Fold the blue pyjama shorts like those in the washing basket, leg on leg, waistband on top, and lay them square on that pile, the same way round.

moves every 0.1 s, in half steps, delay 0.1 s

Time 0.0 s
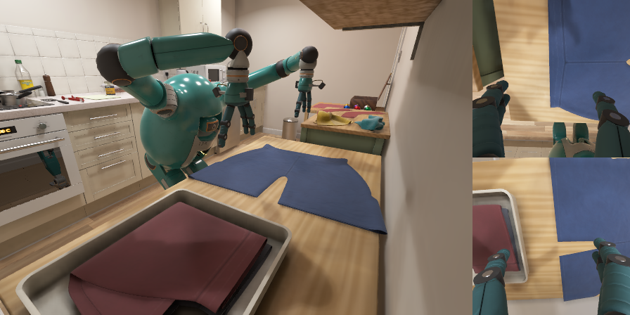C522 R499549400500600500554500584126t500425646i512574647m488574647e427503393 L575549499500600499447500415126t500575645i512426647m488426647e563504572

hold
B503497506
B512491520
B524484539
B533478553
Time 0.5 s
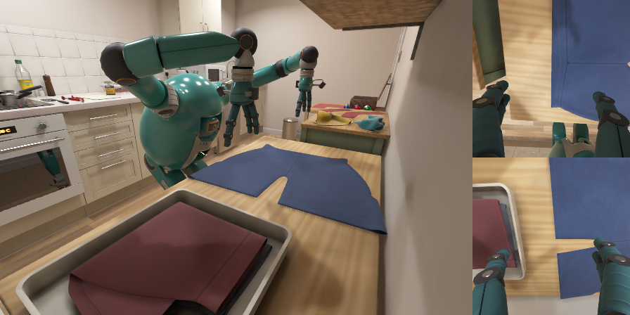C522 R505549400500600500551500586126t500425646i512574647m488574647e431503391 L577548502500600499450499413126t500575645i512426647m488426647e563504573

B537476559
B535477557
B528481547
B517488529
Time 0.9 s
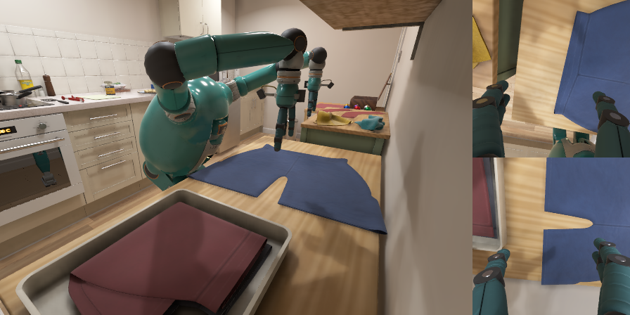C522 R535549396499600500535500594126t500425646i512574647m488574647e462503376 L589549509500600500465500406126t500575645i512426647m488426647e562504578

B506495511
hold
hold
hold
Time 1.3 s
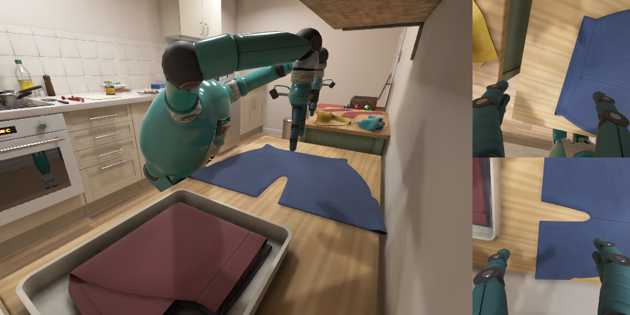C522 R540549397500600500532500595126t500425646i512574647m488574647e472503372 L590549511500600499469499405126t500575645i512426647m488426647e561504579

hold
hold
hold
R505504497t500501500i500499500m500499500 L504504495500494500500t500498500i500502500m500502500
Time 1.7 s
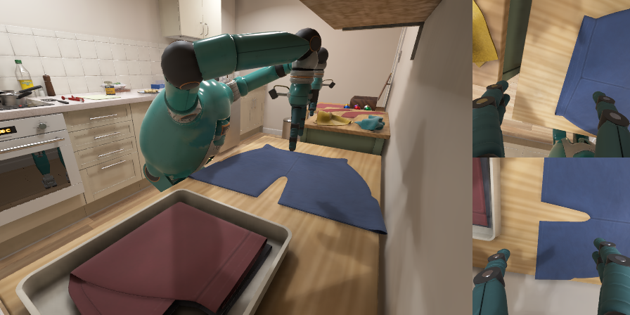C522 R541549397500600500532500595126t500425646i512574647m488574647e472503372 L590549511500600499469500405126t500575645i512426647m488426647e561504579

R512510492500498500500t500510500i500490500m500490500 L507510488500488500500t500490500i500510500m500510500
R517514488t500512500i500488500m500488500 L510514485500484500500t500488500i500512500m500512500
R520514488498496499500t500511499i500489499m500489499 L511516483500482500500t500489500i500511500m500511500
R521518487t500508499i500490499m500490499 L514518480500480500500t500492500i500511500m500511500
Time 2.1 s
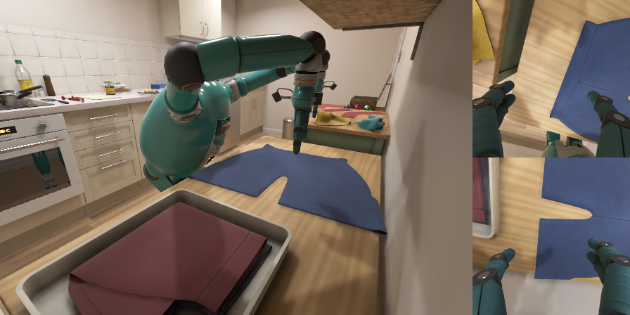C522 R543551395500600500531500595111t500435646i512563647m488563647e473504373 L592551509500600499477499403111t500565646i512437647m488437647e562504577

R524520483500496497500t500506500i500489500m500489500 L515520476500478500500t500494500i500511500m500511500
R528522482500496497500t500506500i500488500m500488500 L516522474500474500500t500495500i500511500m500511500
R529522480500496500500t500506500i500488500m500488500 L517524473500472500500t500494500i500511500m500511500
R532524480500496500500t500507500i500488500m500488500 L519524471500470500500t500493500i500511500m500511500
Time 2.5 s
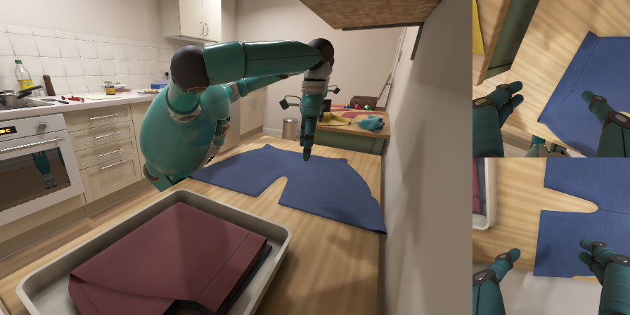C522 R549556391501600500528500596090t500443646i512550647m488550647e476505373 L595556503500600500495500400090t500557646i512449647m488449647e564506572

R533526478500494497500t500508500i500488500m500488500 L520524470500470500500t500492500i500511500m500511500
R535528477500494497500t500509500i500488500m500488500 L520526467501468498500t500492500i500511500m500511500
R535528477500496497500t500509500i500489500m500489500 L520528467501466498500t500491500i500512500m500512500
R535528477500496497500t500509500i500495500m500495500 L522530467500466500500t500491500i500505500m500505500
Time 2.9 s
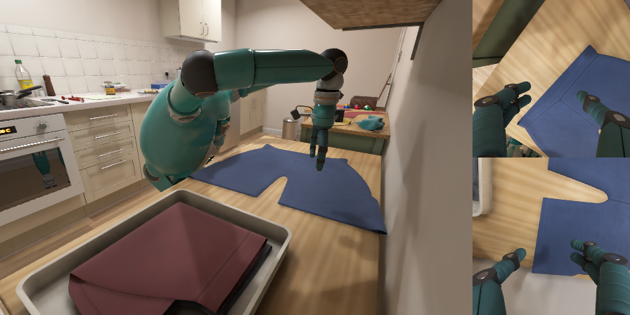C522 R556561386502600500525499597066t500453646i512536647m488536647e481508374 L599561497500600500519500402068t500548646i512462647m488462647e566508564

R538528476498494496500t500509500i500496500m500496500 L522530467498466499500t500491500i500505500m500505500
R538528476497494497500t500511500 L521528465498466499500t500490500
R536530475498494499500t500507499i500492499m500492499 L521528465500466500500t500497499i500505499m500505499
R536530475500494497500t500502500i500499500m500499500e530510511 L522530467500466500500t500487497i500512497m500512497
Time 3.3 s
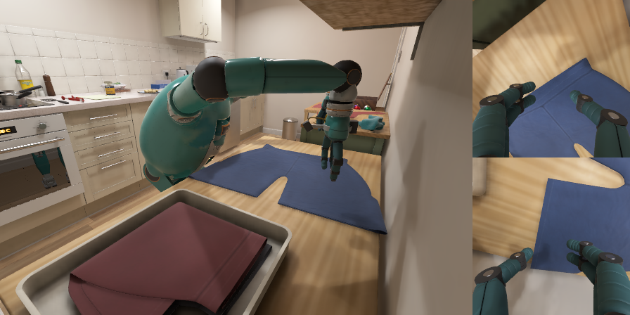C522 R564567381503600499520500598050t500464646i512531647m488531647e487511375 L604567489500600500543500410051t500537646i512468647m488468647e568511556

R536528478500494497500t500505499i500497499m500497499 L522528467500466500500t500497499i500502499m500502499
R535524480t500502500i500503500m500503500 L521526468500468500500t500488498i500506499m500506499
R533526478498496499500 L518526468501470498500t500502501i500494501m500494501
R532526477500494497500 L520526470501470498500t500502501i500495501m500495501
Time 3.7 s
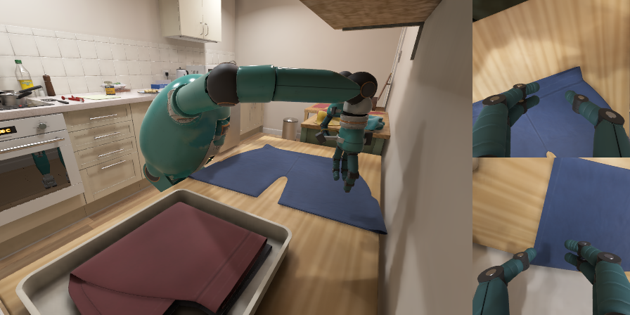C522 R572573376505600500517500599044t500468645i512529646m488529646e494513378 L609573482499600500564500423036t500528644i512475645m488475645e568515546

R531524479500494497500 L519524471498472499500
R528522482 L516522474498474499500
R526520485498496499500 L515520476500476500500
R523518485 L513518477500478500500
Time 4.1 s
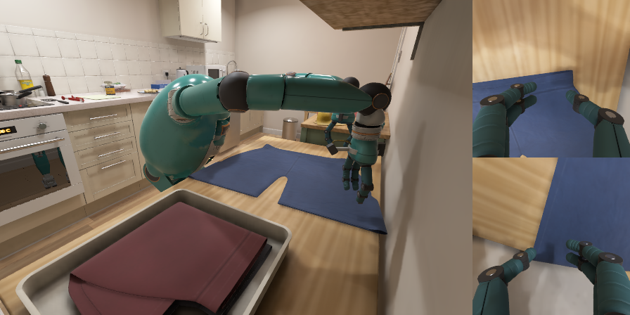C522 R578578372506600500513499599046t500468645i512531646m488531646e500518381 L612578476500600500579500438045t500532645i512470646m488470646e567519537

R521516487498498499500 L512516479500480500500
R519514490500498497500 L511514483501484498500
R515512491 L507512488501488498500
L505506494500492500500
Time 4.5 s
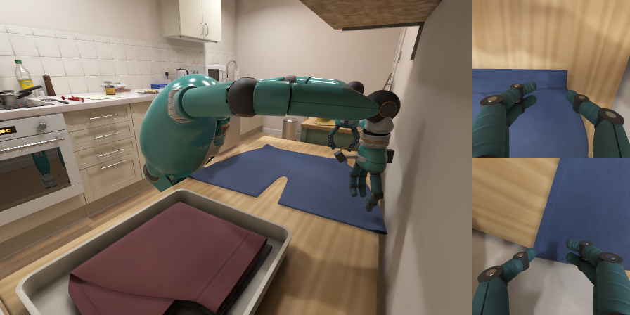C522 R583582369507600500511500599046t500468645i512531646m488531646e505521385 L615582472500600500586500450045t500532645i512469646m488469646e566523529

hold
hold
L498500499
R501502498
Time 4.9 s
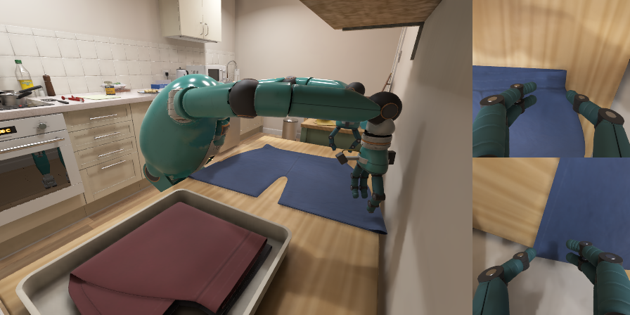C522 R583582369507600500511500599046t500468645i512531646m488531646e506522385 L615582472499600500588501452045t500532645i512469646m488469646e565524527

R501506498 L500506500
R503512497 L502512501
R504518495 L502518501
R504522495 L502522501
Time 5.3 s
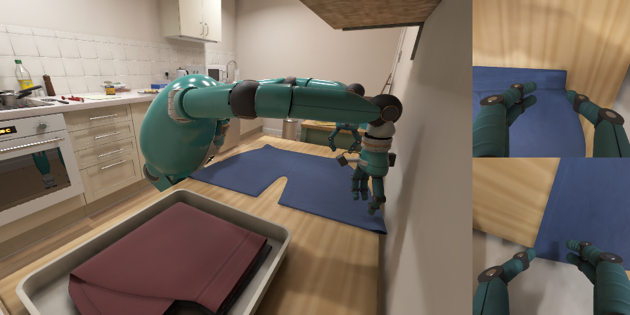C522 R584584368507600499511500599046t500468645i512531646m488531646e507523386 L615584472500600500588500452045t500532645i512469646m488469646e565524527

R505526497 L502526501
R507526495 L502526501
R505526494 L500524500
R505524494 L500524500
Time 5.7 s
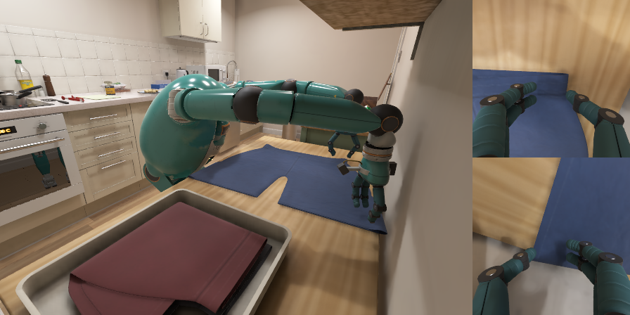C522 R585589367507600499511500599046t500468645i512531646m488531646e509526387 L616589472500600500588500452045t500532645i512469646m488469646e566527527

R505520497 L502520501
R504514498 L502514501
R501508498 L500508500
hold
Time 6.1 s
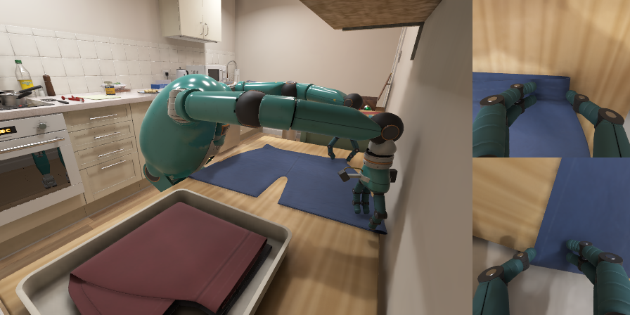C522 R586593366507600499511500599046t500468645i512531646m488531646e510529388 L616593472500600500588500452045t500532645i512469646m488469646e566529527

L500500500
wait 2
R500502500 L500502500
R500506500 L500506500
R500508500 L500508500
R500506500 L500508500
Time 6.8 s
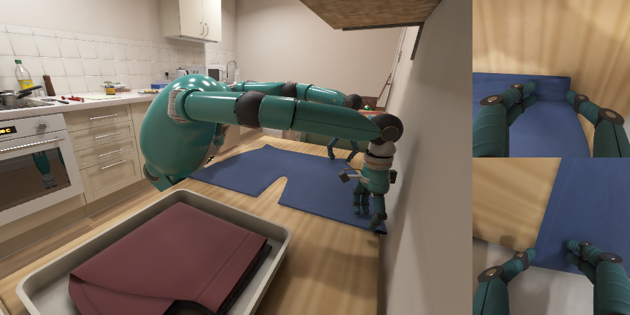C522 R586594366507600499511500599046t500468645i512531646m488531646e510529388 L616594472500600500588500452045t500532645i512469646m488469646e566530527

hold
hold
hold
R500504500 L500504500
R500506500 L500506500
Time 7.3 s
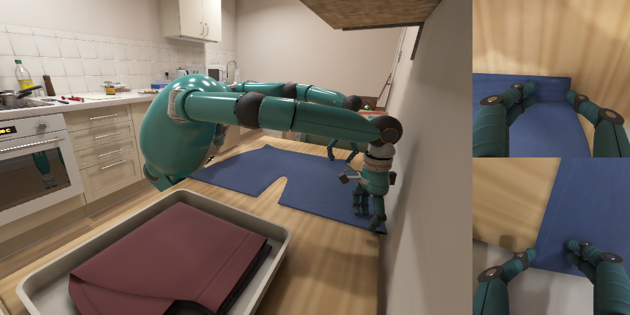C522 R586595366507600499511500599046t500468645i512531646m488531646e510529388 L616595472500600500588501452045t500532645i512470646m488469646e566530527

hold
Li500499501m500499501
Ri500501501
Li500498501
Rt500503501i500497501m500497501 Lt500496500i500503500m500503500
R502506501504498501500t500504500i500496500m500496500 L500508500502500504500t500495500i500505500m500505500
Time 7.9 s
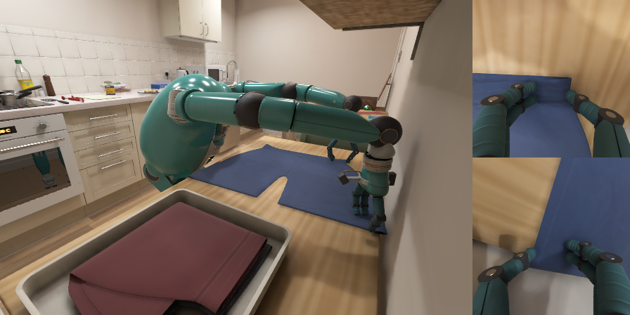C522 R586595366507600500511500599045t500468645i512530646m488531646e510530388 L616595472499600500588501452044t500532645i512470647m488470647e566530527

R500508503508498499500t500505500i500495500m500495500 L499508502505500507500
R499508504t500505500i500495500m500495500 L496508502t500495500i500505500m500505500
R499506504t500505500i500496500m500495500 L495508503t500495500i500505500m500505500
R501506508t500505500i500495500m500495500 L495508503i500505500m500505500
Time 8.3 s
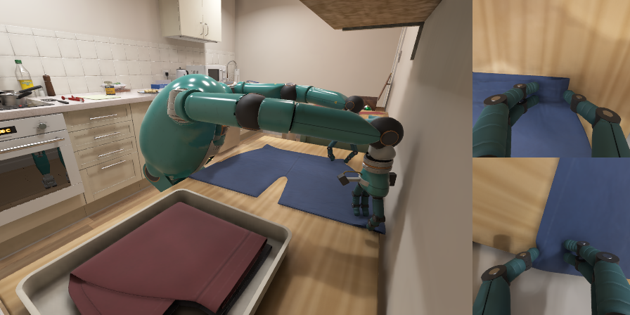C522 R586595367508600503511496599036t500473645i512527647m488525647e510530388 L615595472497600502588504452035t500527645i512474646m488474646e565531524

R502508507t500505500i500495500m500495500 L495508503t500495500i500505500m500505500
R501506506t500505500i500496500m500495500 L495508503t500495500i500505500m500505500
R502506507t500505500i500496500m500495500 L495508503i500505500m500505500
R502506507t500505500i500496500m500495500 L496508505t500495500i500504500m500504500
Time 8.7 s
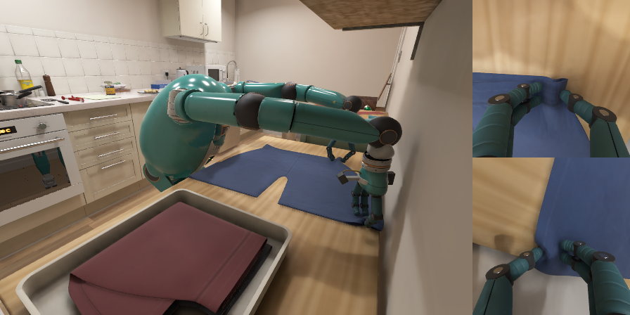C522 R586595368508600503511496599026t500478645i512522646m488520647e510530388 L614595473497600502587504452026t500522645i512479646m488479646e566530527

R502506507t500505500i500496500m500495500 L496508505t500495500i500504500m500504500
R501506506t500505500i500496500m500495500 L495508503t500495500i500504500m500504500
R499506507t500505500i500496500m500495500 L495508503t500495500i500504500m500504500
R499506507t500505500i500496501m500495500 L495508503t500495500i500504501m500504501
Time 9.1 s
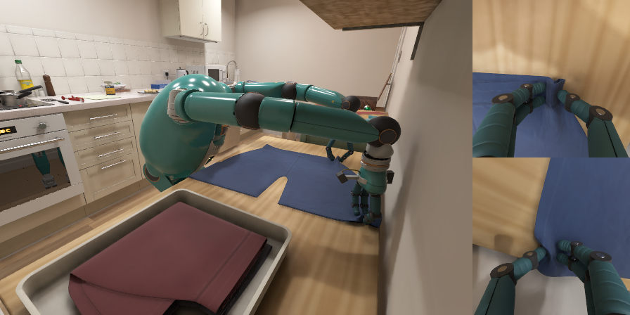C522 R586595370508600503510496599016t500483645i512517646m488515647e510530387 L613595474497600502587504452017t500518646i512484646m488484646e566530529

R501506506t500505500i500496501m500495500 L493508505t500495500i500504501m500504501
R502506504t500505500i500496501m500495500 Lt500495500i500504501m500504501e502496507
Rt500505500i500496500m500494500 L497508503t500494499i500504500m500504500
R502506501t500505500i500495500m500494500 Lt500494499i500505500m500505500
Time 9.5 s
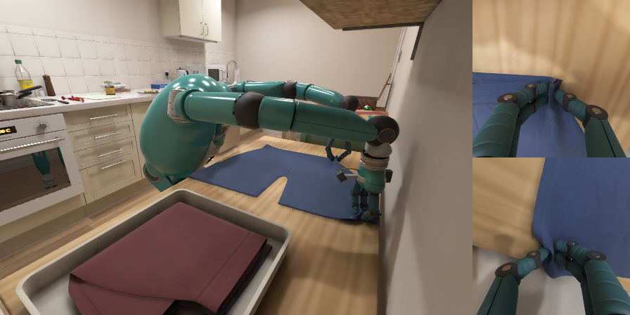C522 R586595371508600503511496599006t500488646i512512646m488510647e510529387 L612595474497600502587504452007t500513646i512489647m488489647e567529531

Rt500506499i500495500m500493499 Lt500494499i500505500m500505500
Rt500507499i500495500m500492499 Lt500499499i500505500m500505500
Rt500502499i500494500m500497499 Lt500493497i500505498m500505498
Rt500503498i500498499m500495498 Lt500480490i500514493m500514493
Rt500516493i500489495m500486494 Lt500469482i500522488m500522488
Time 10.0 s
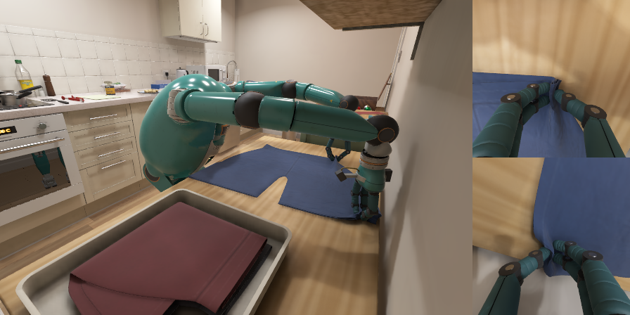C522 R586595372508600504510496599002t500489647i512510648m488508649e510529387 L611595474496600502587504452004t500513646i512491647m488491647e567528531

Rt500527485i500480490m500477488 Lt500467480i500524487m500524487
Rt500534478i500475486m500471483 Lt500468480
R500508497
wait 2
R500502497499498502500 L502504501498500499500
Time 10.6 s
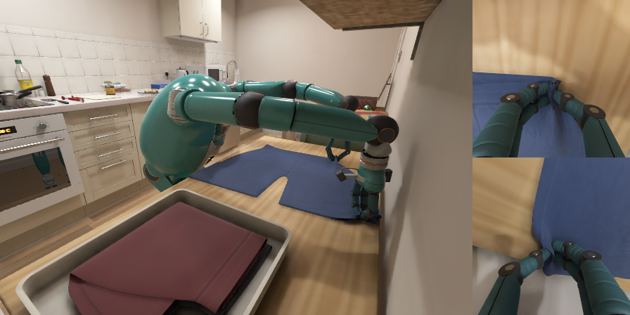C522 R586595372508600504510496599000t500491646i512508646m488508648e510529387 L611595474496600502587504452001t500510646i512492646m488492646e567528531

R498494499497496500500 L500500503497500497500
R497486500497494497500 L500494503497500495500
R496476502495492496500 L499488502498500493500
R496470505495490496500 L497482503496500492500
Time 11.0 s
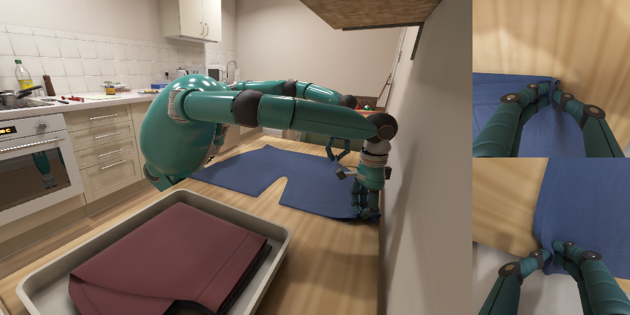C522 R586593372509600502507497600000t500491646i512508646m488508648e508528386 L611594474499600500587501451001t500510645i512492646m488492646e568527534

R493468505495490496500 L496480505495500491500
R492464506494488495500 L495478506493498489500
R489460507494486495500 L493478505493498489500
R487458510491482492500 L491476505493500489500
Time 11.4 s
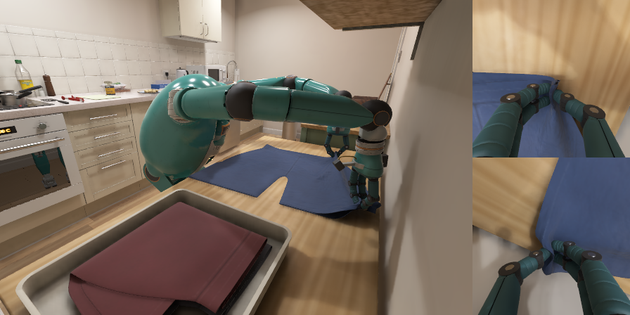C522 R584586373512599499498501600000t500491646i512508646m488508648e504523383 L610590475506600497587493452001t500510646i512492646m488492646e569523540

R484458510488478490500 L489478507493500486500
R481456510486474489500e455464479 L489478507491500485500
R479454513485470487500 L486476507490500481500e496464543
R477454515483470486500 L485476509490500481500e494468545
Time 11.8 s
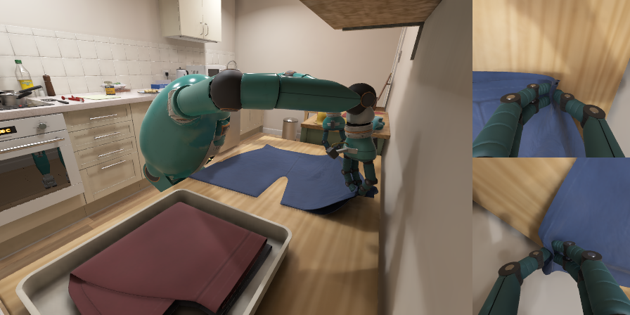C522 R581576375521598492481511598000t500491646i512508646m488507648e496517379 L608585476517598491586481453001t500510646i512492646m488493646e569518548

R474456515483470486500 L484476510488500480500e493470546
R472460516485470487500 L481482510490500481500e494480542
R470458517487472487500 L481478510490500481500e494482539
R472460516487474487500 L481484510490500484500e493484533
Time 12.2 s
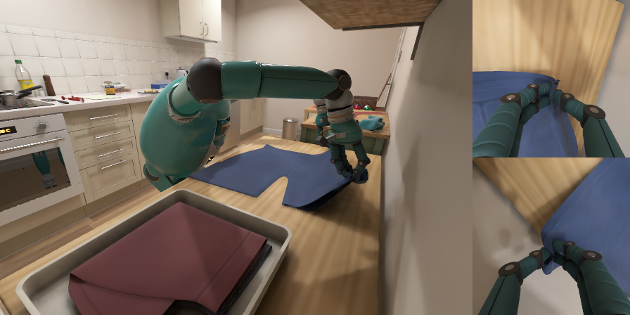C522 R576567378533593487462526589000t500491646i512508646m488507648e485511374 L605580478531594483582465455001t500510646i512493646m488493646e568511558

R472462516486476489500 L484484510490500484500
R473466514488478490500t500532479 L484486510491500485500
R476470514489480491500 L484486510493500486500
R480476512492482494500 L486488507495500491500
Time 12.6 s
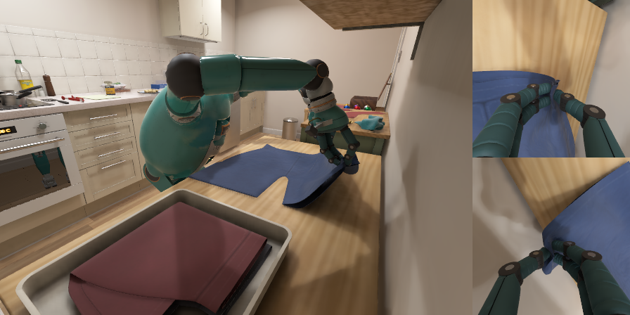C522 R570559382543589485451538578000t500491646i512508646m488507648e474509371 L601576480542588477577452458001t500510646i512493646m488493646e566508565

R482480509494486495500 L489492504495500493500
R488488505495492496500 L493496502497500495500
hold
hold
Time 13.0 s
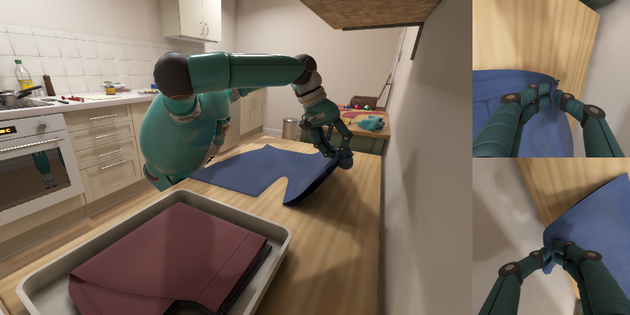C522 R567555383548586485446543572000t500491646i512508646m488507648e468509369 L599575481546585474574447459001t500510646i512493645m488493645e565507568

hold
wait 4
B499501499
B494505496
B486510491
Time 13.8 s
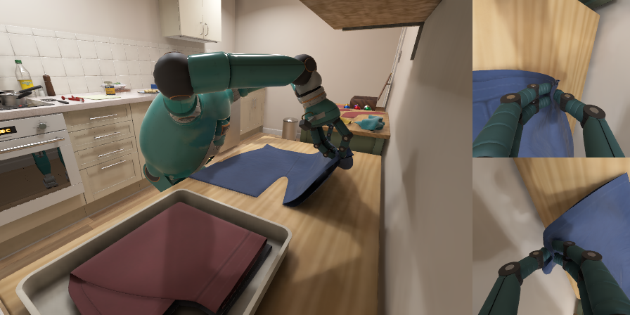C522 R567556383548586485446543572000t500491646i512508646m488507648e468509370 L599575481546585474574447459001t500510646i512493645m488493645e565507568

B478517486
L496496505 B470523481
B463528477
B459532474
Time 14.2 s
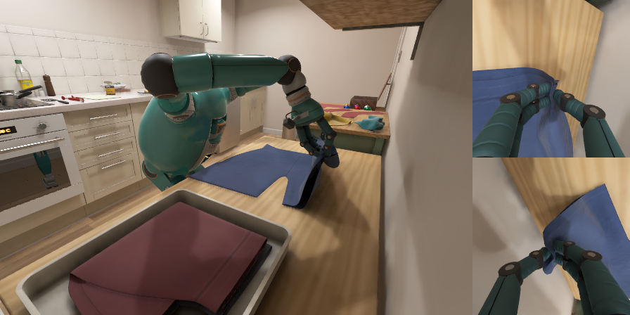C522 R556556388547587483449542575000t500491646i512508646m488507648e457509378 L592575484545585473573447456000t500510646i512493645m488493645e562507572

B456535472
B454537470
B454537470
B456535471
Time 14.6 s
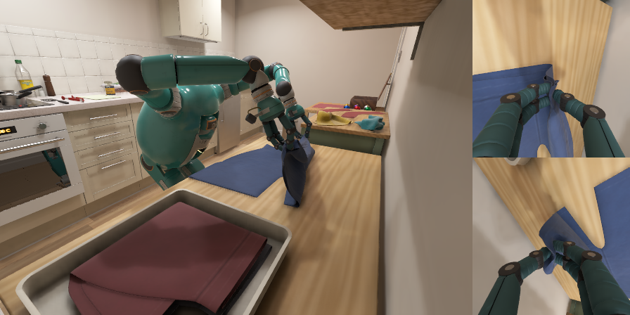C522 R533556399546586479455543578000t500491646i512508646m488507648e433509398 L577575492543585469569447450000t500510646i512493645m488493645e554507583

B459532473
B463528476
B470523480
B477518485
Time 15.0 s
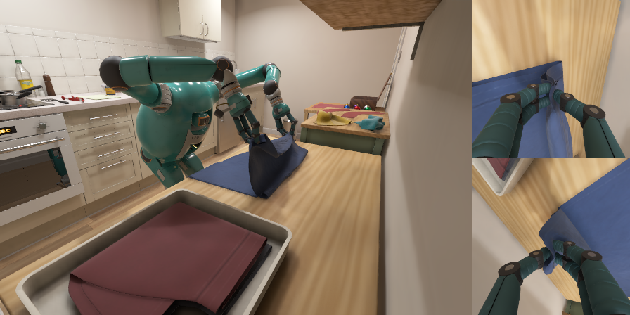C522 R511555413544586475462543582000t500491646i512508646m488507648e412509419 L563575501540585465564447445000t500510646i512493645m488493645e547507593

B486511491
B494505496
hold
hold
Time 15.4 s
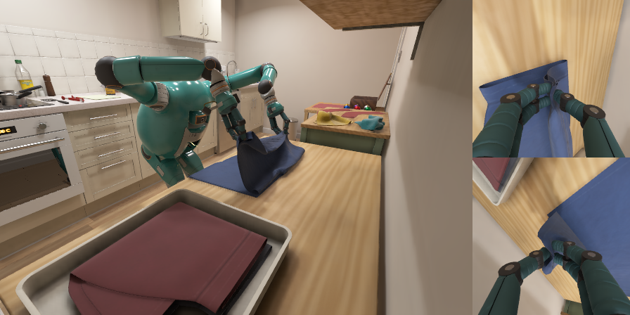C522 R503555418543586474464543583000t500491646i512508646m488507648e404509427 L558575505539585464563447443000t500510646i512493646m488493645e545507598

hold
hold
hold
hold
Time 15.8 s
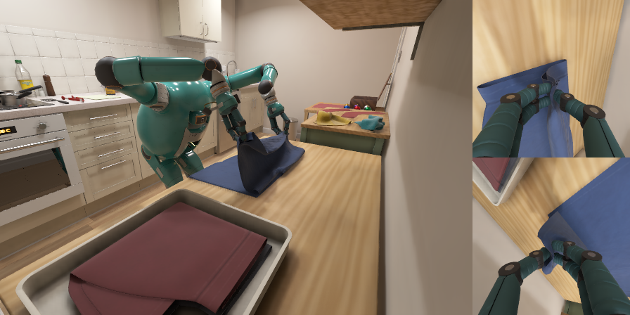C522 R503556417543586474464543583000t500491646i512508646m488507648e404509427 L558575505539585464563447443000t500510646i512493646m488493645e545507597

hold
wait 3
R496500502498494499500
R491500505497488500500 L497500500498498499500
R485500506496484499500 L496500502
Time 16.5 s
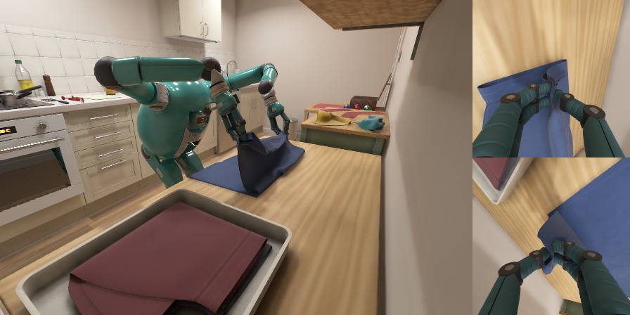C522 R503556418544586475462543582000t500491646i512508646m488507648e403509427 L558575505539585464563447443000t500510646i512493646m488493645e545507597

R484500507496480499500 L495500503498498496500
R481502510496476499500 L495500503498496496500
R481502510494474501500 L495502503497496497500
R478504511493472499500 L495502503497496497500
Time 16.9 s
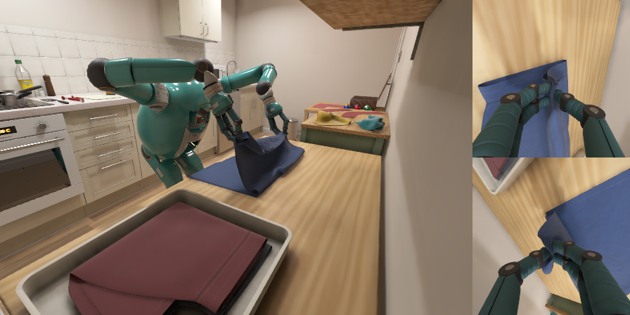C522 R499556420548585479450546573000t500491646i512508646m488507648e398510427 L557575505542583464563445445000t500510646i512493645m488493645e545507597

R477504512493468499500 L495504503497496497500
R474506512493466499500 L493504502498496496500
R474508512493466499500 L492504504498494496500
R474508512491464498500 L492504504495494496500
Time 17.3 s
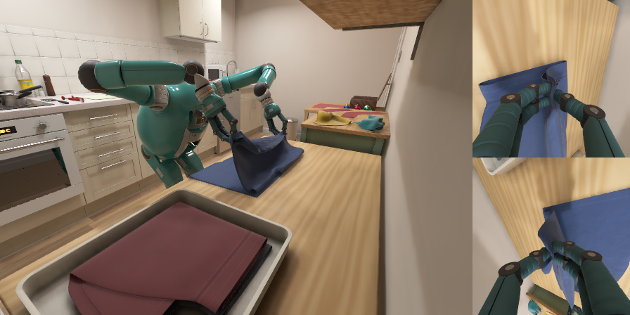C522 R494557423553584487435550557000t500491646i512508646m488507648e390512428 L555576506545582464563442448000t500510646i512493645m488493645e545507597

R474508512491462498500 L492504504495494496500
R473512514491464498500 L491506505497494495500
R473516514493464496500 L491506505497494495500
R470522514493466496500 L491508505497494495500
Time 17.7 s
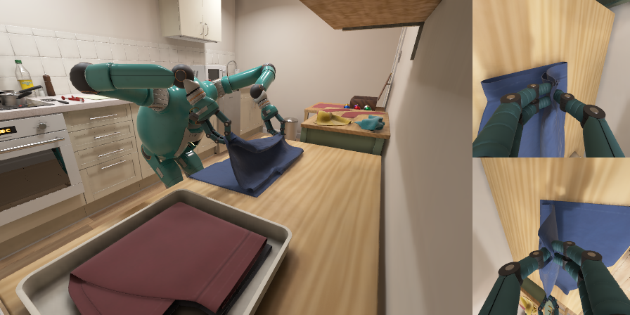C522 R489559426557582496423554534000t500491645i512508646m488507648e382513430 L554577507549579463563438453000t500510646i512493645m488493645e545508596

R470528514491466495500 L489510507497494495500
R472536516492466494500 L489514507498494496500
R472540516494466495500 L489518507498494496500
R474540512493466496500 L489520507497494495500
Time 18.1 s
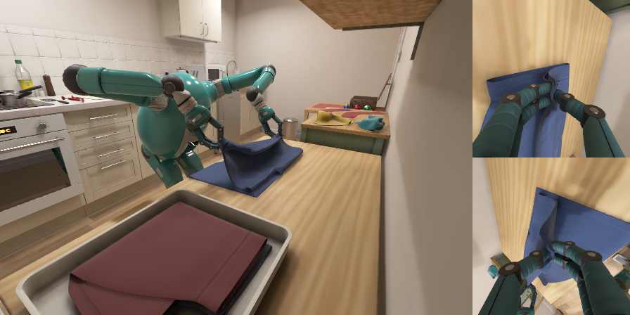C522 R483566430560580507420559511000t500491645i512508646m488507648e375515432 L551579508554576464563435457000t500510646i512493645m488493645e546509595

R475540511491468495500 L489518507497494495500e500506487
R478540511494470495500 L491516505497494495500e500504487
R481536510494472495500 L492514504495496496500
R485534509497476495500 L493516502497496497500
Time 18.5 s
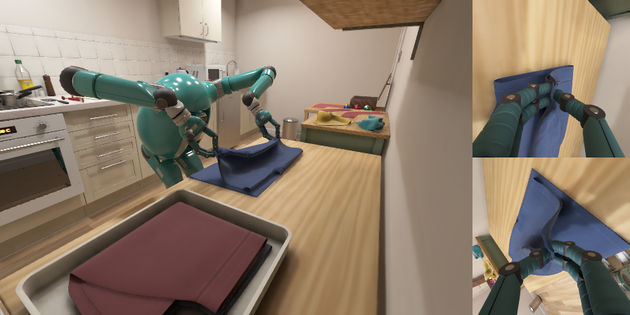C522 R478575432560578517422562490000t500491645i512507646m488507648e371516434 L549583509558573464562432462000t500510646i512493645m488493645e546511592

R486534507497478495500 L495516503500496497500
R488532505497480495500 L495514503500498497500
R488532505498480496500 L496514502498498496500
R491530505498482496500 L496514502
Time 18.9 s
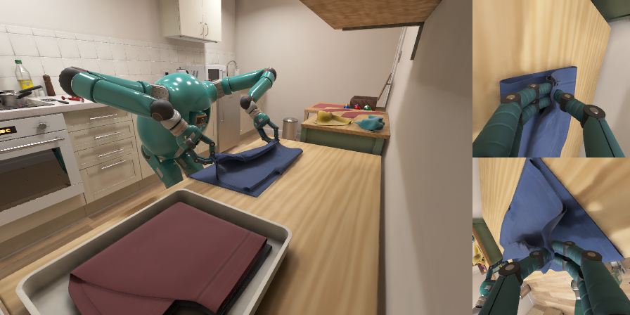C522 R475582434560576524427564476000t500492645i512507646m488507648e370516434 L548586510560572465562430464000t500510646i512493645m488493645e546514590

R492528504498484496500 L496512502498498499500
R493524502498486496500 L497510503498496499500
R496520502498488496500m500472484 L499510502
R496518502497490497500 L500508500498498499500
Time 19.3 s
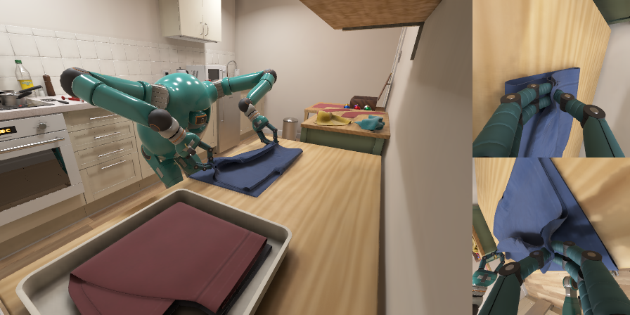C522 R474587435559575530433566467000t500492645i512507646m488507648e371517434 L547589510562570465561429466000t500510646i512493645m488493645e546516588

R496516502498490499500 L500506500
L500504500500500497500
L500502500
hold
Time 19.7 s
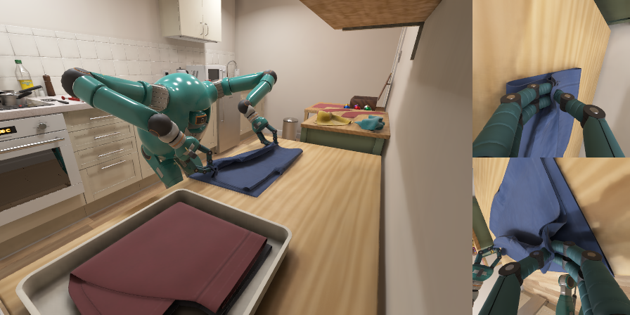C522 R473590436558574533435567463000t500492645i512507646m488507648e373517433 L547590510563569465560428466000t500510646i512493645m488493645e547517587

hold
hold
hold
hold
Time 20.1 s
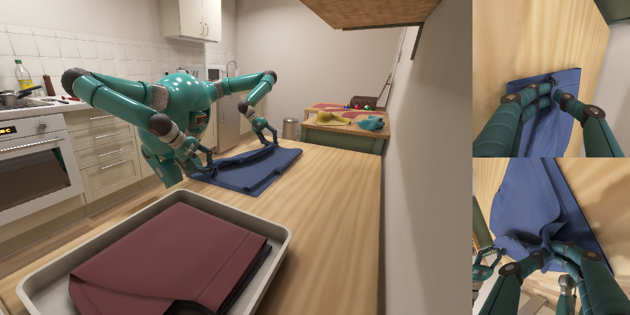C522 R473590436558574533435567463000t500492645i512507646m488507648e373517433 L547590510563569465560428466000t500510646i512493645m488493645e547517587

R497500497 L497500503
R493500496 L493500505
R488502495 L492500506
R488502495 L489500507
R488500495 L491502505e498494496
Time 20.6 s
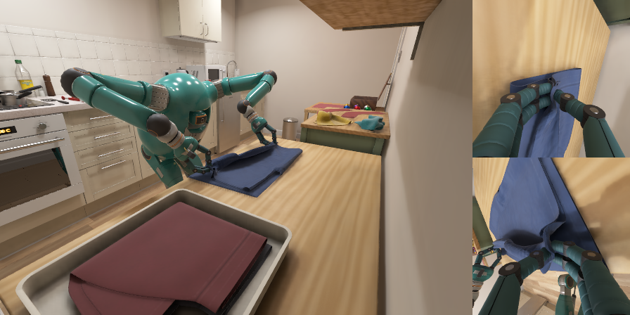C522 R472590435558574533435567463000t500492645i512507646m488507648e372517433 L546590511563569465560428466000t500511646i512493645m488493645e547517587

R491500495e490508502 L493502505
Re493508502
L499500502
hold
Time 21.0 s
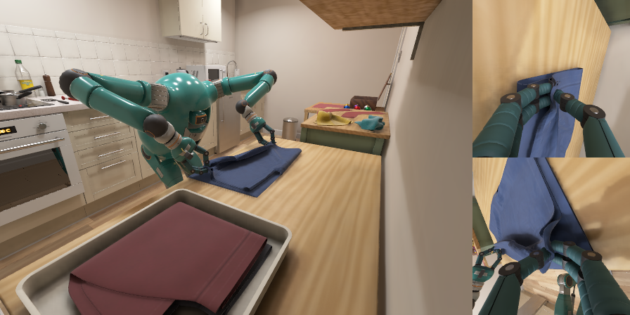C522 R470590434558574533436567463000t500492645i512507646m488507648e370518434 L545590512563569465560428466000t500511646i512493645m488493645e546517587

hold
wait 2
R500498500t500530481i500478488m500473485 L502498501t500469481i500522489m500521489
R502496501t500518489i500489494m500486491 L503498500t500482489i500510494m500510494
R503496503t500493498i500509500m500508498 L504496498t500505498i500490500m500490500
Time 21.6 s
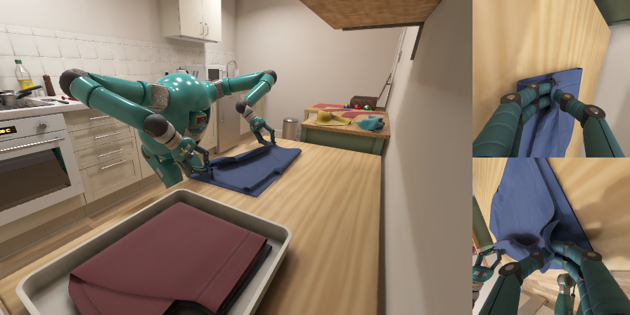C522 R470590434558574533435567463000t500492645i512507646m488507648e370518434 L545590512563569465560428466000t500511646i512493645m488493645e546517587

R503496503t500478500i500522501m500523499 L504496498t500520500i500477501m500477501
R503496503t500474501i500524501m500525500 L504496498t500523501i500475502m500476502
R503496503 L504496498t500519501i500482501m500482501
R506496502t500492501i500507500m500508500 L503494497t500507500i500493500m500493500
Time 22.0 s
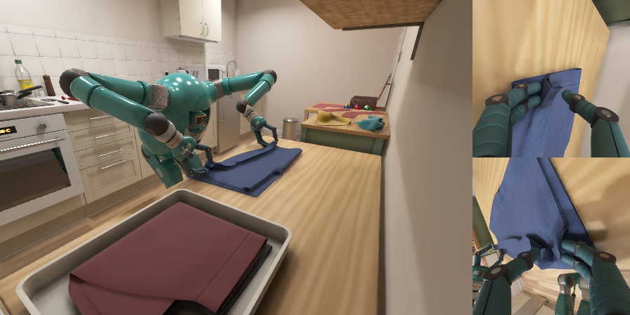C522 R471589435558574533435567463039t500471645i512527647m488527647e370518434 L546589511563569465560428466039t500529646i512473646m488472647e546516587

R506496502t500499500m500502500 L503494497
R503496503 L503496497
R502496501t500501500
R491496495 L491498505
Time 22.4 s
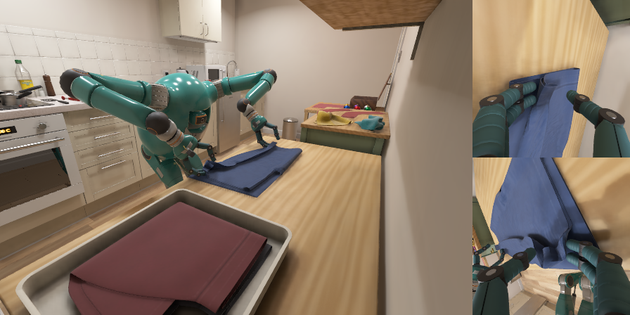C522 R472588435558574533435567463047t500467645i512531647m488531646e371518434 L546588511563569465560428466047t500533645i512469646m488468646e546516588

R480498489 L480496512
R471496484 L470494517
R467492480 L465492520e497490495
R464488478 L461488522e497486495
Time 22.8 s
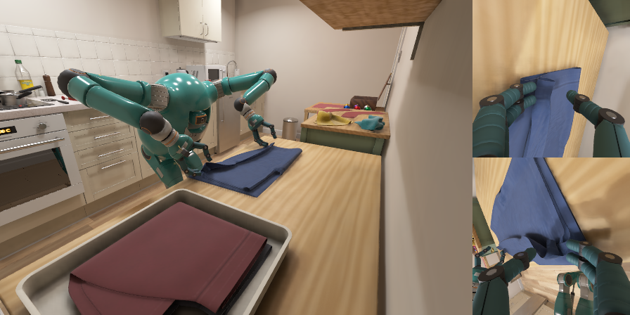C522 R467587433558574533435567463046t500468645i512531647m488531646e368518435 L541587513563569465560428466047t500533645i512469646m488469646e546515588

R463486479 L461486522e497486495
R464482481 L463482519
R468476482 L466476519
R473472483 L470472517
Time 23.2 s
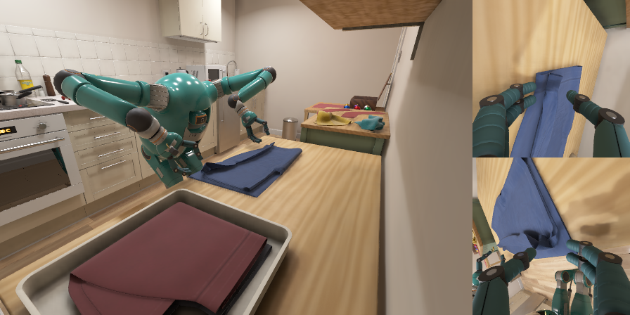C522 R459584428558574533435567463046t500468645i512531647m488531646e362518439 L533584518563569465560428466047t500533645i512469646m488469646e545513586

R477470487 L476470514
R484472492 L484474510
R488478493 L488480508
R494488495 L493488505
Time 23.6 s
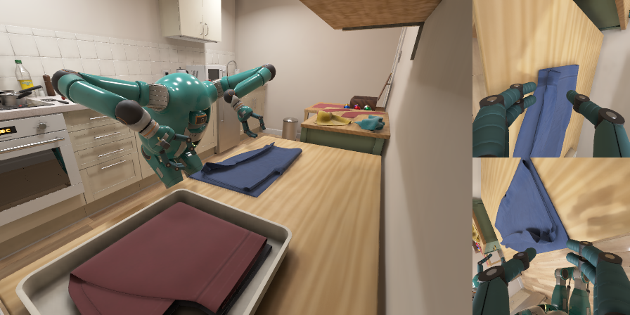C522 R455578426558574533436567463046t500468645i512531647m488531646e358518442 L528578521563569465560428466047t500533645i512469646m488469646e544509586

hold
hold
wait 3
L500500497
hold
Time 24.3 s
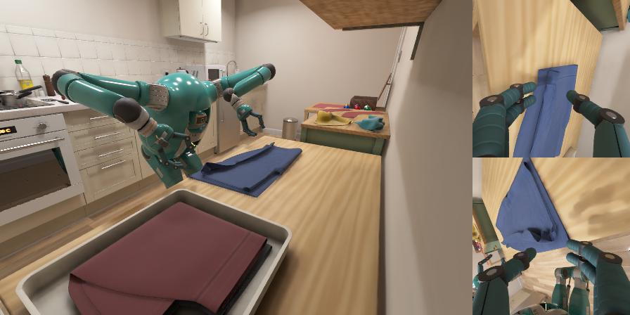C522 R454577425558574533436567463046t500468645i512531647m488531646e357518442 L528577521563569465560428466047t500533645i512469646m488469646e544508586

hold
hold
R509496508499504504500t500492500i500508500m500508500 L504498495502500504500t500509500i500491500m500491500
R518492512498508512500t500488500i500512500m500512500 L508496491504498511500t500512500i500488500m500488500e499486514
R527490517497510516500 L511492486506498515500t500510500m500490500
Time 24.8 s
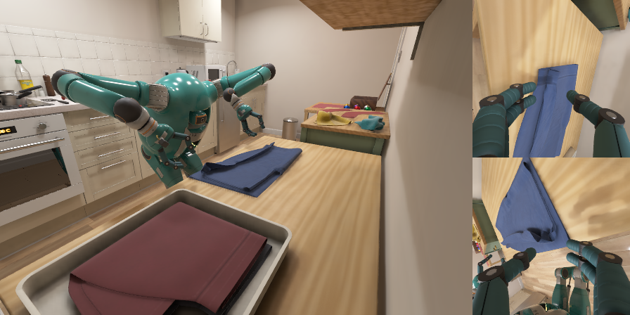C522 R455577426558575532434566464049t500467646i512532647m488533647e357518442 L528577520562570465561429466049t500534645i512468646m488467646e544508586

R529488521497512516500m500506500 L513492485509498518500
R534488525498514519500 L517492483510498519500
R536490525497516523500 L517492483511498522500
R541490526495516525500 L517494480511496525500
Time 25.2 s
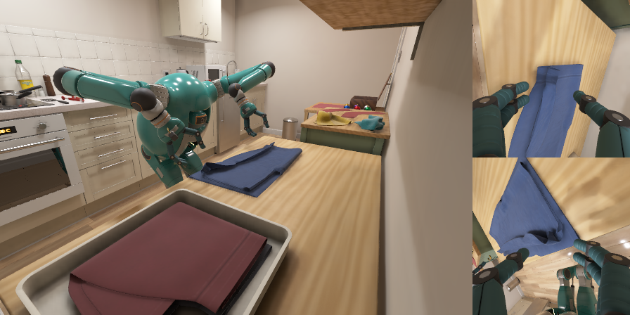C522 R461574430550583526423556469069t500456645i512543647m488543647e362516439 L531575517553579471570439463069t500544645i512458646m488458646e543505590

R540490527496518527500 L518494478512496526500
R540494527496520527500 L518496478514498527500
R539494525494522529500 L518496478513498529500
R539494522494522529500 L518496478514496530500
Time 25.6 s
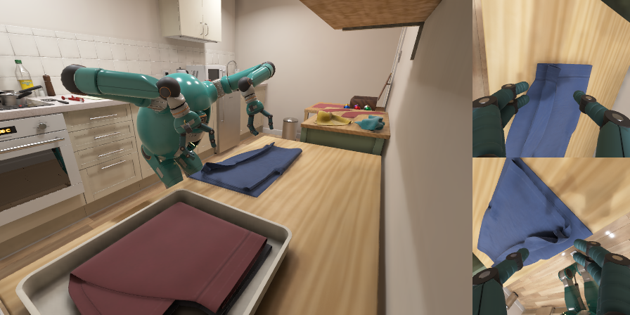C522 R469573436535592517410539478069t500456645i512543647m488543647e375514433 L534574513537591480581458460069t500544645i512457646m488458646e544506591

R536496519496522530500 L517498480514496530500
R533500517496522530500e591490481 L514500480514496530500e498508475
R530502514496520530500 L514500480514496527500
R527504512494518526500 L512504482511498525500
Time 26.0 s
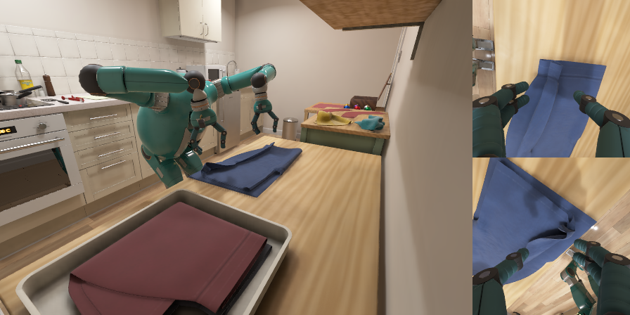C522 R476572440516598510402516492070t500456645i512543647m488543647e393514427 L537574509516598491589481459069t500544645i512457646m488458646e544508587

R522512508497516523500 L510512485511498522500
R521520507496514520500 L510518485509498520500
R518528507496514520500 L509524486509498518500
R516532506498512519500 L507528488509498518500
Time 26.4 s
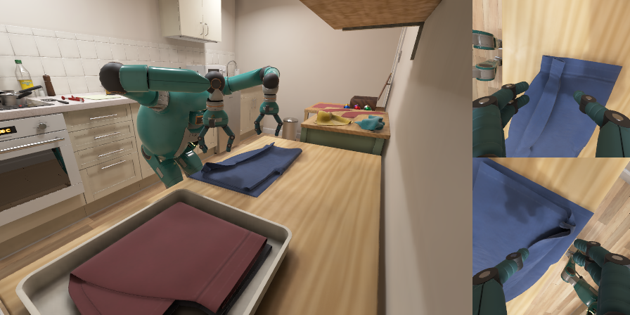C522 R481574441499600506400498504070t500456645i512543647m488543647e409513426 L539576505499600499592501460069t500544645i512457646m488458646e544513580

R515532504497512516500 L506530489507498516500
R510530500496510515500 L505528491507498514500
R508528499497508513500 L504526493507498511500
R507524501498508512500 L502522494505498509500
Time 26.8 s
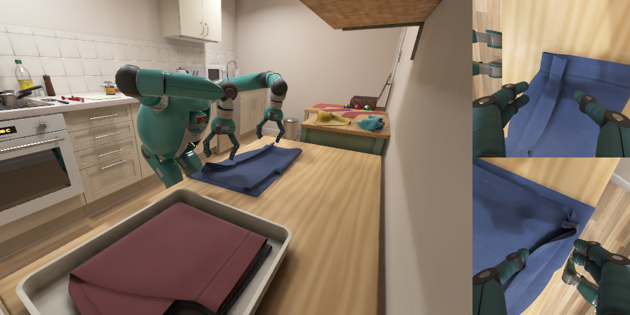C522 R484581442486599504402485513070t500456645i512543647m488543647e419515426 L540582503487599505591514462069t500544645i512457646m488458646e543519575

R504520501498506509500 L503518497504498508500
R503512500499504504500 L501510498
hold
L500500497500500500500
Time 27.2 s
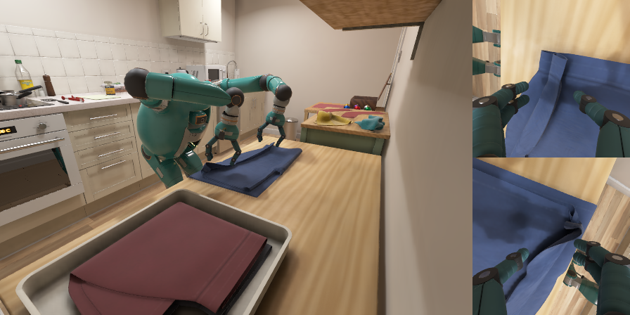C522 R485585442479598503404479518070t500456645i512543647m488543647e425517427 L540586503481598508591521463069t500544645i512457646m488458646e543522572

hold
L500500500
hold
hold
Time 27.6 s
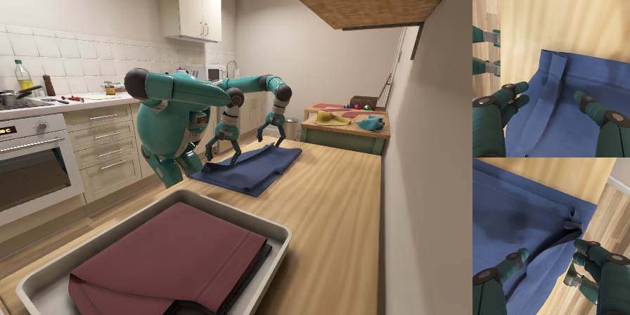C522 R485585442480598504404479518070t500456645i512543647m488543647e424517427 L540586502481598508591521463069t500544645i512457646m488458646e543522572

R500504500 L500504500
R498510499 L500508500
R497514500 L499512502
R494514501 L499512502
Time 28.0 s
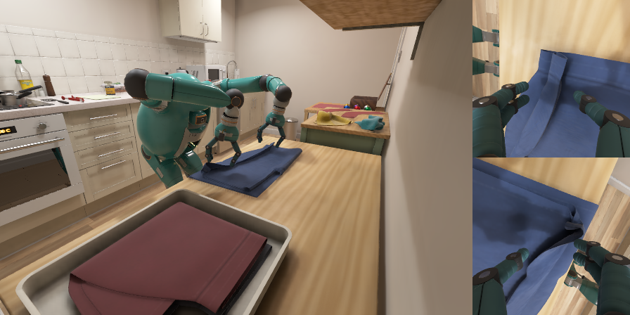C522 R485587442480598504404479518070t500456645i512543647m488543647e424517427 L540587502481598508591521463069t500544645i512457646m488458646e543523572

R493516499 L497514503
R493516499 L497514503
R490512500 L495510503
R486508501 L492506504
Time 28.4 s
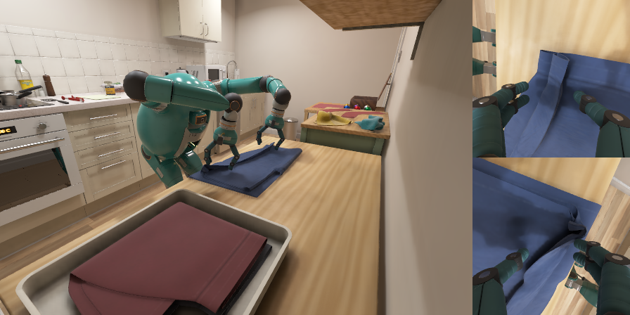C522 R483590442480598504404479518070t500456645i512543647m488543647e424518426 L540590503481598508591521463069t500544645i512457646m488458646e543524572

R477504502 L484504507
R469502503 L475504511
R462502505 L467502515
R457502508 L464500515
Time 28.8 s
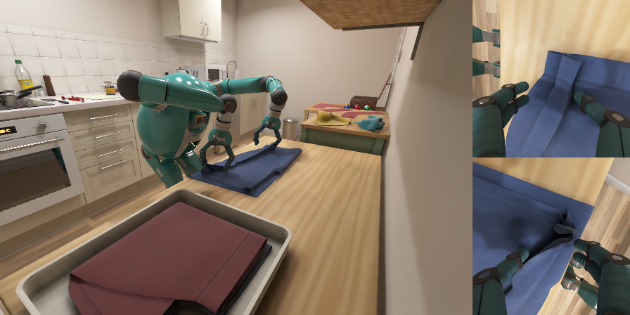C522 R478591443480598503404479518070t500456645i512543647m488543647e419518426 L535591505481598508591521463069t500544645i512457646m488458646e544524574

R457500508 L464498515
R458500507e462488499 L463500516
R459500505 L463500516
R458500507 L463500516
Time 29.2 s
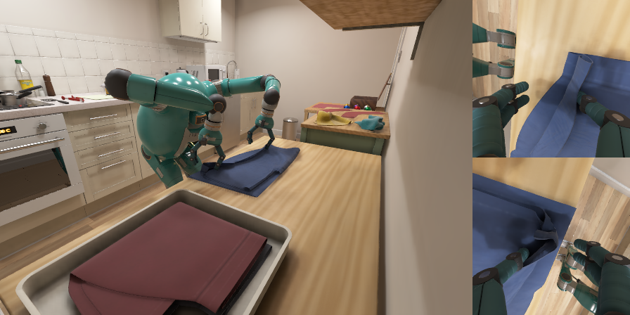C522 R469591444480598503404480518070t500456645i512543647m488543647e411517425 L528591508481598508591520463070t500545645i512457646m488458646e545523577

R458500507 L462500515
R459500505 L462500515
R462500505 L466502516
R465500505 L469502516
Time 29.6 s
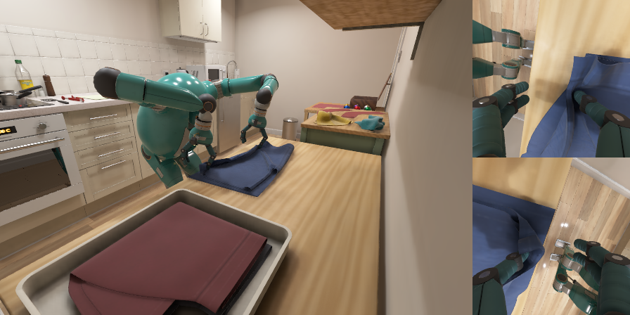C522 R460591446480598504404480518070t500456645i512543647m488543647e403516425 L519591511481598508591520463070t500545645i512457646m488458646e545521579

R468500505 L470500514t500499500
R471500504 L470500511e499492502
R473498504 L473498511e497486500
R476494504 L478494511e499492502
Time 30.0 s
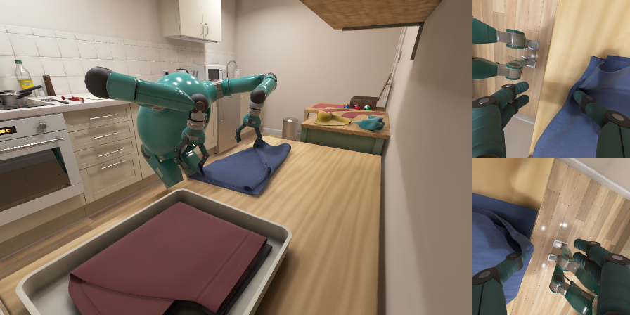C522 R453591447480598504404480518070t500456645i512543647m488543647e396516426 L513591514481598508591520463070t500545645i512457646m488458646e545520580

R482486503 L481486508e499492502
R485478503 L481478508
R486474501 L485474506
R486474501 L488476505
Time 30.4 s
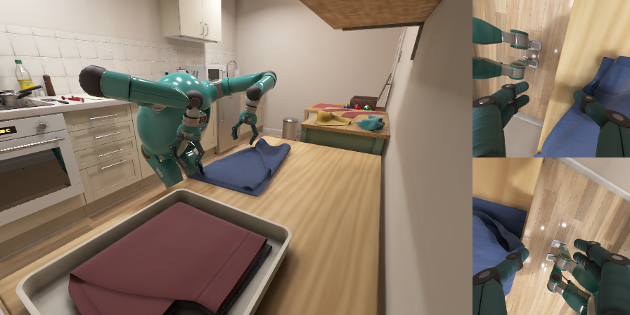C522 R449588447480598504404480518070t500456645i512543647m488543647e391515427 L509587516481598508591521463069t500544645i512457646m488458646e545518581

R490478502 L491478505
R493482502 L493482505
R497490500 L496490502
hold
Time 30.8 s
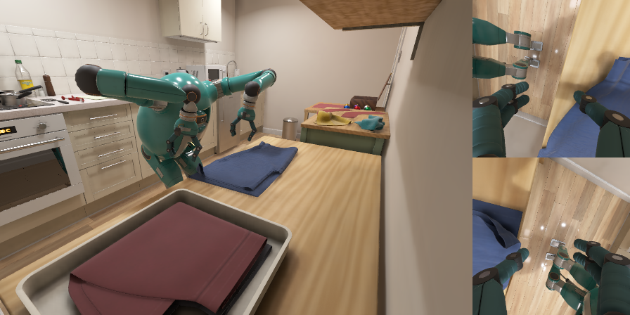C522 R447583448480598504404480518070t500456645i512543647m488543647e387514428 L507583517481598508591521463069t500544645i512457646m488458646e545515581

R500500500
hold
hold
R500500500500498500500
R504496498500494500500
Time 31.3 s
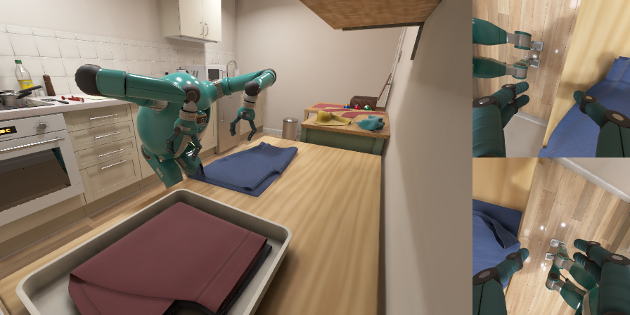C522 R447583448480598504404479518070t500456645i512543647m488543647e387514428 L507583517481598508591521463069t500544645i512457646m488458646e545515581

R507490498500490500500
R511486499500488500500
R514486499500484500500
R515488497500482500500
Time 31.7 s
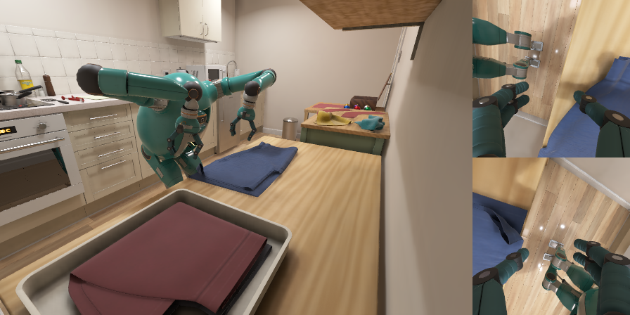C522 R449581447479598502403479510070t500456645i512543647m488543647e389514428 L507583517481598508591521463069t500544645i512457646m488458646e545515581

R517490496500480500500
R518492494500478500500
R521494494500476500500
R526498493500474500500
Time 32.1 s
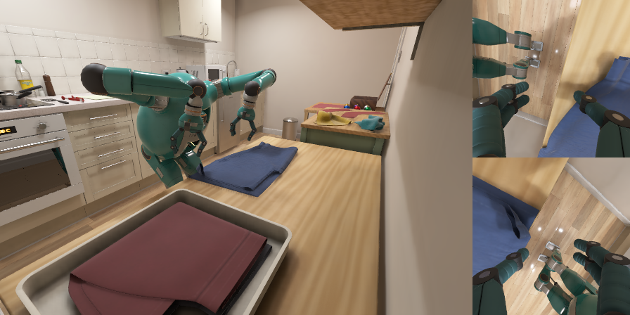C522 R452579446479598499402479495070t500456645i512543647m488543647e392514427 L507583517481598508591521463069t500544645i512457646m488458646e545515581

R532502490500472500500
R536510485500470500500
R540516483498470499500
R531522487498472499500e533502498
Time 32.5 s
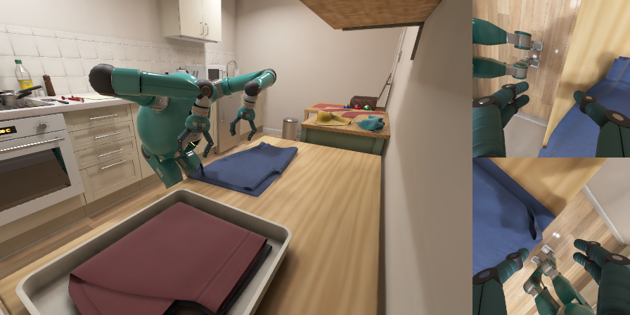C522 R459580443480598495406479474070t500456645i512543647m488543647e399514426 L507583517481598508591521463069t500544645i512457646m488458646e545515581

R520526491500472500500e521500499
R508530491500478500500
R499536489500484500500
R493536486498488499500
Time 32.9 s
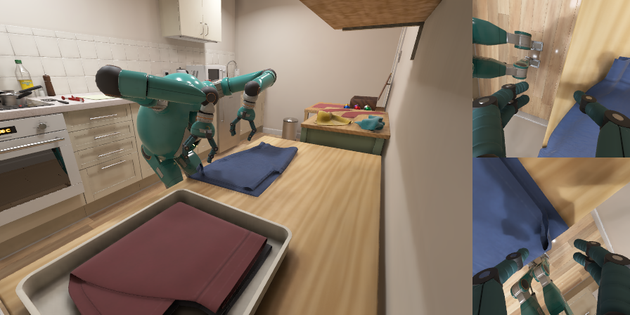C522 R463586441481598491412479457070t500456645i512543647m488543647e404515426 L507583517481598508591521463069t500544645i512457646m488458646e545515581

R489530485498488499500
R484516484
R478506482
R472502480
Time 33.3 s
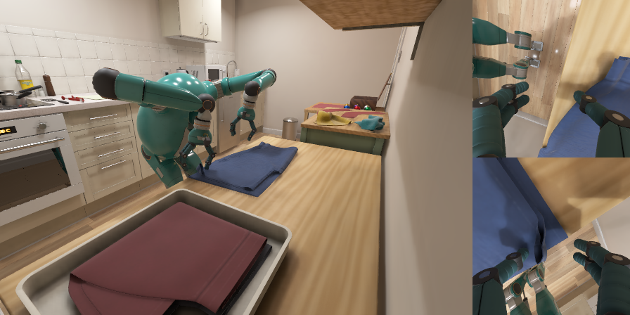C522 R460591438482598489415479452070t500456645i512543647m488543647e402517425 L507583517481598508591521463069t500544645i512457646m488458646e545515581

R465502479
R461502478
R461500478
R464500481
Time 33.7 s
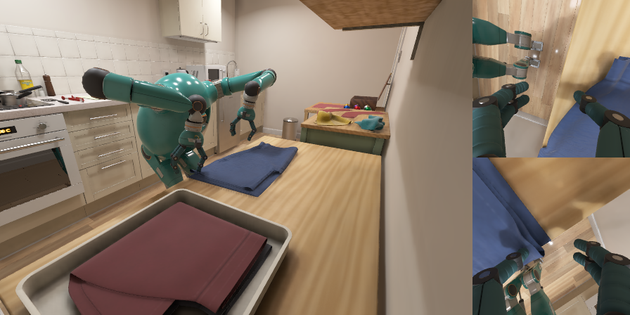C522 R453592433482598489415479452070t500456645i512543647m488543647e393517426 L507583517481598508591521463069t500544645i512457646m488458646e545515581

R470500483
R476500485
R482498488
R485490490
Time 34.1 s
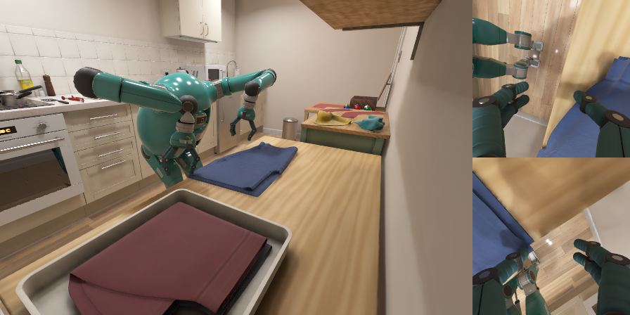C522 R447591430483598489415480452070t500456645i512543647m488543647e386516428 L507583517481598508591521463069t500544645i512457646m488458646e545515581

R488482493
R492474494
R494470495
R494470495
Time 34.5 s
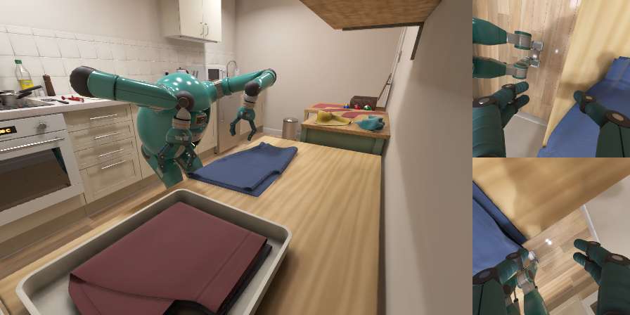C522 R444587428482598489415480452070t500456645i512543647m488543647e382516429 L507583517481598508591521463069t500544645i512457646m488458646e545515581

R495472496
R497474497
R498480499
R498488499
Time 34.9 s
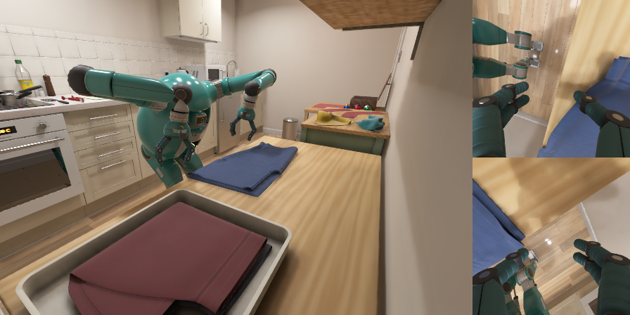C522 R443581427482598489415479452070t500456645i512543647m488543647e380515430 L507583517481598508591521463069t500544645i512457646m488458646e545515581

hold
hold
hold
B505500500
B516503500
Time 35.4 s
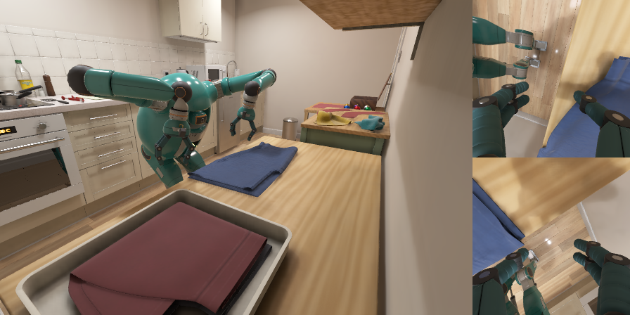C522 R443580427482598490415480452070t500456645i512543647m488543647e380515430 L507583517481598508591521463069t500544645i512457646m488458646e545515581

R504502498 B532506500
B545508501
B551509501
B549508501
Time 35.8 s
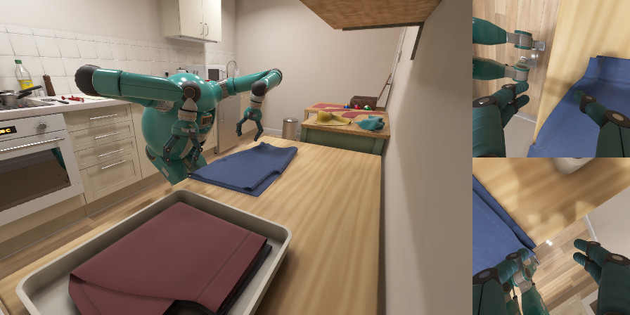C522 R454580423483598489415480452070t500456645i512543647m488543647e391515426 L518583512481598508591520463069t500544645i512457646m488458646e556515577

B539507500
B525504500
R495498503500500500500
hold
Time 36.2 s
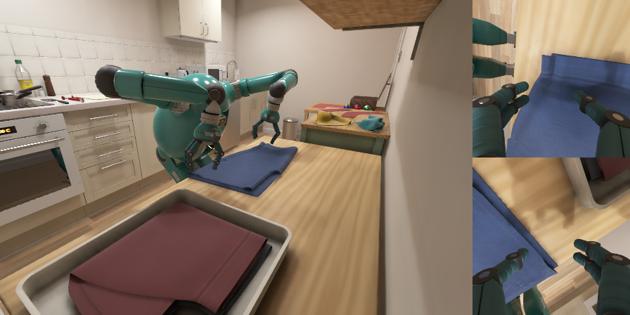C522 R472581416482598490415479451070t500456645i512543647m488543647e408515419 L535583505480598508591521463069t500544645i512457646m488458646e572515570

hold
R500500500
hold
hold
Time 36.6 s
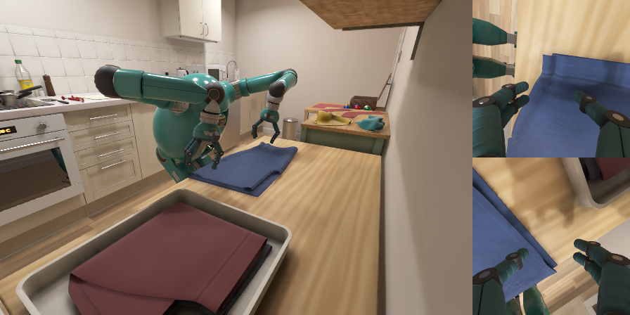C522 R471580416482598490415479451070t500456645i512543647m488543647e408515419 L534583506481598508591521463069t500544645i512457646m488458646e572515570

hold
R504496514501498498500t500502500i500499500m500498500 L504498498498506499500t500498500i500502500m500502500
R511494527501496498500t500505500i500495500m500495500 L513496497498512499500t500495500i500505500m500505500
R518492538501494498500t500505500 L517494496498516499500t500495500
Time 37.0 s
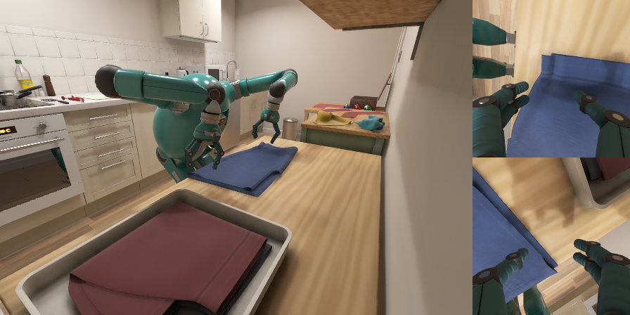C522 R471580417482598490415480451070t500456645i512543647m488543647e408515419 L535583506481598508590520462069t500544645i512457646m488458646e572515570

R521492543503494497500t500505500i500495500m500495500 L518492494496518499500t500495500i500505500m500505500
R525492549503492497500t500505500i500495500m500495500 L519492495496522499500t500495500i500505500m500505500
R525490554503490497500t500503500i500498500m500498500 L522490495497524497500i500503500m500503500
R528490560504490495500t500513498i500490499m500490499 L525490492497526497500t500487498i500510499m500510499
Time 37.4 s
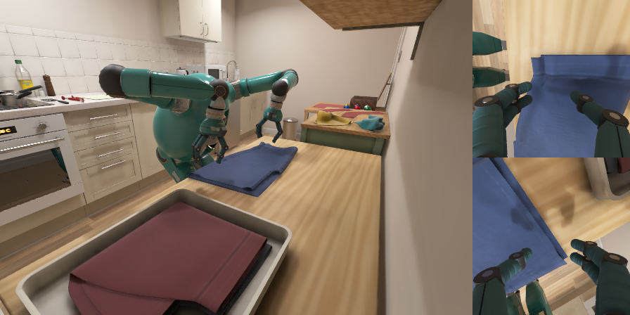C522 R476579426485598490418482446058t500462646i512537647m488537647e412514418 L538581505483598508584519449057t500538645i512463646m488463647e572516570

R532490562504490495500t500504500i500497500m500497500 L525490492494528498500t500497500i500502500m500502500
R535490568505490497500t500511498i500490499m500491499 L528492492494532498500t500501500
R538490570505490497500t500495501i500502500m500503500 L529492493494532498500
R540492571504488495500e563488495 L528494492494534498500m500498500
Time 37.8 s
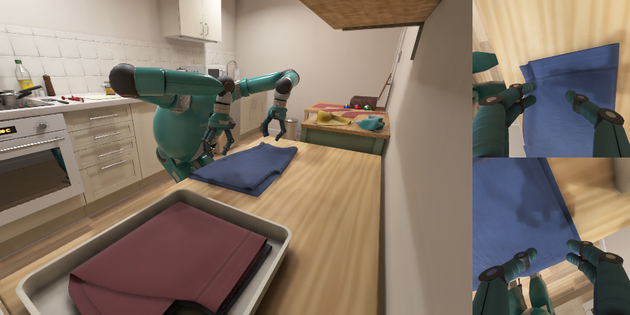C522 R483576440488599491421485440044t500470645i512531647m488531646e421514416 L544579503487599508572515432047t500532645i512468646m488468646e572516570

R541494573505488494500 L528494492494534495500
R544494575505486494500 L528494492494536495500
R544496575507486495500 L528494492493538496500
R546498577505486494500 L526496493493538496500
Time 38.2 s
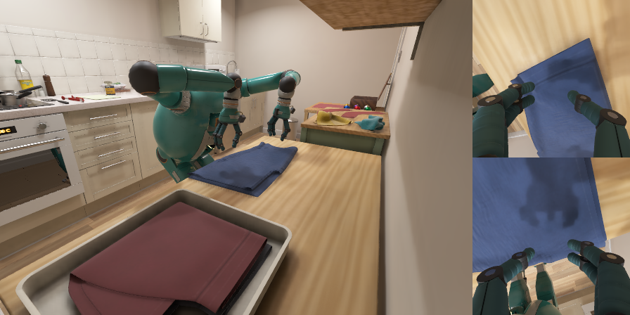C522 R492575455493600493427490432051t500465646i512533646m488534646e437512415 L550578501491599506552510415051t500534645i512467646m488466646e572516570

R547498575505486494500e583490516 L525498492494536498500
R547500575504488495500e587488523 L525500492494536498500
R548502573504490498500 L523502491497536497500
R550504572504490498500 L523502491497536497500
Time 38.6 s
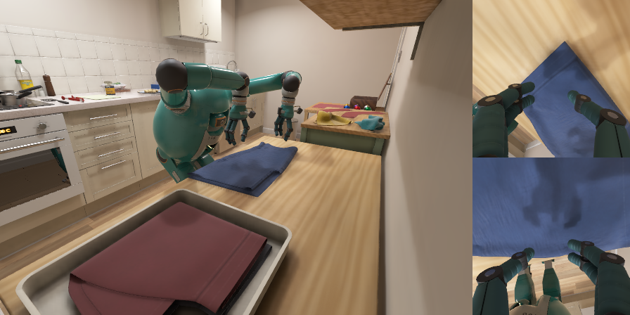C522 R502574472497600496434495425052t500465646i512533646m488534646e455510418 L556577499494600504527505404051t500534645i512467646m488466646e573518571

R549506569503490500500 L522504492497536497500
R550506565501490498500 L521502494497534497500
R550506562503490497500e571502543 L519502495498532499500
R548508561503490497500e564498545 L518504494498532499500
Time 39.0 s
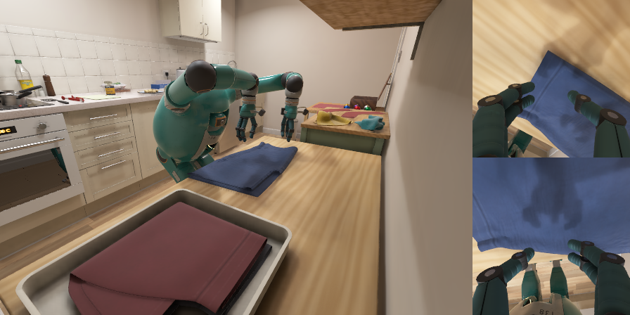C522 R513575486497600497439496421052t500465646i512533646m488534646e474511426 L561578498497600503501503400051t500534645i512467646m488466646e573519570

R548510558503490497500 L518506494497530497500
R546512551501490498500 L515506494497528497500e500500500
R544512547503492500500 L514506496497526500500e500498503
R541512544503492500500 L512506495497526500500
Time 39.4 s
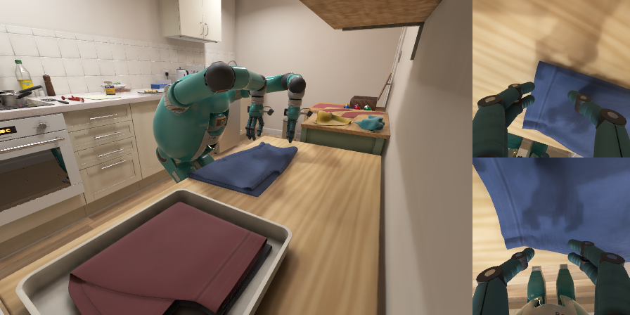C522 R523577499499600498446498416052t500465646i512533646m488534646e487512436 L565579497499600502478502402051t500534645i512467646m488466646e573520570

R539510540501492498500 L511508496498524499500
R535508536503494497500 L508506496498520499500
R531510531503494497500 L507506498498518499500
R527510527 L507504498498516499500
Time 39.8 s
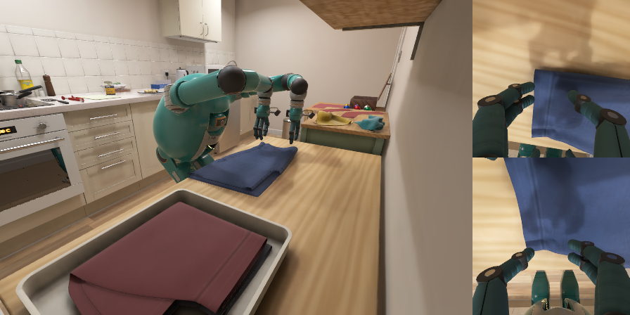C522 R532580508499600499450499413052t500465646i512533646m488534646e496514444 L567580496499600501461500408051t500534645i512467646m488466646e573521570

R522508521500496500500 L507504498498512499500
R512504510
R505500504 L500500500500502500500
L500500500
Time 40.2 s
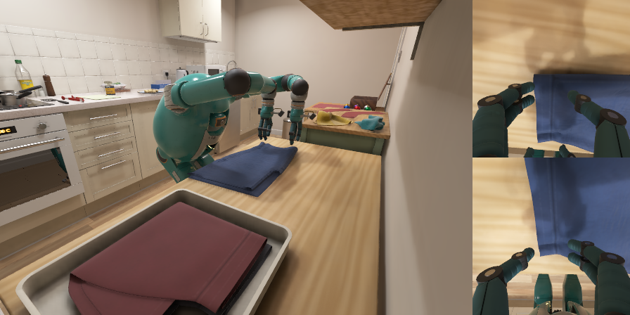C522 R537581512499600500453500412052t500465646i512533646m488534646e500516448 L568581495500600500453500412051t500534645i512467646m488466646e573522570

hold
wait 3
L499500502
hold
hold
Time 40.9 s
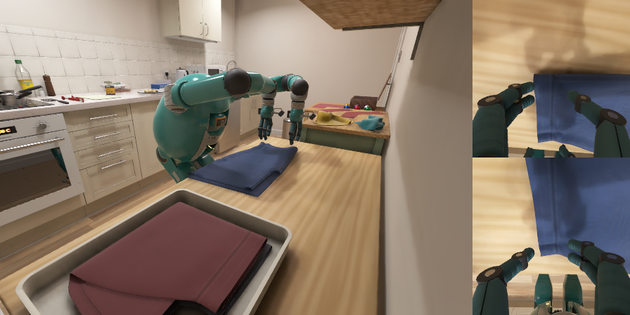C522 R537581512500600500453500412052t500465646i512533646m488534646e500516448 L568581495500600500453500412051t500534645i512467646m488466646e573522570

hold
R498508499 L497508500
R498516499 L495516503
R497524497497500500500 L493522505
R497528497496498502500 L493526505
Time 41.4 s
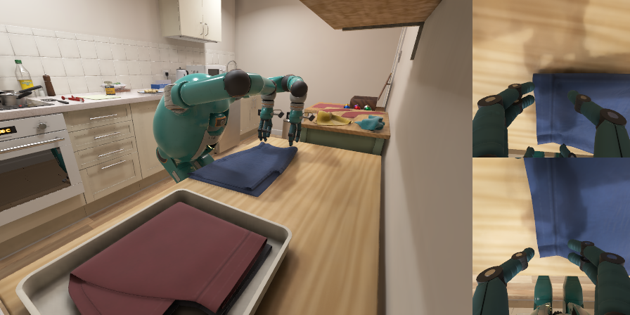C522 R537583512500600500453500412052t500465646i512533646m488534646e500517448 L567583496500600500453500412051t500534645i512467646m488466646e573522570

R496530499496498502500 L492530506499498502500
R498528499496498502500 L492528506
R498524499 L495524506
R498518499 L496518502
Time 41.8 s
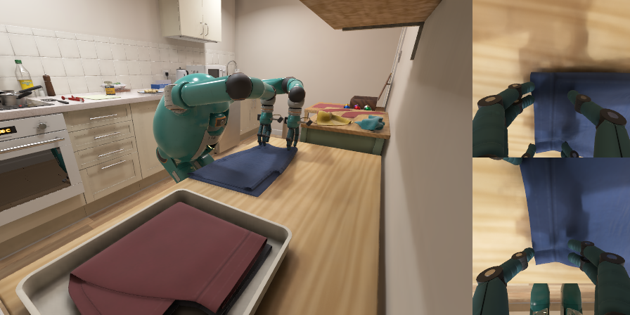C522 R536589512498600497454496411052t500465646i512533646m488534646e501519449 L566589497499600500454499411051t500534645i512467646m488466646e574525571

R498510499 L497510500
hold
hold
L500500500500498500500
hold
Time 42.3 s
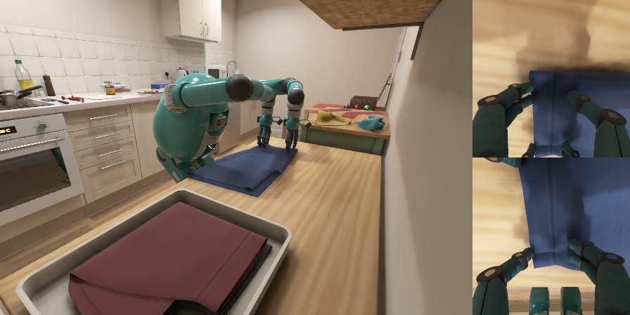C522 R536591511498600496454496411052t500465646i512533646m488534646e501521449 L565591497499600499454499411051t500534645i512467646m488466646e574527572

hold
R500502500 L500502500
R500506500 L500504500
R500510500499500502500 L500508500
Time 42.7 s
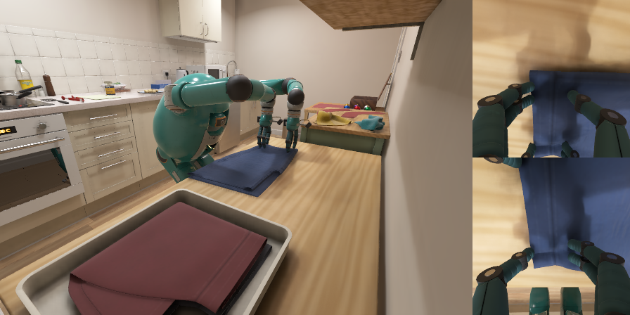C522 R536592511498600496454496411052t500465646i512533646m488534646e501521449 L565591497499600499454499411051t500534645i512467646m488466646e574527572

R500510500 L500510500
R499510502 L500512500
R499510502 L500512500
R500510500 L500510500
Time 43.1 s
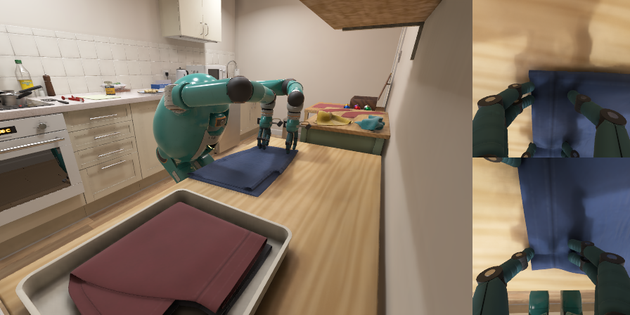C522 R536594511498600496454495411052t500465646i512533646m488534646e502522449 L565594497499600500454499411051t500534645i512467646m488466646e574528571

R500508500 L500506500
L500504500
Lt500501500
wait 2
R498506496t500505500i500495500m500495500e498496499 L498504499t500496500i500504500m500505500
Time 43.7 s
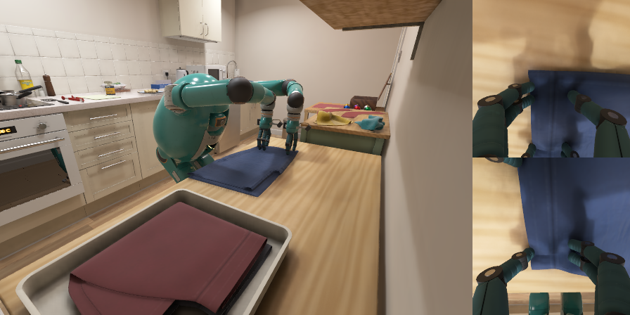C522 R536595512498600496454496411051t500465646i512534646m488534646e502523449 L565595497499600499454499411051t500535645i512467646m488466646e575529571

R497508495 L498506496
R498508493t500505500 L497506495t500496500i500505500
R498508493t500505500i500495500m500495500 L497506495t500496500i500504500m500505500
R496508492t500505500i500495500 L497506495t500496500i500504500m500505500
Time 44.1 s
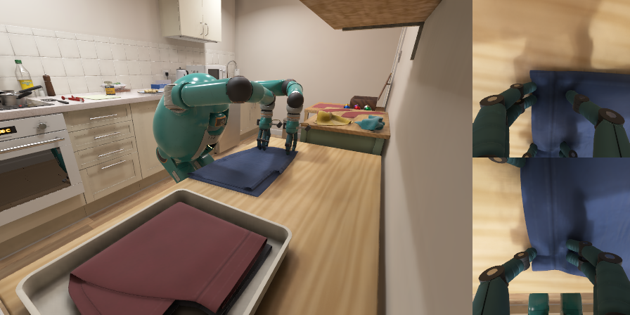C522 R535595511498600496454496411044t500469645i512530646m488530646e502522449 L565595496500600499455499411044t500531645i512470646m488470646e574528571

R496508492t500505500i500495500m500496500 L497506495t500496500i500504500m500505500
R496508492t500505500i500495500m500496500 L497506495t500496500i500504500m500505500
R496508492t500505500i500495500m500496500 L498506493t500496500i500504500m500505500
R496506492t500505500i500495500m500496500 L498506493i500504500m500505500
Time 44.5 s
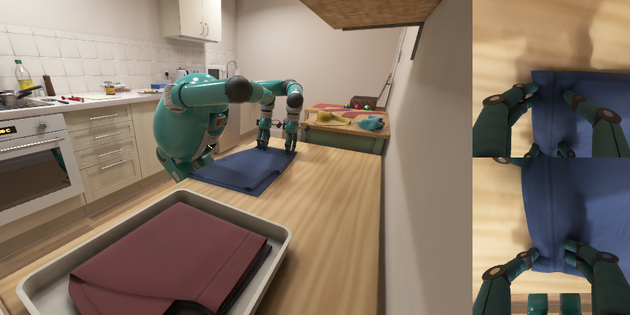C522 R535595510498600496454496411035t500473645i512526646m488526646e501522448 L564595495500600499455499411036t500527645i512473646m488474646e574529570

R496506492t500505500i500496500m500496500 L497506495t500496501i500504500m500505500
R496508492t500505500i500496500m500496500 L497506495i500504500m500505500
R496508492t500505500i500496500m500496500 L498506493t500496501i500504500m500505500
R496506492t500505500i500496501m500497501 L498506493t500496500i500504500m500505500
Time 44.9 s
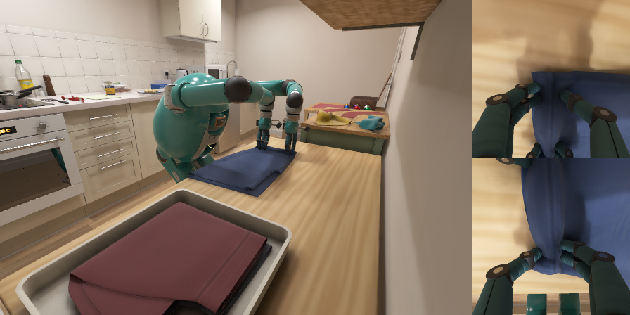C522 R534595508498600496454496411027t500477646i512521646m488521646e500522447 L564595494499600499455499411028t500522645i512476646m488478647e574529569

R496506492t500505500i500496501m500497501 L497506495t500495500i500505500m500506500
R496508492t500503500i500496501m500496501 L497506495t500496500m500506500
R496508492t500500499i500495500m500496500 L498506493t500496500i500505500m500506499
R496508492t500500499i500494500m500495500 Lt500496500i500505500m500507499
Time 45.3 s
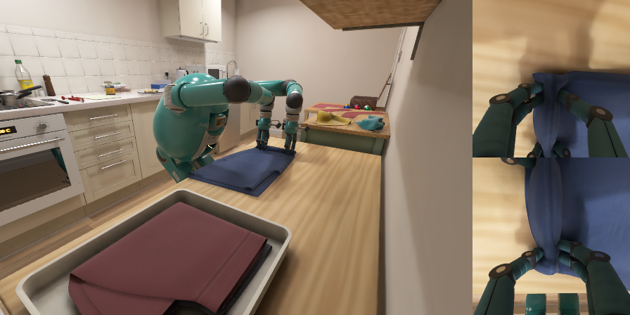C522 R534595507498600496454496411021t500479646i512517647m488517646e500522446 L563595493499600499454499411019t500517645i512480647m488481647e573529567

Ri500494500m500495500 L498506496t500496500i500505500
R498508496t500501500i500495500 Lt500496501i500506500m500506500
Ri500494500m500495501 Lt500495500m500506499
Ri500494499m500495500 Lt500501500i500507499m500502499
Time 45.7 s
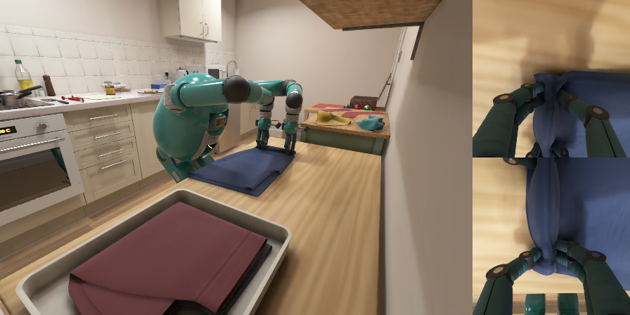C522 R533595507498600496454496411020t500476646i512513647m488513647e499522445 L563595492500600499454499411014t500515646i512483647m488483648e573529567

Rt500502499i500498499m500494499 Lt500501499i500507499
Rm500493499 Li500507499
Rt500514495i500490496m500490496 L501508498i500507499
Rt500526489i500480491m500482491 Lt500499500i500503499
Rt500534483i500474487m500475486 Lt500486495i500512495m500512496
Rt500527486m500477488 Lt500475488i500521490m500520492
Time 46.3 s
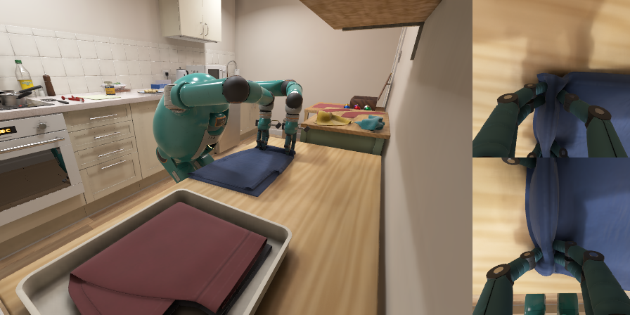C522 R533595506498600496454495411008t500482644i512507645m488508646e499522445 L563595493500600499454499411014t500516645i512487648m488484647e573529567

Lt500469482i500526486m500525488
Li500525487m500524488
Lt500473484
hold
R499502502 L503502500
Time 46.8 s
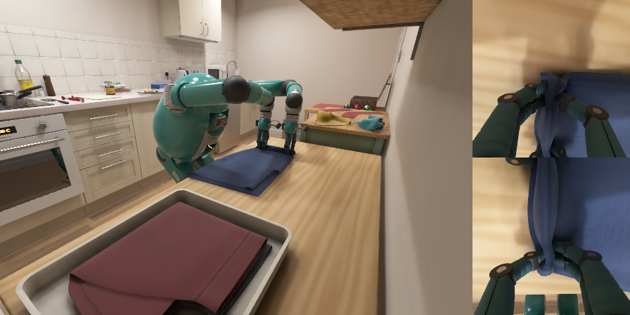C522 R533595506498600496454495411004t500485643i512506645m488507645e499522445 L563595492499600499454499411005t500511643i512489646m488489645e573529566

R497496500503498500500 L501498498
R497490497504498498500 L500490497m500521490
R497484497 L499484494
R495478496504500498500t500525487 L498478493
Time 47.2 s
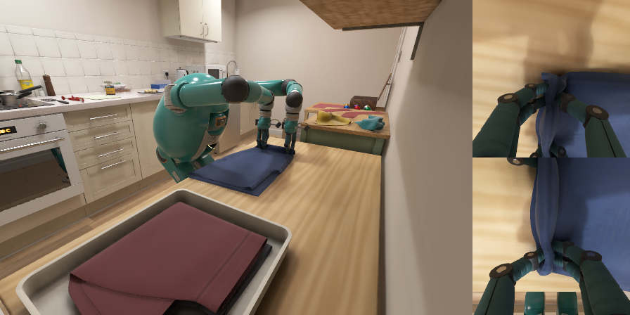C522 R533593506499600497455497411003t500485643i512506645m488506645e498521444 L562593492499600500454499411004t500511643i512489646m488490645e573528566

R495474496504500498500 L496472492501498498500
R494470492 L496468489
R493466489501500498500 L494466485
R491464485 L494464482
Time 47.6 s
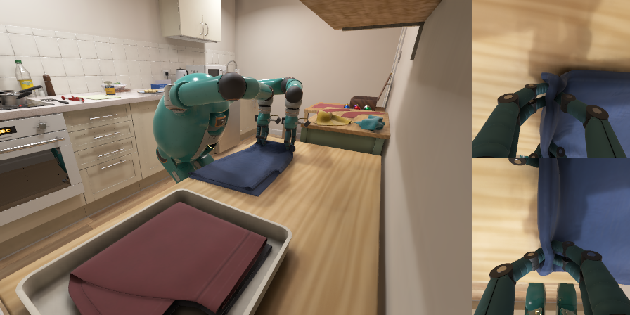C522 R532587504500600499454499411003t500485643i512506645m488505645e496519442 L561587490500600500455500411004t500511643i512489646m488489645e572525564

R490460481 L492458478
R488458477 L490456474
R486456476 L489454473
R488456474e471474481 L489454473
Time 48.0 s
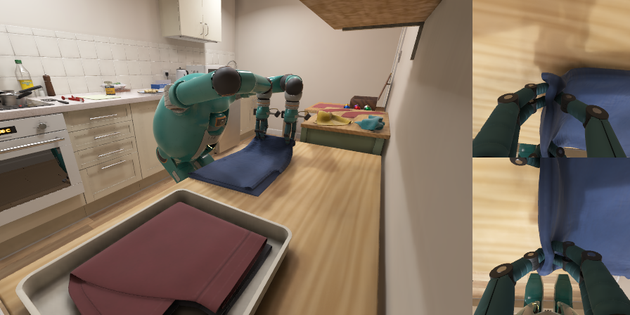C522 R530579500500600500454500411003t500485643i512506645m488505645e491515438 L559579486500600500455500411004t500511643i512489646m488489645e570522560

R486454473e470472483 L490454471
R485454474e468474482 L490454471
R485456474 L487452471
R486458473 L487456471
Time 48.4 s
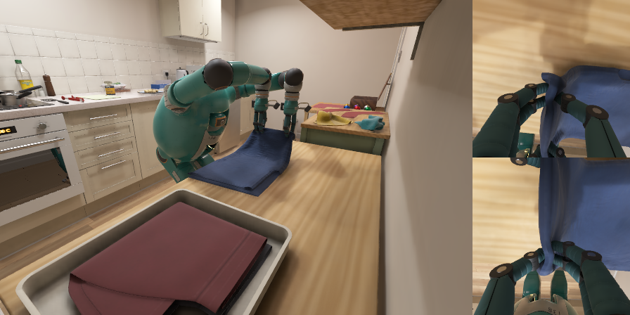C522 R527569495501600500454500411003t500485643i512506645m488505645e485509434 L556569480500600500455500411004t500511643i512489646m488489645e566517554

R486460473 L489458473
R488464477 L490462474
R488466480 L491464477
R490472481 L491470480
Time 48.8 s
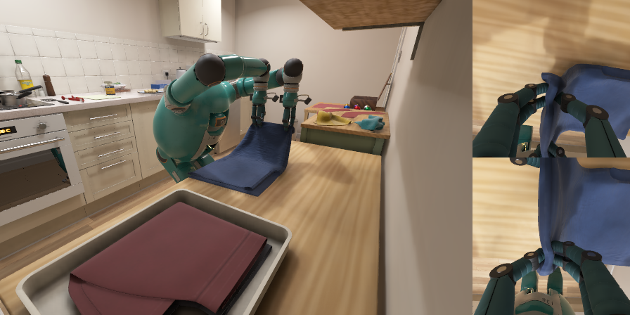C522 R524561489500600500455500411003t500485643i512506645m488505645e479506431 L554561475500600500455500411004t500511643i512489646m488489645e562513549

R491476485 L493476484
R495486491 L498486490
hold
hold
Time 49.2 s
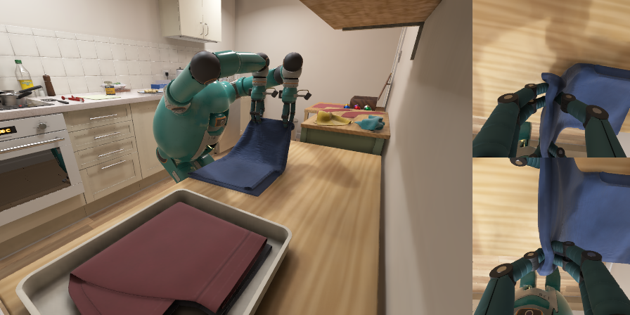C522 R523557486500600500455500411003t500485643i512506645m488505645e475504430 L552557472500600500455500411004t500511643i512489646m488489645e558511545

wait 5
B500499500
B500496500
B500492500
B501487500
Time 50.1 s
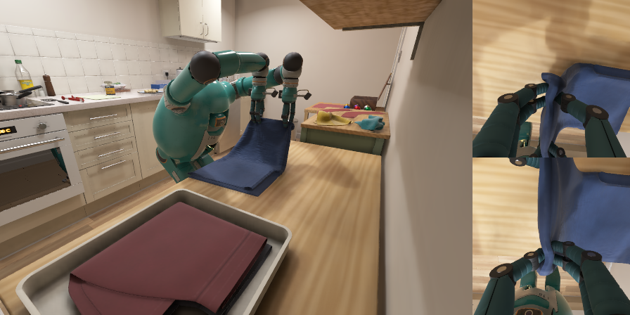C522 R522557486500600500455500411003t500485643i512506645m488505645e475504429 L552557471500600500455500411004t500511643i512489646m488489645e558511545

B502482500
B502478500
B502474500
B502471500
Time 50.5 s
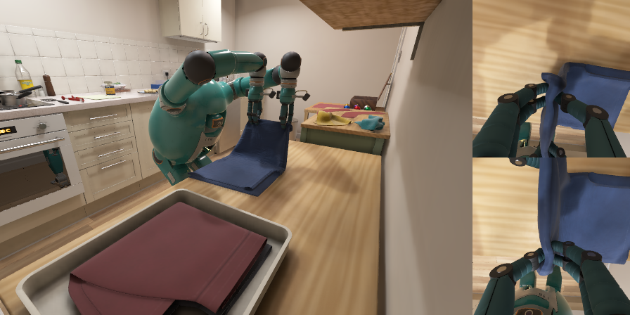C522 R519557478500600500455500411003t500485643i512506645m488505645e472504423 L548557464500600500455500411004t500511643i512489646m488489645e555511538

B503468500
B503466500
B503465500
B503463500
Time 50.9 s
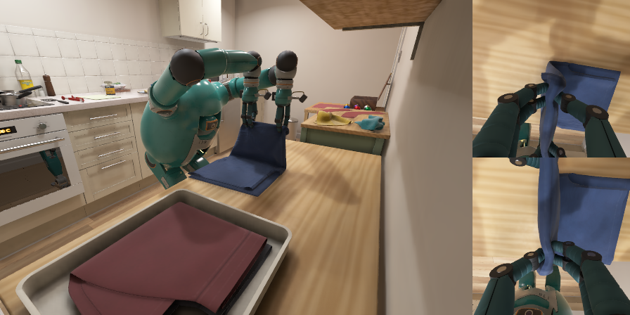C522 R512557466500600500455500411003t500485643i512506645m488505645e466504411 L542557451500600500455500411004t500511643i512489646m488489645e549511526

B504462500
B504462499
B503463499
B503465500
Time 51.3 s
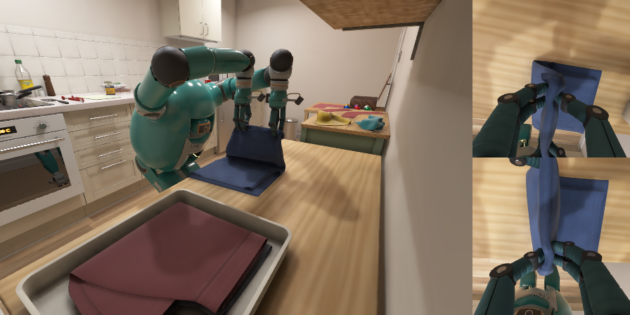C522 R505557451500600500454500411003t500485643i512506645m488505645e458504396 L534557436500600500455500411004t500511643i512489646m488489645e541511512

B503466500
B503468500
B503471500
B502474500
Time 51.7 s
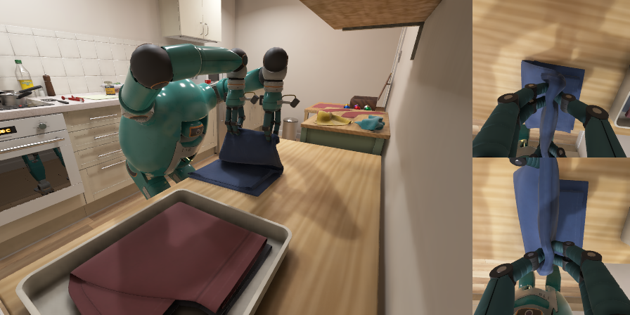C522 R498557438500600500454500411003t500485643i512506645m488505645e451504383 L528557423500600500455500411004t500511643i512489646m488489645e535511498

B502478500
B501482500
B501487500
B501491500
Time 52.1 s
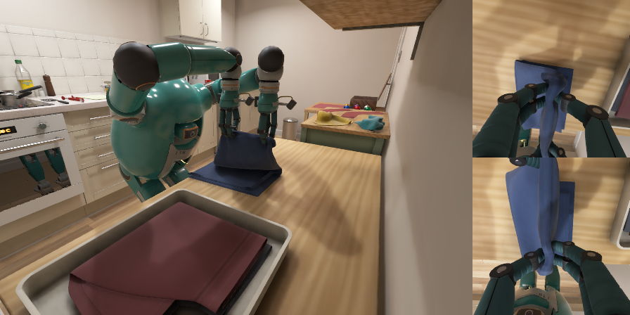C522 R494557430500600500454500411003t500485643i512506645m488505645e447504374 L523557415500600500455500411004t500511643i512489646m488489645e530511489

hold
hold
hold
hold
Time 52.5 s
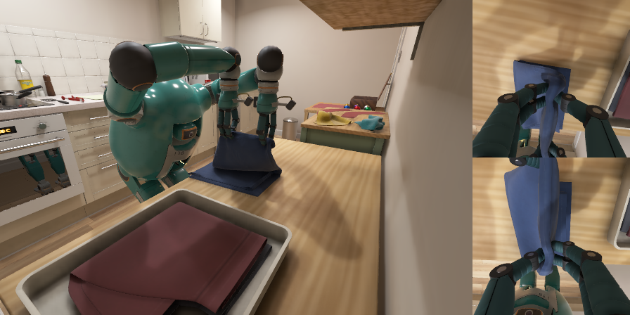C522 R493557429500600500454500411003t500485643i512506645m488505645e446504372 L523557414500600500455500411004t500511643i512489646m488489645e529511487

hold
R500508497 L500508497
R498514496 L498514496
R495522493 L496520492
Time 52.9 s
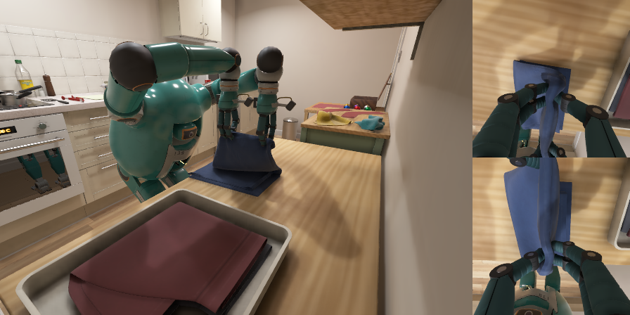C522 R493558428500600500454500411003t500485643i512506645m488505645e446504372 L523558414500600500455500411004t500511643i512489646m488490645e529511487

R494526492 L496524489
R495528491 L496530489
R495532491500498500500 L496532489
R493534489 L496534486
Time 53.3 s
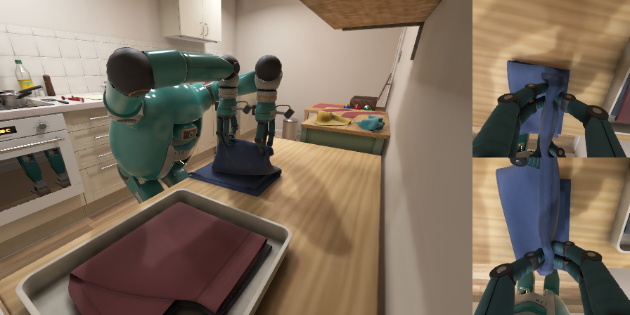C522 R492563426500600500455500411003t500485643i512506645m488505645e445507370 L522563412500600500455500411004t500511643i512489646m488490645e529514486

R492536488 L494536485
R492538488 L494538485
R493538486 L496538483
R491538485 L494538482
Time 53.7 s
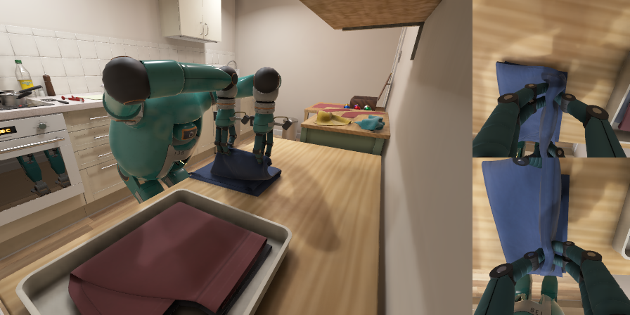C522 R491571424500600500455500411003t500485643i512506645m488505645e443511367 L520571409500600500455500411004t500511643i512489646m488489645e528518483

R491538485 L494538482
R491538485e486512489 L494538482
R490536484 L494534482
R490534487 L493532484
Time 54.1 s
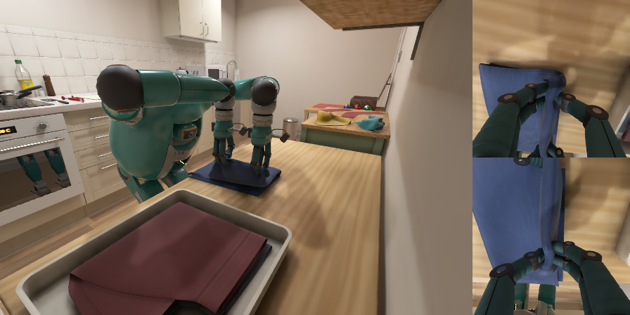C522 R489579420500600500455500411003t500485643i512506645m488505645e441515365 L519579405500600500455500411004t500511643i512489646m488489645e526523480

R490532487 L493532484
R492528488 L494528485
R493524489 L496522486
R495520491 L497518487
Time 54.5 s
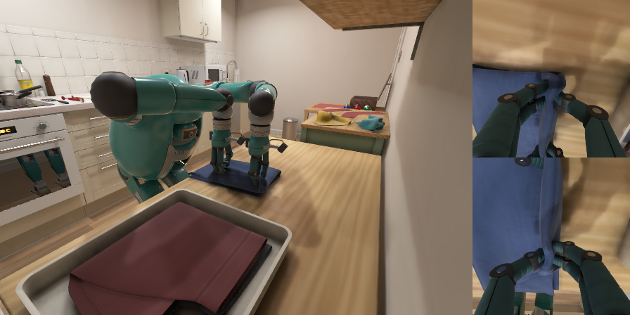C522 R488586417500600500455500411003t500485643i512506645m488505645e438518363 L517586402500600500455500411004t500511643i512489646m488489645e524526476

R494516492 L498516490
hold
R498504499
L503500500
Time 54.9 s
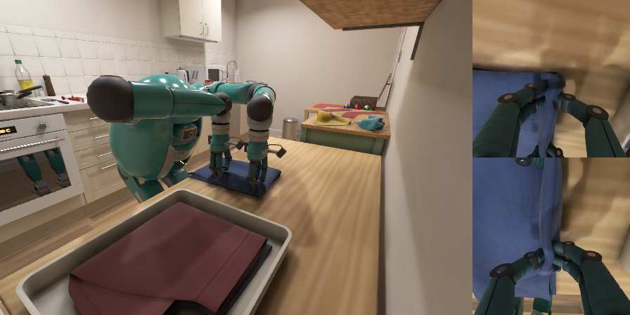C522 R487588416500600500455500411003t500485643i512506645m488505645e437520362 L516588400500600500455500411004t500511643i512489646m488489645e522528475

hold
R499500502
R500498503 L503498500
R501492508 L505490507
R506482515 L510480513
R511474522 L513472519
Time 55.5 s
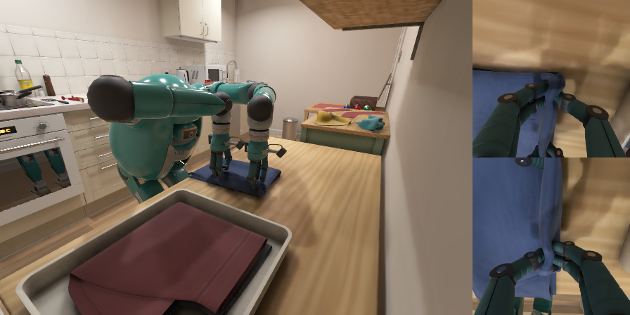C522 R487588416500600500455500411003t500485643i512506645m488505645e437520362 L516588401500600500455500411004t500511643i512489646m488489645e522528475

R512468526 L517466524
R513462531 L517460530
R516456537 L519456534
R518452541e532470527 L521452538
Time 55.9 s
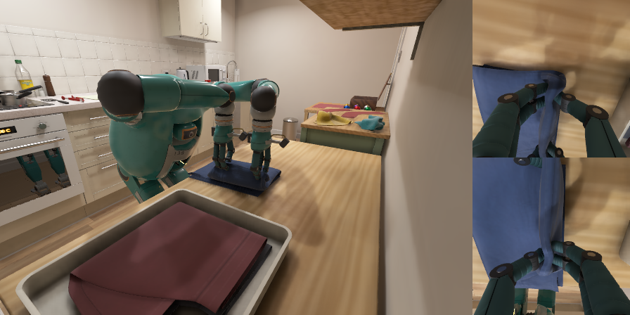C522 R490581421500600500455500411003t500485643i512506645m488505645e442517365 L519581406500600500455500411004t500511643i512489646m488489645e527524480

R520452542 L524450540
R522452546 L526450544
R522450549 L526450547
R524450553 L529448550
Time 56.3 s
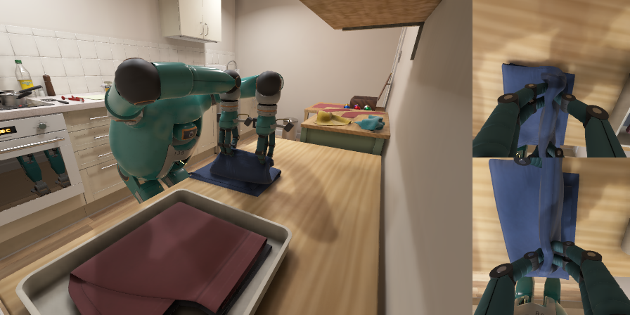C522 R494571429500600499455500411003t500485643i512506645m488505645e449511371 L523571414500600500455500411004t500511643i512489646m488489645e532519488

R524450553 L529450550
R524454553 L528452551
R524456553 L528454551
R522458552e530472545 L527456549
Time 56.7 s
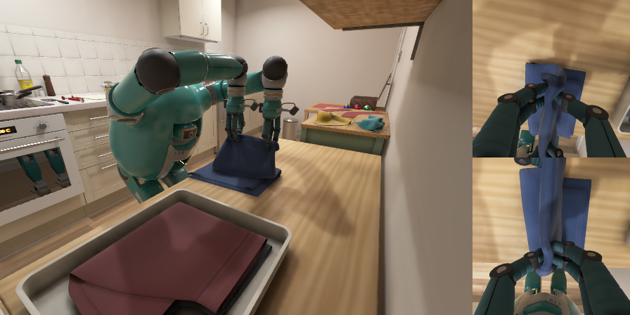C522 R500561440500600499455500411003t500485643i512506645m488505645e457506380 L529561425500600500455500411004t500511643i512489646m488489645e537514498

R522460549e526472544 L526460544
R520466545e524478543 L523464542
R517470542 L522470539
R515474536 L519474534
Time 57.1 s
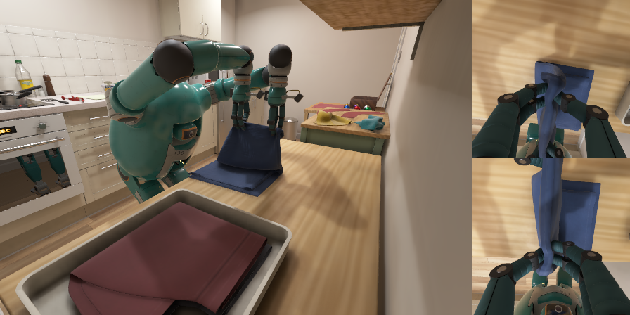C522 R505553450500600499455499411003t500485643i512506645m488505645e463501389 L534553435500600500455500411004t500511643i512489646m488489645e540510507

R510480529 L515478526
R504488517 L510486513
R501494508
hold
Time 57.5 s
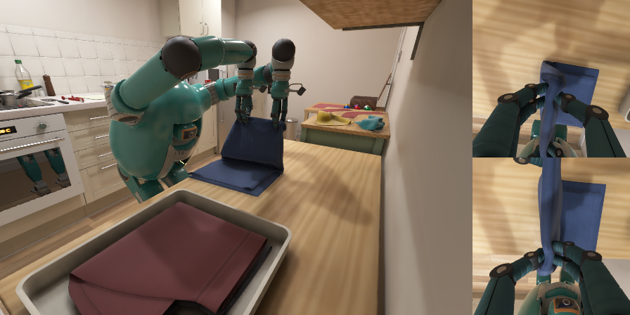C522 R507549455500600499455499411003t500485643i512506645m488505645e466499394 L536549440499600500455500411004t500511643i512489646m488489645e541509512

hold
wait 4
R492504494 L496502492
R487508484 L491508482
R483514476 L489514473e492498478
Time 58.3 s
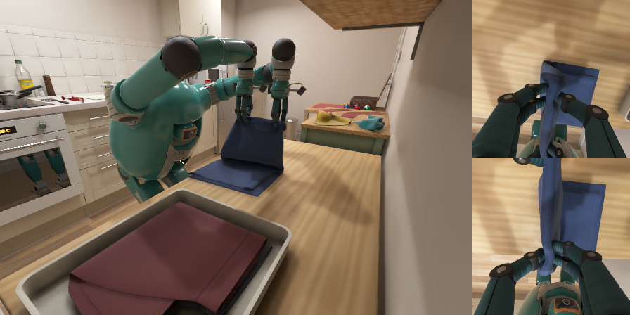C522 R507549455500600499455500411003t500485643i512506645m488505645e465499394 L536549440499600500455500411004t500511643i512489646m488489645e541509512

R483516473 L485516467
R481520469 L482520465
R478524467 L484524463
R478530464 L482528462
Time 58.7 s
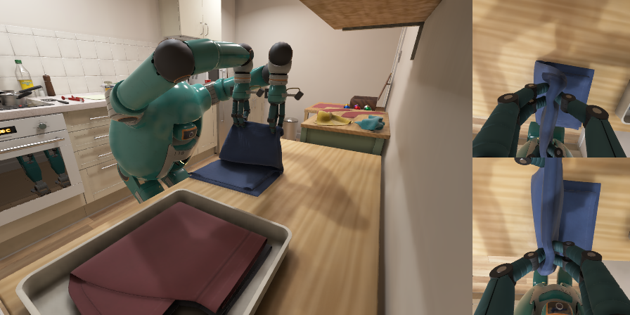C522 R504553449500600500455500411003t500485643i512506645m488505645e462501388 L533553433500600500455500411004t500511643i512489646m488489645e539509506

R478534464 L481532461
R480538465 L482538462
R481542466 L485542464
R481546466e477520471 L485548464
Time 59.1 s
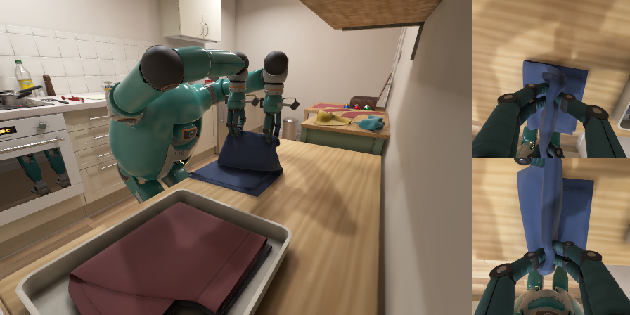C522 R500560441500600500455500411003t500485643i512506645m488505645e457506380 L529560425500600500455500411004t500511643i512489646m488489645e537513499

R483550468e474520468 L487548466
R483550470e477524471 L485548467
R483550470e479524475 L487550469
R483548470 L487548469
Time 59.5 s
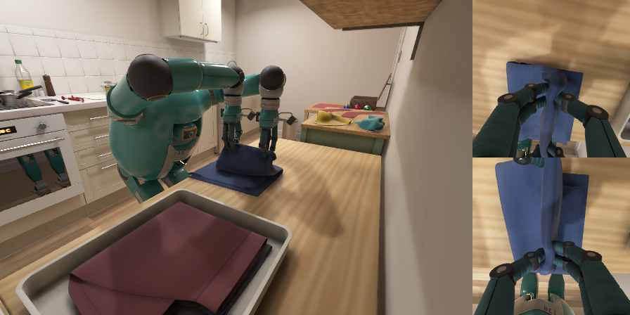C522 R496570434500600500455500411003t500485643i512506645m488505645e452511374 L525570418500600501455500411004t500511643i512489646m488489645e534518492

R483546470 L487544469
R485542474 L487540471
R486538476 L489538473
R488534477 L491534477
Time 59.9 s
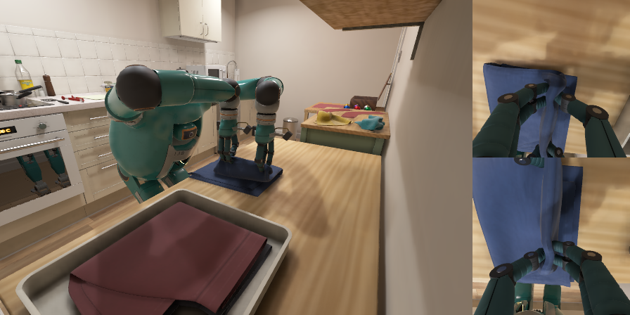C522 R493580427500600500455500411003t500485643i512506645m488505645e448516369 L522580412500600501455500411004t500511643i512489646m488489645e531523486

R488532480 L491530480
R491526485 L494526482
R493520489 L496520486
R495512493 L498510493
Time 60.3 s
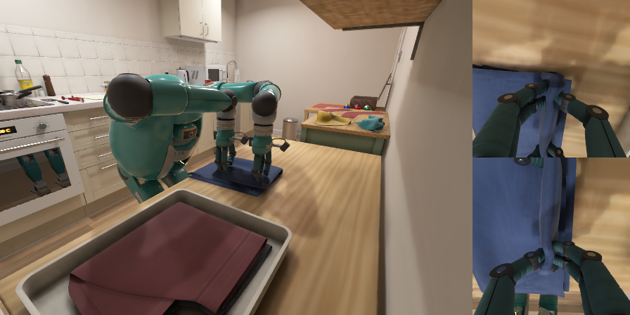C522 R491587423500600500455500411003t500485643i512506645m488505645e444519366 L520587408500600501455500411004t500511643i512489646m488489645e528527482

hold
L501500498
hold
hold
Ri500479489m500481490 L501500498497498500500t500475485i500524488m500520490
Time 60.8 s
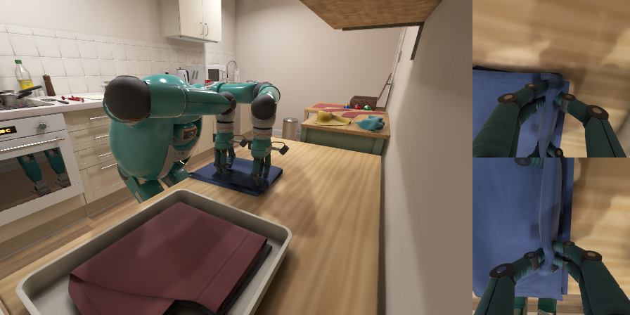C522 R490588422500600500455500411003t500485643i512506645m488505645e443520365 L519588407500600500455500411004t500511643i512489646m488489645e528528481

R499500502499500502500t500514493i500491495m500493495 Lt500486492i500512494m500509495
R499500502497500503500t500492501i500514501m500516502 L503498500496500502500t500510501i500490500m500488501
R499502502495498503500t500477503i500530502m500527503 L503498500495500503500t500527502i500474500m500474501
R499502502495498503500t500473503i500531501m500531502 L502500501495500503500t500530502i500471500m500472501
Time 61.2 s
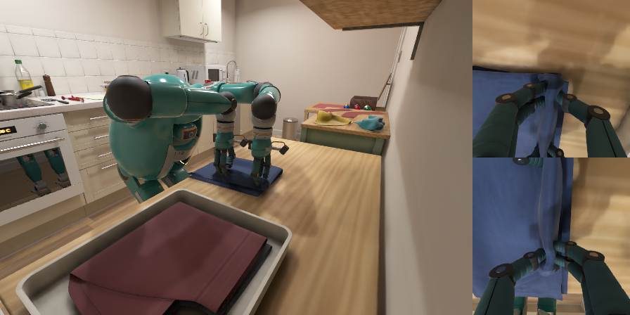C522 R490588422499600498455498411012t500483643i512512646m488512645e444520365 L520588406499600498455498411013t500515644i512485646m488484645e528528482

R502500501495500503500t500478501i500525500m500524500 L499500502495500503500t500524501i500477500
R500500500495500503500t500491500i500511499m500512499 L498500499495500503500t500509500i500490500m500491500
R500500500493500502500t500499500i500503500 L500500500493500502500i500498500m500498500
R500500500493500502500m500501500 L502500501493500502500t500499500
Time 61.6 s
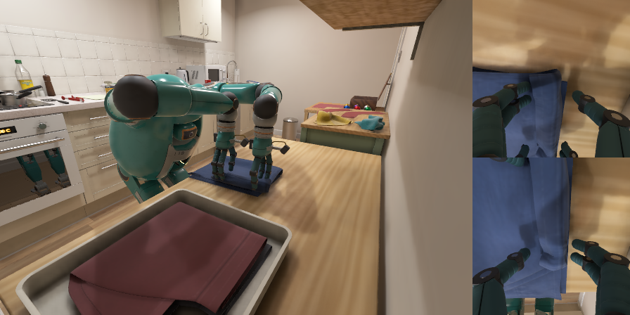C522 R490589422496600494456493411064t500458645i512540646m488539646e447520367 L519589406497600494456493411064t500542645i512460646m488461646e530529484

R502500501493500502500i500499500 L500500500495500503500t500499500
R500500500493500502500 L500500500493500505500t500499500i500501500
R498500499493500505500 L500500500493500505500
R499502502493500505500 L500500500493500502500
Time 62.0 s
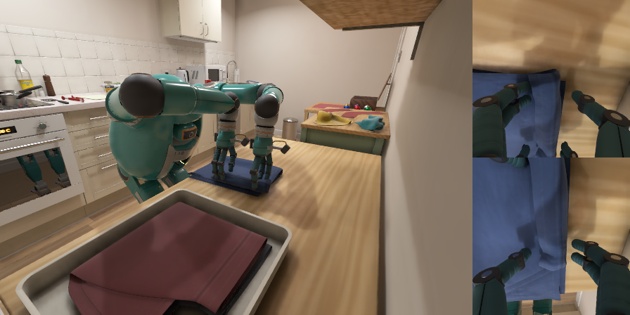C522 R490588422495599489456488411062t500460646i512539646m488539646e449519369 L520588406494599489456487411063t500541645i512460646m488461646e532529486

R499502502495500503500 L500500500493500502500
R500500500496500502500 L500500500495500503500
R500500500496500502500
R500500500496500502500 L499502502496500502500
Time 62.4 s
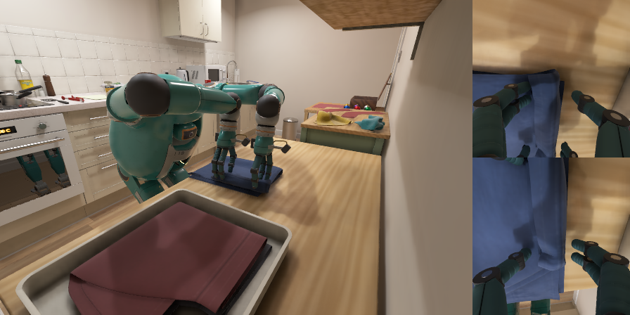C522 R490589422492599485456483412062t500460646i512539646m488539646e452519371 L520588406492599485456483412063t500541645i512461646m488461646e534530489

hold
R500500500497500500500
R500500500
hold
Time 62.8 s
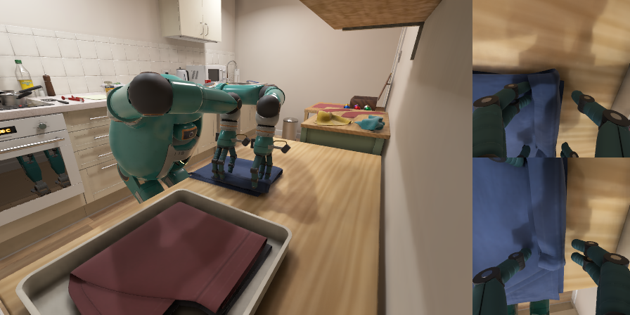C522 R490589422492598483456481412062t500460646i512539646m488539646e453518372 L519589406492598483456481412063t500541645i512461646m488461646e535531490

hold
R500502500 L501502498
R500504500 L500504497499500502500
R498506499
R500506497499500502500 L498504499
R498506496 L500504497497500500500
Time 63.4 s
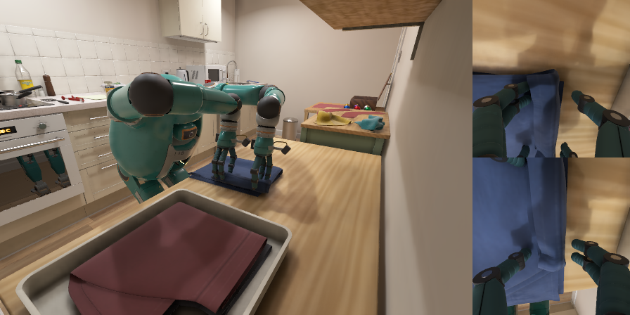C522 R490589422492598483456481412062t500460646i512539646m488539646e453519372 L519589406491598483456480412063t500541645i512461646m488461646e535531490

R497506495497500500500 L498504496
R496502492496500502500 L497502495496500502500
R496500489495500503500 L495500491495500503500
R495500488495500503500e500492503 L493500486495500503500
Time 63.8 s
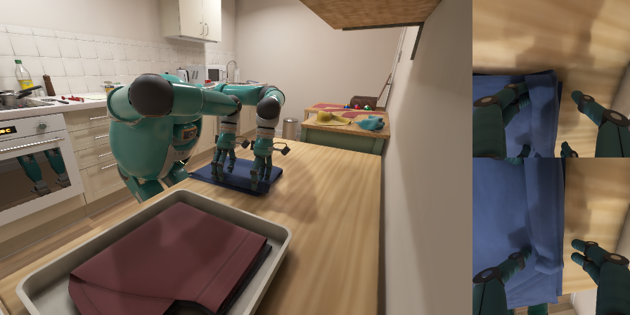C522 R489590420490598481457478413062t500460646i512539646m488539646e453519372 L519590405491598481456478413063t500541645i512461646m488461646e535532490

R493500484492500504500e500490503 L491498482492500504500
R489498478492500504500 L489498478492500504500
R486500476492500504500 L488498477492500504500
R486500473492500504500 L485500474492500504500
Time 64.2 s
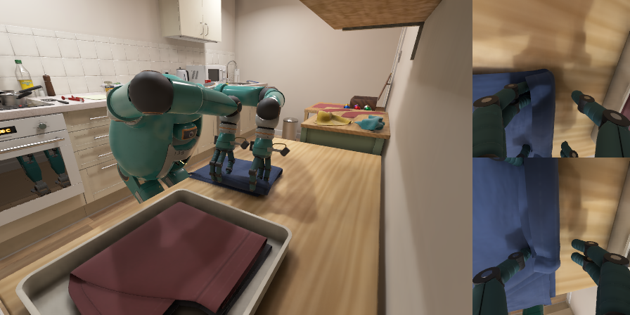C522 R487590417488596476457473414063t500459646i512539646m488539646e453518372 L517590401488596476457473414063t500541645i512461646m488461646e535533490

R486500473492500504500 L486498473492500504500
R486498473491500505500 L486498473491500505500
R484500472491500505500 L484500472491500505500
R486500470491500505500 L486500470491500505500
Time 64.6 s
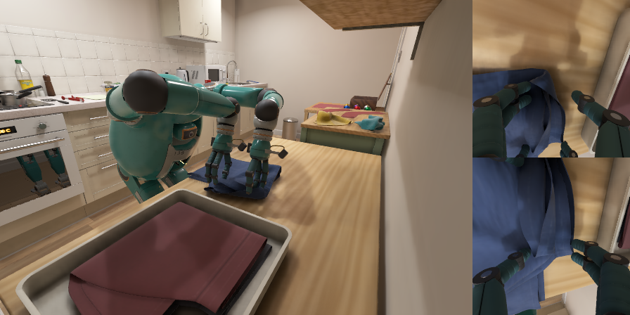C522 R484590411485594470458466416063t500459646i512539646m488539646e451517370 L514589396485594470458466416063t500541645i512461646m488461646e533535487

R484500469491500505500t500502500 L484498469491500505500
R484500469488500505500 L484500469491500505500
R486500470488500505500 L484500472489500504500
R488500474491500505500 L486500476489500504500
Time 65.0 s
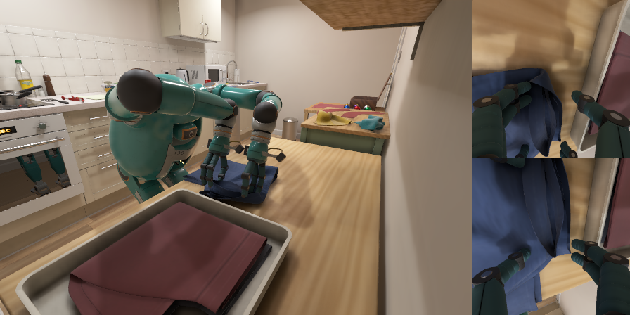C522 R481589405482591463460459418063t500459646i512539646m488539646e448517369 L511589389481591463459459418063t500541645i512461646m488461646e531537484

R488500480491500505500 L488498480491500505500
R491498485 L491496485
R495494491 L495492491
R496484492500500500500e490482500 L496484492501500498500
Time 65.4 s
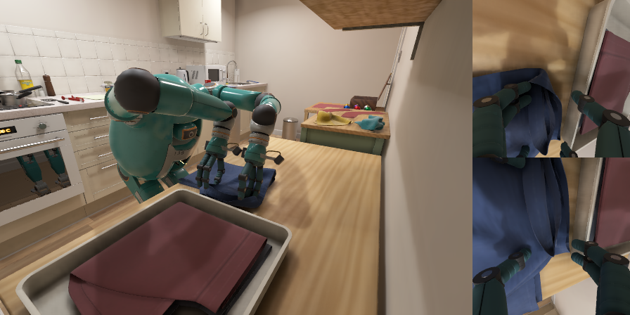C522 R479589400479588458461453421062t500460646i512539646m488539646e447517368 L508589384479588458461453421063t500541645i512461646m488461646e530539483

R497476495501500498500e485482496 L497476495
R498470496504500498500e483482496 L497472497504500498500
R500470497504500498500 L500472497504500498500
R498474499t500501499 L498476499
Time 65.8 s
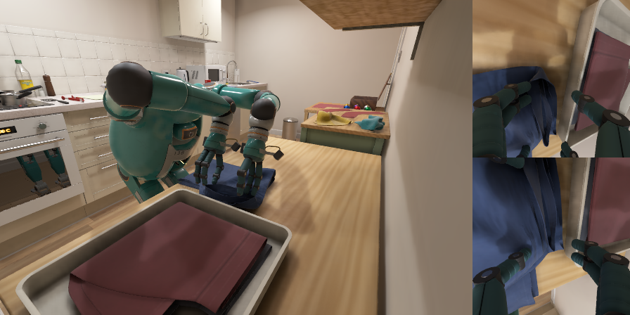C522 R478584399480589459460455420062t500460646i512539646m488539646e444513367 L507584383480589459460454420063t500541645i512461646m488461646e529536481

R498478499501500498500 L500478500501500498500
R500488500 L500488500
R500496500t500501500
hold
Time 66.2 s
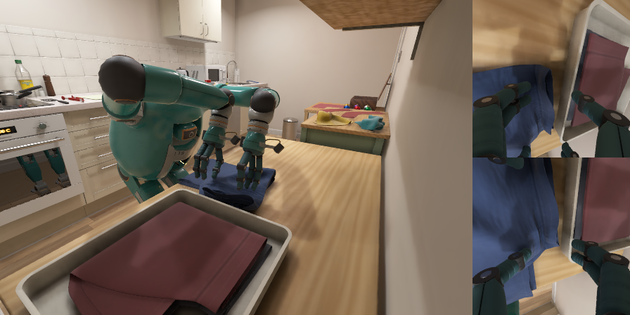C522 R478580399481590461460456420062t500461645i512539646m488539646e442511367 L507580383481590460460456420063t500541645i512461646m488461646e528533480

Rt500499501
hold
L500500500
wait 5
R502496507504500498500t500492500i500508500m500507500 L502496507504500498500t500508500i500492500m500492500
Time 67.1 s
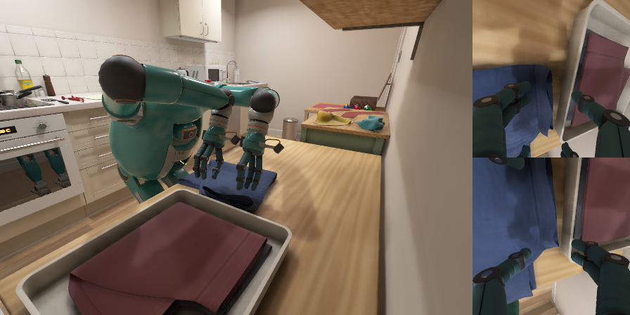C522 R478580399481590461460456420062t500460646i512539646m488539646e442511367 L507580383480590461460456420063t500541645i512461646m488461646e528533480

R504492514508500496500t500491500i500509500m500509500 L504492514508500496500i500491500m500491500
R505488519511500496500 L508488519511500496500t500507500
R505488525512500495500 L509488523512500495500
R507488532514500493500 L511488530515500491500i500499500
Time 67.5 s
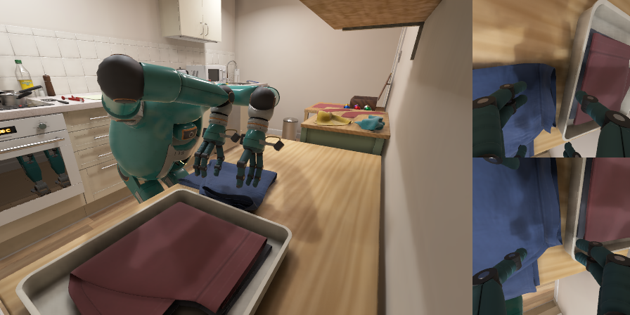C522 R478578401483592465459461417077t500452646i512547647m488547647e441510367 L508578386482592465459461418077t500548646i512453647m488453646e528531480

R508490535518500491500 L511492537518500491500t500501500
R508494540518500491500 L511494540518500491500
R508500543518502491500 L511500543518500491500
R509504546518500491500 L514504546518500491500
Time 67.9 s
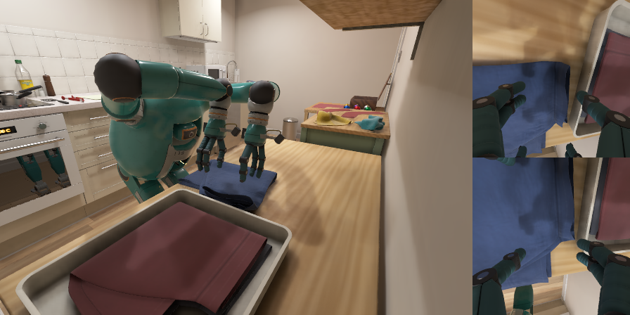C522 R480576409488596476457473414080t500451646i512548646m488548647e440510366 L511576393488596476457473414079t500549646i512452647m488452646e528527481

R507506548518500491500 L515506548518500491500
R507508548516500493500e509500505 L512508546518500491500
R507510548516500493500 L512510546516500493500
R507512545515500494500 L511514543515500494500
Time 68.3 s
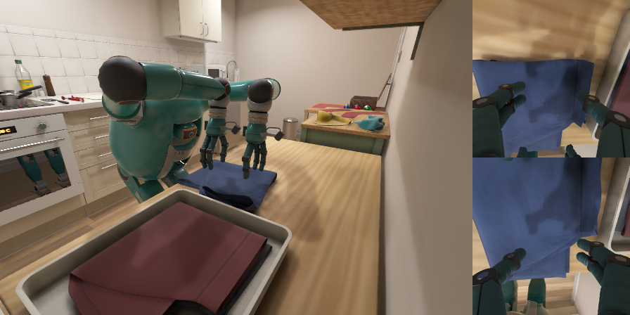C522 R482578420494599488456487411080t500451646i512548646m488548647e442511367 L514578404495599488456487411079t500549646i512452647m488452646e530524484

R505514541514500493500 L511514540514500493500
R505514535511500493500 L509514533511500493500
R504512527508500496500 L507512526508500496500e505490509
R501506514 L503506515e503494505
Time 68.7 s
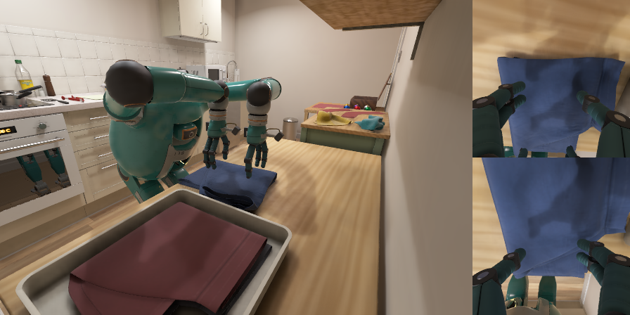C522 R484581429499600498455498411080t500451646i512548646m488548647e445513368 L516581412499600498456498410079t500549646i512452647m488452646e532524487

R501502506
R500500500501500498500 L500502500
hold
hold
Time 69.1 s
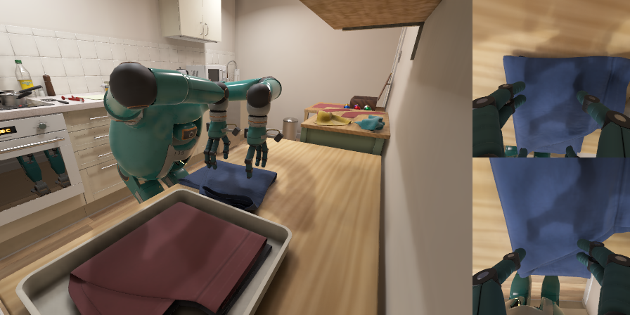C522 R484581431500600500455500411080t500451646i512548646m488548647e445514368 L516581414500600500456500410079t500549646i512452647m488452646e533523488

R500506500 L498506499
R500512497 L500510497
R501516496 L501516496
R501520493 L501520493501500498500
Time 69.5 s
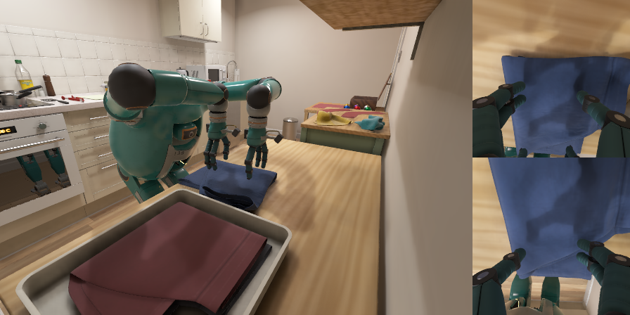C522 R484583430500600500455500411080t500451646i512548646m488548647e445515367 L516582414500600500456500410079t500549646i512452647m488452646e532524487

R502522491499498502500 L501522493
R502524491 L499524494
R502524491 L499524494
R502524491 L499524492
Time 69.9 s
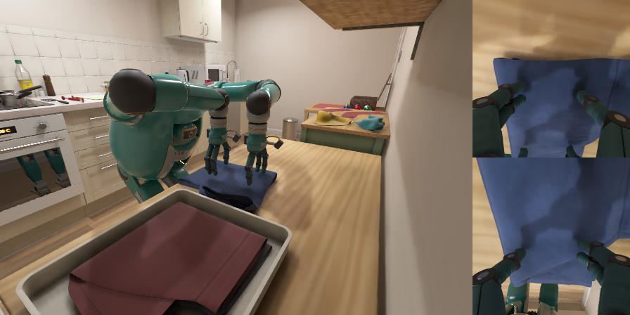C522 R484587429500600500456499410080t500451646i512548646m488548647e445517367 L516587413500600500456501410079t500549646i512452647m488452646e532526486

R501524493 L501524493
R502522494 L499522494
R502518494 L499516494
R501512496 L501512496
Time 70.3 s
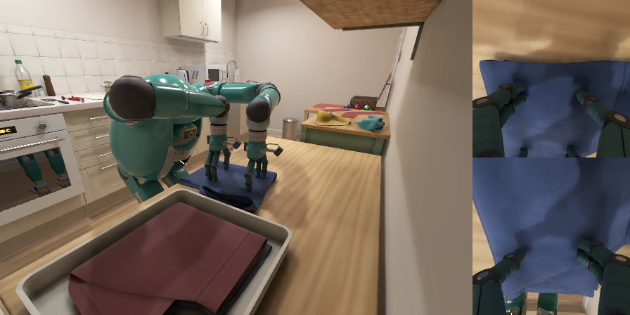C522 R485592427500600500456499410080t500451646i512548646m488548647e445520366 L516592411500600500456501410079t500549646i512452647m488452646e531529484

R500508497
R501504498
hold
hold
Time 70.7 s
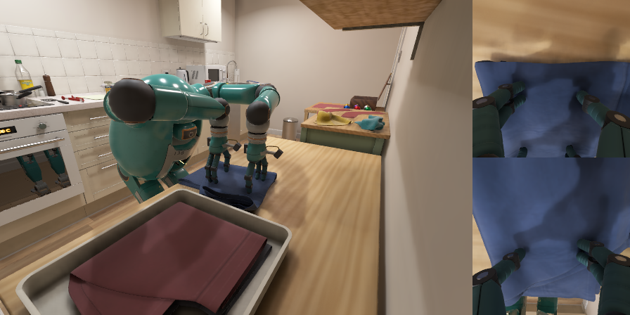C522 R485594427500600500456499410080t500451646i512547646m488548646e445521366 L517593411500600500456501410080t500549646i512452647m488452646e530530484

hold
Lm500501501
hold
Rt500501500i500501501
Lt500501500
Lm500501500
hold
Ri500502500m500501501
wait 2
Rm500501500 Lt500501500
R501504498 L500504500
R503506503 L503506503
R505506504 L505506507500498500500
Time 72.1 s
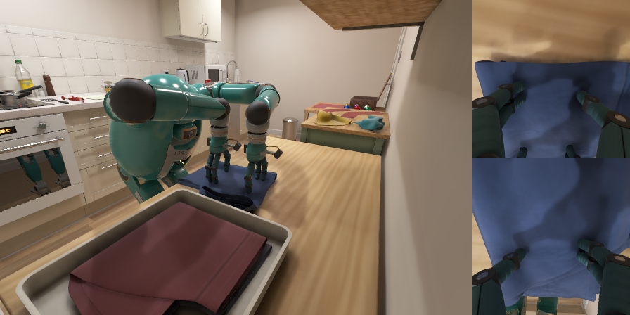C522 R485594427500600499456499410080t500451646i512548647m488548647e445521366 L516593411501600500456501410080t500549645i512452647m488452647e530530484

R506506508500498500500 L507506511
R506504508500496500500 L510506513500496500500m500501500
R506504508500490500500i500501500m500501500e511496509 L512506520502490501500m500500499
R506504508500486500500t500502500i500497500m500497500 L512506523502486501500
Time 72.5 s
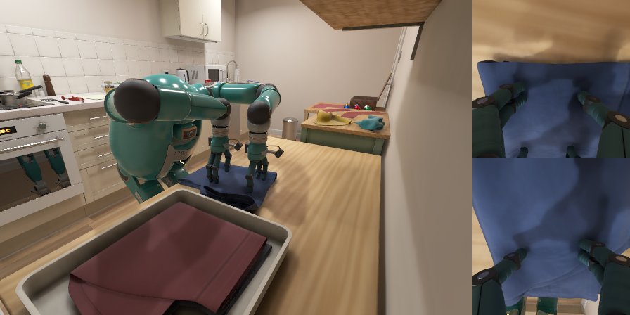C522 R486594428499600499458499409080t500453646i512550647m488550647e447522367 L518594413501600500458501409079t500551645i512454646m488454647e532530485

R505504507500484500500t500506500i500494500m500494500 L512504526500484500500t500499500m500498500
R503504505501482498500t500509500i500491500m500490500 L512504526500484500500t500498500i500497500
R503506505501482498500m500492500 L511506527500482500500m500497500
R502506504500482500500t500506500i500493500m500493500 L510504529502482501500t500498500m500497500
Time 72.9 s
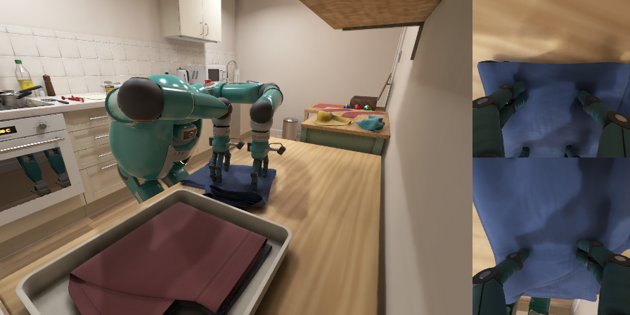C522 R487594430500600499469499405071t500458646i512546647m488546647e449521368 L520594418501600500469501405079t500550645i512454646m488454646e535529490

R502504504500480500500i500494500m500494500 L511504530502480501500t500498500i500497500
R502504504502478501500 L510504532500478500500i500496500
R502506504502478501500 L509504530500478500500i500496501m500497501
R502506504500476500500 L507504532502478501500
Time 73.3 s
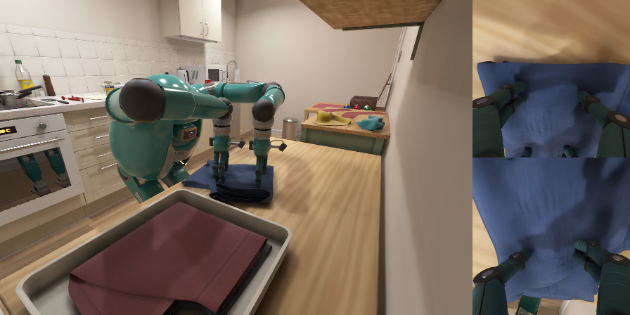C522 R487594430500600499483499402063t500461646i512542646m488541646e449521368 L522594424500600500483500401080t500550645i512452646m488453646e538529495

R500504503500476500500 L506506534502478501500t500498501
R499504502500476500500t500501500 L503506534500476500500
R497506500500476500500 L499506533500476500500t500499500i500498500
R494506501500474500500 L495506535502476501500
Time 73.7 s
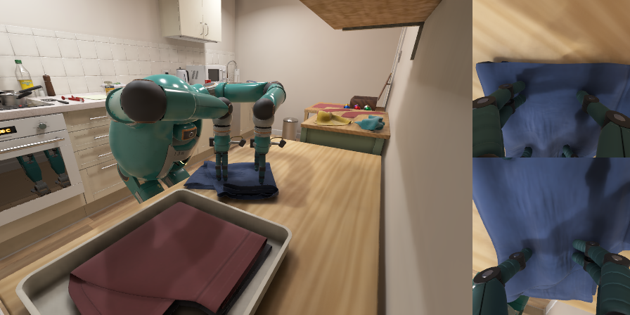C522 R487594431501600499500499400062t500461645i512541646m488540646e450522369 L523594430500600500500500400079t500548646i512452647m488452647e541528501

R494504501502474501500 L492506535502474501500e510494526
R494504501500474503500 L490506534502474501500i500498499e508490525
R493506499499474502500 L489506532500474500500
R493506499500474500500 L488506534500474500500
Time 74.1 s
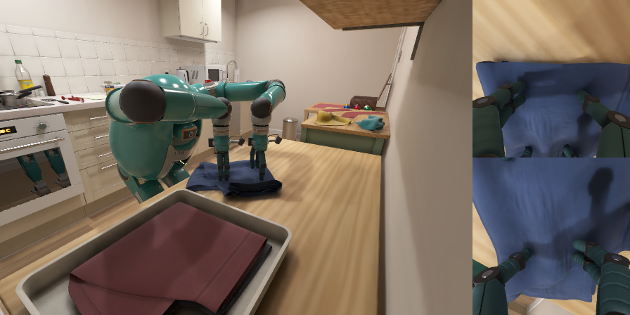C522 R486594431500600499518499402062t500461645i512540646m488540646e449522368 L521594436500600500518500402080t500549645i512452647m488452647e543527507

R493504499500474500500 L485504534502476501500
R490504500500474500500 L483504533502476501500t500500501
R490506500500476500500e496498499 L482506532500474500500t500500501
R490506500500476500500e496494499 L479506532500474500500i500499500m500499499
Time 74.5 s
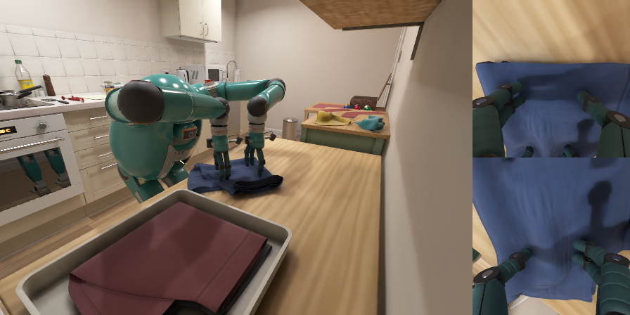C522 R485594431501600499536498407062t500461645i512540646m488540646e448522368 L518594443500600500535500407080t500549646i512451646m488452647e544526511

R487504500499474502500e495498496 L475504531502476501500t500500499
R487504500500474503500 L474504528502476501500
R487506500502476501500 L474504528502476501500
R487506500500476500500 L473504527500476500500t500499500m500498500
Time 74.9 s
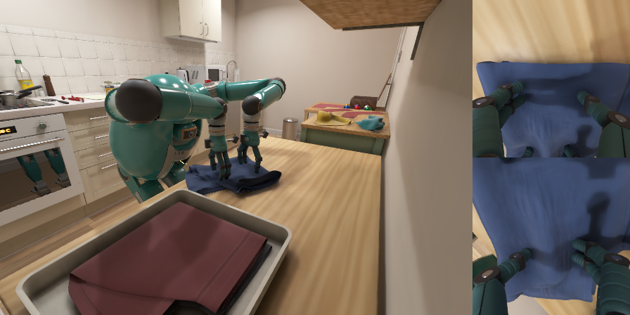C522 R483594431501600499552499414062t500461645i512540646m488540646e448522367 L513594448500600500552500414080t500550645i512452646m488452646e545525515

R486504501500476500500 L471504528500476500500
R487504503499478502500 L473504527502478501500
R489506501499478502500 L472504524502480501500i500498501m500497501
R487506503500478500500 L472504524500480500500
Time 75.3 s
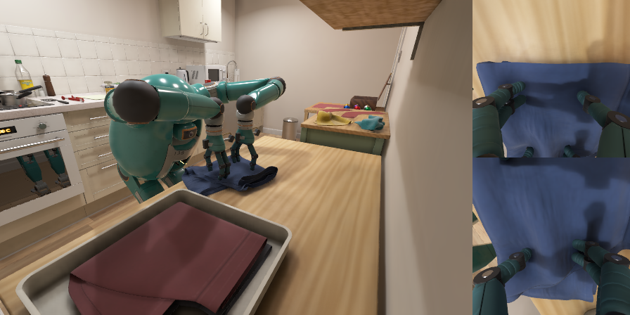C522 R481594431501600499565498424062t500461645i512540646m488540646e446522366 L507594454499600500565501424080t500550645i512452646m488452646e546524517

R487504503502480501500 L472504524500480500500
R489504504500482503500 L472504524502480501500
R489506504499482502500 L472504521502482501500t500498500
R489506504500482500500 L473504520500484500500t500498501
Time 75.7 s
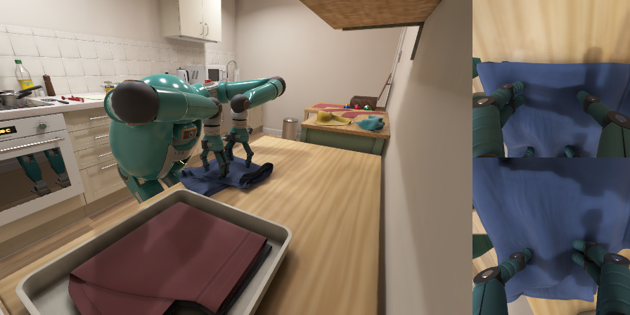C522 R479594432501600499575499434062t500462645i512540646m488540646e446522366 L502594458499600500576501435080t500549645i512452647m488452647e546524518

R489504504500484500500 L476504519501486498500e500490497
R491504505500486500500e502498501 L478504518501486498500
R491506505500486503500e503494503 L479504516500488500500
R491506505500488503500e503496503 L480504515502490501500t500499500i500498499
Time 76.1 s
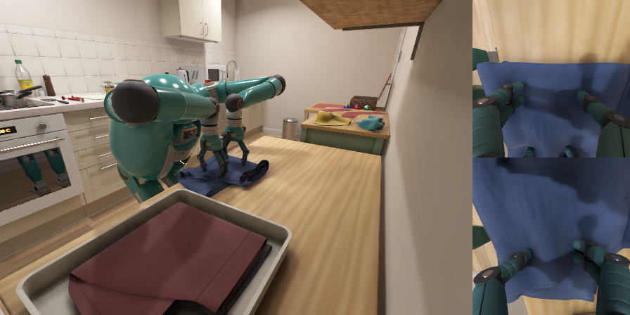C522 R477594433502600499582498443061t500462645i512540646m488540646e446522366 L497594461500600500582500443079t500549646i512452647m488452647e545522517

R492504504500490500500e502504501 L483506514502490501500
R493504502500492500500 L485504511500492500500
R494506501 L492504506
Li500498500
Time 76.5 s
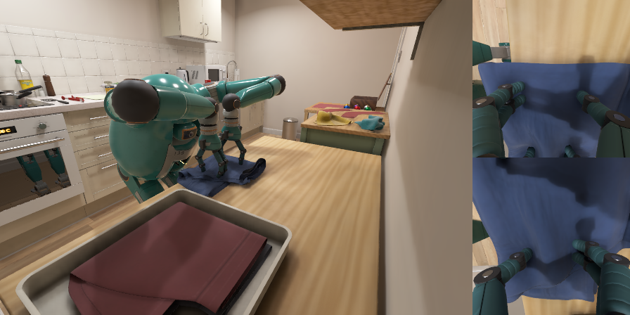C522 R476594433502600499586498448061t500462645i512540646m488540646e446522366 L494594463500600500586500448080t500549646i512452646m488452647e545522517

hold
Lt500499499
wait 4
Li500498501
hold
Lt500500501
Rt500498500i500500501m500500501 Lm500497499
R497504500t500493500i500505500m500505500
Rt500488500i500508500m500508500 Li500498500
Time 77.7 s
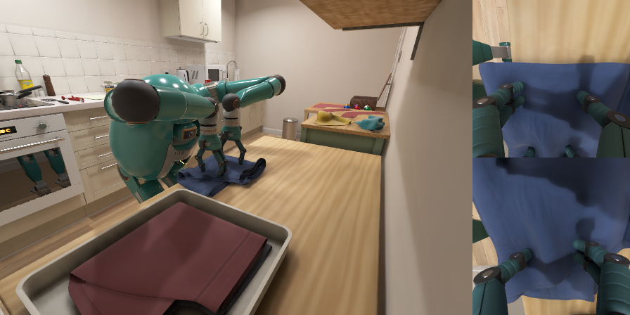C522 R476594433502600499586498448062t500462645i512541647m488541647e446522366 L494594463499600500586500448080t500549646i512452647m488452646e545522517

Rt500488500i500509500m500509500 Lm500498500
Rt500490500i500508500m500508500
Rt500492500i500507500m500507500
Ri500506500
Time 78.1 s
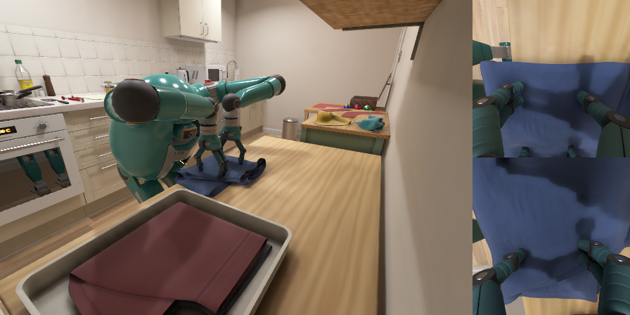C522 R476594433501600499586498448081t500450645i512548647m488548647e446522366 L494594463499600500586500448080t500549646i512452647m488451646e545522517

Rt500495500m500505500
Lm500499501
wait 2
Rt500497500 Li500498499m500499500
Rm500501500 Lt500499499
hold
Rt500501500i500501500 Lm500499500
Rt500506500i500497500m500496500 Li500499500
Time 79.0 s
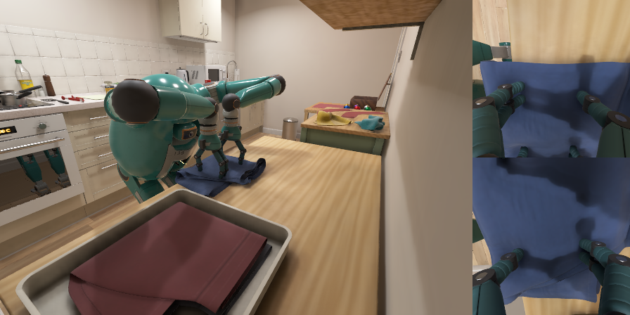C522 R476594433501600499586498448086t500448646i512551647m488551647e446522366 L494594463499600500586500448080t500549645i512452646m488451647e545522517

Rt500510500i500493500m500493500 Lm500500501
Rt500511500i500492500m500492500
Rt500507500i500494500m500494500
Rt500504500 Lt500500501m500500499
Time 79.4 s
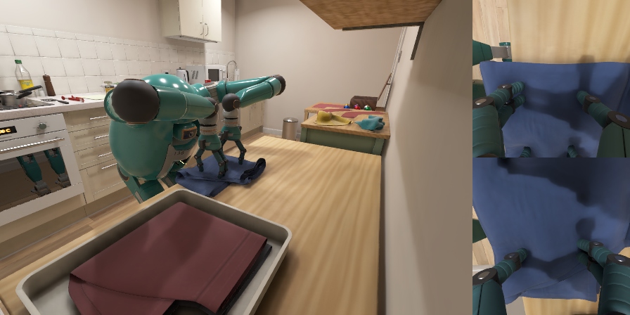C522 R476594433501600499586499448074t500455645i512546647m488547647e446522366 L494594463499600500586501448080t500549645i512452646m488452647e545522517

hold
Rt500502500 Li500499501
Rt500503500i500497500m500497500
Rt500502500 Lm500500501
Ri500498500m500498500
Ri500498500m500498500 Lt500498500i500501500m500503501
R500496500t500506500i500495500m500495500 L499496502t500495500i500504500m500505500
R500488500t500509499i500492500m500492500 L499488502i500504500
R500478500 L500478503i500504500
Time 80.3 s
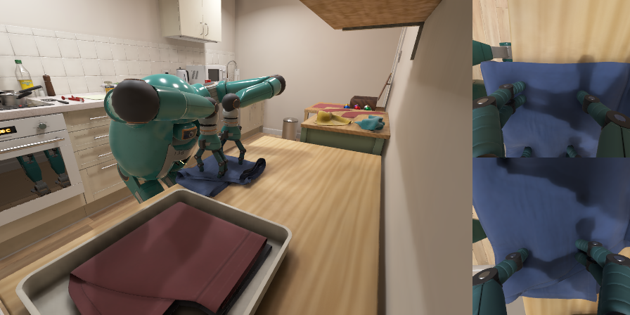C522 R476593433501600499586499448071t500456645i512544646m488544646e446521366 L494593463499600500586501448078t500548646i512453647m488453647e545522517

R498470499t500506500i500495500m500495500 L502470501t500493500i500507500m500507500
R497468495500510500500t500497501i500501500m500501500 L500468500t500480497i500516498m500516498
R493470489500524500500t500491501i500505500m500505500 L502470501t500501500i500499500m500499500
R493470486500534500500t500490500 L502470501t500506500i500495500m500495500
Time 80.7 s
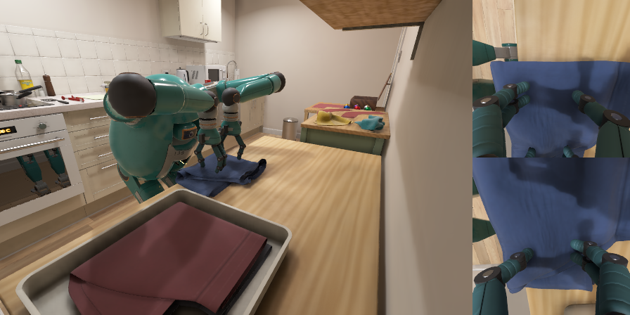C522 R475588433501600499584499446058t500463645i512538646m488538646e444518366 L494588464499600500586500448059t500538645i512462647m488462646e545518518

R490472484500538500500t500495500e474474494 L502472501
R490476484502538501500t500499500 L500476503
R490480484502538501500t500501500 L500480503i500499500
R490486484500540500500 L503484503
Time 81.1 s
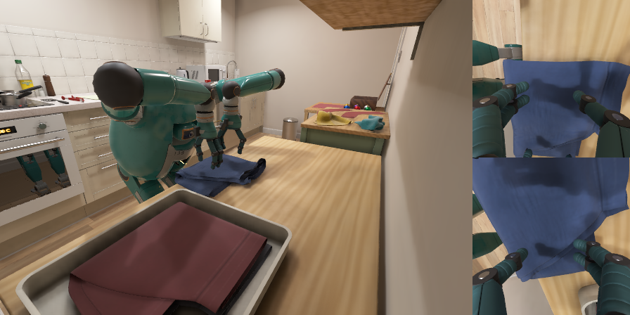C522 R473582430501600499567499426071t500455646i512542646m488542646e439513364 L494582464499600500586501448069t500543645i512457647m488458646e544515519

R490488484500540500500t500501500 L503488503
R490490484500538500500 L502492501
R490492484500538500500 L502492501
R491494482500538500500 L502494501
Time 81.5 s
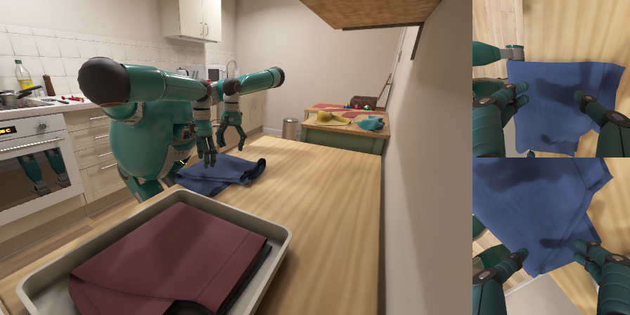C522 R471579426501600499542499409070t500455646i512542646m488543646e433512363 L495579465499600500586501448069t500544645i512457647m488457646e544514521

R491496482500538500500e474490494 L500498503
R491500485500536500500 L500500503
R492500488500534500500
R494500492500522500500 L502500501
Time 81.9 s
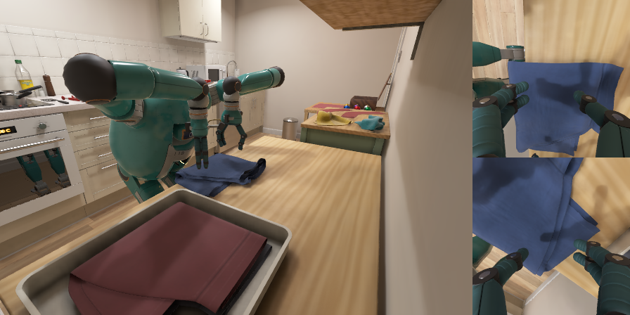C522 R469578423501600499515499401070t500456646i512542646m488543646e428510361 L495578465499600500586501448069t500544645i512457647m488457646e544513521

L502500501
hold
hold
hold
B495500500
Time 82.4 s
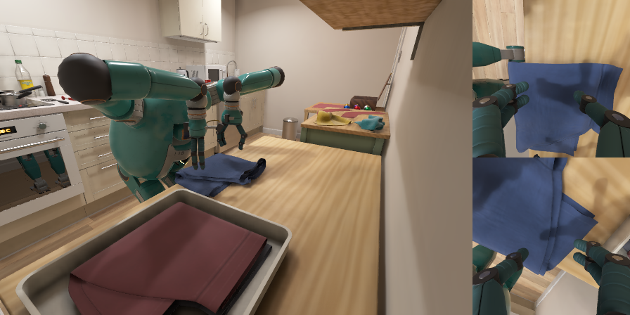C522 R468578422501600499505499400070t500456646i512542646m488543646e427510361 L495578465499600500586501448069t500544645i512457647m488457646e544513522

B486500500
B473499500
B461498500
B451497500
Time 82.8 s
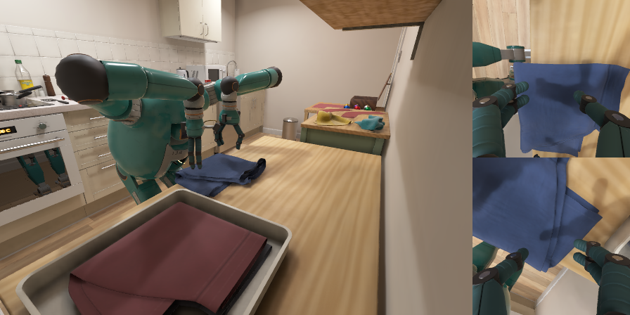C522 R464578424501600499505499400070t500456646i512542646m488543646e422510364 L491578468499600500586501448069t500544645i512457647m488457646e539513525

B444496501
B439496501
B436496500
B435497500
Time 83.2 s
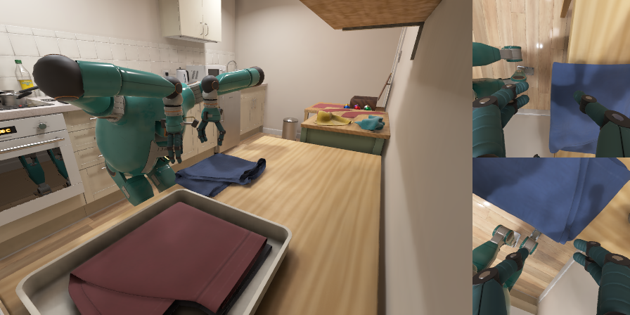C522 R443578436501600499506499400070t500456646i512542646m488543646e401510375 L470578479499600500586501448069t500544645i512457647m488457646e519513536

B436497500
B440497501
B447497501
B456497500
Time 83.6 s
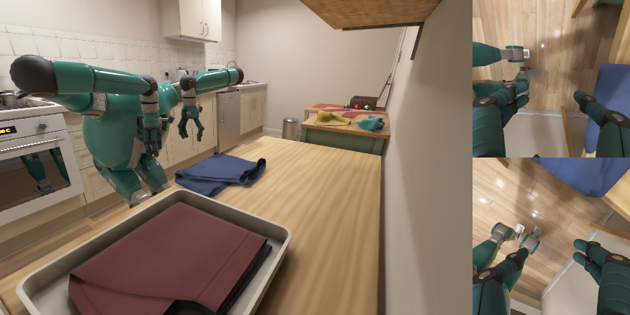C522 R419578449501600499506499400070t500456646i512542646m488543646e377510388 L445578493499600500586500448069t500544645i512457647m488457646e494513549

B466498500
B476499500
B489499500
hold
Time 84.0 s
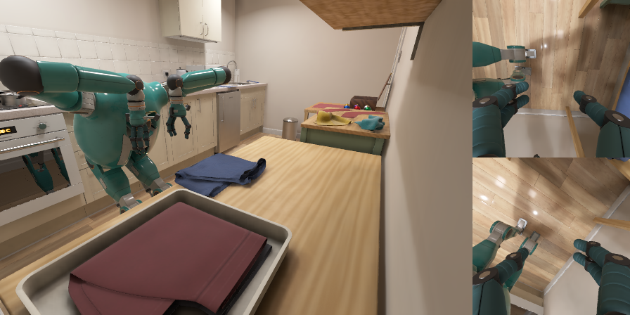C522 R405578457501600499506499400070t500456646i512542646m488543646e364510396 L431578501500600500586500448069t500544645i512457647m488457646e481513557

hold
hold
hold
hold
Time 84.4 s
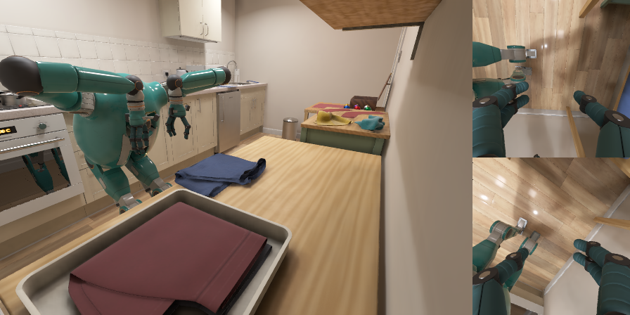C522 R405578457501600499506499400070t500456646i512542646m488543646e363510396 L432578500499600500586501448069t500544645i512457647m488457646e480513557

hold
R505502497498508499500 L505502497498500496500
R508504496500516497500 L508504496497500495500
R511506496499522494500 L509506495495500493500
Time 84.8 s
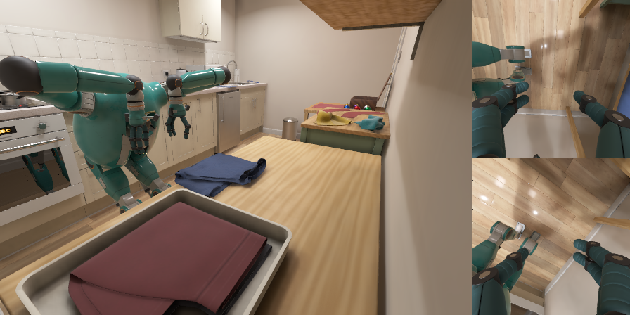C522 R405578457501600499504498400070t500456646i512542646m488543646e363510396 L432578500500600500586499449069t500544645i512457647m488457646e480513557

R512506495498524493500 L512506495496500492500
R512506495496524492500 L512506495496500492500
R512506495496524492500 L512506495495500493500
R514506496498526490500 L512506495494500492500
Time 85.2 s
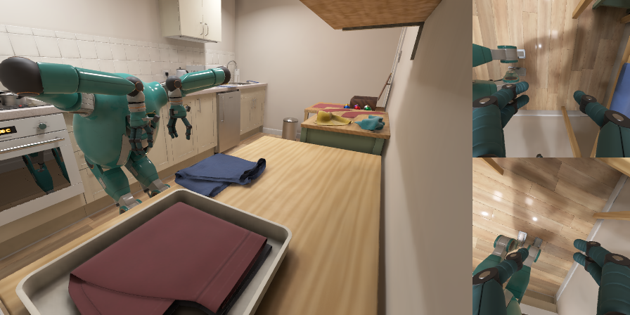C522 R407579456506600497486497401070t500456646i512542646m488543646e364511396 L434579499506600497586493449069t500544645i512457647m488457646e480513557

R515506494498528490500 L514506493495500491500
R515508494498528490500 L516506493495500491500
R515508494499528489500 L516508493495500491500
R515508494497528487500e504496501 L515508494495500491500
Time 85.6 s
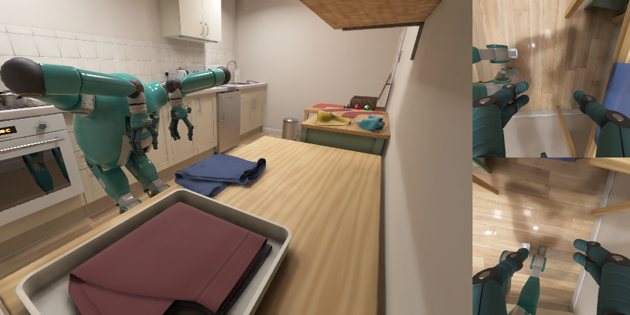C522 R411581454512599493466497406070t500456646i512542646m488543646e365512396 L437581498512599493585486449069t500544645i512457647m488457646e480514557

R515508494497530487500 L514508493495500491500
R516506493500530487500 L516508493495500491500
R516508493501530486500 L516508493493500489500
R516508493501532486500 L516508493493500489500
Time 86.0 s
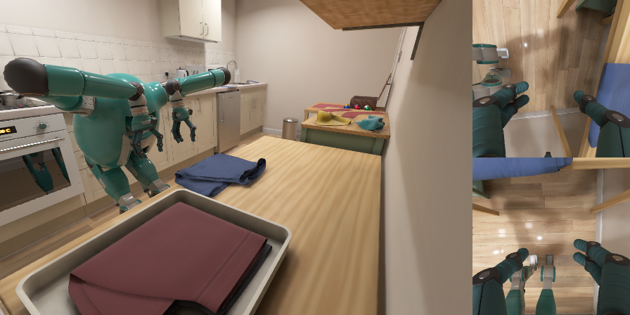C522 R414582453519598488446500416070t500456646i512542646m488543646e366512396 L441582496519598489584478450069t500544645i512457647m488457646e480514557

R516508493501532486500 L515508491493500489500
R515508494503528487500 L514508493494500492500
R514506496502522488500e508532494 L512506495495500493500
R513506497500520490500e516580487 L512506495495500493500
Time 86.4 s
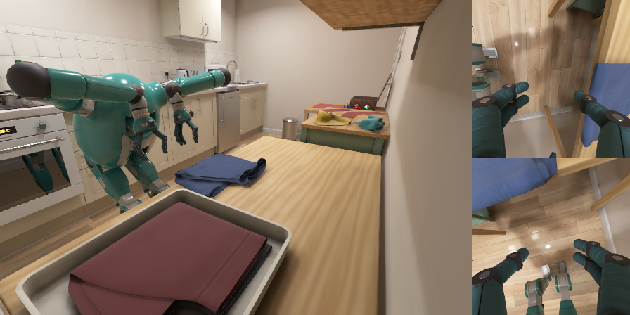C522 R418584451526595485429508430070t500456646i512542646m488543646e367514396 L444584494526595484582469451069t500544645i512457647m488457646e480515556

R512508495503524487500e515624489 L514506493496500492500
R515508491504530485500e509622489 L515508491495500491500
R516508490506532484500e507604501 L516508490493500489500
R518508491504532483500e509588508 L516508493493500489500
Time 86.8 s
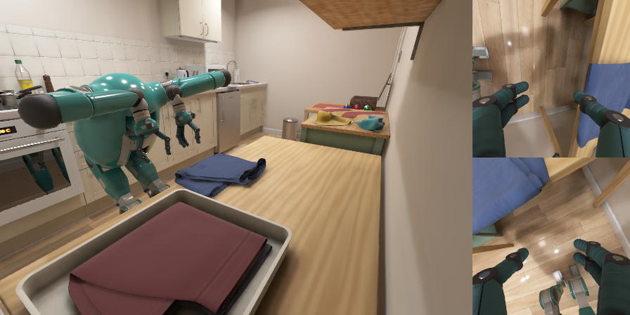C522 R421586450531593481419516444070t500456646i512543646m488543646e370535394 L448585493532593481580463452069t500544645i512457647m488457646e481516556

R518510491505532481500e505576512 L518508494493500489500
R518510494505530481500e504560511 L519510492493500489500
R518508494505530481500e502548507 L518510491493500489500
R518508494507528482500e501538508 L516510493495500491500
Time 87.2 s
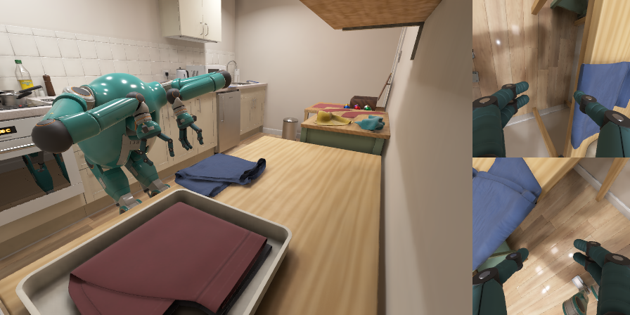C522 R425587448539589477411529465070t500456646i512543646m488543646e371551396 L452587491539589476576454454069t500544645i512457647m488457646e481518555

R516510493507528482500 L516508493495500491500
R516508493508528481500e499512504 L515506491493500489500
R516508493508526481500e497496497 L516508493493500489500
R516508493508526481500e498486496 L516510493495500491500
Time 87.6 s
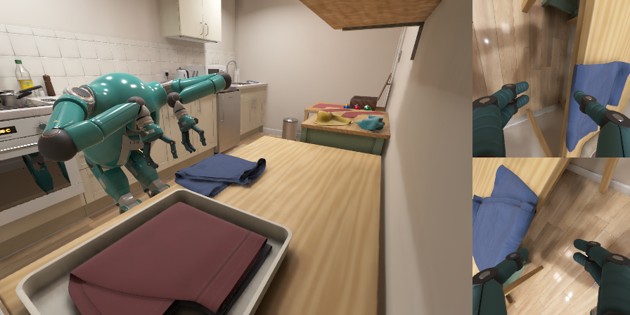C522 R429589446545585472411543486070t500456646i512543646m488543646e371558397 L455589489546585473573447456069t500544645i512457647m488457646e481520555

R515508494510524482500e498486496 L516508493494500492500
R515508494510524482500e500488497 L515508491494500492500
R515508494510522482500 L514508493495500491500
R515506494510522482500 L514508493495500491500
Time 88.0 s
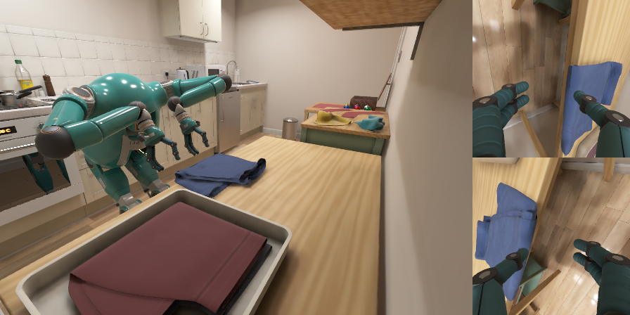C522 R432591445551580469417555506070t500456646i512543646m488543646e371555397 L459591487551580469569440459069t500544645i512457647m488457646e481522554

R514508493510520485500 L515508494495500491500
R514506493508520484500 L515506494494500492500e498500496
R512506495508518484500e497516503 L512506495495500493500e500502497
R511506496510518485500 L512506495495500493500
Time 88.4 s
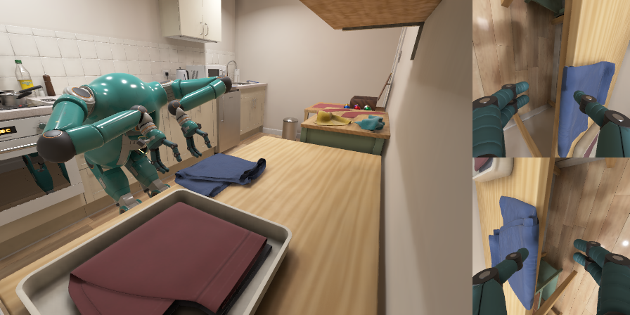C522 R436592443556576466427564522070t500456646i512543646m488543646e370559397 L462592486556575466565434461069t500544645i512457647m488457646e482524553

R512504495510516485500 L511506493495500493500
R511508496509514486500 L509508495498500493500
R507504498505510491500 L505504497498500496500
R503502500 L503500500
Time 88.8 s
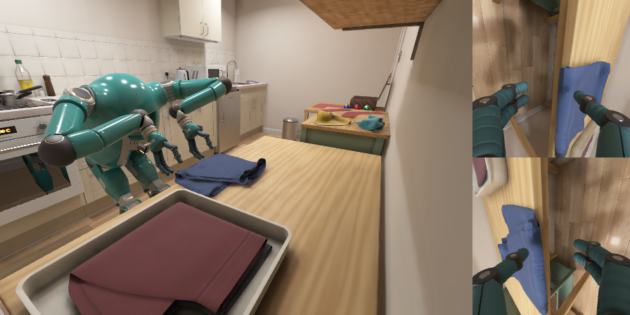C522 R438593442560572464438570536070t500456646i512543646m488543646e369563398 L465593485560571464561430463069t500544645i512457647m488457646e482526553

hold
hold
L498500499
hold
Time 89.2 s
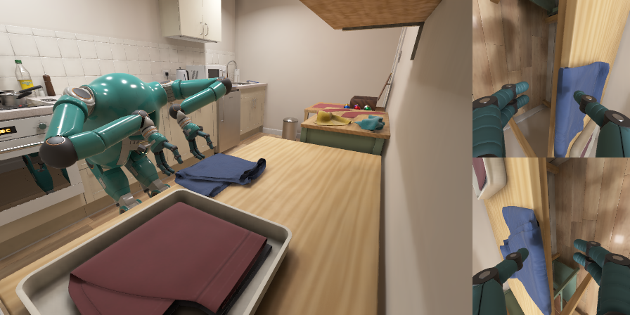C522 R439594442560571463440570537070t500456646i512543646m488543646e369563399 L465593485560571464561430464069t500544645i512457647m488457646e482526553

R501500498 L501500498
R508500494 L509502495
R515500491 L515502491
R520500488 L520502488
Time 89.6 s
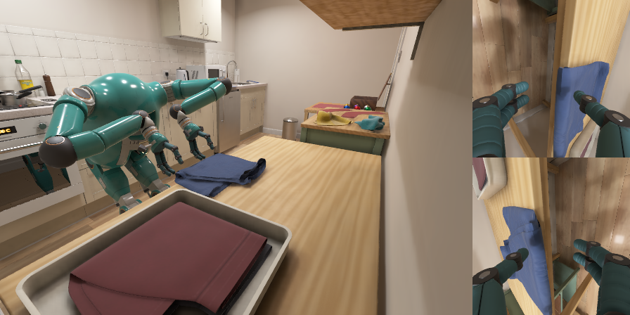C522 R440594441560571463440570537070t500456646i512543646m488543646e369563398 L466594484560571464561430464069t500544645i512457647m488457646e482526553

R523500485 L524502486
R526500485 L526502485
R526502485 L526502485501502498500e499494502
R526502485 L526504485e500494503
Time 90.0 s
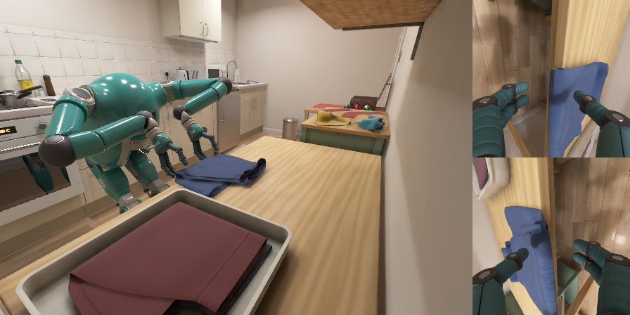C522 R445594438560571463439570537070t500456646i512543646m488543646e369562398 L471594481560571464561430464069t500544645i512457647m488457646e482526555

R524502483e500492497 L524506483e500500503
R521504487 L523506485e500500500
R519504490 L519504487
R515508491 L515506491
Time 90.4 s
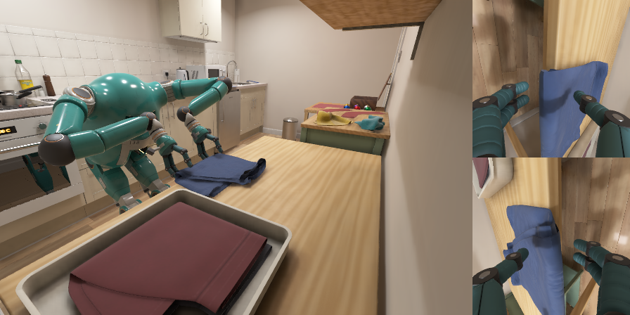C522 R450595435560571463439570537070t500456646i512543646m488543646e370561398 L476595477560571463560429463069t500544645i512457647m488457646e482525555

R511504493 L511504493
hold
hold
hold
Rt500505500i500495500m500495500 Lt500495500i500505500m500505500
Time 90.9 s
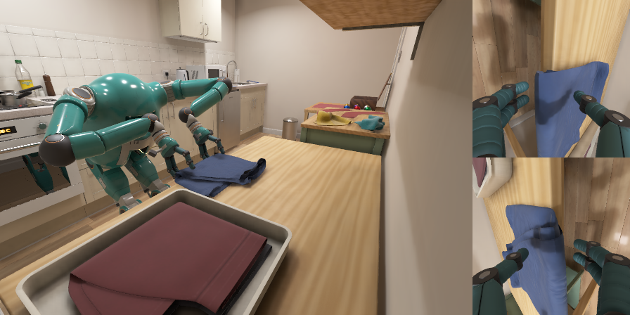C522 R452595434560571463439570537070t500456646i512543646m488543646e370562398 L478596476560571463560429463069t500544645i512457647m488457646e482526555

hold
Rt500505500i500495500m500495500 Lt500495500i500505500m500505500
Rt500505500i500495500m500495500 Lt500495500i500505500m500505500
Rt500505500i500495500m500495500 Lt500495500i500505500m500505500
Rt500505500i500495500m500495500 Lt500495500i500505500m500505500
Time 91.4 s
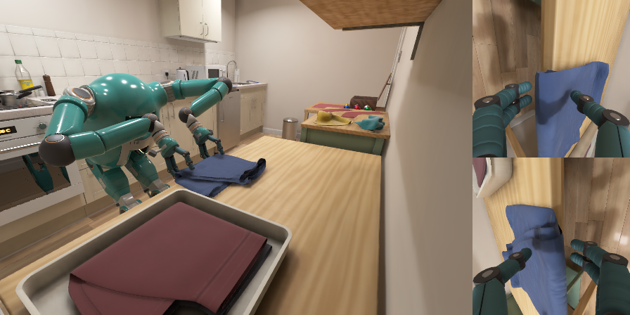C522 R452595434560571463439570537059t500461646i512537647m488537646e370562398 L478596476560571463560429463059t500538645i512462647m488462646e482526555

Rt500505500i500495500m500495500 Lt500495500i500505500m500505500
Rt500505500i500495500m500495500 Lt500495500i500505500m500505500
Rt500505500i500495500m500495500 Lt500495500i500505500m500505500
Rt500505500i500495500m500495500 Lt500495500i500505500m500505500
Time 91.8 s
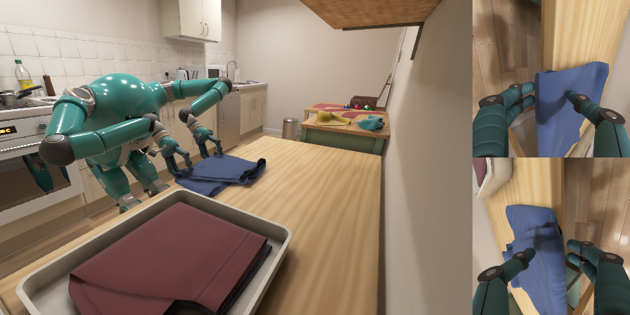C522 R452595434560571463439570537047t500467646i512532647m488532646e370562398 L478596476560571463560429463047t500532645i512468647m488468646e482526555

Rt500506500i500495500m500495500 Lt500495500i500505500m500505500
Rt500506500i500495500m500495500 Lt500495500i500505500m500505500
Rt500506500i500495500m500495500 Lt500495500i500505500m500505500
Rt500506500i500495500m500495500 Lt500495500i500505500m500505500
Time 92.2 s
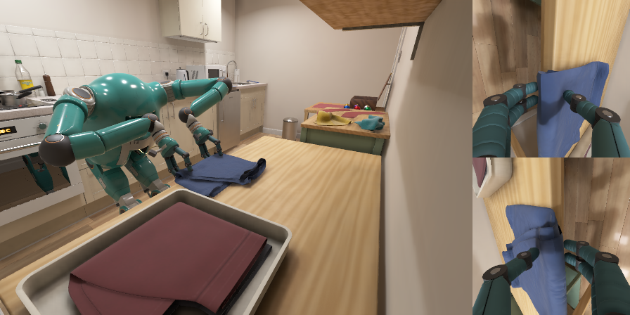C522 R452595434560571463439570537035t500474646i512526647m488526646e370562398 L478596476560571463560429463036t500527645i512474647m488474646e482526555

Rt500506500i500495500m500495500 Lt500495500i500505500m500505500
Rt500506500i500495500m500495500 Lt500495500i500505500m500505500
Rt500506500i500495500m500495500 Lt500495500i500505500m500505500
Rt500506500i500495500m500495500 Lt500495500i500506500m500505500
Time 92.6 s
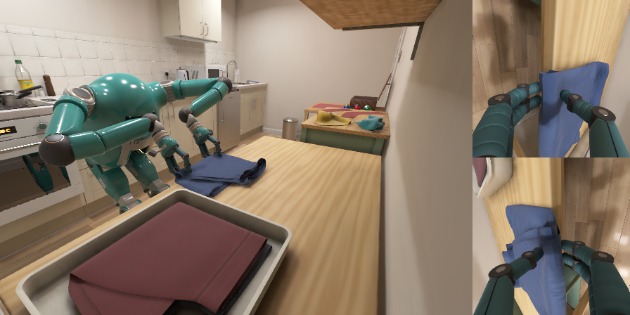C522 R452595434560571463439570537023t500480646i512520647m488521647e370562398 L478596476560571463560429463025t500521646i512479647m488479646e482526555

Rt500506500i500495500m500495500 Lt500494500i500506500m500505500
Rt500506499i500495500m500495500 Lt500494500i500506500m500505500
Rt500507499i500495500m500495500 Lt500493499i500506499m500505500
Rt500506500i500495500m500494500 Lt500493499i500507499m500506500
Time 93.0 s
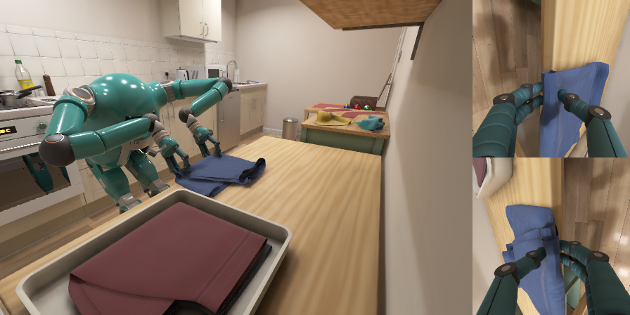C522 R452595434560571463440570537012t500486646i512515647m488516647e370562398 L478596476560571463560429463017t500517646i512483647m488483647e482526555

Rt500506500i500494500m500494500 Lt500498499i500507499m500506499
Rt500502499i500494499m500493499 Lt500498499i500507499m500507499
Ri500493499m500493499 Li500507499m500507499
Ri500492499m500492499 Li500507499m500507499
Rm500493499 Li500507499m500507499
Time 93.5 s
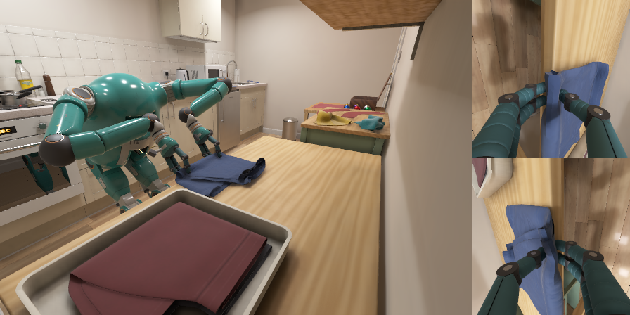C522 R452595434560571463440570537007t500486647i512511648m488511648e370562398 L478596476560571463560429463013t500518647i512488648m488488648e482526555

Ri500492499m500492499 Li500508499m500508499
Ri500491499m500492499 Li500508499m500508499
Ri500496498m500496498 Li500508499m500503499
Rt500516494i500489495m500489495 Lt500486495i500510495m500511495
Rt500528486i500480489m500480489 Lt500474488i500519490m500520490
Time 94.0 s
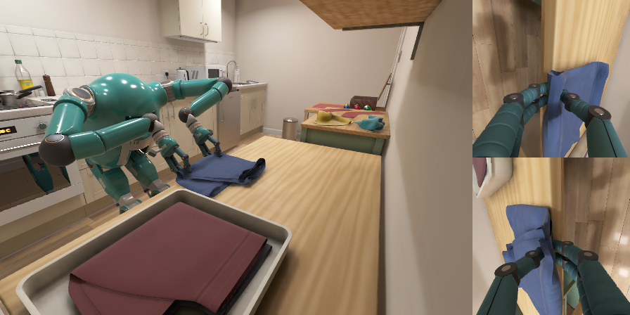C522 R451595434560571463439570537006t500484647i512507648m488508648e370562398 L478596476560571463560429463011t500519647i512493649m488490649e482526555

Rt500537477i500472483m500472483 Lt500464479i500526484m500528484
Rm500472484 Li500525485
Rt500536478i500472484
hold
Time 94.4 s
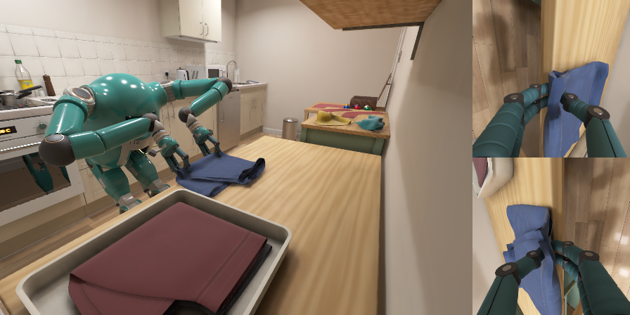C522 R452595434560571463440571537004t500486647i512507648m488507648e370562398 L478596476560571463560429463003t500516646i512495647m488494646e482526555

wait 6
R500494500 L503492500
R500486500 L503484500
R501478498 L501476498
R504472498 L501470498
R505464497 L503464497
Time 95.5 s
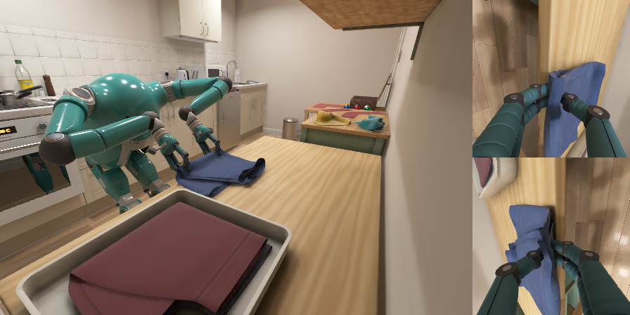C522 R452592434560571463439570537003t500486647i512507647m488507647e370560398 L478593476560571463560429463003t500515646i512495646m488494646e482524555

R505460497 L505460497
R509456495 L508456496e495468509
R512454492 L511452493
R517450488 L517448488
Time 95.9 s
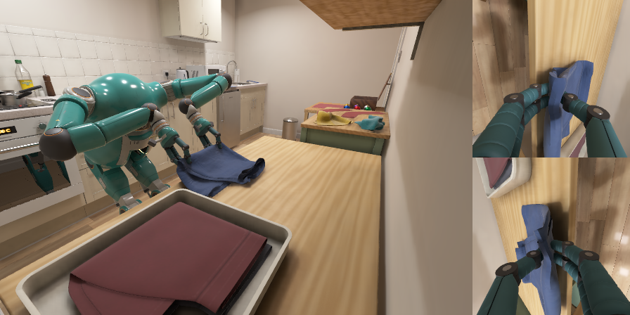C522 R453584433560571463439570537003t500486647i512507647m488507647e372556397 L479585476560571463560429463003t500515646i512495646m488494646e481519557

R523448485e513462497 L523446485
R530444483e514462499 L531444481
R533442478 L533442478
R535440477 L536440478
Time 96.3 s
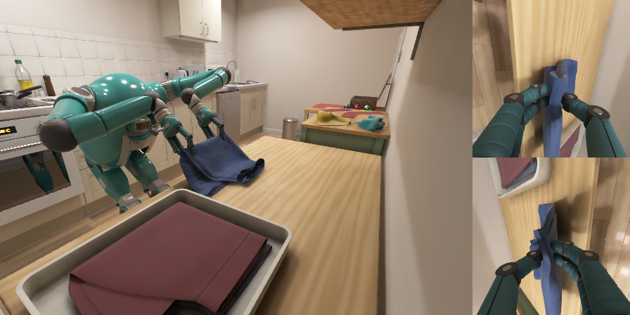C522 R458573430560571463439570537003t500486647i512507647m488507647e375549397 L484573473560571463560430463003t500515646i512495646m488494646e480513559

R535440477 L536440478
R536438478498500499500 L536438478e490470500
R535438480 L536436478
R532438480 L532440480
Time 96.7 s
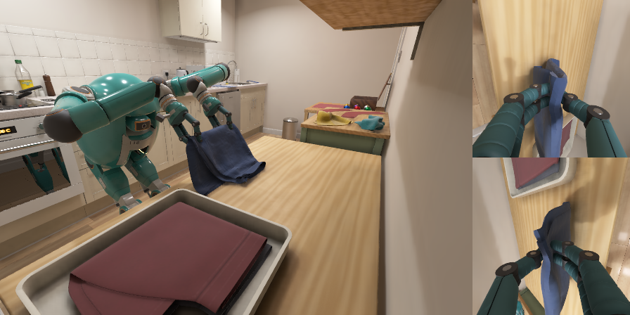C522 R466560425560571463439570537003t500486647i512507647m488507647e379542399 L492560468560571463561430463003t500515646i512495646m488494646e479508560

R529440480 L529442480
R529440480 L529440480
R530442483 L530440483
R528444484 L530444483
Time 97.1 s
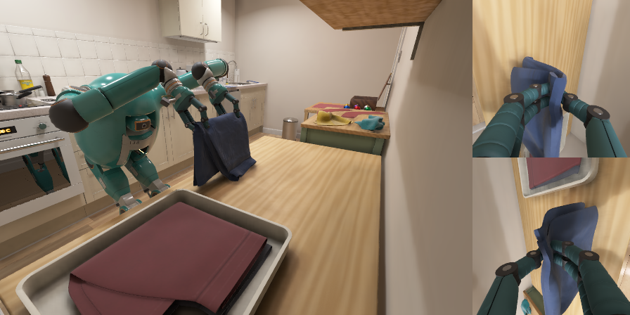C522 R473547421560571463439570537003t500486647i512507647m488507647e384536401 L499547463560571463561430463003t500515646i512495646m488494646e477504558

R527446483 L527446483
R525448482 L524450483
R523452485 L523450485e487478484
R521456487 L521454487
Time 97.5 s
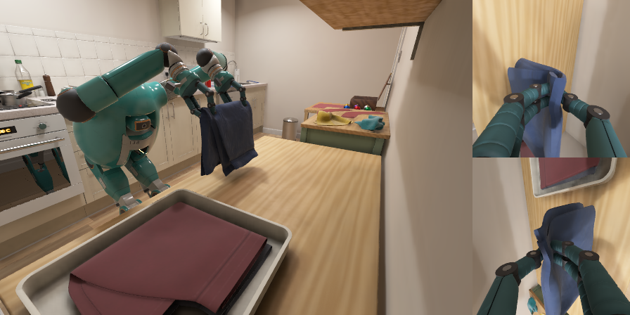C522 R479535417560571463440570537003t500486647i512507647m488507647e388529404 L505535460560571463561430463003t500515646i512495646m488494646e475501555

R520458488 L521458487
R519462490 L520464488
R516468490 L516468490
R513472490 L512472492
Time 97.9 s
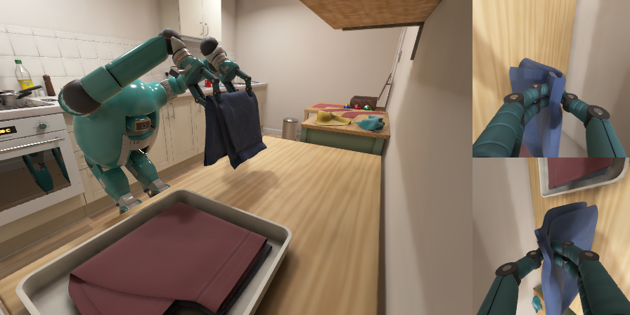C522 R483526415560571463439570537003t500486647i512507647m488507647e391524407 L509526457560571463561430463003t500515646i512495646m488494646e473497552

R511478493 L511476493
R505486497 L505486497
hold
hold
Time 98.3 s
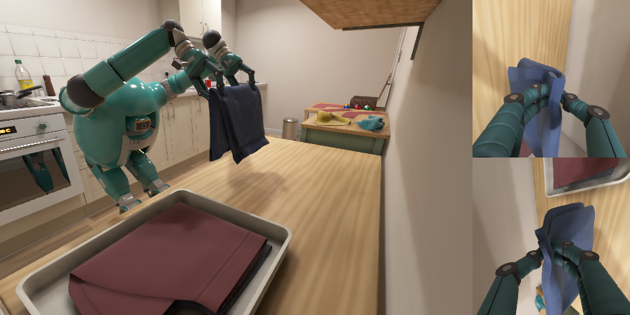C522 R485522413560571463440571537003t500486647i512507647m488507647e393521409 L512522455560571463561430463003t500515646i512495646m488494646e472496550

hold
hold
L502500501
L503498500
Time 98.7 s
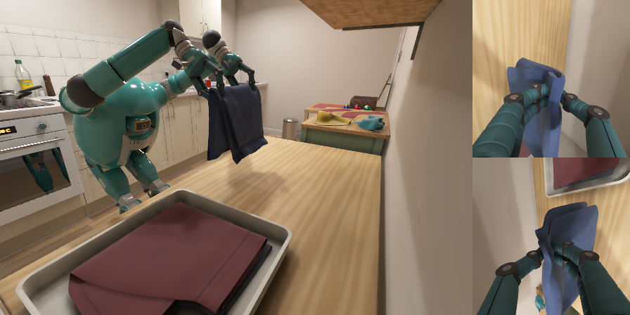C522 R485522413560571463440571537003t500486647i512507647m488507647e393521409 L512522455560571463560430463003t500515646i512495646m488494646e472496550

L503498500
hold
hold
hold
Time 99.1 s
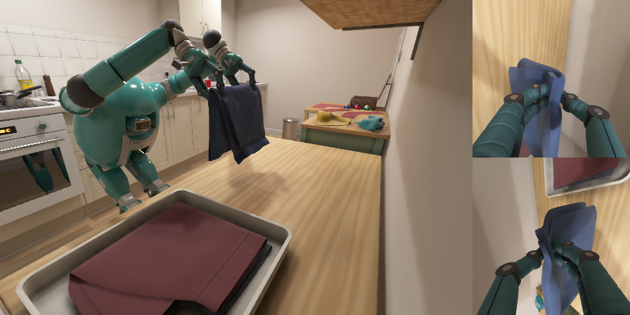C522 R485522413560571463440571537003t500486647i512507647m488507647e393521409 L512522455560571463560430463003t500515646i512495646m488494646e472496550

hold
hold
hold
hold
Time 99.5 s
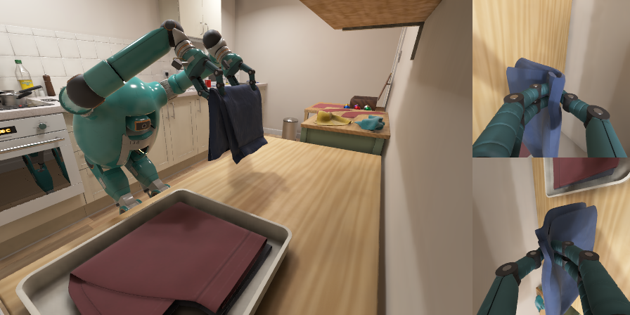C522 R485522413560571463440571537003t500486647i512507647m488507647e393521409 L512522455560571463560430463003t500515646i512495646m488494646e472496550

hold
hold
hold
hold
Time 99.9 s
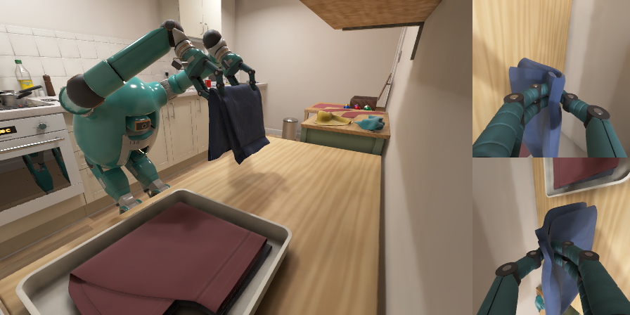C522 R485522413560571463440571537003t500486647i512507647m488507647e393521409 L512522455560571463560430463003t500515646i512495646m488494646e472496550

hold
hold
hold
hold
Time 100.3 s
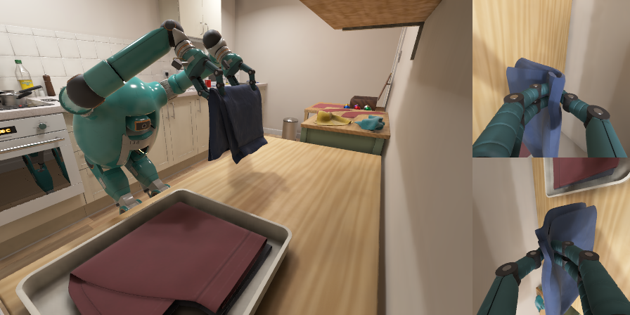C522 R485522413560571463440571537003t500486647i512507647m488507647e393521409 L512522455560571463560430463003t500515646i512495646m488494646e472496550

hold
hold
hold
hold
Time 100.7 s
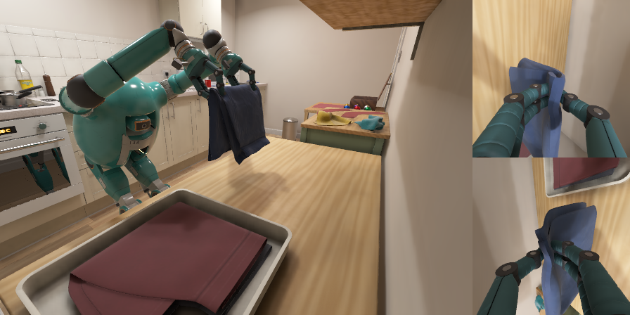C522 R485522413560571463440571537003t500486647i512507647m488507647e393521409 L512522455560571463560430463003t500515646i512495646m488494646e472496550

hold
hold
hold
hold
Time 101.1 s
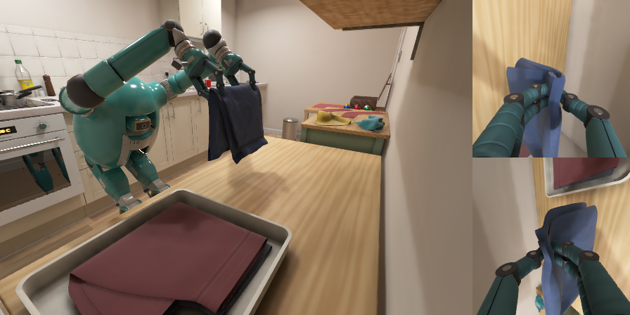C522 R485522413560571463440571537003t500486647i512507647m488507647e393521409 L512522455560571463560430463003t500515646i512495646m488494646e472496550

hold
hold
hold
hold
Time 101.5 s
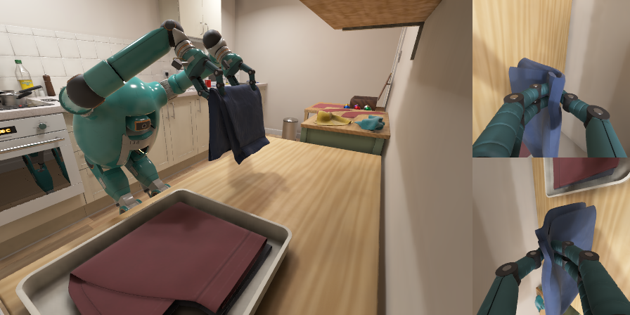C522 R485522413560571463440571537003t500486647i512507647m488507647e393521409 L512522455560571463560430463003t500515646i512495646m488494646e472496550

hold
hold
hold
hold
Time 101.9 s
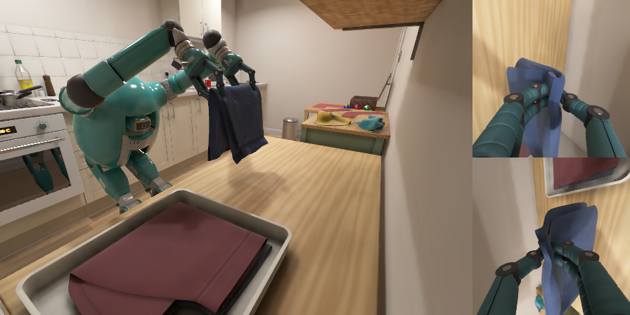C522 R485522413560571463440571537003t500486647i512507647m488507647e393521409 L512522455560571463560430463003t500515646i512495646m488494646e472496550

B505501496
B513504486
B524508474
B535512463
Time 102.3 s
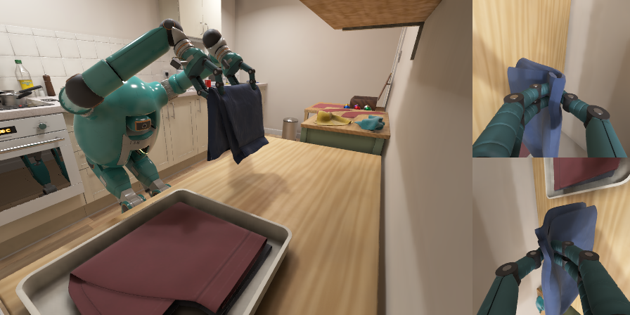C522 R485521411560571462441571538003t500486647i512507647m488507647e393521408 L512521452560571462560429462003t500515646i512495646m488494646e474496547

B545514454
R504502498 B553515446
B558516440
B562518435
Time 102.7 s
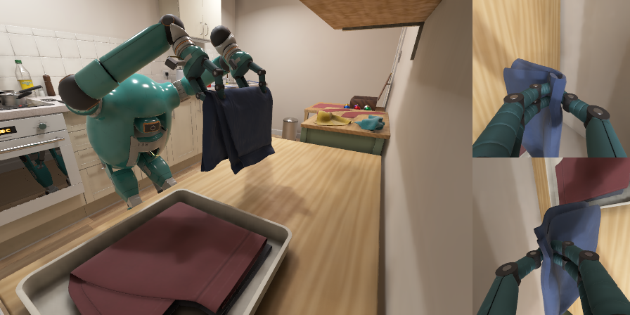C522 R487522389554571455446571545003t500486647i512507647m488507647e395521398 L519521427554571455554429455003t500515646i512495646m488495646e493496525

B563518434
B563518435
B560517437
B555516442
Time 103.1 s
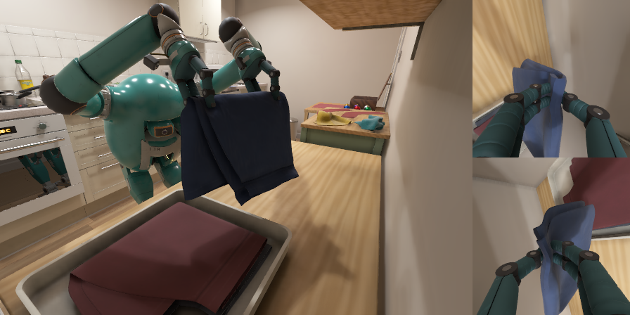C522 R483522356544571445456571555003t500486647i512507647m488507647e394521383 L522522387544571445544430445003t500515646i512495646m488495646e516496489

B549514448
B541512457
B532510466
B521507477
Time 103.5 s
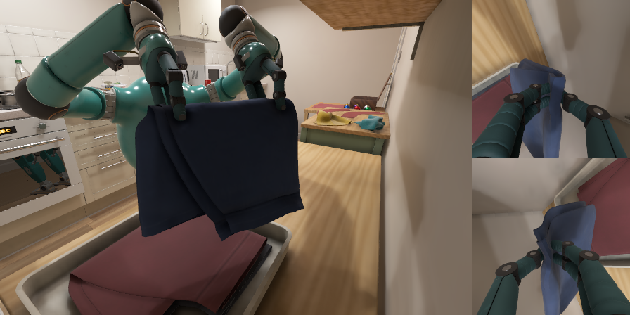C522 R475522330535571439465571562003t500486647i512507648m488507647e391521372 L519522354535571439535430438003t500515646i512495646m488494646e529496456

L498496506498500499500 B510503489
hold
hold
hold
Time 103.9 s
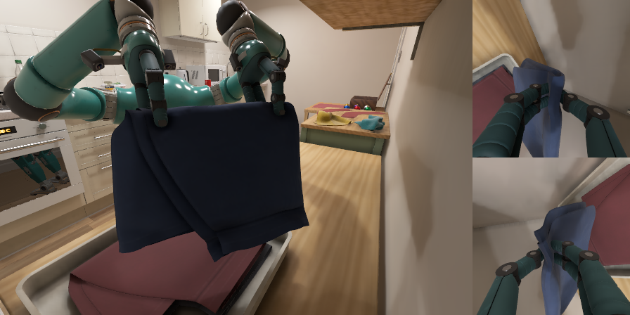C522 R472522323532571437468571563003t500486647i512507648m488507647e390521368 L516522346532571437532429437003t500515646i512495646m488494646e531496447

R501500498
hold
hold
hold
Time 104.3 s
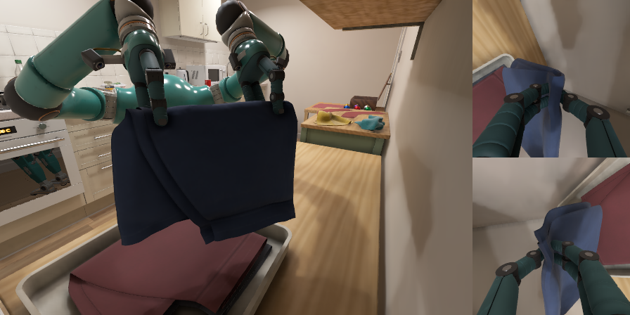C522 R472522324532571437468571563003t500486647i512507648m488507647e390521369 L516522346533571437532429437003t500515646i512495646m488494646e531496448

hold
R500500500
hold
hold
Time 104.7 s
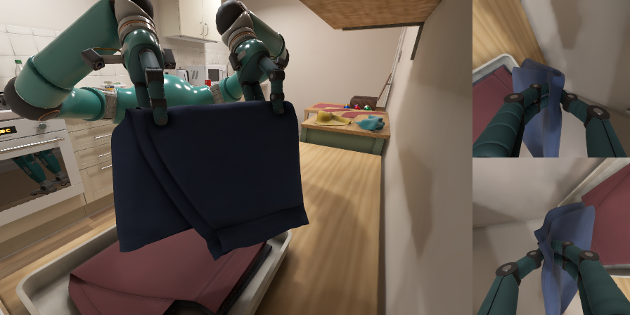C522 R472522324532571437468571563003t500486647i512507648m488507647e390521369 L516522346533571437532429437003t500515646i512495646m488494646e531496448

hold
hold
hold
hold
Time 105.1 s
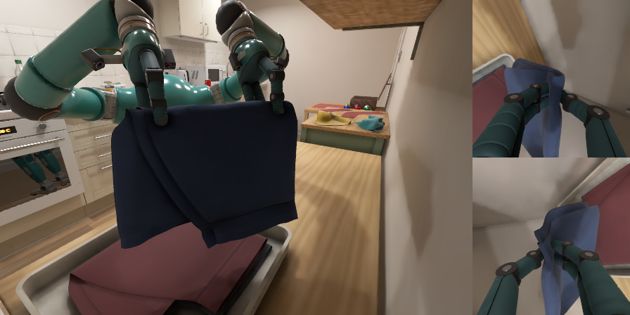C522 R472522324532571437468571563003t500486647i512507648m488507647e390521369 L516522346533571437532429437003t500515646i512495646m488494646e531496448

hold
hold
hold
hold
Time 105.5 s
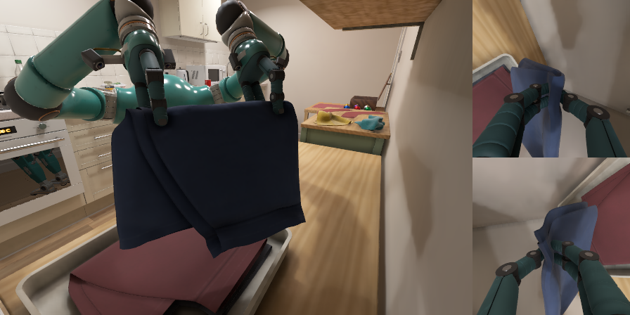C522 R472522324532571437468571563003t500486647i512507648m488507647e390521369 L516522346533571437532429437003t500515646i512495646m488494646e531496448

hold
hold
hold
hold
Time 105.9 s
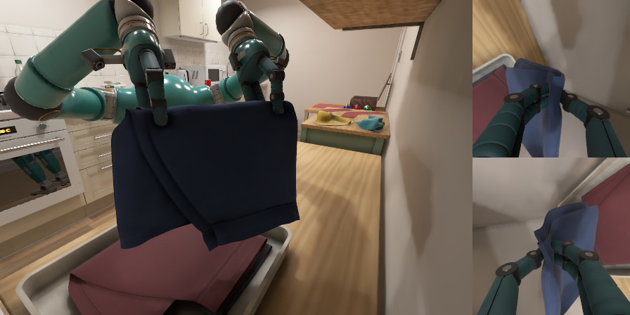C522 R472522324532571437468571563003t500486647i512507648m488507647e390521369 L516522346533571437532429437003t500515646i512495646m488494646e531496448

hold
hold
hold
hold
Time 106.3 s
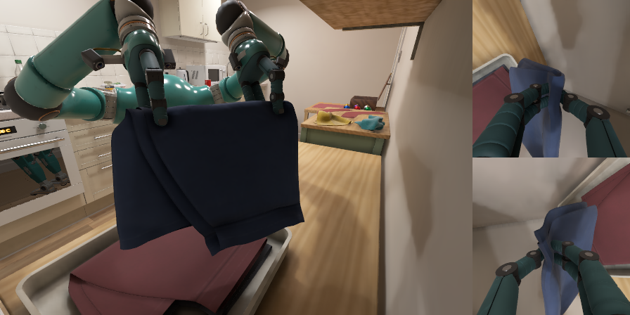C522 R472522324532571437468571563003t500486647i512507648m488507647e390521369 L516522346533571437532429437003t500515646i512495646m488494646e531496448

hold
hold
hold
hold
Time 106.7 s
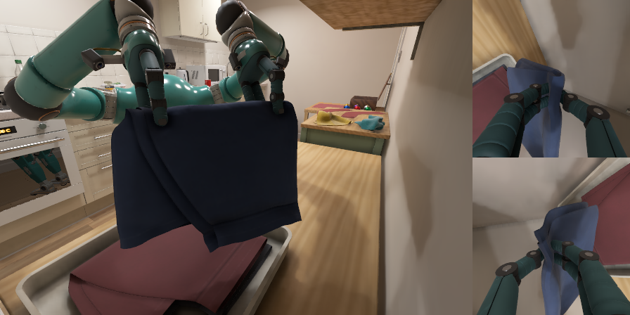C522 R472522324532571437468571563003t500486647i512507648m488507647e390521369 L516522346533571437532429437003t500515646i512495646m488494646e531496448

hold
hold
hold
hold
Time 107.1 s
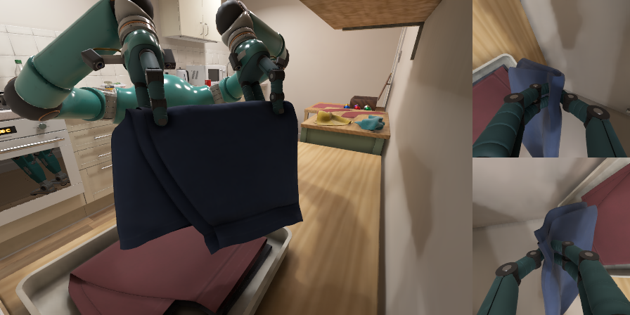C522 R472522324532571437468571563003t500486647i512507648m488507647e390521369 L516522346533571437532429437003t500515646i512495646m488494646e531496448

hold
hold
hold
hold
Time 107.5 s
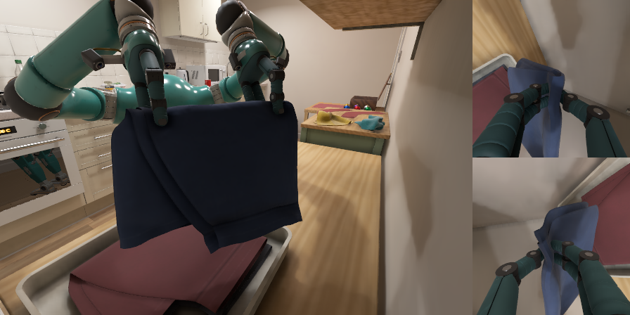C522 R472522324532571437468571563003t500486647i512507648m488507647e390521369 L516522346533571437532429437003t500515646i512495646m488494646e531496448

hold
hold
hold
hold
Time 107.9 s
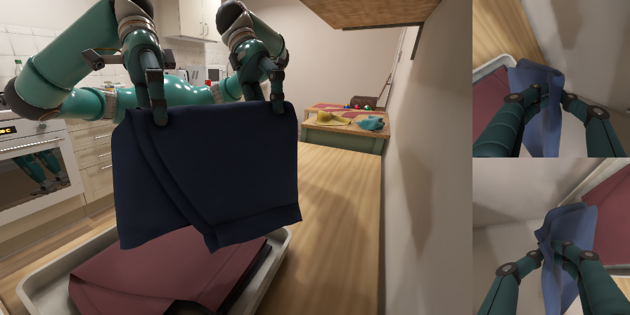C522 R472522324532571437468571563003t500486647i512507648m488507647e390521369 L516522346533571437532429437003t500515646i512495646m488494646e531496448

hold
hold
hold
hold
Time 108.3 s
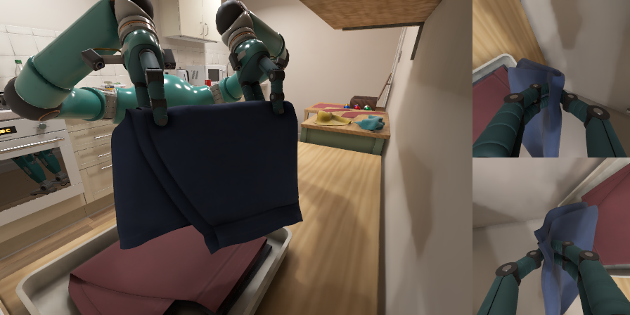C522 R472522324532571437468571563003t500486647i512507648m488507647e390521369 L516522346533571437532429437003t500515646i512495646m488494646e531496448

hold
R501500493500496500500 L496500499500496500500
R500500484500494500500 L490500500500492500500
R498500477498490499500 L486498499498490499500
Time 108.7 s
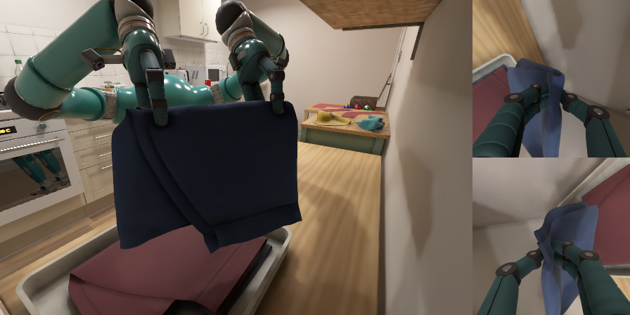C522 R472522323533571438467571563003t500486647i512507648m488507647e390521369 L516522346533571438533429438003t500515646i512495646m488494646e531496447

R499498476498488499500 L483498499498488499500
R500500474500486500500 L481500498500486500500
R501500470500484500500 L481502498500484500500
R501502467498482499500 L480502496498482499500
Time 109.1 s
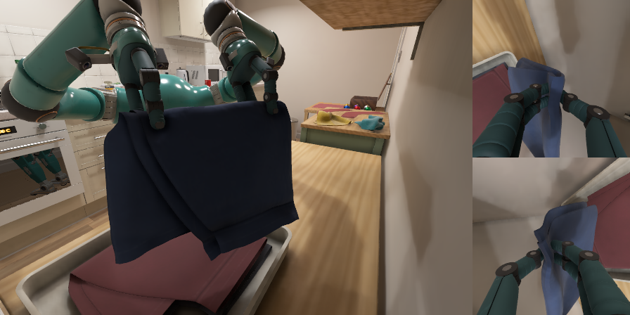C522 R472522318538571440462571559003t500486647i512507648m488507647e389522368 L513522346539570440539429441003t500515646i512495646m488494646e526495444

R501502470498482499500 L480502496498482499500
R501504470498480499500 L480502496498480499500
R503504468498478499500 L480504496500480500500
R501506470498478499500 L480506496500478500500
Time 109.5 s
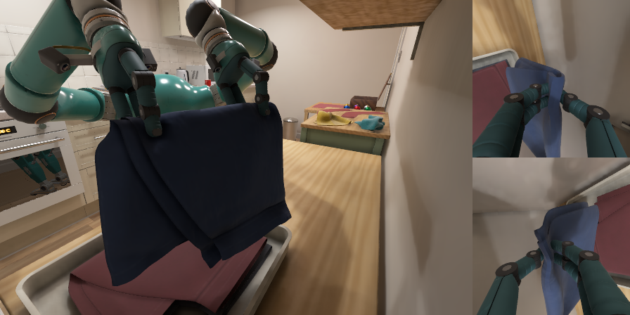C522 R473522312547570446454571553003t500486647i512507648m488507647e388523368 L509522345547570446546428448003t500515646i512495646m488494646e519495440

R502506473498478499500 L480506496498478499500
R505508475500480500500 L483508496498480499500
R505512478500482500500 L485510496498482499500
R507520479498484499500 L485520496500484500500
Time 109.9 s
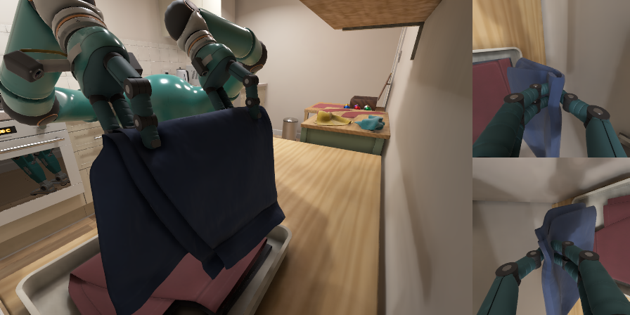C522 R473524306555570455446572545003t500486647i512507648m488507647e389523368 L505524344555570454554428456003t500515646i512495646m488494646e510495435

R504530480498488499500 L485530496500486500500
R504534485500490500500 L487536497501488498500
R502536491499490502500 L492536501501490498500
R500536497 L492536504500494500500
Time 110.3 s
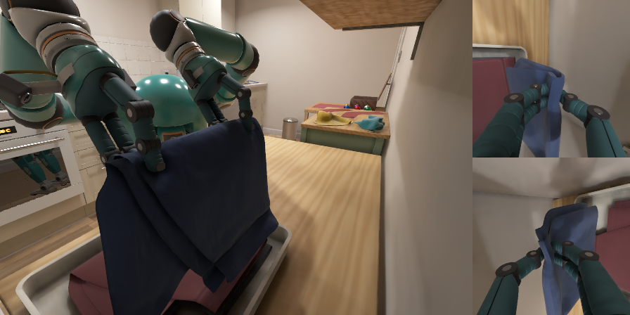C522 R475530302560570460442572539003t500486647i512507648m488507647e391526368 L502530343560569460558428461003t500515646i512495646m488494646e504498431

R497534500500498500500 L491534505
R495532503 L491530505500500503500
R491530505 L492530506
R491528505 L492528506
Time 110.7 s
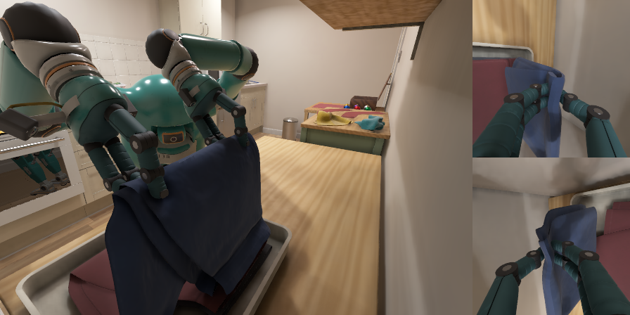C522 R474537302561570462441571537003t500486647i512507648m488507647e388531367 L500537344561570462559428463003t500515646i512495646m488494646e505501429

R491524505502500501500 L493526505
R491520505 L493522505
R491518505 L495518503
L497510503
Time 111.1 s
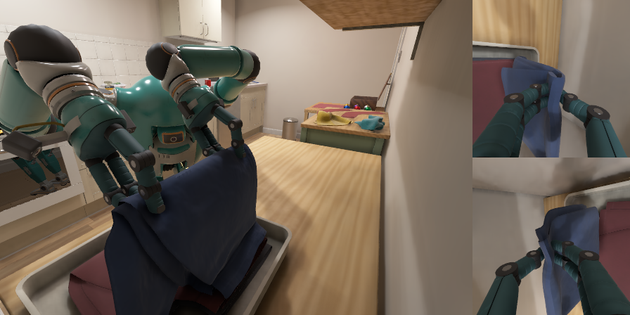C522 R472543303560571462440571538003t500486647i512507648m488507647e384534367 L498543345560570462560429463003t500515646i512495646m488494646e506503429

hold
R500500500
hold
hold
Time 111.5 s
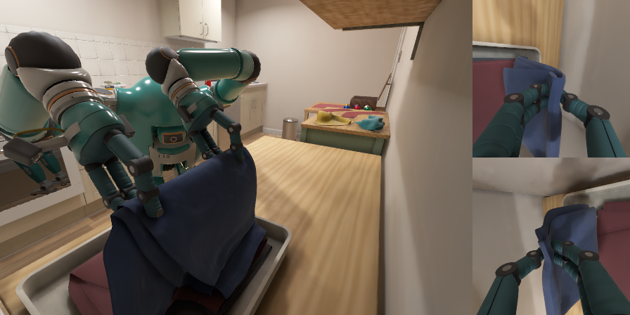C522 R472544303560571462440571538003t500486647i512507648m488507647e383535366 L498544346560570462559429463003t500515646i512495646m488494646e506504429

hold
hold
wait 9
R500498500 L500498500
R501492498 L501494498
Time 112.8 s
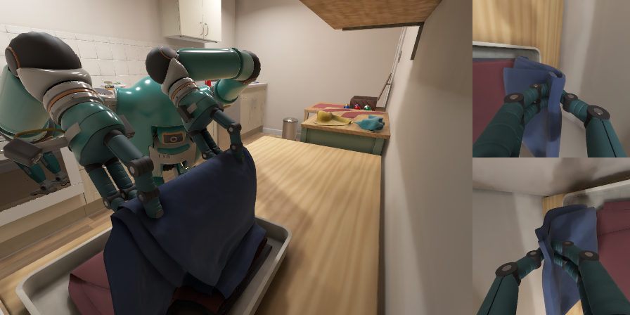C522 R472544303560571463440571538003t500486647i512507648m488507647e383535367 L498544346560570462560429463003t500515646i512495646m488494646e506504429

R504486498 L504486498
R504482498498500499500 L504480498
R505478497 L505478497
R508476494498500499500 L507478495500500497500
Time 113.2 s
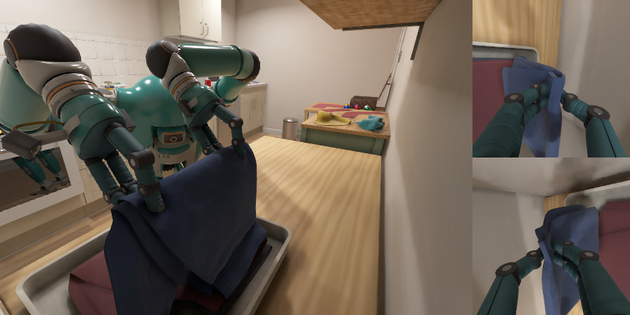C522 R472542303560570462441571538003t500486647i512507648m488507647e385534367 L499541345560570462560429463003t500515646i512495646m488494646e506503429

R511474493498500499500 L509476495
R511474493497500497500 L512474495497500497500
R511476493 L514474493497500497500
R515476491497500497500 L516476490
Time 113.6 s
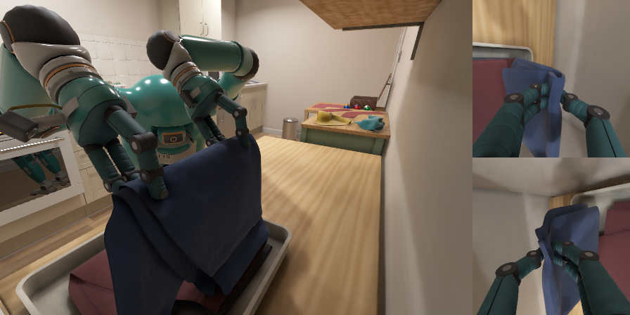C522 R475536301561569461442572537003t500486647i512507648m488507647e388530367 L501536344561569461558427463003t500515646i512495646m488494646e505501429

R517478488 L517478488500500497500
R521480487498500499500 L520480488497500497500
R520482488498500499500 L520482488497500497500
R515490491 L515490491
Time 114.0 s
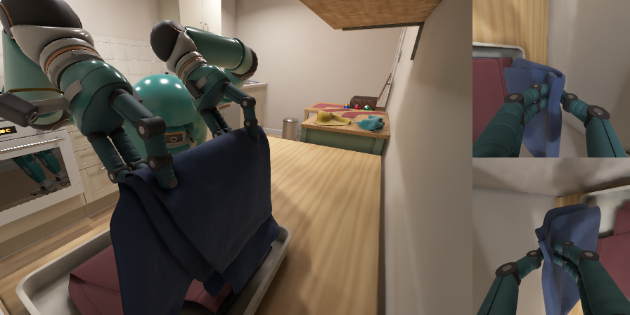C522 R479532299562568461442573536003t500486647i512507648m488506647e394526368 L505532341562567461557426464003t500515646i512495646m488494646e504500430

R507502495498500499500 L507502495
R498516499 L500516500
R496526502 L497526503
R492528504 L493528505
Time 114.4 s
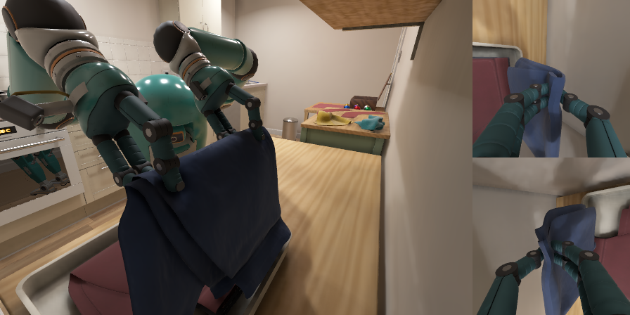C522 R480533298562567460443574536003t500486647i512507648m488506647e396526369 L506533340563567460557426464003t500515646i512496646m488494646e504501429

R489526507 L491524508
R488522508502500501500 L488522508502500501500
R486520507 L487522510
R485520509 L485522509500500503500
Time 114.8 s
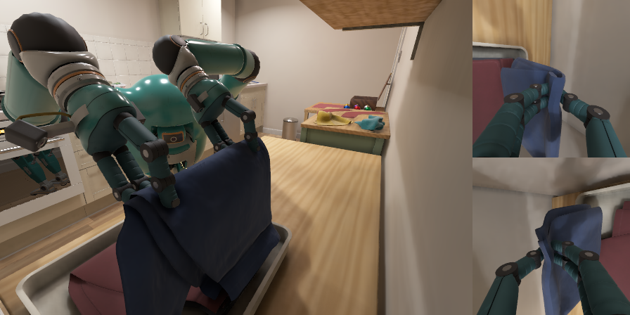C522 R478539300562568461443573536003t500486647i512507648m488506647e392530368 L504539342562568461557426464003t500515646i512496646m488494646e506503429

R485520509502500501500 L485520509500498503500
R485516509 L487516510
R487514510500498503500 L487514510502500501500
R488512508 L488512508
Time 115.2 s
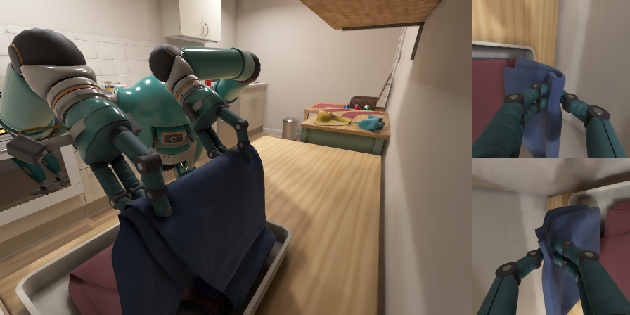C522 R475543301561569461442573537003t500486647i512507648m488506647e387534367 L501543344562569461558427464003t500515646i512496646m488494646e506504429

R491510505 L489510507
R495506503
R497502500
hold
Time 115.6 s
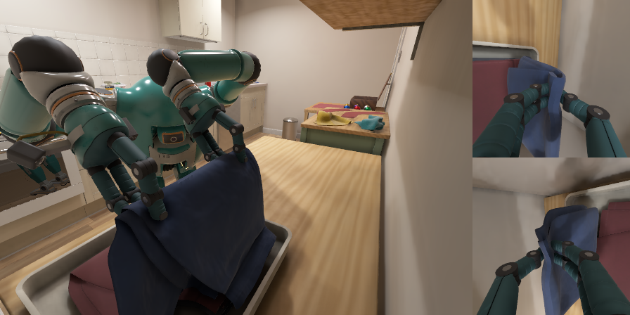C522 R473545302561569462441572536003t500486647i512507648m488506647e384536367 L499545345561569462559428464003t500515646i512496646m488494646e506504429

hold
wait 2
L499500502
hold
hold
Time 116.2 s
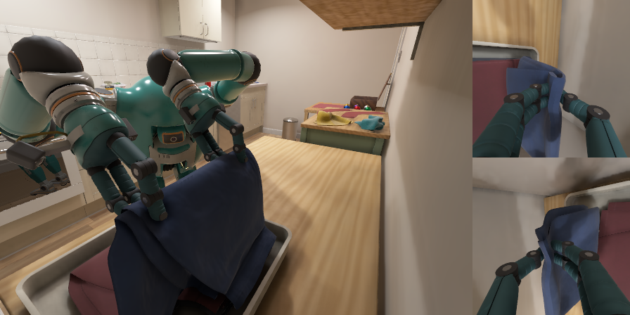C522 R473545302561569462441572536003t500486647i512507648m488506647e384536367 L499545345561569462559428463003t500515646i512496646m488494646e506504429

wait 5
R496500502 L496500505502500501500
R492500504 L492500506e496492502
R489500507502500501500 L489500507
R488500508 L488500508
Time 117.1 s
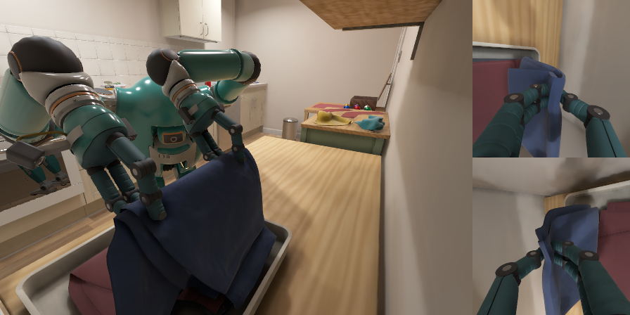C522 R472545303561569462441572536003t500486647i512507648m488506647e383536366 L499545345561570462559428463003t500515646i512496646m488494646e506504429

R488500508 L488502508
R485502509 L487502510500500503500
R482504509 L484504510
R484506510502500501500 L483504512
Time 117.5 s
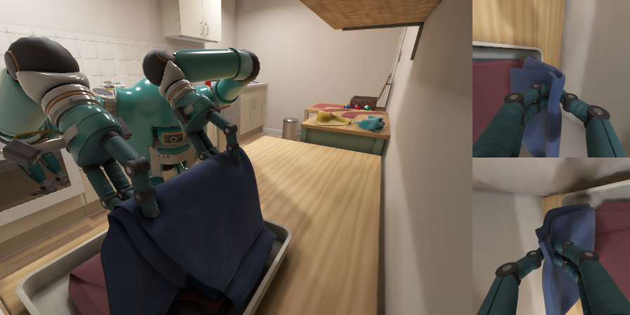C522 R470545305561570462441571537003t500486647i512507648m488506647e380537366 L496545347560570462559429463003t500515646i512496646m488494646e506503429

R483506512 L481508513
R480508512500500503500 L481510513502500501500
R479514513 L479514513
R477518512502500501500 L479518513502498501500
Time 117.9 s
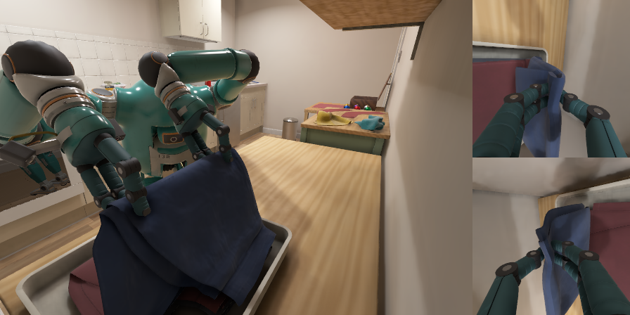C522 R466547307560571462440571537003t500486647i512507648m488506647e375538366 L492547349560571462560429462003t500515646i512496646m488494646e505503429

R479520513502500501500 L479522513502498504500
R476524514 L477524515
R477526515502500501500 L476524517
R474526515503500503500 L476526517502500501500
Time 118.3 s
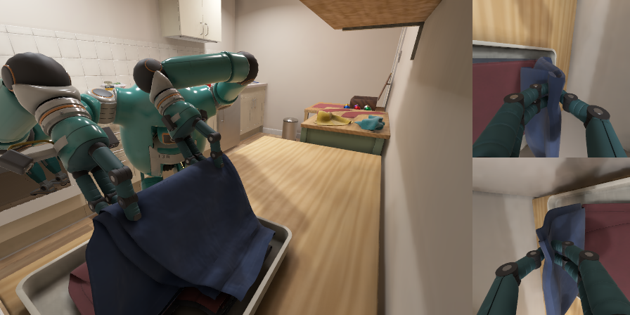C522 R461551310559572463439570538003t500486647i512507648m488506647e368541367 L487552352559572463562431462003t500515646i512496646m488494646e504505428

R474526515502500504500 L476526517503500503500
R474526515 L476526517
R476526514502500501500 L476526517500500503500
R474526515503500503500 L476528517502500504500
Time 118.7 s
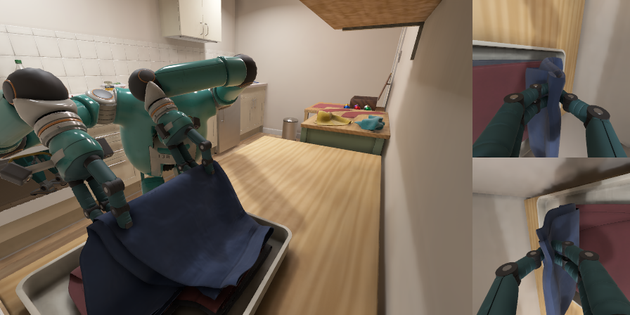C522 R456557314557573464438568539003t500486647i512507648m488507647e362543368 L482557356558573464562432461003t500515646i512495646m488494646e503507427

R474526515502500504500 L476528517
R476528514 L476528517503500503500
R476528514500498503500 L476528517
R476528514503498503500 L477526515500500503500
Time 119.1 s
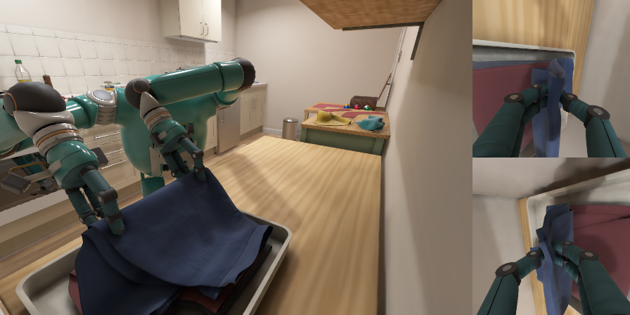C522 R450563317556575464437566540003t500486647i512507648m488507647e355545370 L476563359556575465564434460003t500515645i512495646m488494646e502509426

R477526515503500503500 L477526515502500504500
R477526515 L477526515
R477526512502500504500 L477526515502500504500
R477526512 L479526513
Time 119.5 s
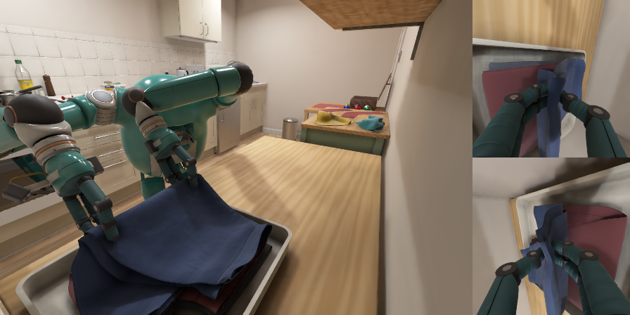C522 R445569320555576465435565541003t500486647i512507648m488507647e349547372 L471569363555577466565436459003t500515645i512495646m488494646e500512424

R479526513502500504500 L480526515502500504500
R480524512502500504500 L481524513503500503500
R481524510502500504500 L481522513503500503500
R481522510503500503500 L483522512502500504500
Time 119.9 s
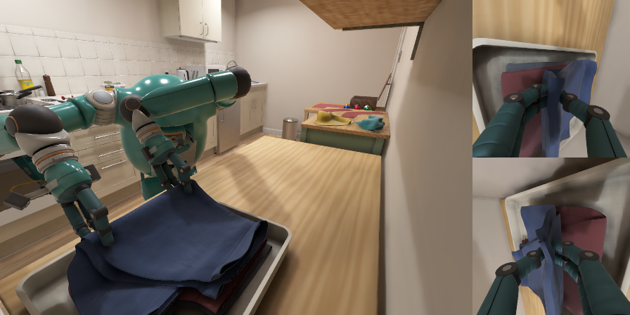C522 R441575323552578467434562541003t500486647i512507648m488507647e345548374 L467575365553578467566438458003t500515645i512495646m488494646e499515423

R484520510503500503500 L484520510
R485518509 L485518509502500504500
R485518509502500504500 L487516510
R486516507 L488514508502500504500
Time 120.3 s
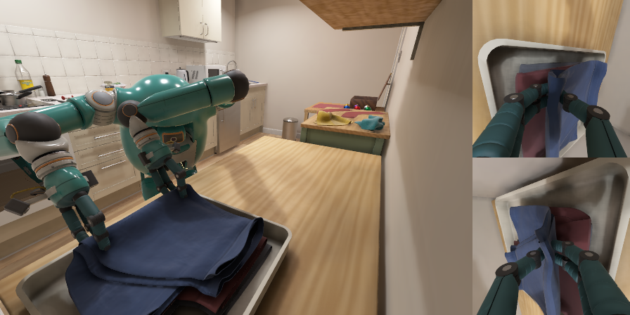C522 R437579325551580468433560543003t500486647i512507648m488507647e341548376 L463579368551580468568440457003t500515645i512495646m488494646e497517422

R489514507502500504500 L489514507
R491512505 L489512507
R492510504 L492510506502500501500e497498500
R492508504502500501500e497508503 L493508505
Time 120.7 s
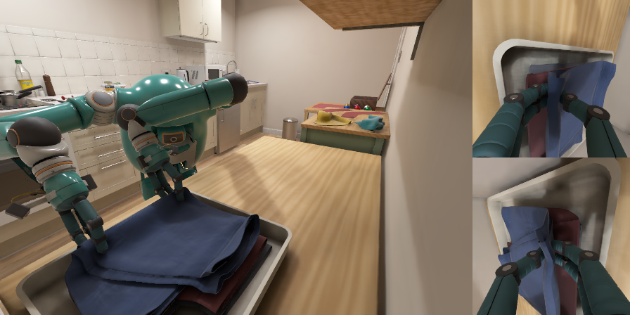C522 R435582327549581469431558543003t500486647i512507648m488507647e340548377 L461582369549581469569441457003t500515645i512495646m488494646e496519422

Re499510502
L499502502502500501500
R500498500
hold
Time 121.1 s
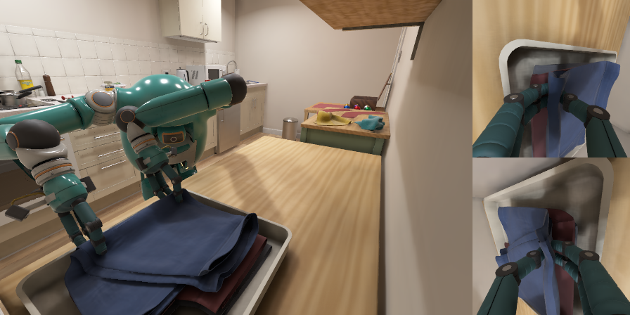C522 R434583327549582469431558544003t500486646i512507648m488507648e339549377 L460583370549582469569442456003t500515645i512495646m488494646e496519422

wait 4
Rt500531482i500476487m500477487 Lt500471484i500520488m500521488
Rt500513492i500495495m500495495 Lt500488493i500502496m500503496
Rt500490499i500516499m500516499 Lt500509499i500481500m500483500
R500498500t500481499i500523499m500523499 Lt500517500i500475500m500476500
R500498500t500478500i500524499m500525499 Lt500520501i500475500m500475500
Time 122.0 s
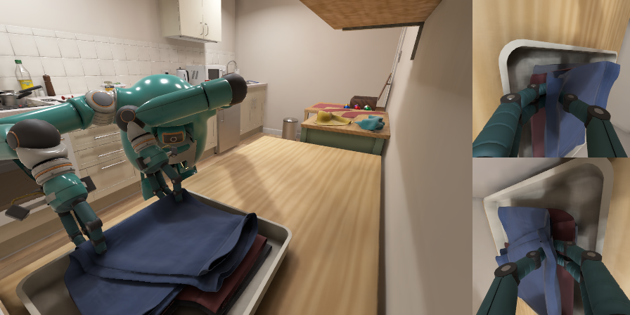C522 R434583327549582469431558544007t500486645i512510647m488510646e339549377 L460583370549582469569443456008t500515644i512490646m488490646e496519422

Rt500486500i500515500m500515500 Li500484500m500485500
Rt500496500i500505500m500505500 Lt500504500i500495500m500495500
Li500497501m500497501
hold
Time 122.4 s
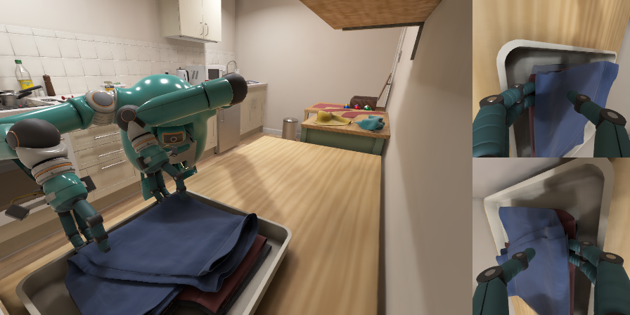C522 R434583327549582469431558544048t500467645i512532647m488532646e339549377 L460583369549582469569443457046t500533645i512470646m488470646e496519422

R500498500t500501500i500499500m500499500 L497500503
R500496500 L497498503
hold
R500496500 L497496500
R500496500
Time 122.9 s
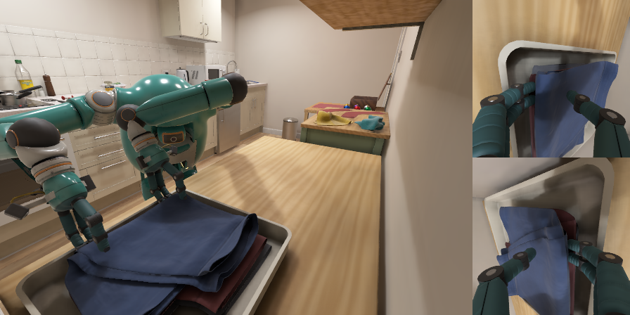C522 R434583327549582469431558544047t500468645i512531647m488531646e339549377 L460583370549582469569443456046t500533645i512469647m488469647e496519422

R499494502 L499496502
L500496500
R500496500 L500494500
R498496499 L500494500i500501500m500500499
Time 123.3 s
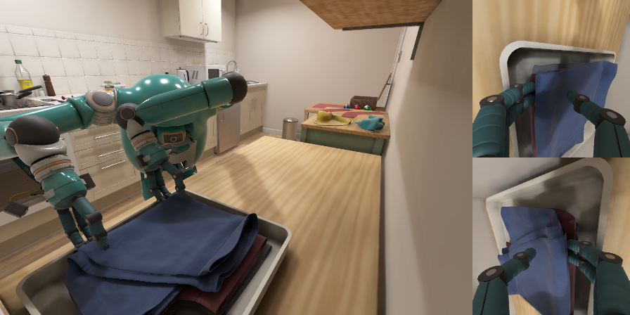C522 R434582328549582469431558544047t500468645i512531647m488531646e339549377 L460582370549582469569443456047t500533645i512468647m488468647e496518422

R496494502 L496494502m500501500
R492494506 L492494504
R488494508 L488494508m500501500
R485494509 L484494510
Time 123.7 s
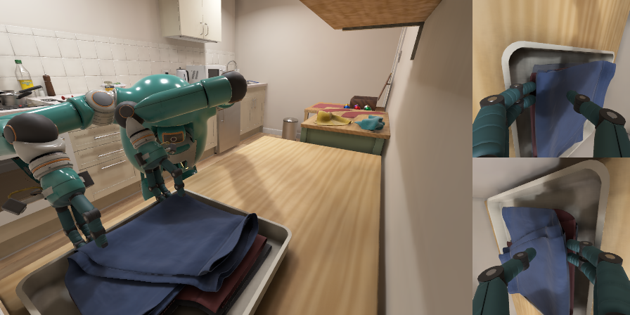C522 R433581328549582469431558544047t500468645i512531647m488531646e338548377 L459581370549582470569443456047t500533645i512468647m488468647e496518422

R483494512 L483494512
R481494513 L483492512
R483494512 L484492510
R485490509 L485492509
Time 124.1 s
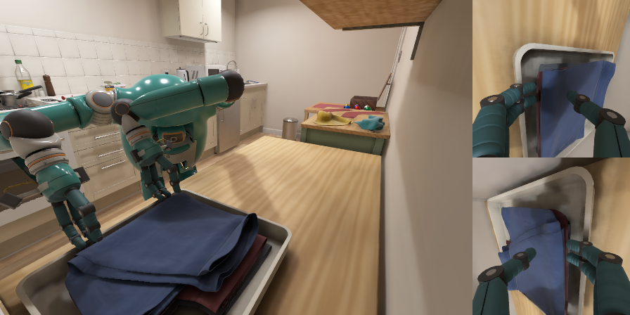C522 R429579330549582469431558544046t500468645i512531647m488531646e334546379 L455579373549582469569443456047t500533645i512469647m488469647e493517422

R486490507502498501500 L486492507
R491488505 L489490507502500501500
R493486505502500504500 L493486505502500504500e497484503
R493484505502500504500 L495482503502500504500e496478505
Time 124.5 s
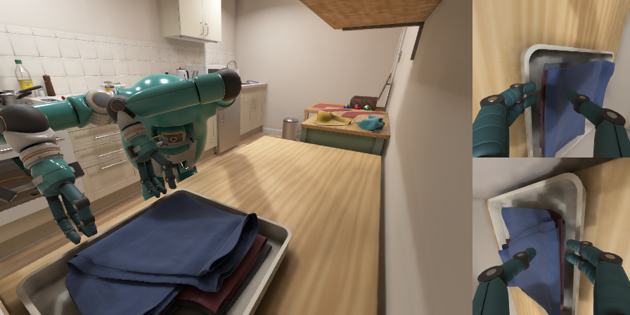C522 R426577332548582470430557543046t500468645i512531647m488531646e332543381 L452577375548582470570443456047t500533645i512469647m488469647e492516422

R493482505502500504500 L495480503502500504500e498476506
R493480502503500503500 L493480505503500503500e495476506
R496476502503500503500 L495478503503500503500e498480506
R495478503502500504500 L496478502e501484506
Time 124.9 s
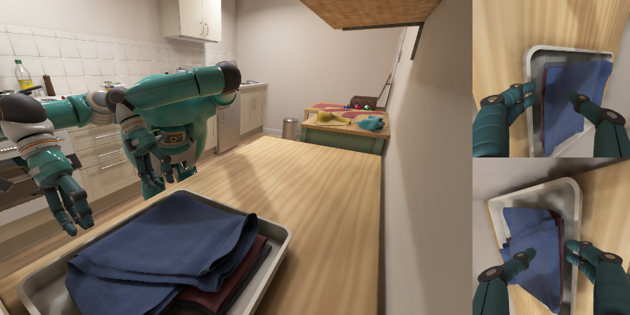C522 R425573333546584471429554544046t500468645i512531647m488531646e332541380 L451573375546584471571446455047t500533645i512469647m488469647e491511423

R496476502502500504500 L497476503502498504500
R496476502 L497478503
R499480502502500501500 L497478500500500503500
R499480502502500501500 L497478500
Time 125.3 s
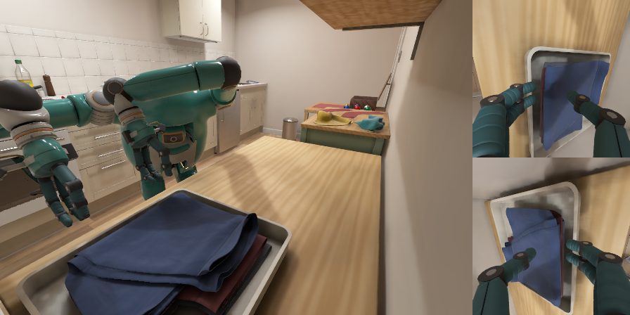C522 R424568334544585472428552545046t500468645i512531647m488531646e333539380 L450568376544585473573448455047t500533645i512469647m488469647e491508424

R499480502502500504500 L499480502502500501500
R499480502 L499482502503500503500
R499486502502500501500 L499486502
R498492499 L500492500
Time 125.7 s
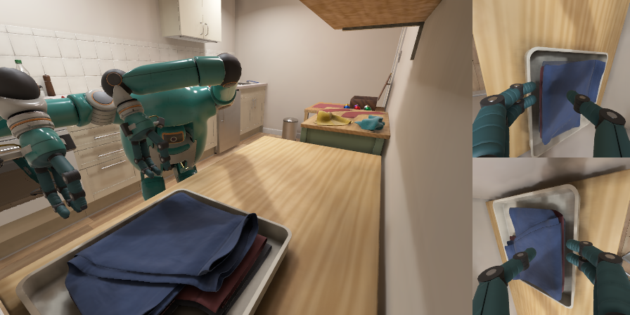C522 R424564334543586473427550546046t500468645i512531647m488531646e334538379 L450564376543586473573450454047t500533645i512469647m488469647e492506425

hold
hold
hold
R516500500 L511502493
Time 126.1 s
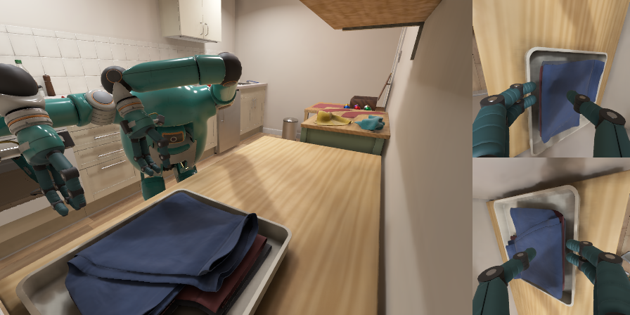C522 R423563334542587474427550546046t500468645i512531647m488531646e335537379 L450563376542587473573450454047t500533645i512469647m488469647e492505425

R531502497498500499500 L521502487498500499500
R544502494 L534502481
R548500495498500496500 L539500478498500496500
R552500494 L543500476498500496500
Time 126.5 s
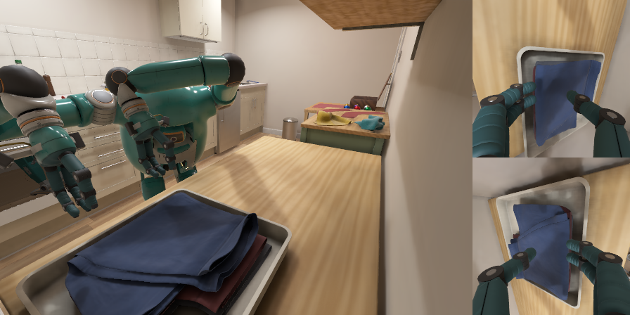C522 R430563333543586473427551546046t500468645i512531647m488531646e339539376 L455563373543586473573449455047t500533645i512469647m488469647e494506425

R556502492498500496500 L544500474497500497500
R563502492497500495500 L550502471497500497500
R566504492495500496500 L554504469497500495500
R567504491495500496500 L555504468497500495500
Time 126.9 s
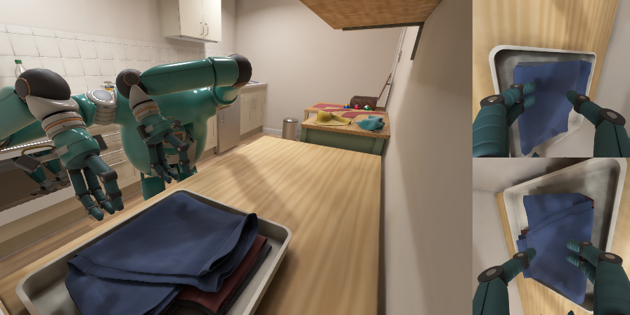C522 R443563331546584472429554544046t500468645i512531647m488531646e349542372 L465563367546584471572446456047t500533645i512469647m488469647e499506426

R569504489497500495500 L555504468497500495500
R568504486497500495500 L555504468497500495500
R568506486497500495500 L555504468497500495500
R568504483497500495500 L556506466497500495500
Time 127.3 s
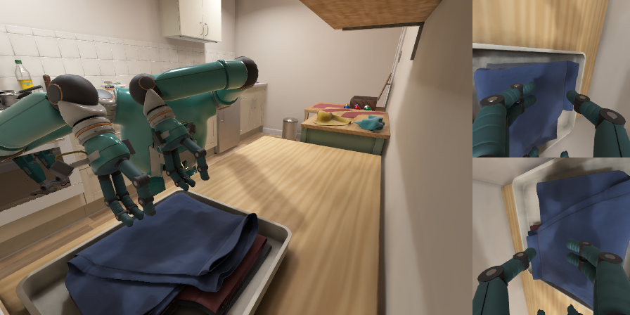C522 R458564329549582470430557543046t500468645i512531647m488531646e362545368 L477564360549582470569442457047t500533645i512469647m488469647e504508427

R566506482497502495500 L555508468497500495500
R562508481497502495500 L554508466497500495500
R561510480497500495500 L554508466497500495500
R559514479497500495500 L552514468
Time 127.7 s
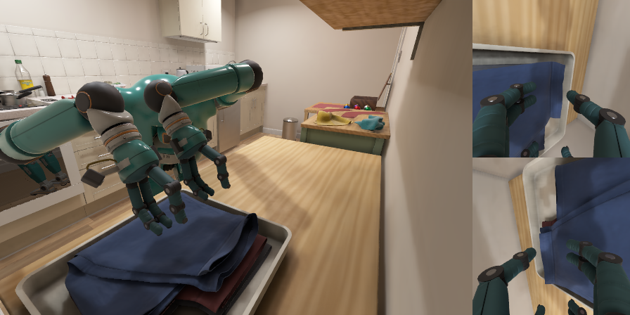C522 R472566325551579468433561542046t500468645i512531647m488531646e375546367 L490566353552579468567439458047t500533645i512469647m488469647e508510427

R556518479 L551518470497502497500
R552522481497500497500 L547522471
R548522480 L544524472497500497500
R542524480 L539522475
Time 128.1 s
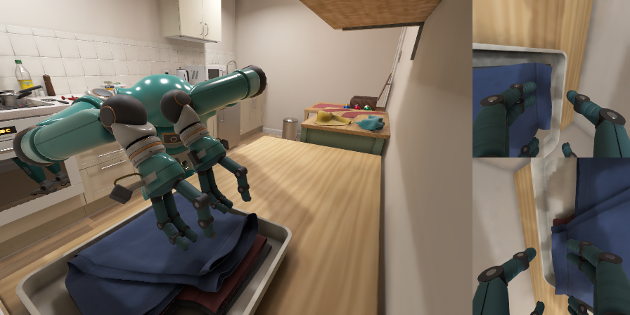C522 R484570320553578467434563541046t500468645i512531647m488531646e386547368 L500570347553578467566437459047t500533645i512469647m488469647e511514427

R535522482500500497500 L532520480498500499500
R528518484 L527518483
R523516485498500499500 L523516485
R517514488 L517514488
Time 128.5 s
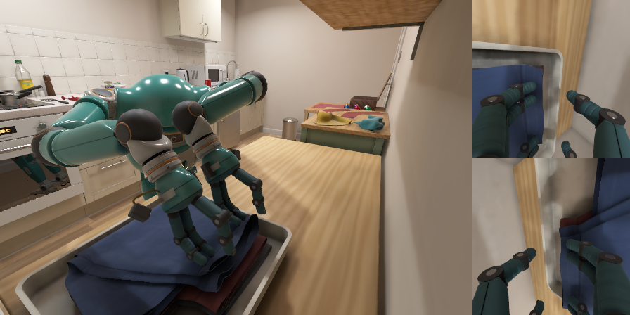C522 R491574316554577467435564541046t500468645i512531647m488531646e395548369 L507574342554577466565436460047t500533645i512469647m488469647e512518426

R515514491 L516514490
R512514492 L512514492
R511516493 L511516493
R509514495 L507516495
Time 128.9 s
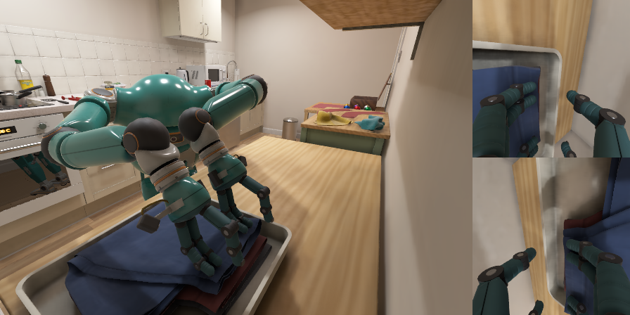C522 R494577314554577466435564541046t500468645i512531647m488531646e399549370 L510577340554577466565436460047t500533645i512469647m488469647e512520426

R508514496 L505516497
R505514497 L505514497
R503514497 L505512497
R503512497 L503510497
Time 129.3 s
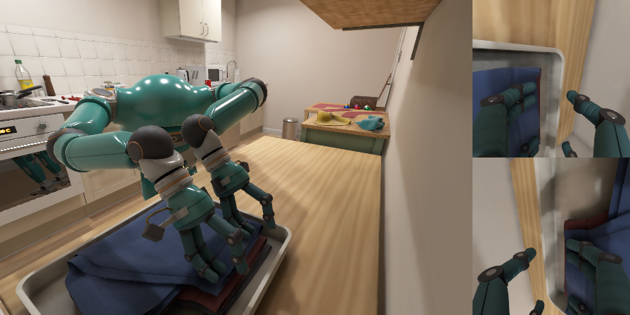C522 R496580313554577466435564541046t500468645i512531647m488531646e401550371 L512580339554577466565436460047t500533645i512469647m488469647e512522426

R501512498 L501510498
R501510498 L501510498
hold
Rm500501501 Lm500498501
Li500498500m500497501
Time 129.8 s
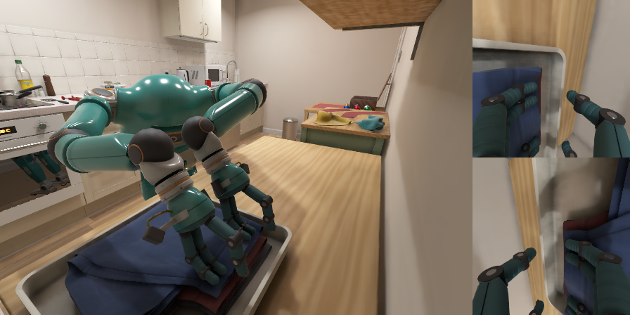C522 R496581313554577466435564541045t500468645i512530646m488530646e401550371 L512581339554577466565436459045t500533645i512471646m488471646e512523425

Ri500502501m500502501
hold
Li500497501m500496501
Rm500503501
R501504498t500493500i500511500m500511500 L503504500t500507500i500488500m500487500
R501500498t500484500i500522500m500522500 L501498498t500516500i500477499m500476499
R500494500t500477500i500534498m500534498 L500492500t500523501i500465498m500464498e496486499
R496488502t500477500i500543495m500543495 L495488503t500526500i500457495m500456494
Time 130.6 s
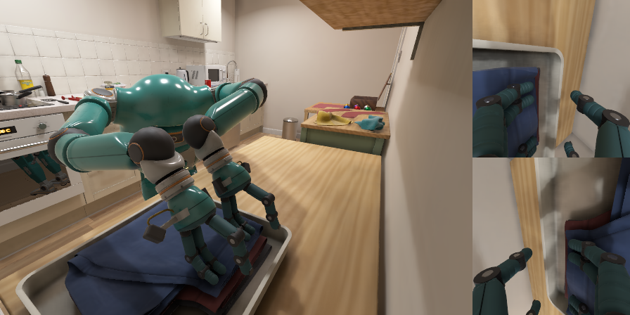C522 R496580313555576466435565540063t500458646i512538647m488538647e402550371 L513580339554577466565436460064t500543645i512462646m488462646e512523426

R492486504t500482500i500541493m500541493 L491486505t500518500i500460494m500458493
R490486502i500534492m500534492 L489486504i500468492m500466491
R487486503i500524492m500525492 L488484505i500477493m500475492
R486482504i500515494m500515494 L486480507i500487495m500485494
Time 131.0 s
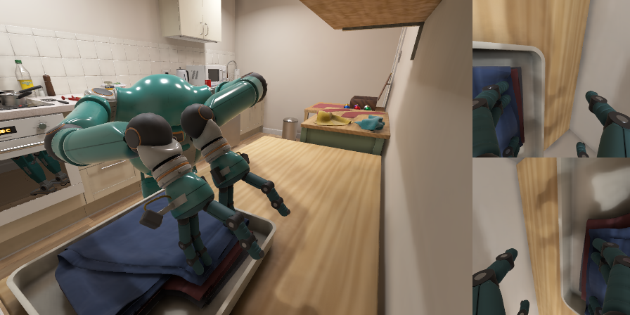C522 R495574314555577466435564540121t500437646i512575644m488575643e401547370 L511574340554577466566436460122t500564646i512424643m488424643e512519426

R484472507502500501500i500506498m500506498 L485470509502500501500i500497499m500495498
R480462509502500504500i500498501m500498501 L483462512503500503500i500509504m500503502
R474460510503500505500i500486506m500485506 L482458516502500504500i500518506m500517506
R470460509503500505500i500481506m500481506 L479460519503500505500i500518506m500520507
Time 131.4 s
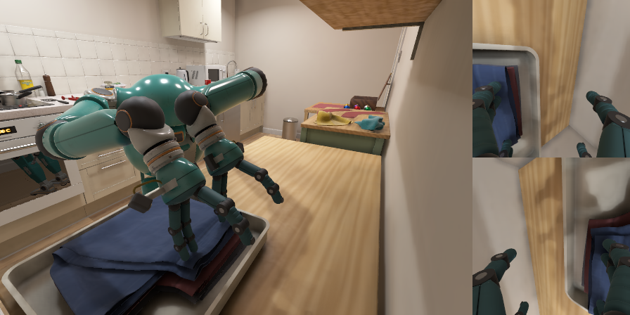C522 R491568316553578467434562541126t500436646i512582641m488583641e398544369 L507568342553578467566438458126t500565646i512421642m488417640e511515427

R462460508503500505500i500484505m500483505 L477460522503500505500i500513503m500517505
R455460510505500507500i500490502 L470460527503500505500
R451460512505500507500 L467460530503500505500
R447460511503500505500 L466460532505500507500
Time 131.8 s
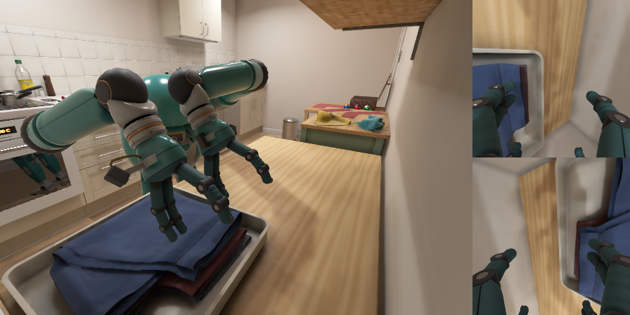C522 R482560318549581469431558543111t500436646i512564646m488564646e393540368 L502559347549581469569441457111t500565646i512436646m488436646e512510429

R444462511503500505500 L465464533505500507500
R440464510503500505500 L465464536503500505500
R441466511503500505500 L465466536505498504500
R443470510503500505500 L465468536505498504500
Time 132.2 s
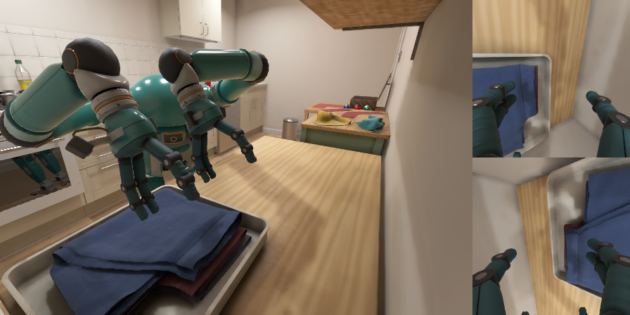C522 R470551320546584471429555544110t500436646i512563646m488563647e384536367 L494551355546584470571446456111t500564646i512437646m488436647e513504431

R444472508503500505500 L465472533503500505500
R448474509 L469474531
R454476509503500503500 L471478528503500503500
R461482507503500503500 L475480524503500503500
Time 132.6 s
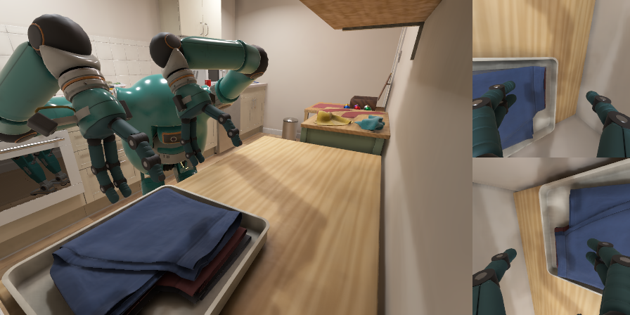C522 R458545323544586472428552545110t500436646i512563646m488563647e375533366 L487545362543586472573449455111t500564646i512437646m488436647e512500433

R472486506 L483486517
hold
R497500500500500503500
hold
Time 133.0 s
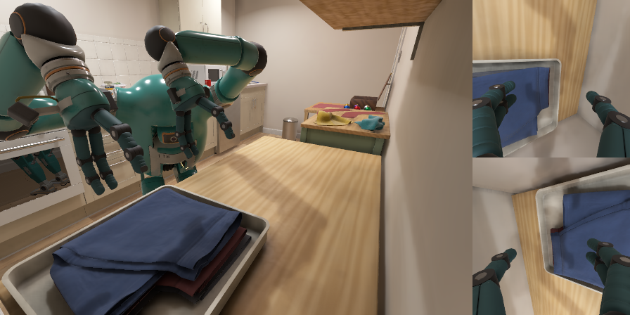C522 R453543324543586473427551546110t500436646i512563646m488563647e371532367 L484543365543586473573450454111t500564646i512437646m488436647e511498434

hold
hold
R494502511
R488506521500500497500
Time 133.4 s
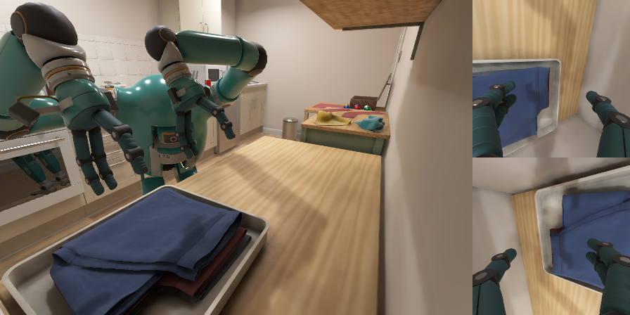C522 R453543324542587473427550546110t500436646i512563646m488563647e371531367 L484543365543586473573450454111t500564646i512437646m488436647e511498434

R481510529
R476512535500500497500
R473514540498500496500
R471518541
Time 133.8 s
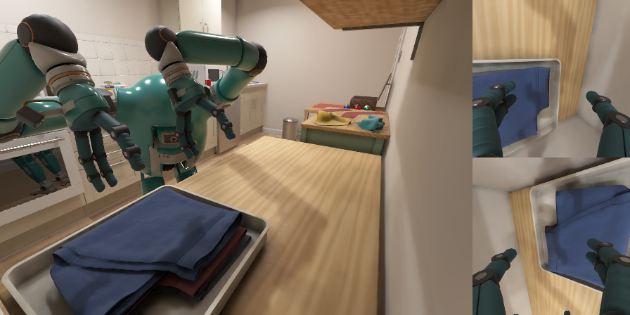C522 R449545330544586472428552546110t500436646i512563646m488563647e365533367 L484543365543587473573450454111t500564646i512437646m488436647e511498434

R470520543498498496500
R467524546498498496500
R467528546498500496500
R467530546498500496500
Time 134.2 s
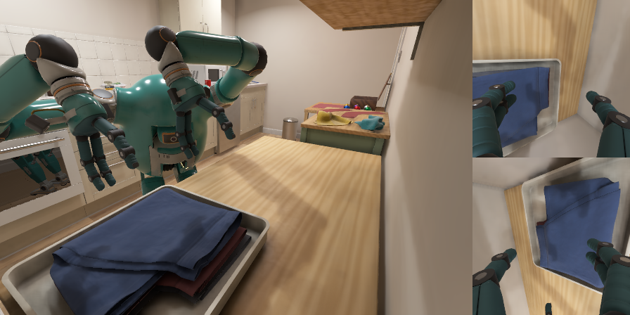C522 R442550340546584471429555544110t500436646i512563646m488563647e353537370 L484543365543586473573450454111t500564646i512437646m488436647e511498434

R469530544498500496500
R469534544498500496500
R466536544498500496500
R466540544498500496500
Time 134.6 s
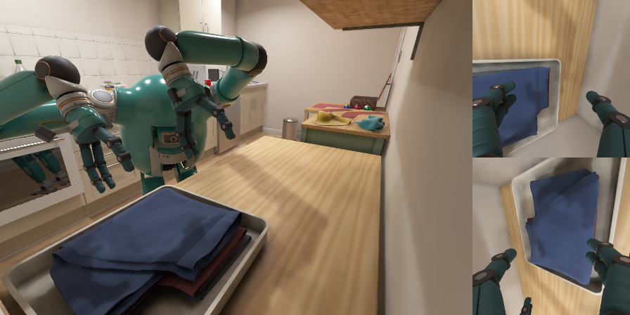C522 R436557350549581469431558543110t500436646i512563646m488563647e340538375 L484543365543586473573450454111t500564646i512437646m488436647e511498434

R468542541498498496500
R474544535498498496500
R482544522
R491544514500500497500
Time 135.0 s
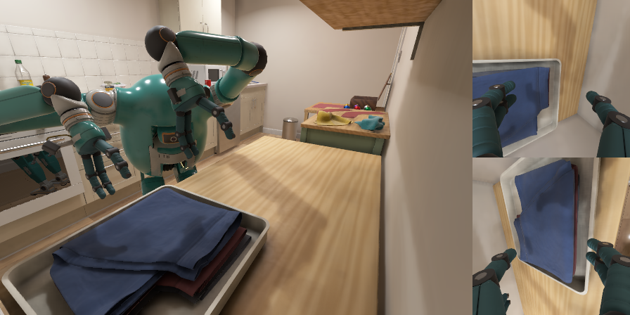C522 R429566358552579468433561542110t500436646i512563646m488563647e328537383 L484543365543586473573450454111t500564646i512437646m488436647e511498434

R498542506
R500540503
R502538501
R503534500
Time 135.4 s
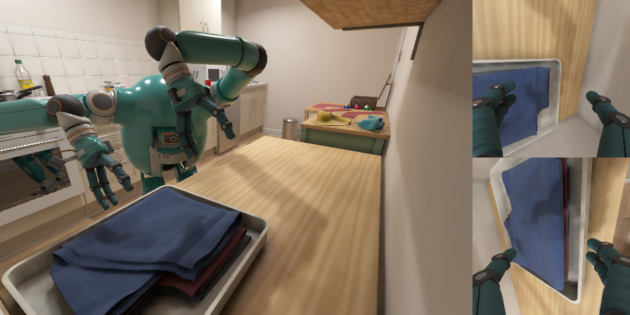C522 R429575359552579468433562542110t500436646i512563646m488563647e325539386 L484543365543586473573450454111t500564646i512437646m488436647e511498434

R503528500
R503524500
R501514498
hold
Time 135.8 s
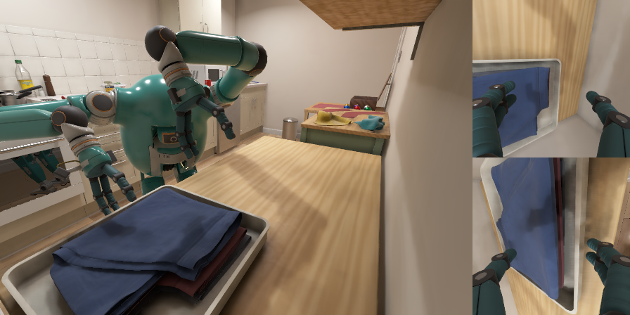C522 R430581359552579468433561542110t500436646i512563646m488563647e325542386 L484543365543586473573450454111t500564646i512437646m488436647e511498434

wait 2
R501500498
R504500498
R508500496
R509500495
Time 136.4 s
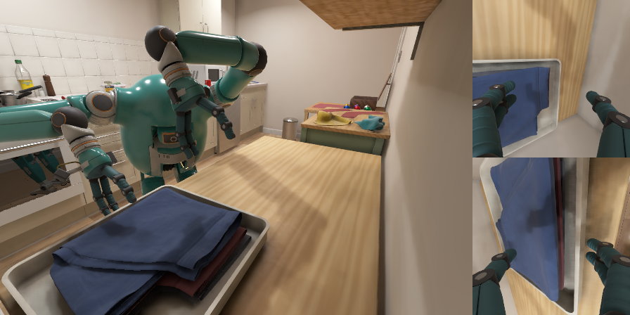C522 R430581359552579468433561542110t500436646i512563646m488563647e325543385 L484543365543586473573450454111t500564646i512437646m488436647e511498434

R509500495
R508500494
R511500493
R512500492
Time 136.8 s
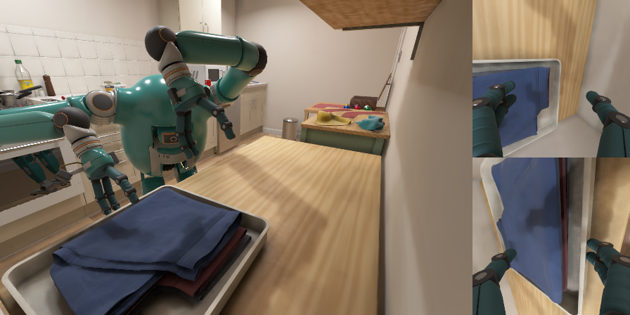C522 R432581358552579468433561542110t500436646i512563646m488563647e328545384 L484543365543586473573450454111t500564646i512437646m488436647e511498434

R515498491
R515500491i500498501m500497501
R516500490
R515500489i500497501m500496501
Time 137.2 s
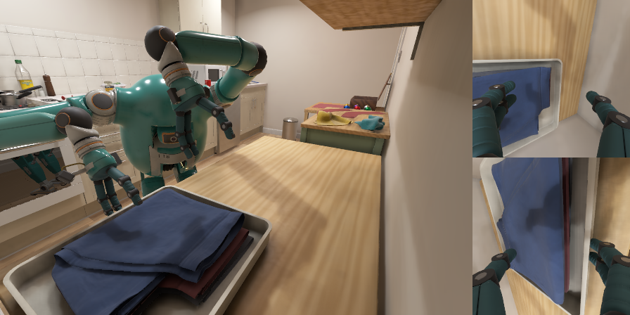C522 R434581356552579468433561542112t500436646i512565646m488566646e331547382 L484543365543586473573450454111t500564646i512437646m488436647e511498434

R515500491i500496501m500495501
R515500491
R515500491i500496501m500495501
R515500491i500496501m500495501
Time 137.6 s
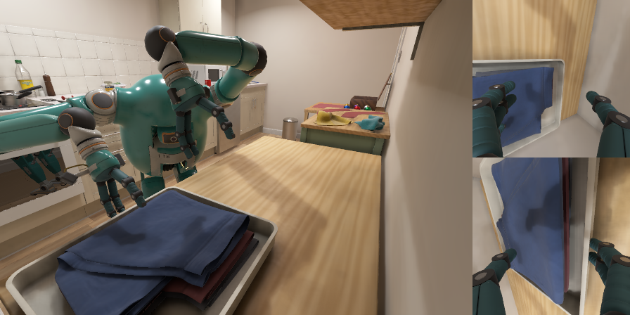C522 R437581354552579468433561542111t500436646i512564646m488565646e334549380 L484543365543586473573450454111t500564646i512437646m488436647e511498434

R513500490m500495501
R512500492i500496501m500495501
R511498493
R511498493i500496501m500495501
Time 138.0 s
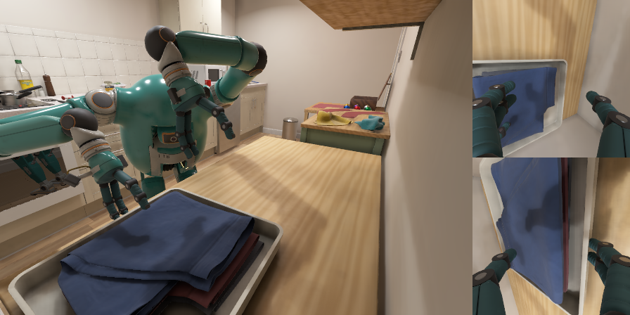C522 R439581353552579468433561542110t500436646i512563646m488564646e337551379 L484543365543586473573450454111t500564646i512437646m488436647e511498434

R509498492
R508498494
hold
hold
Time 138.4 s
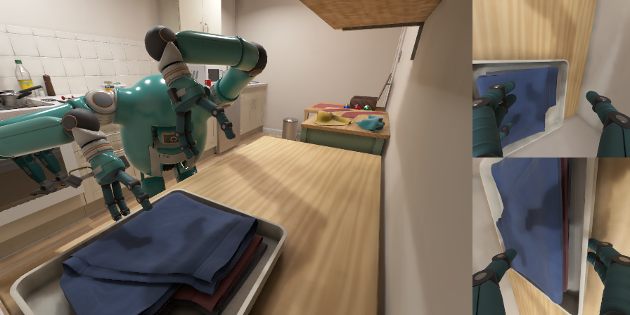C522 R441581352552579468433561542110t500436646i512563647m488563646e338552378 L484543365543586473573450454111t500564646i512437646m488436647e511498434

hold
R496498502
R491498505m500496502
R487496510
R484494510i500501500m500501500
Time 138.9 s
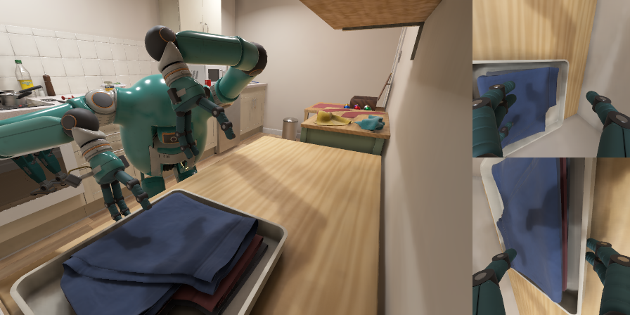C522 R440581352552579468433561542107t500436646i512561647m488560647e337551378 L484543365543586473573450454111t500564646i512437646m488436647e511498434

R485490509i500503499m500503499
R488486508
R489476504
R489464501500500503500
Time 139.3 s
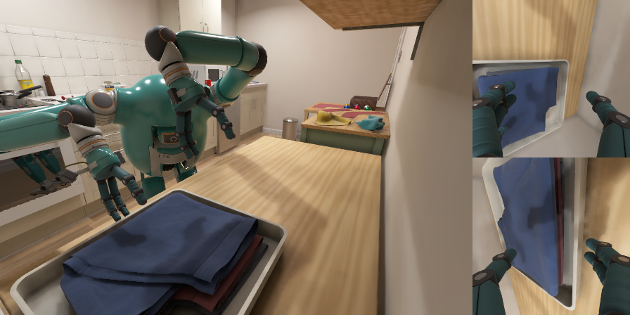C522 R437579354552579468433562542109t500436646i512562647m488562647e334549380 L484543365543586473573450454111t500564646i512437646m488436647e511498434

R491454498e497468497
R491446495502500501500
R494446492503500503500
R493446489502500504500
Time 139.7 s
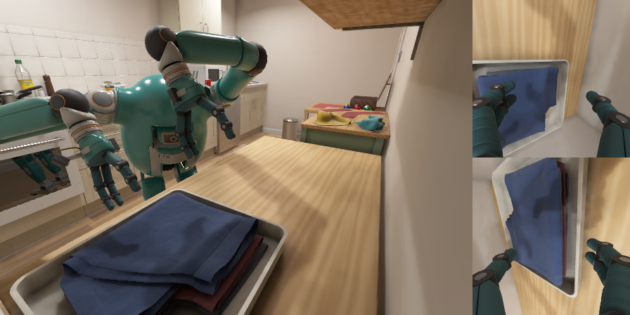C522 R435570354551580468433561542110t500436646i512563646m488562647e333542380 L484543365543586473573450454111t500564646i512437646m488436647e511498434

R496448486502500504500
R496448483502500504500
R497448482502500504500
R497448479503500505500
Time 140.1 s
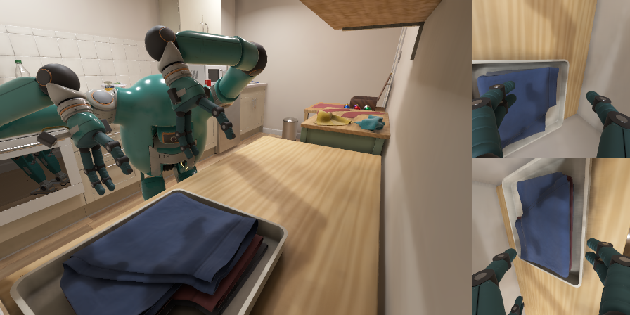C522 R434558351549582469431558543110t500436646i512563646m488562647e336538378 L484543365543586473573450454111t500564646i512437646m488436647e511498434

R498452477
R499454479503500503500
R499458479502500504500
R501464480
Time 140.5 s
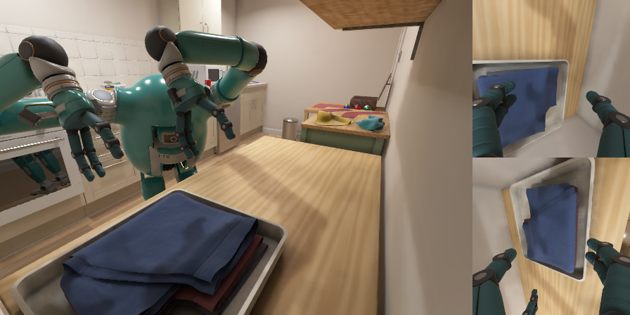C522 R433547347547584471429555544110t500436646i512563646m488562647e341534375 L484543365543586473573450454111t500564646i512437646m488436647e511498434

R501470483500500503500
R499476486
R499484492
hold
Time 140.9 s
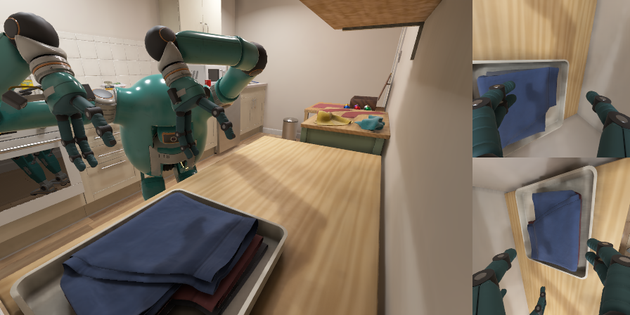C522 R433540343545585472428553545110t500436646i512563646m488562647e346532373 L484543365543586473573450454111t500564646i512437646m488436647e511498434

hold
hold
hold
hold
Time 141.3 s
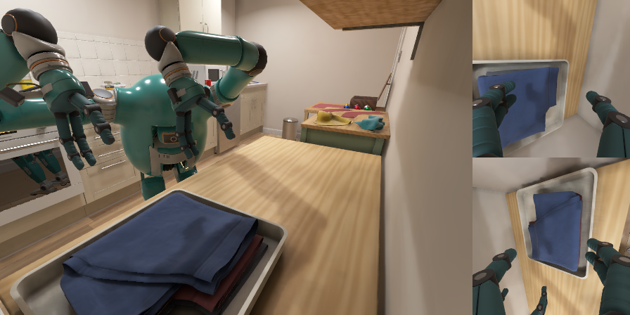C522 R433540343545585472428553545110t500436646i512563646m488562647e346532373 L484543365543586473573450454111t500564646i512437646m488436647e511498434

hold
hold
hold
hold
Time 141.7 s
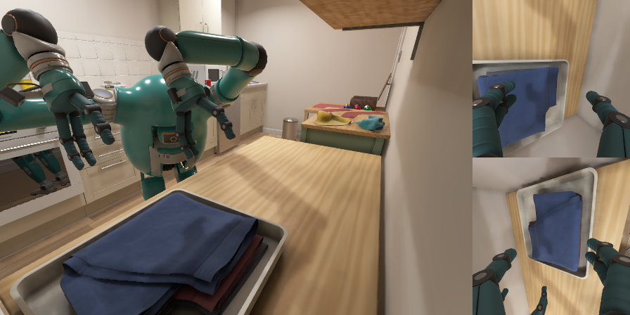C522 R433540343545585472428553545110t500436646i512563646m488562647e346532373 L484543365543586473573450454111t500564646i512437646m488436647e511498434

done
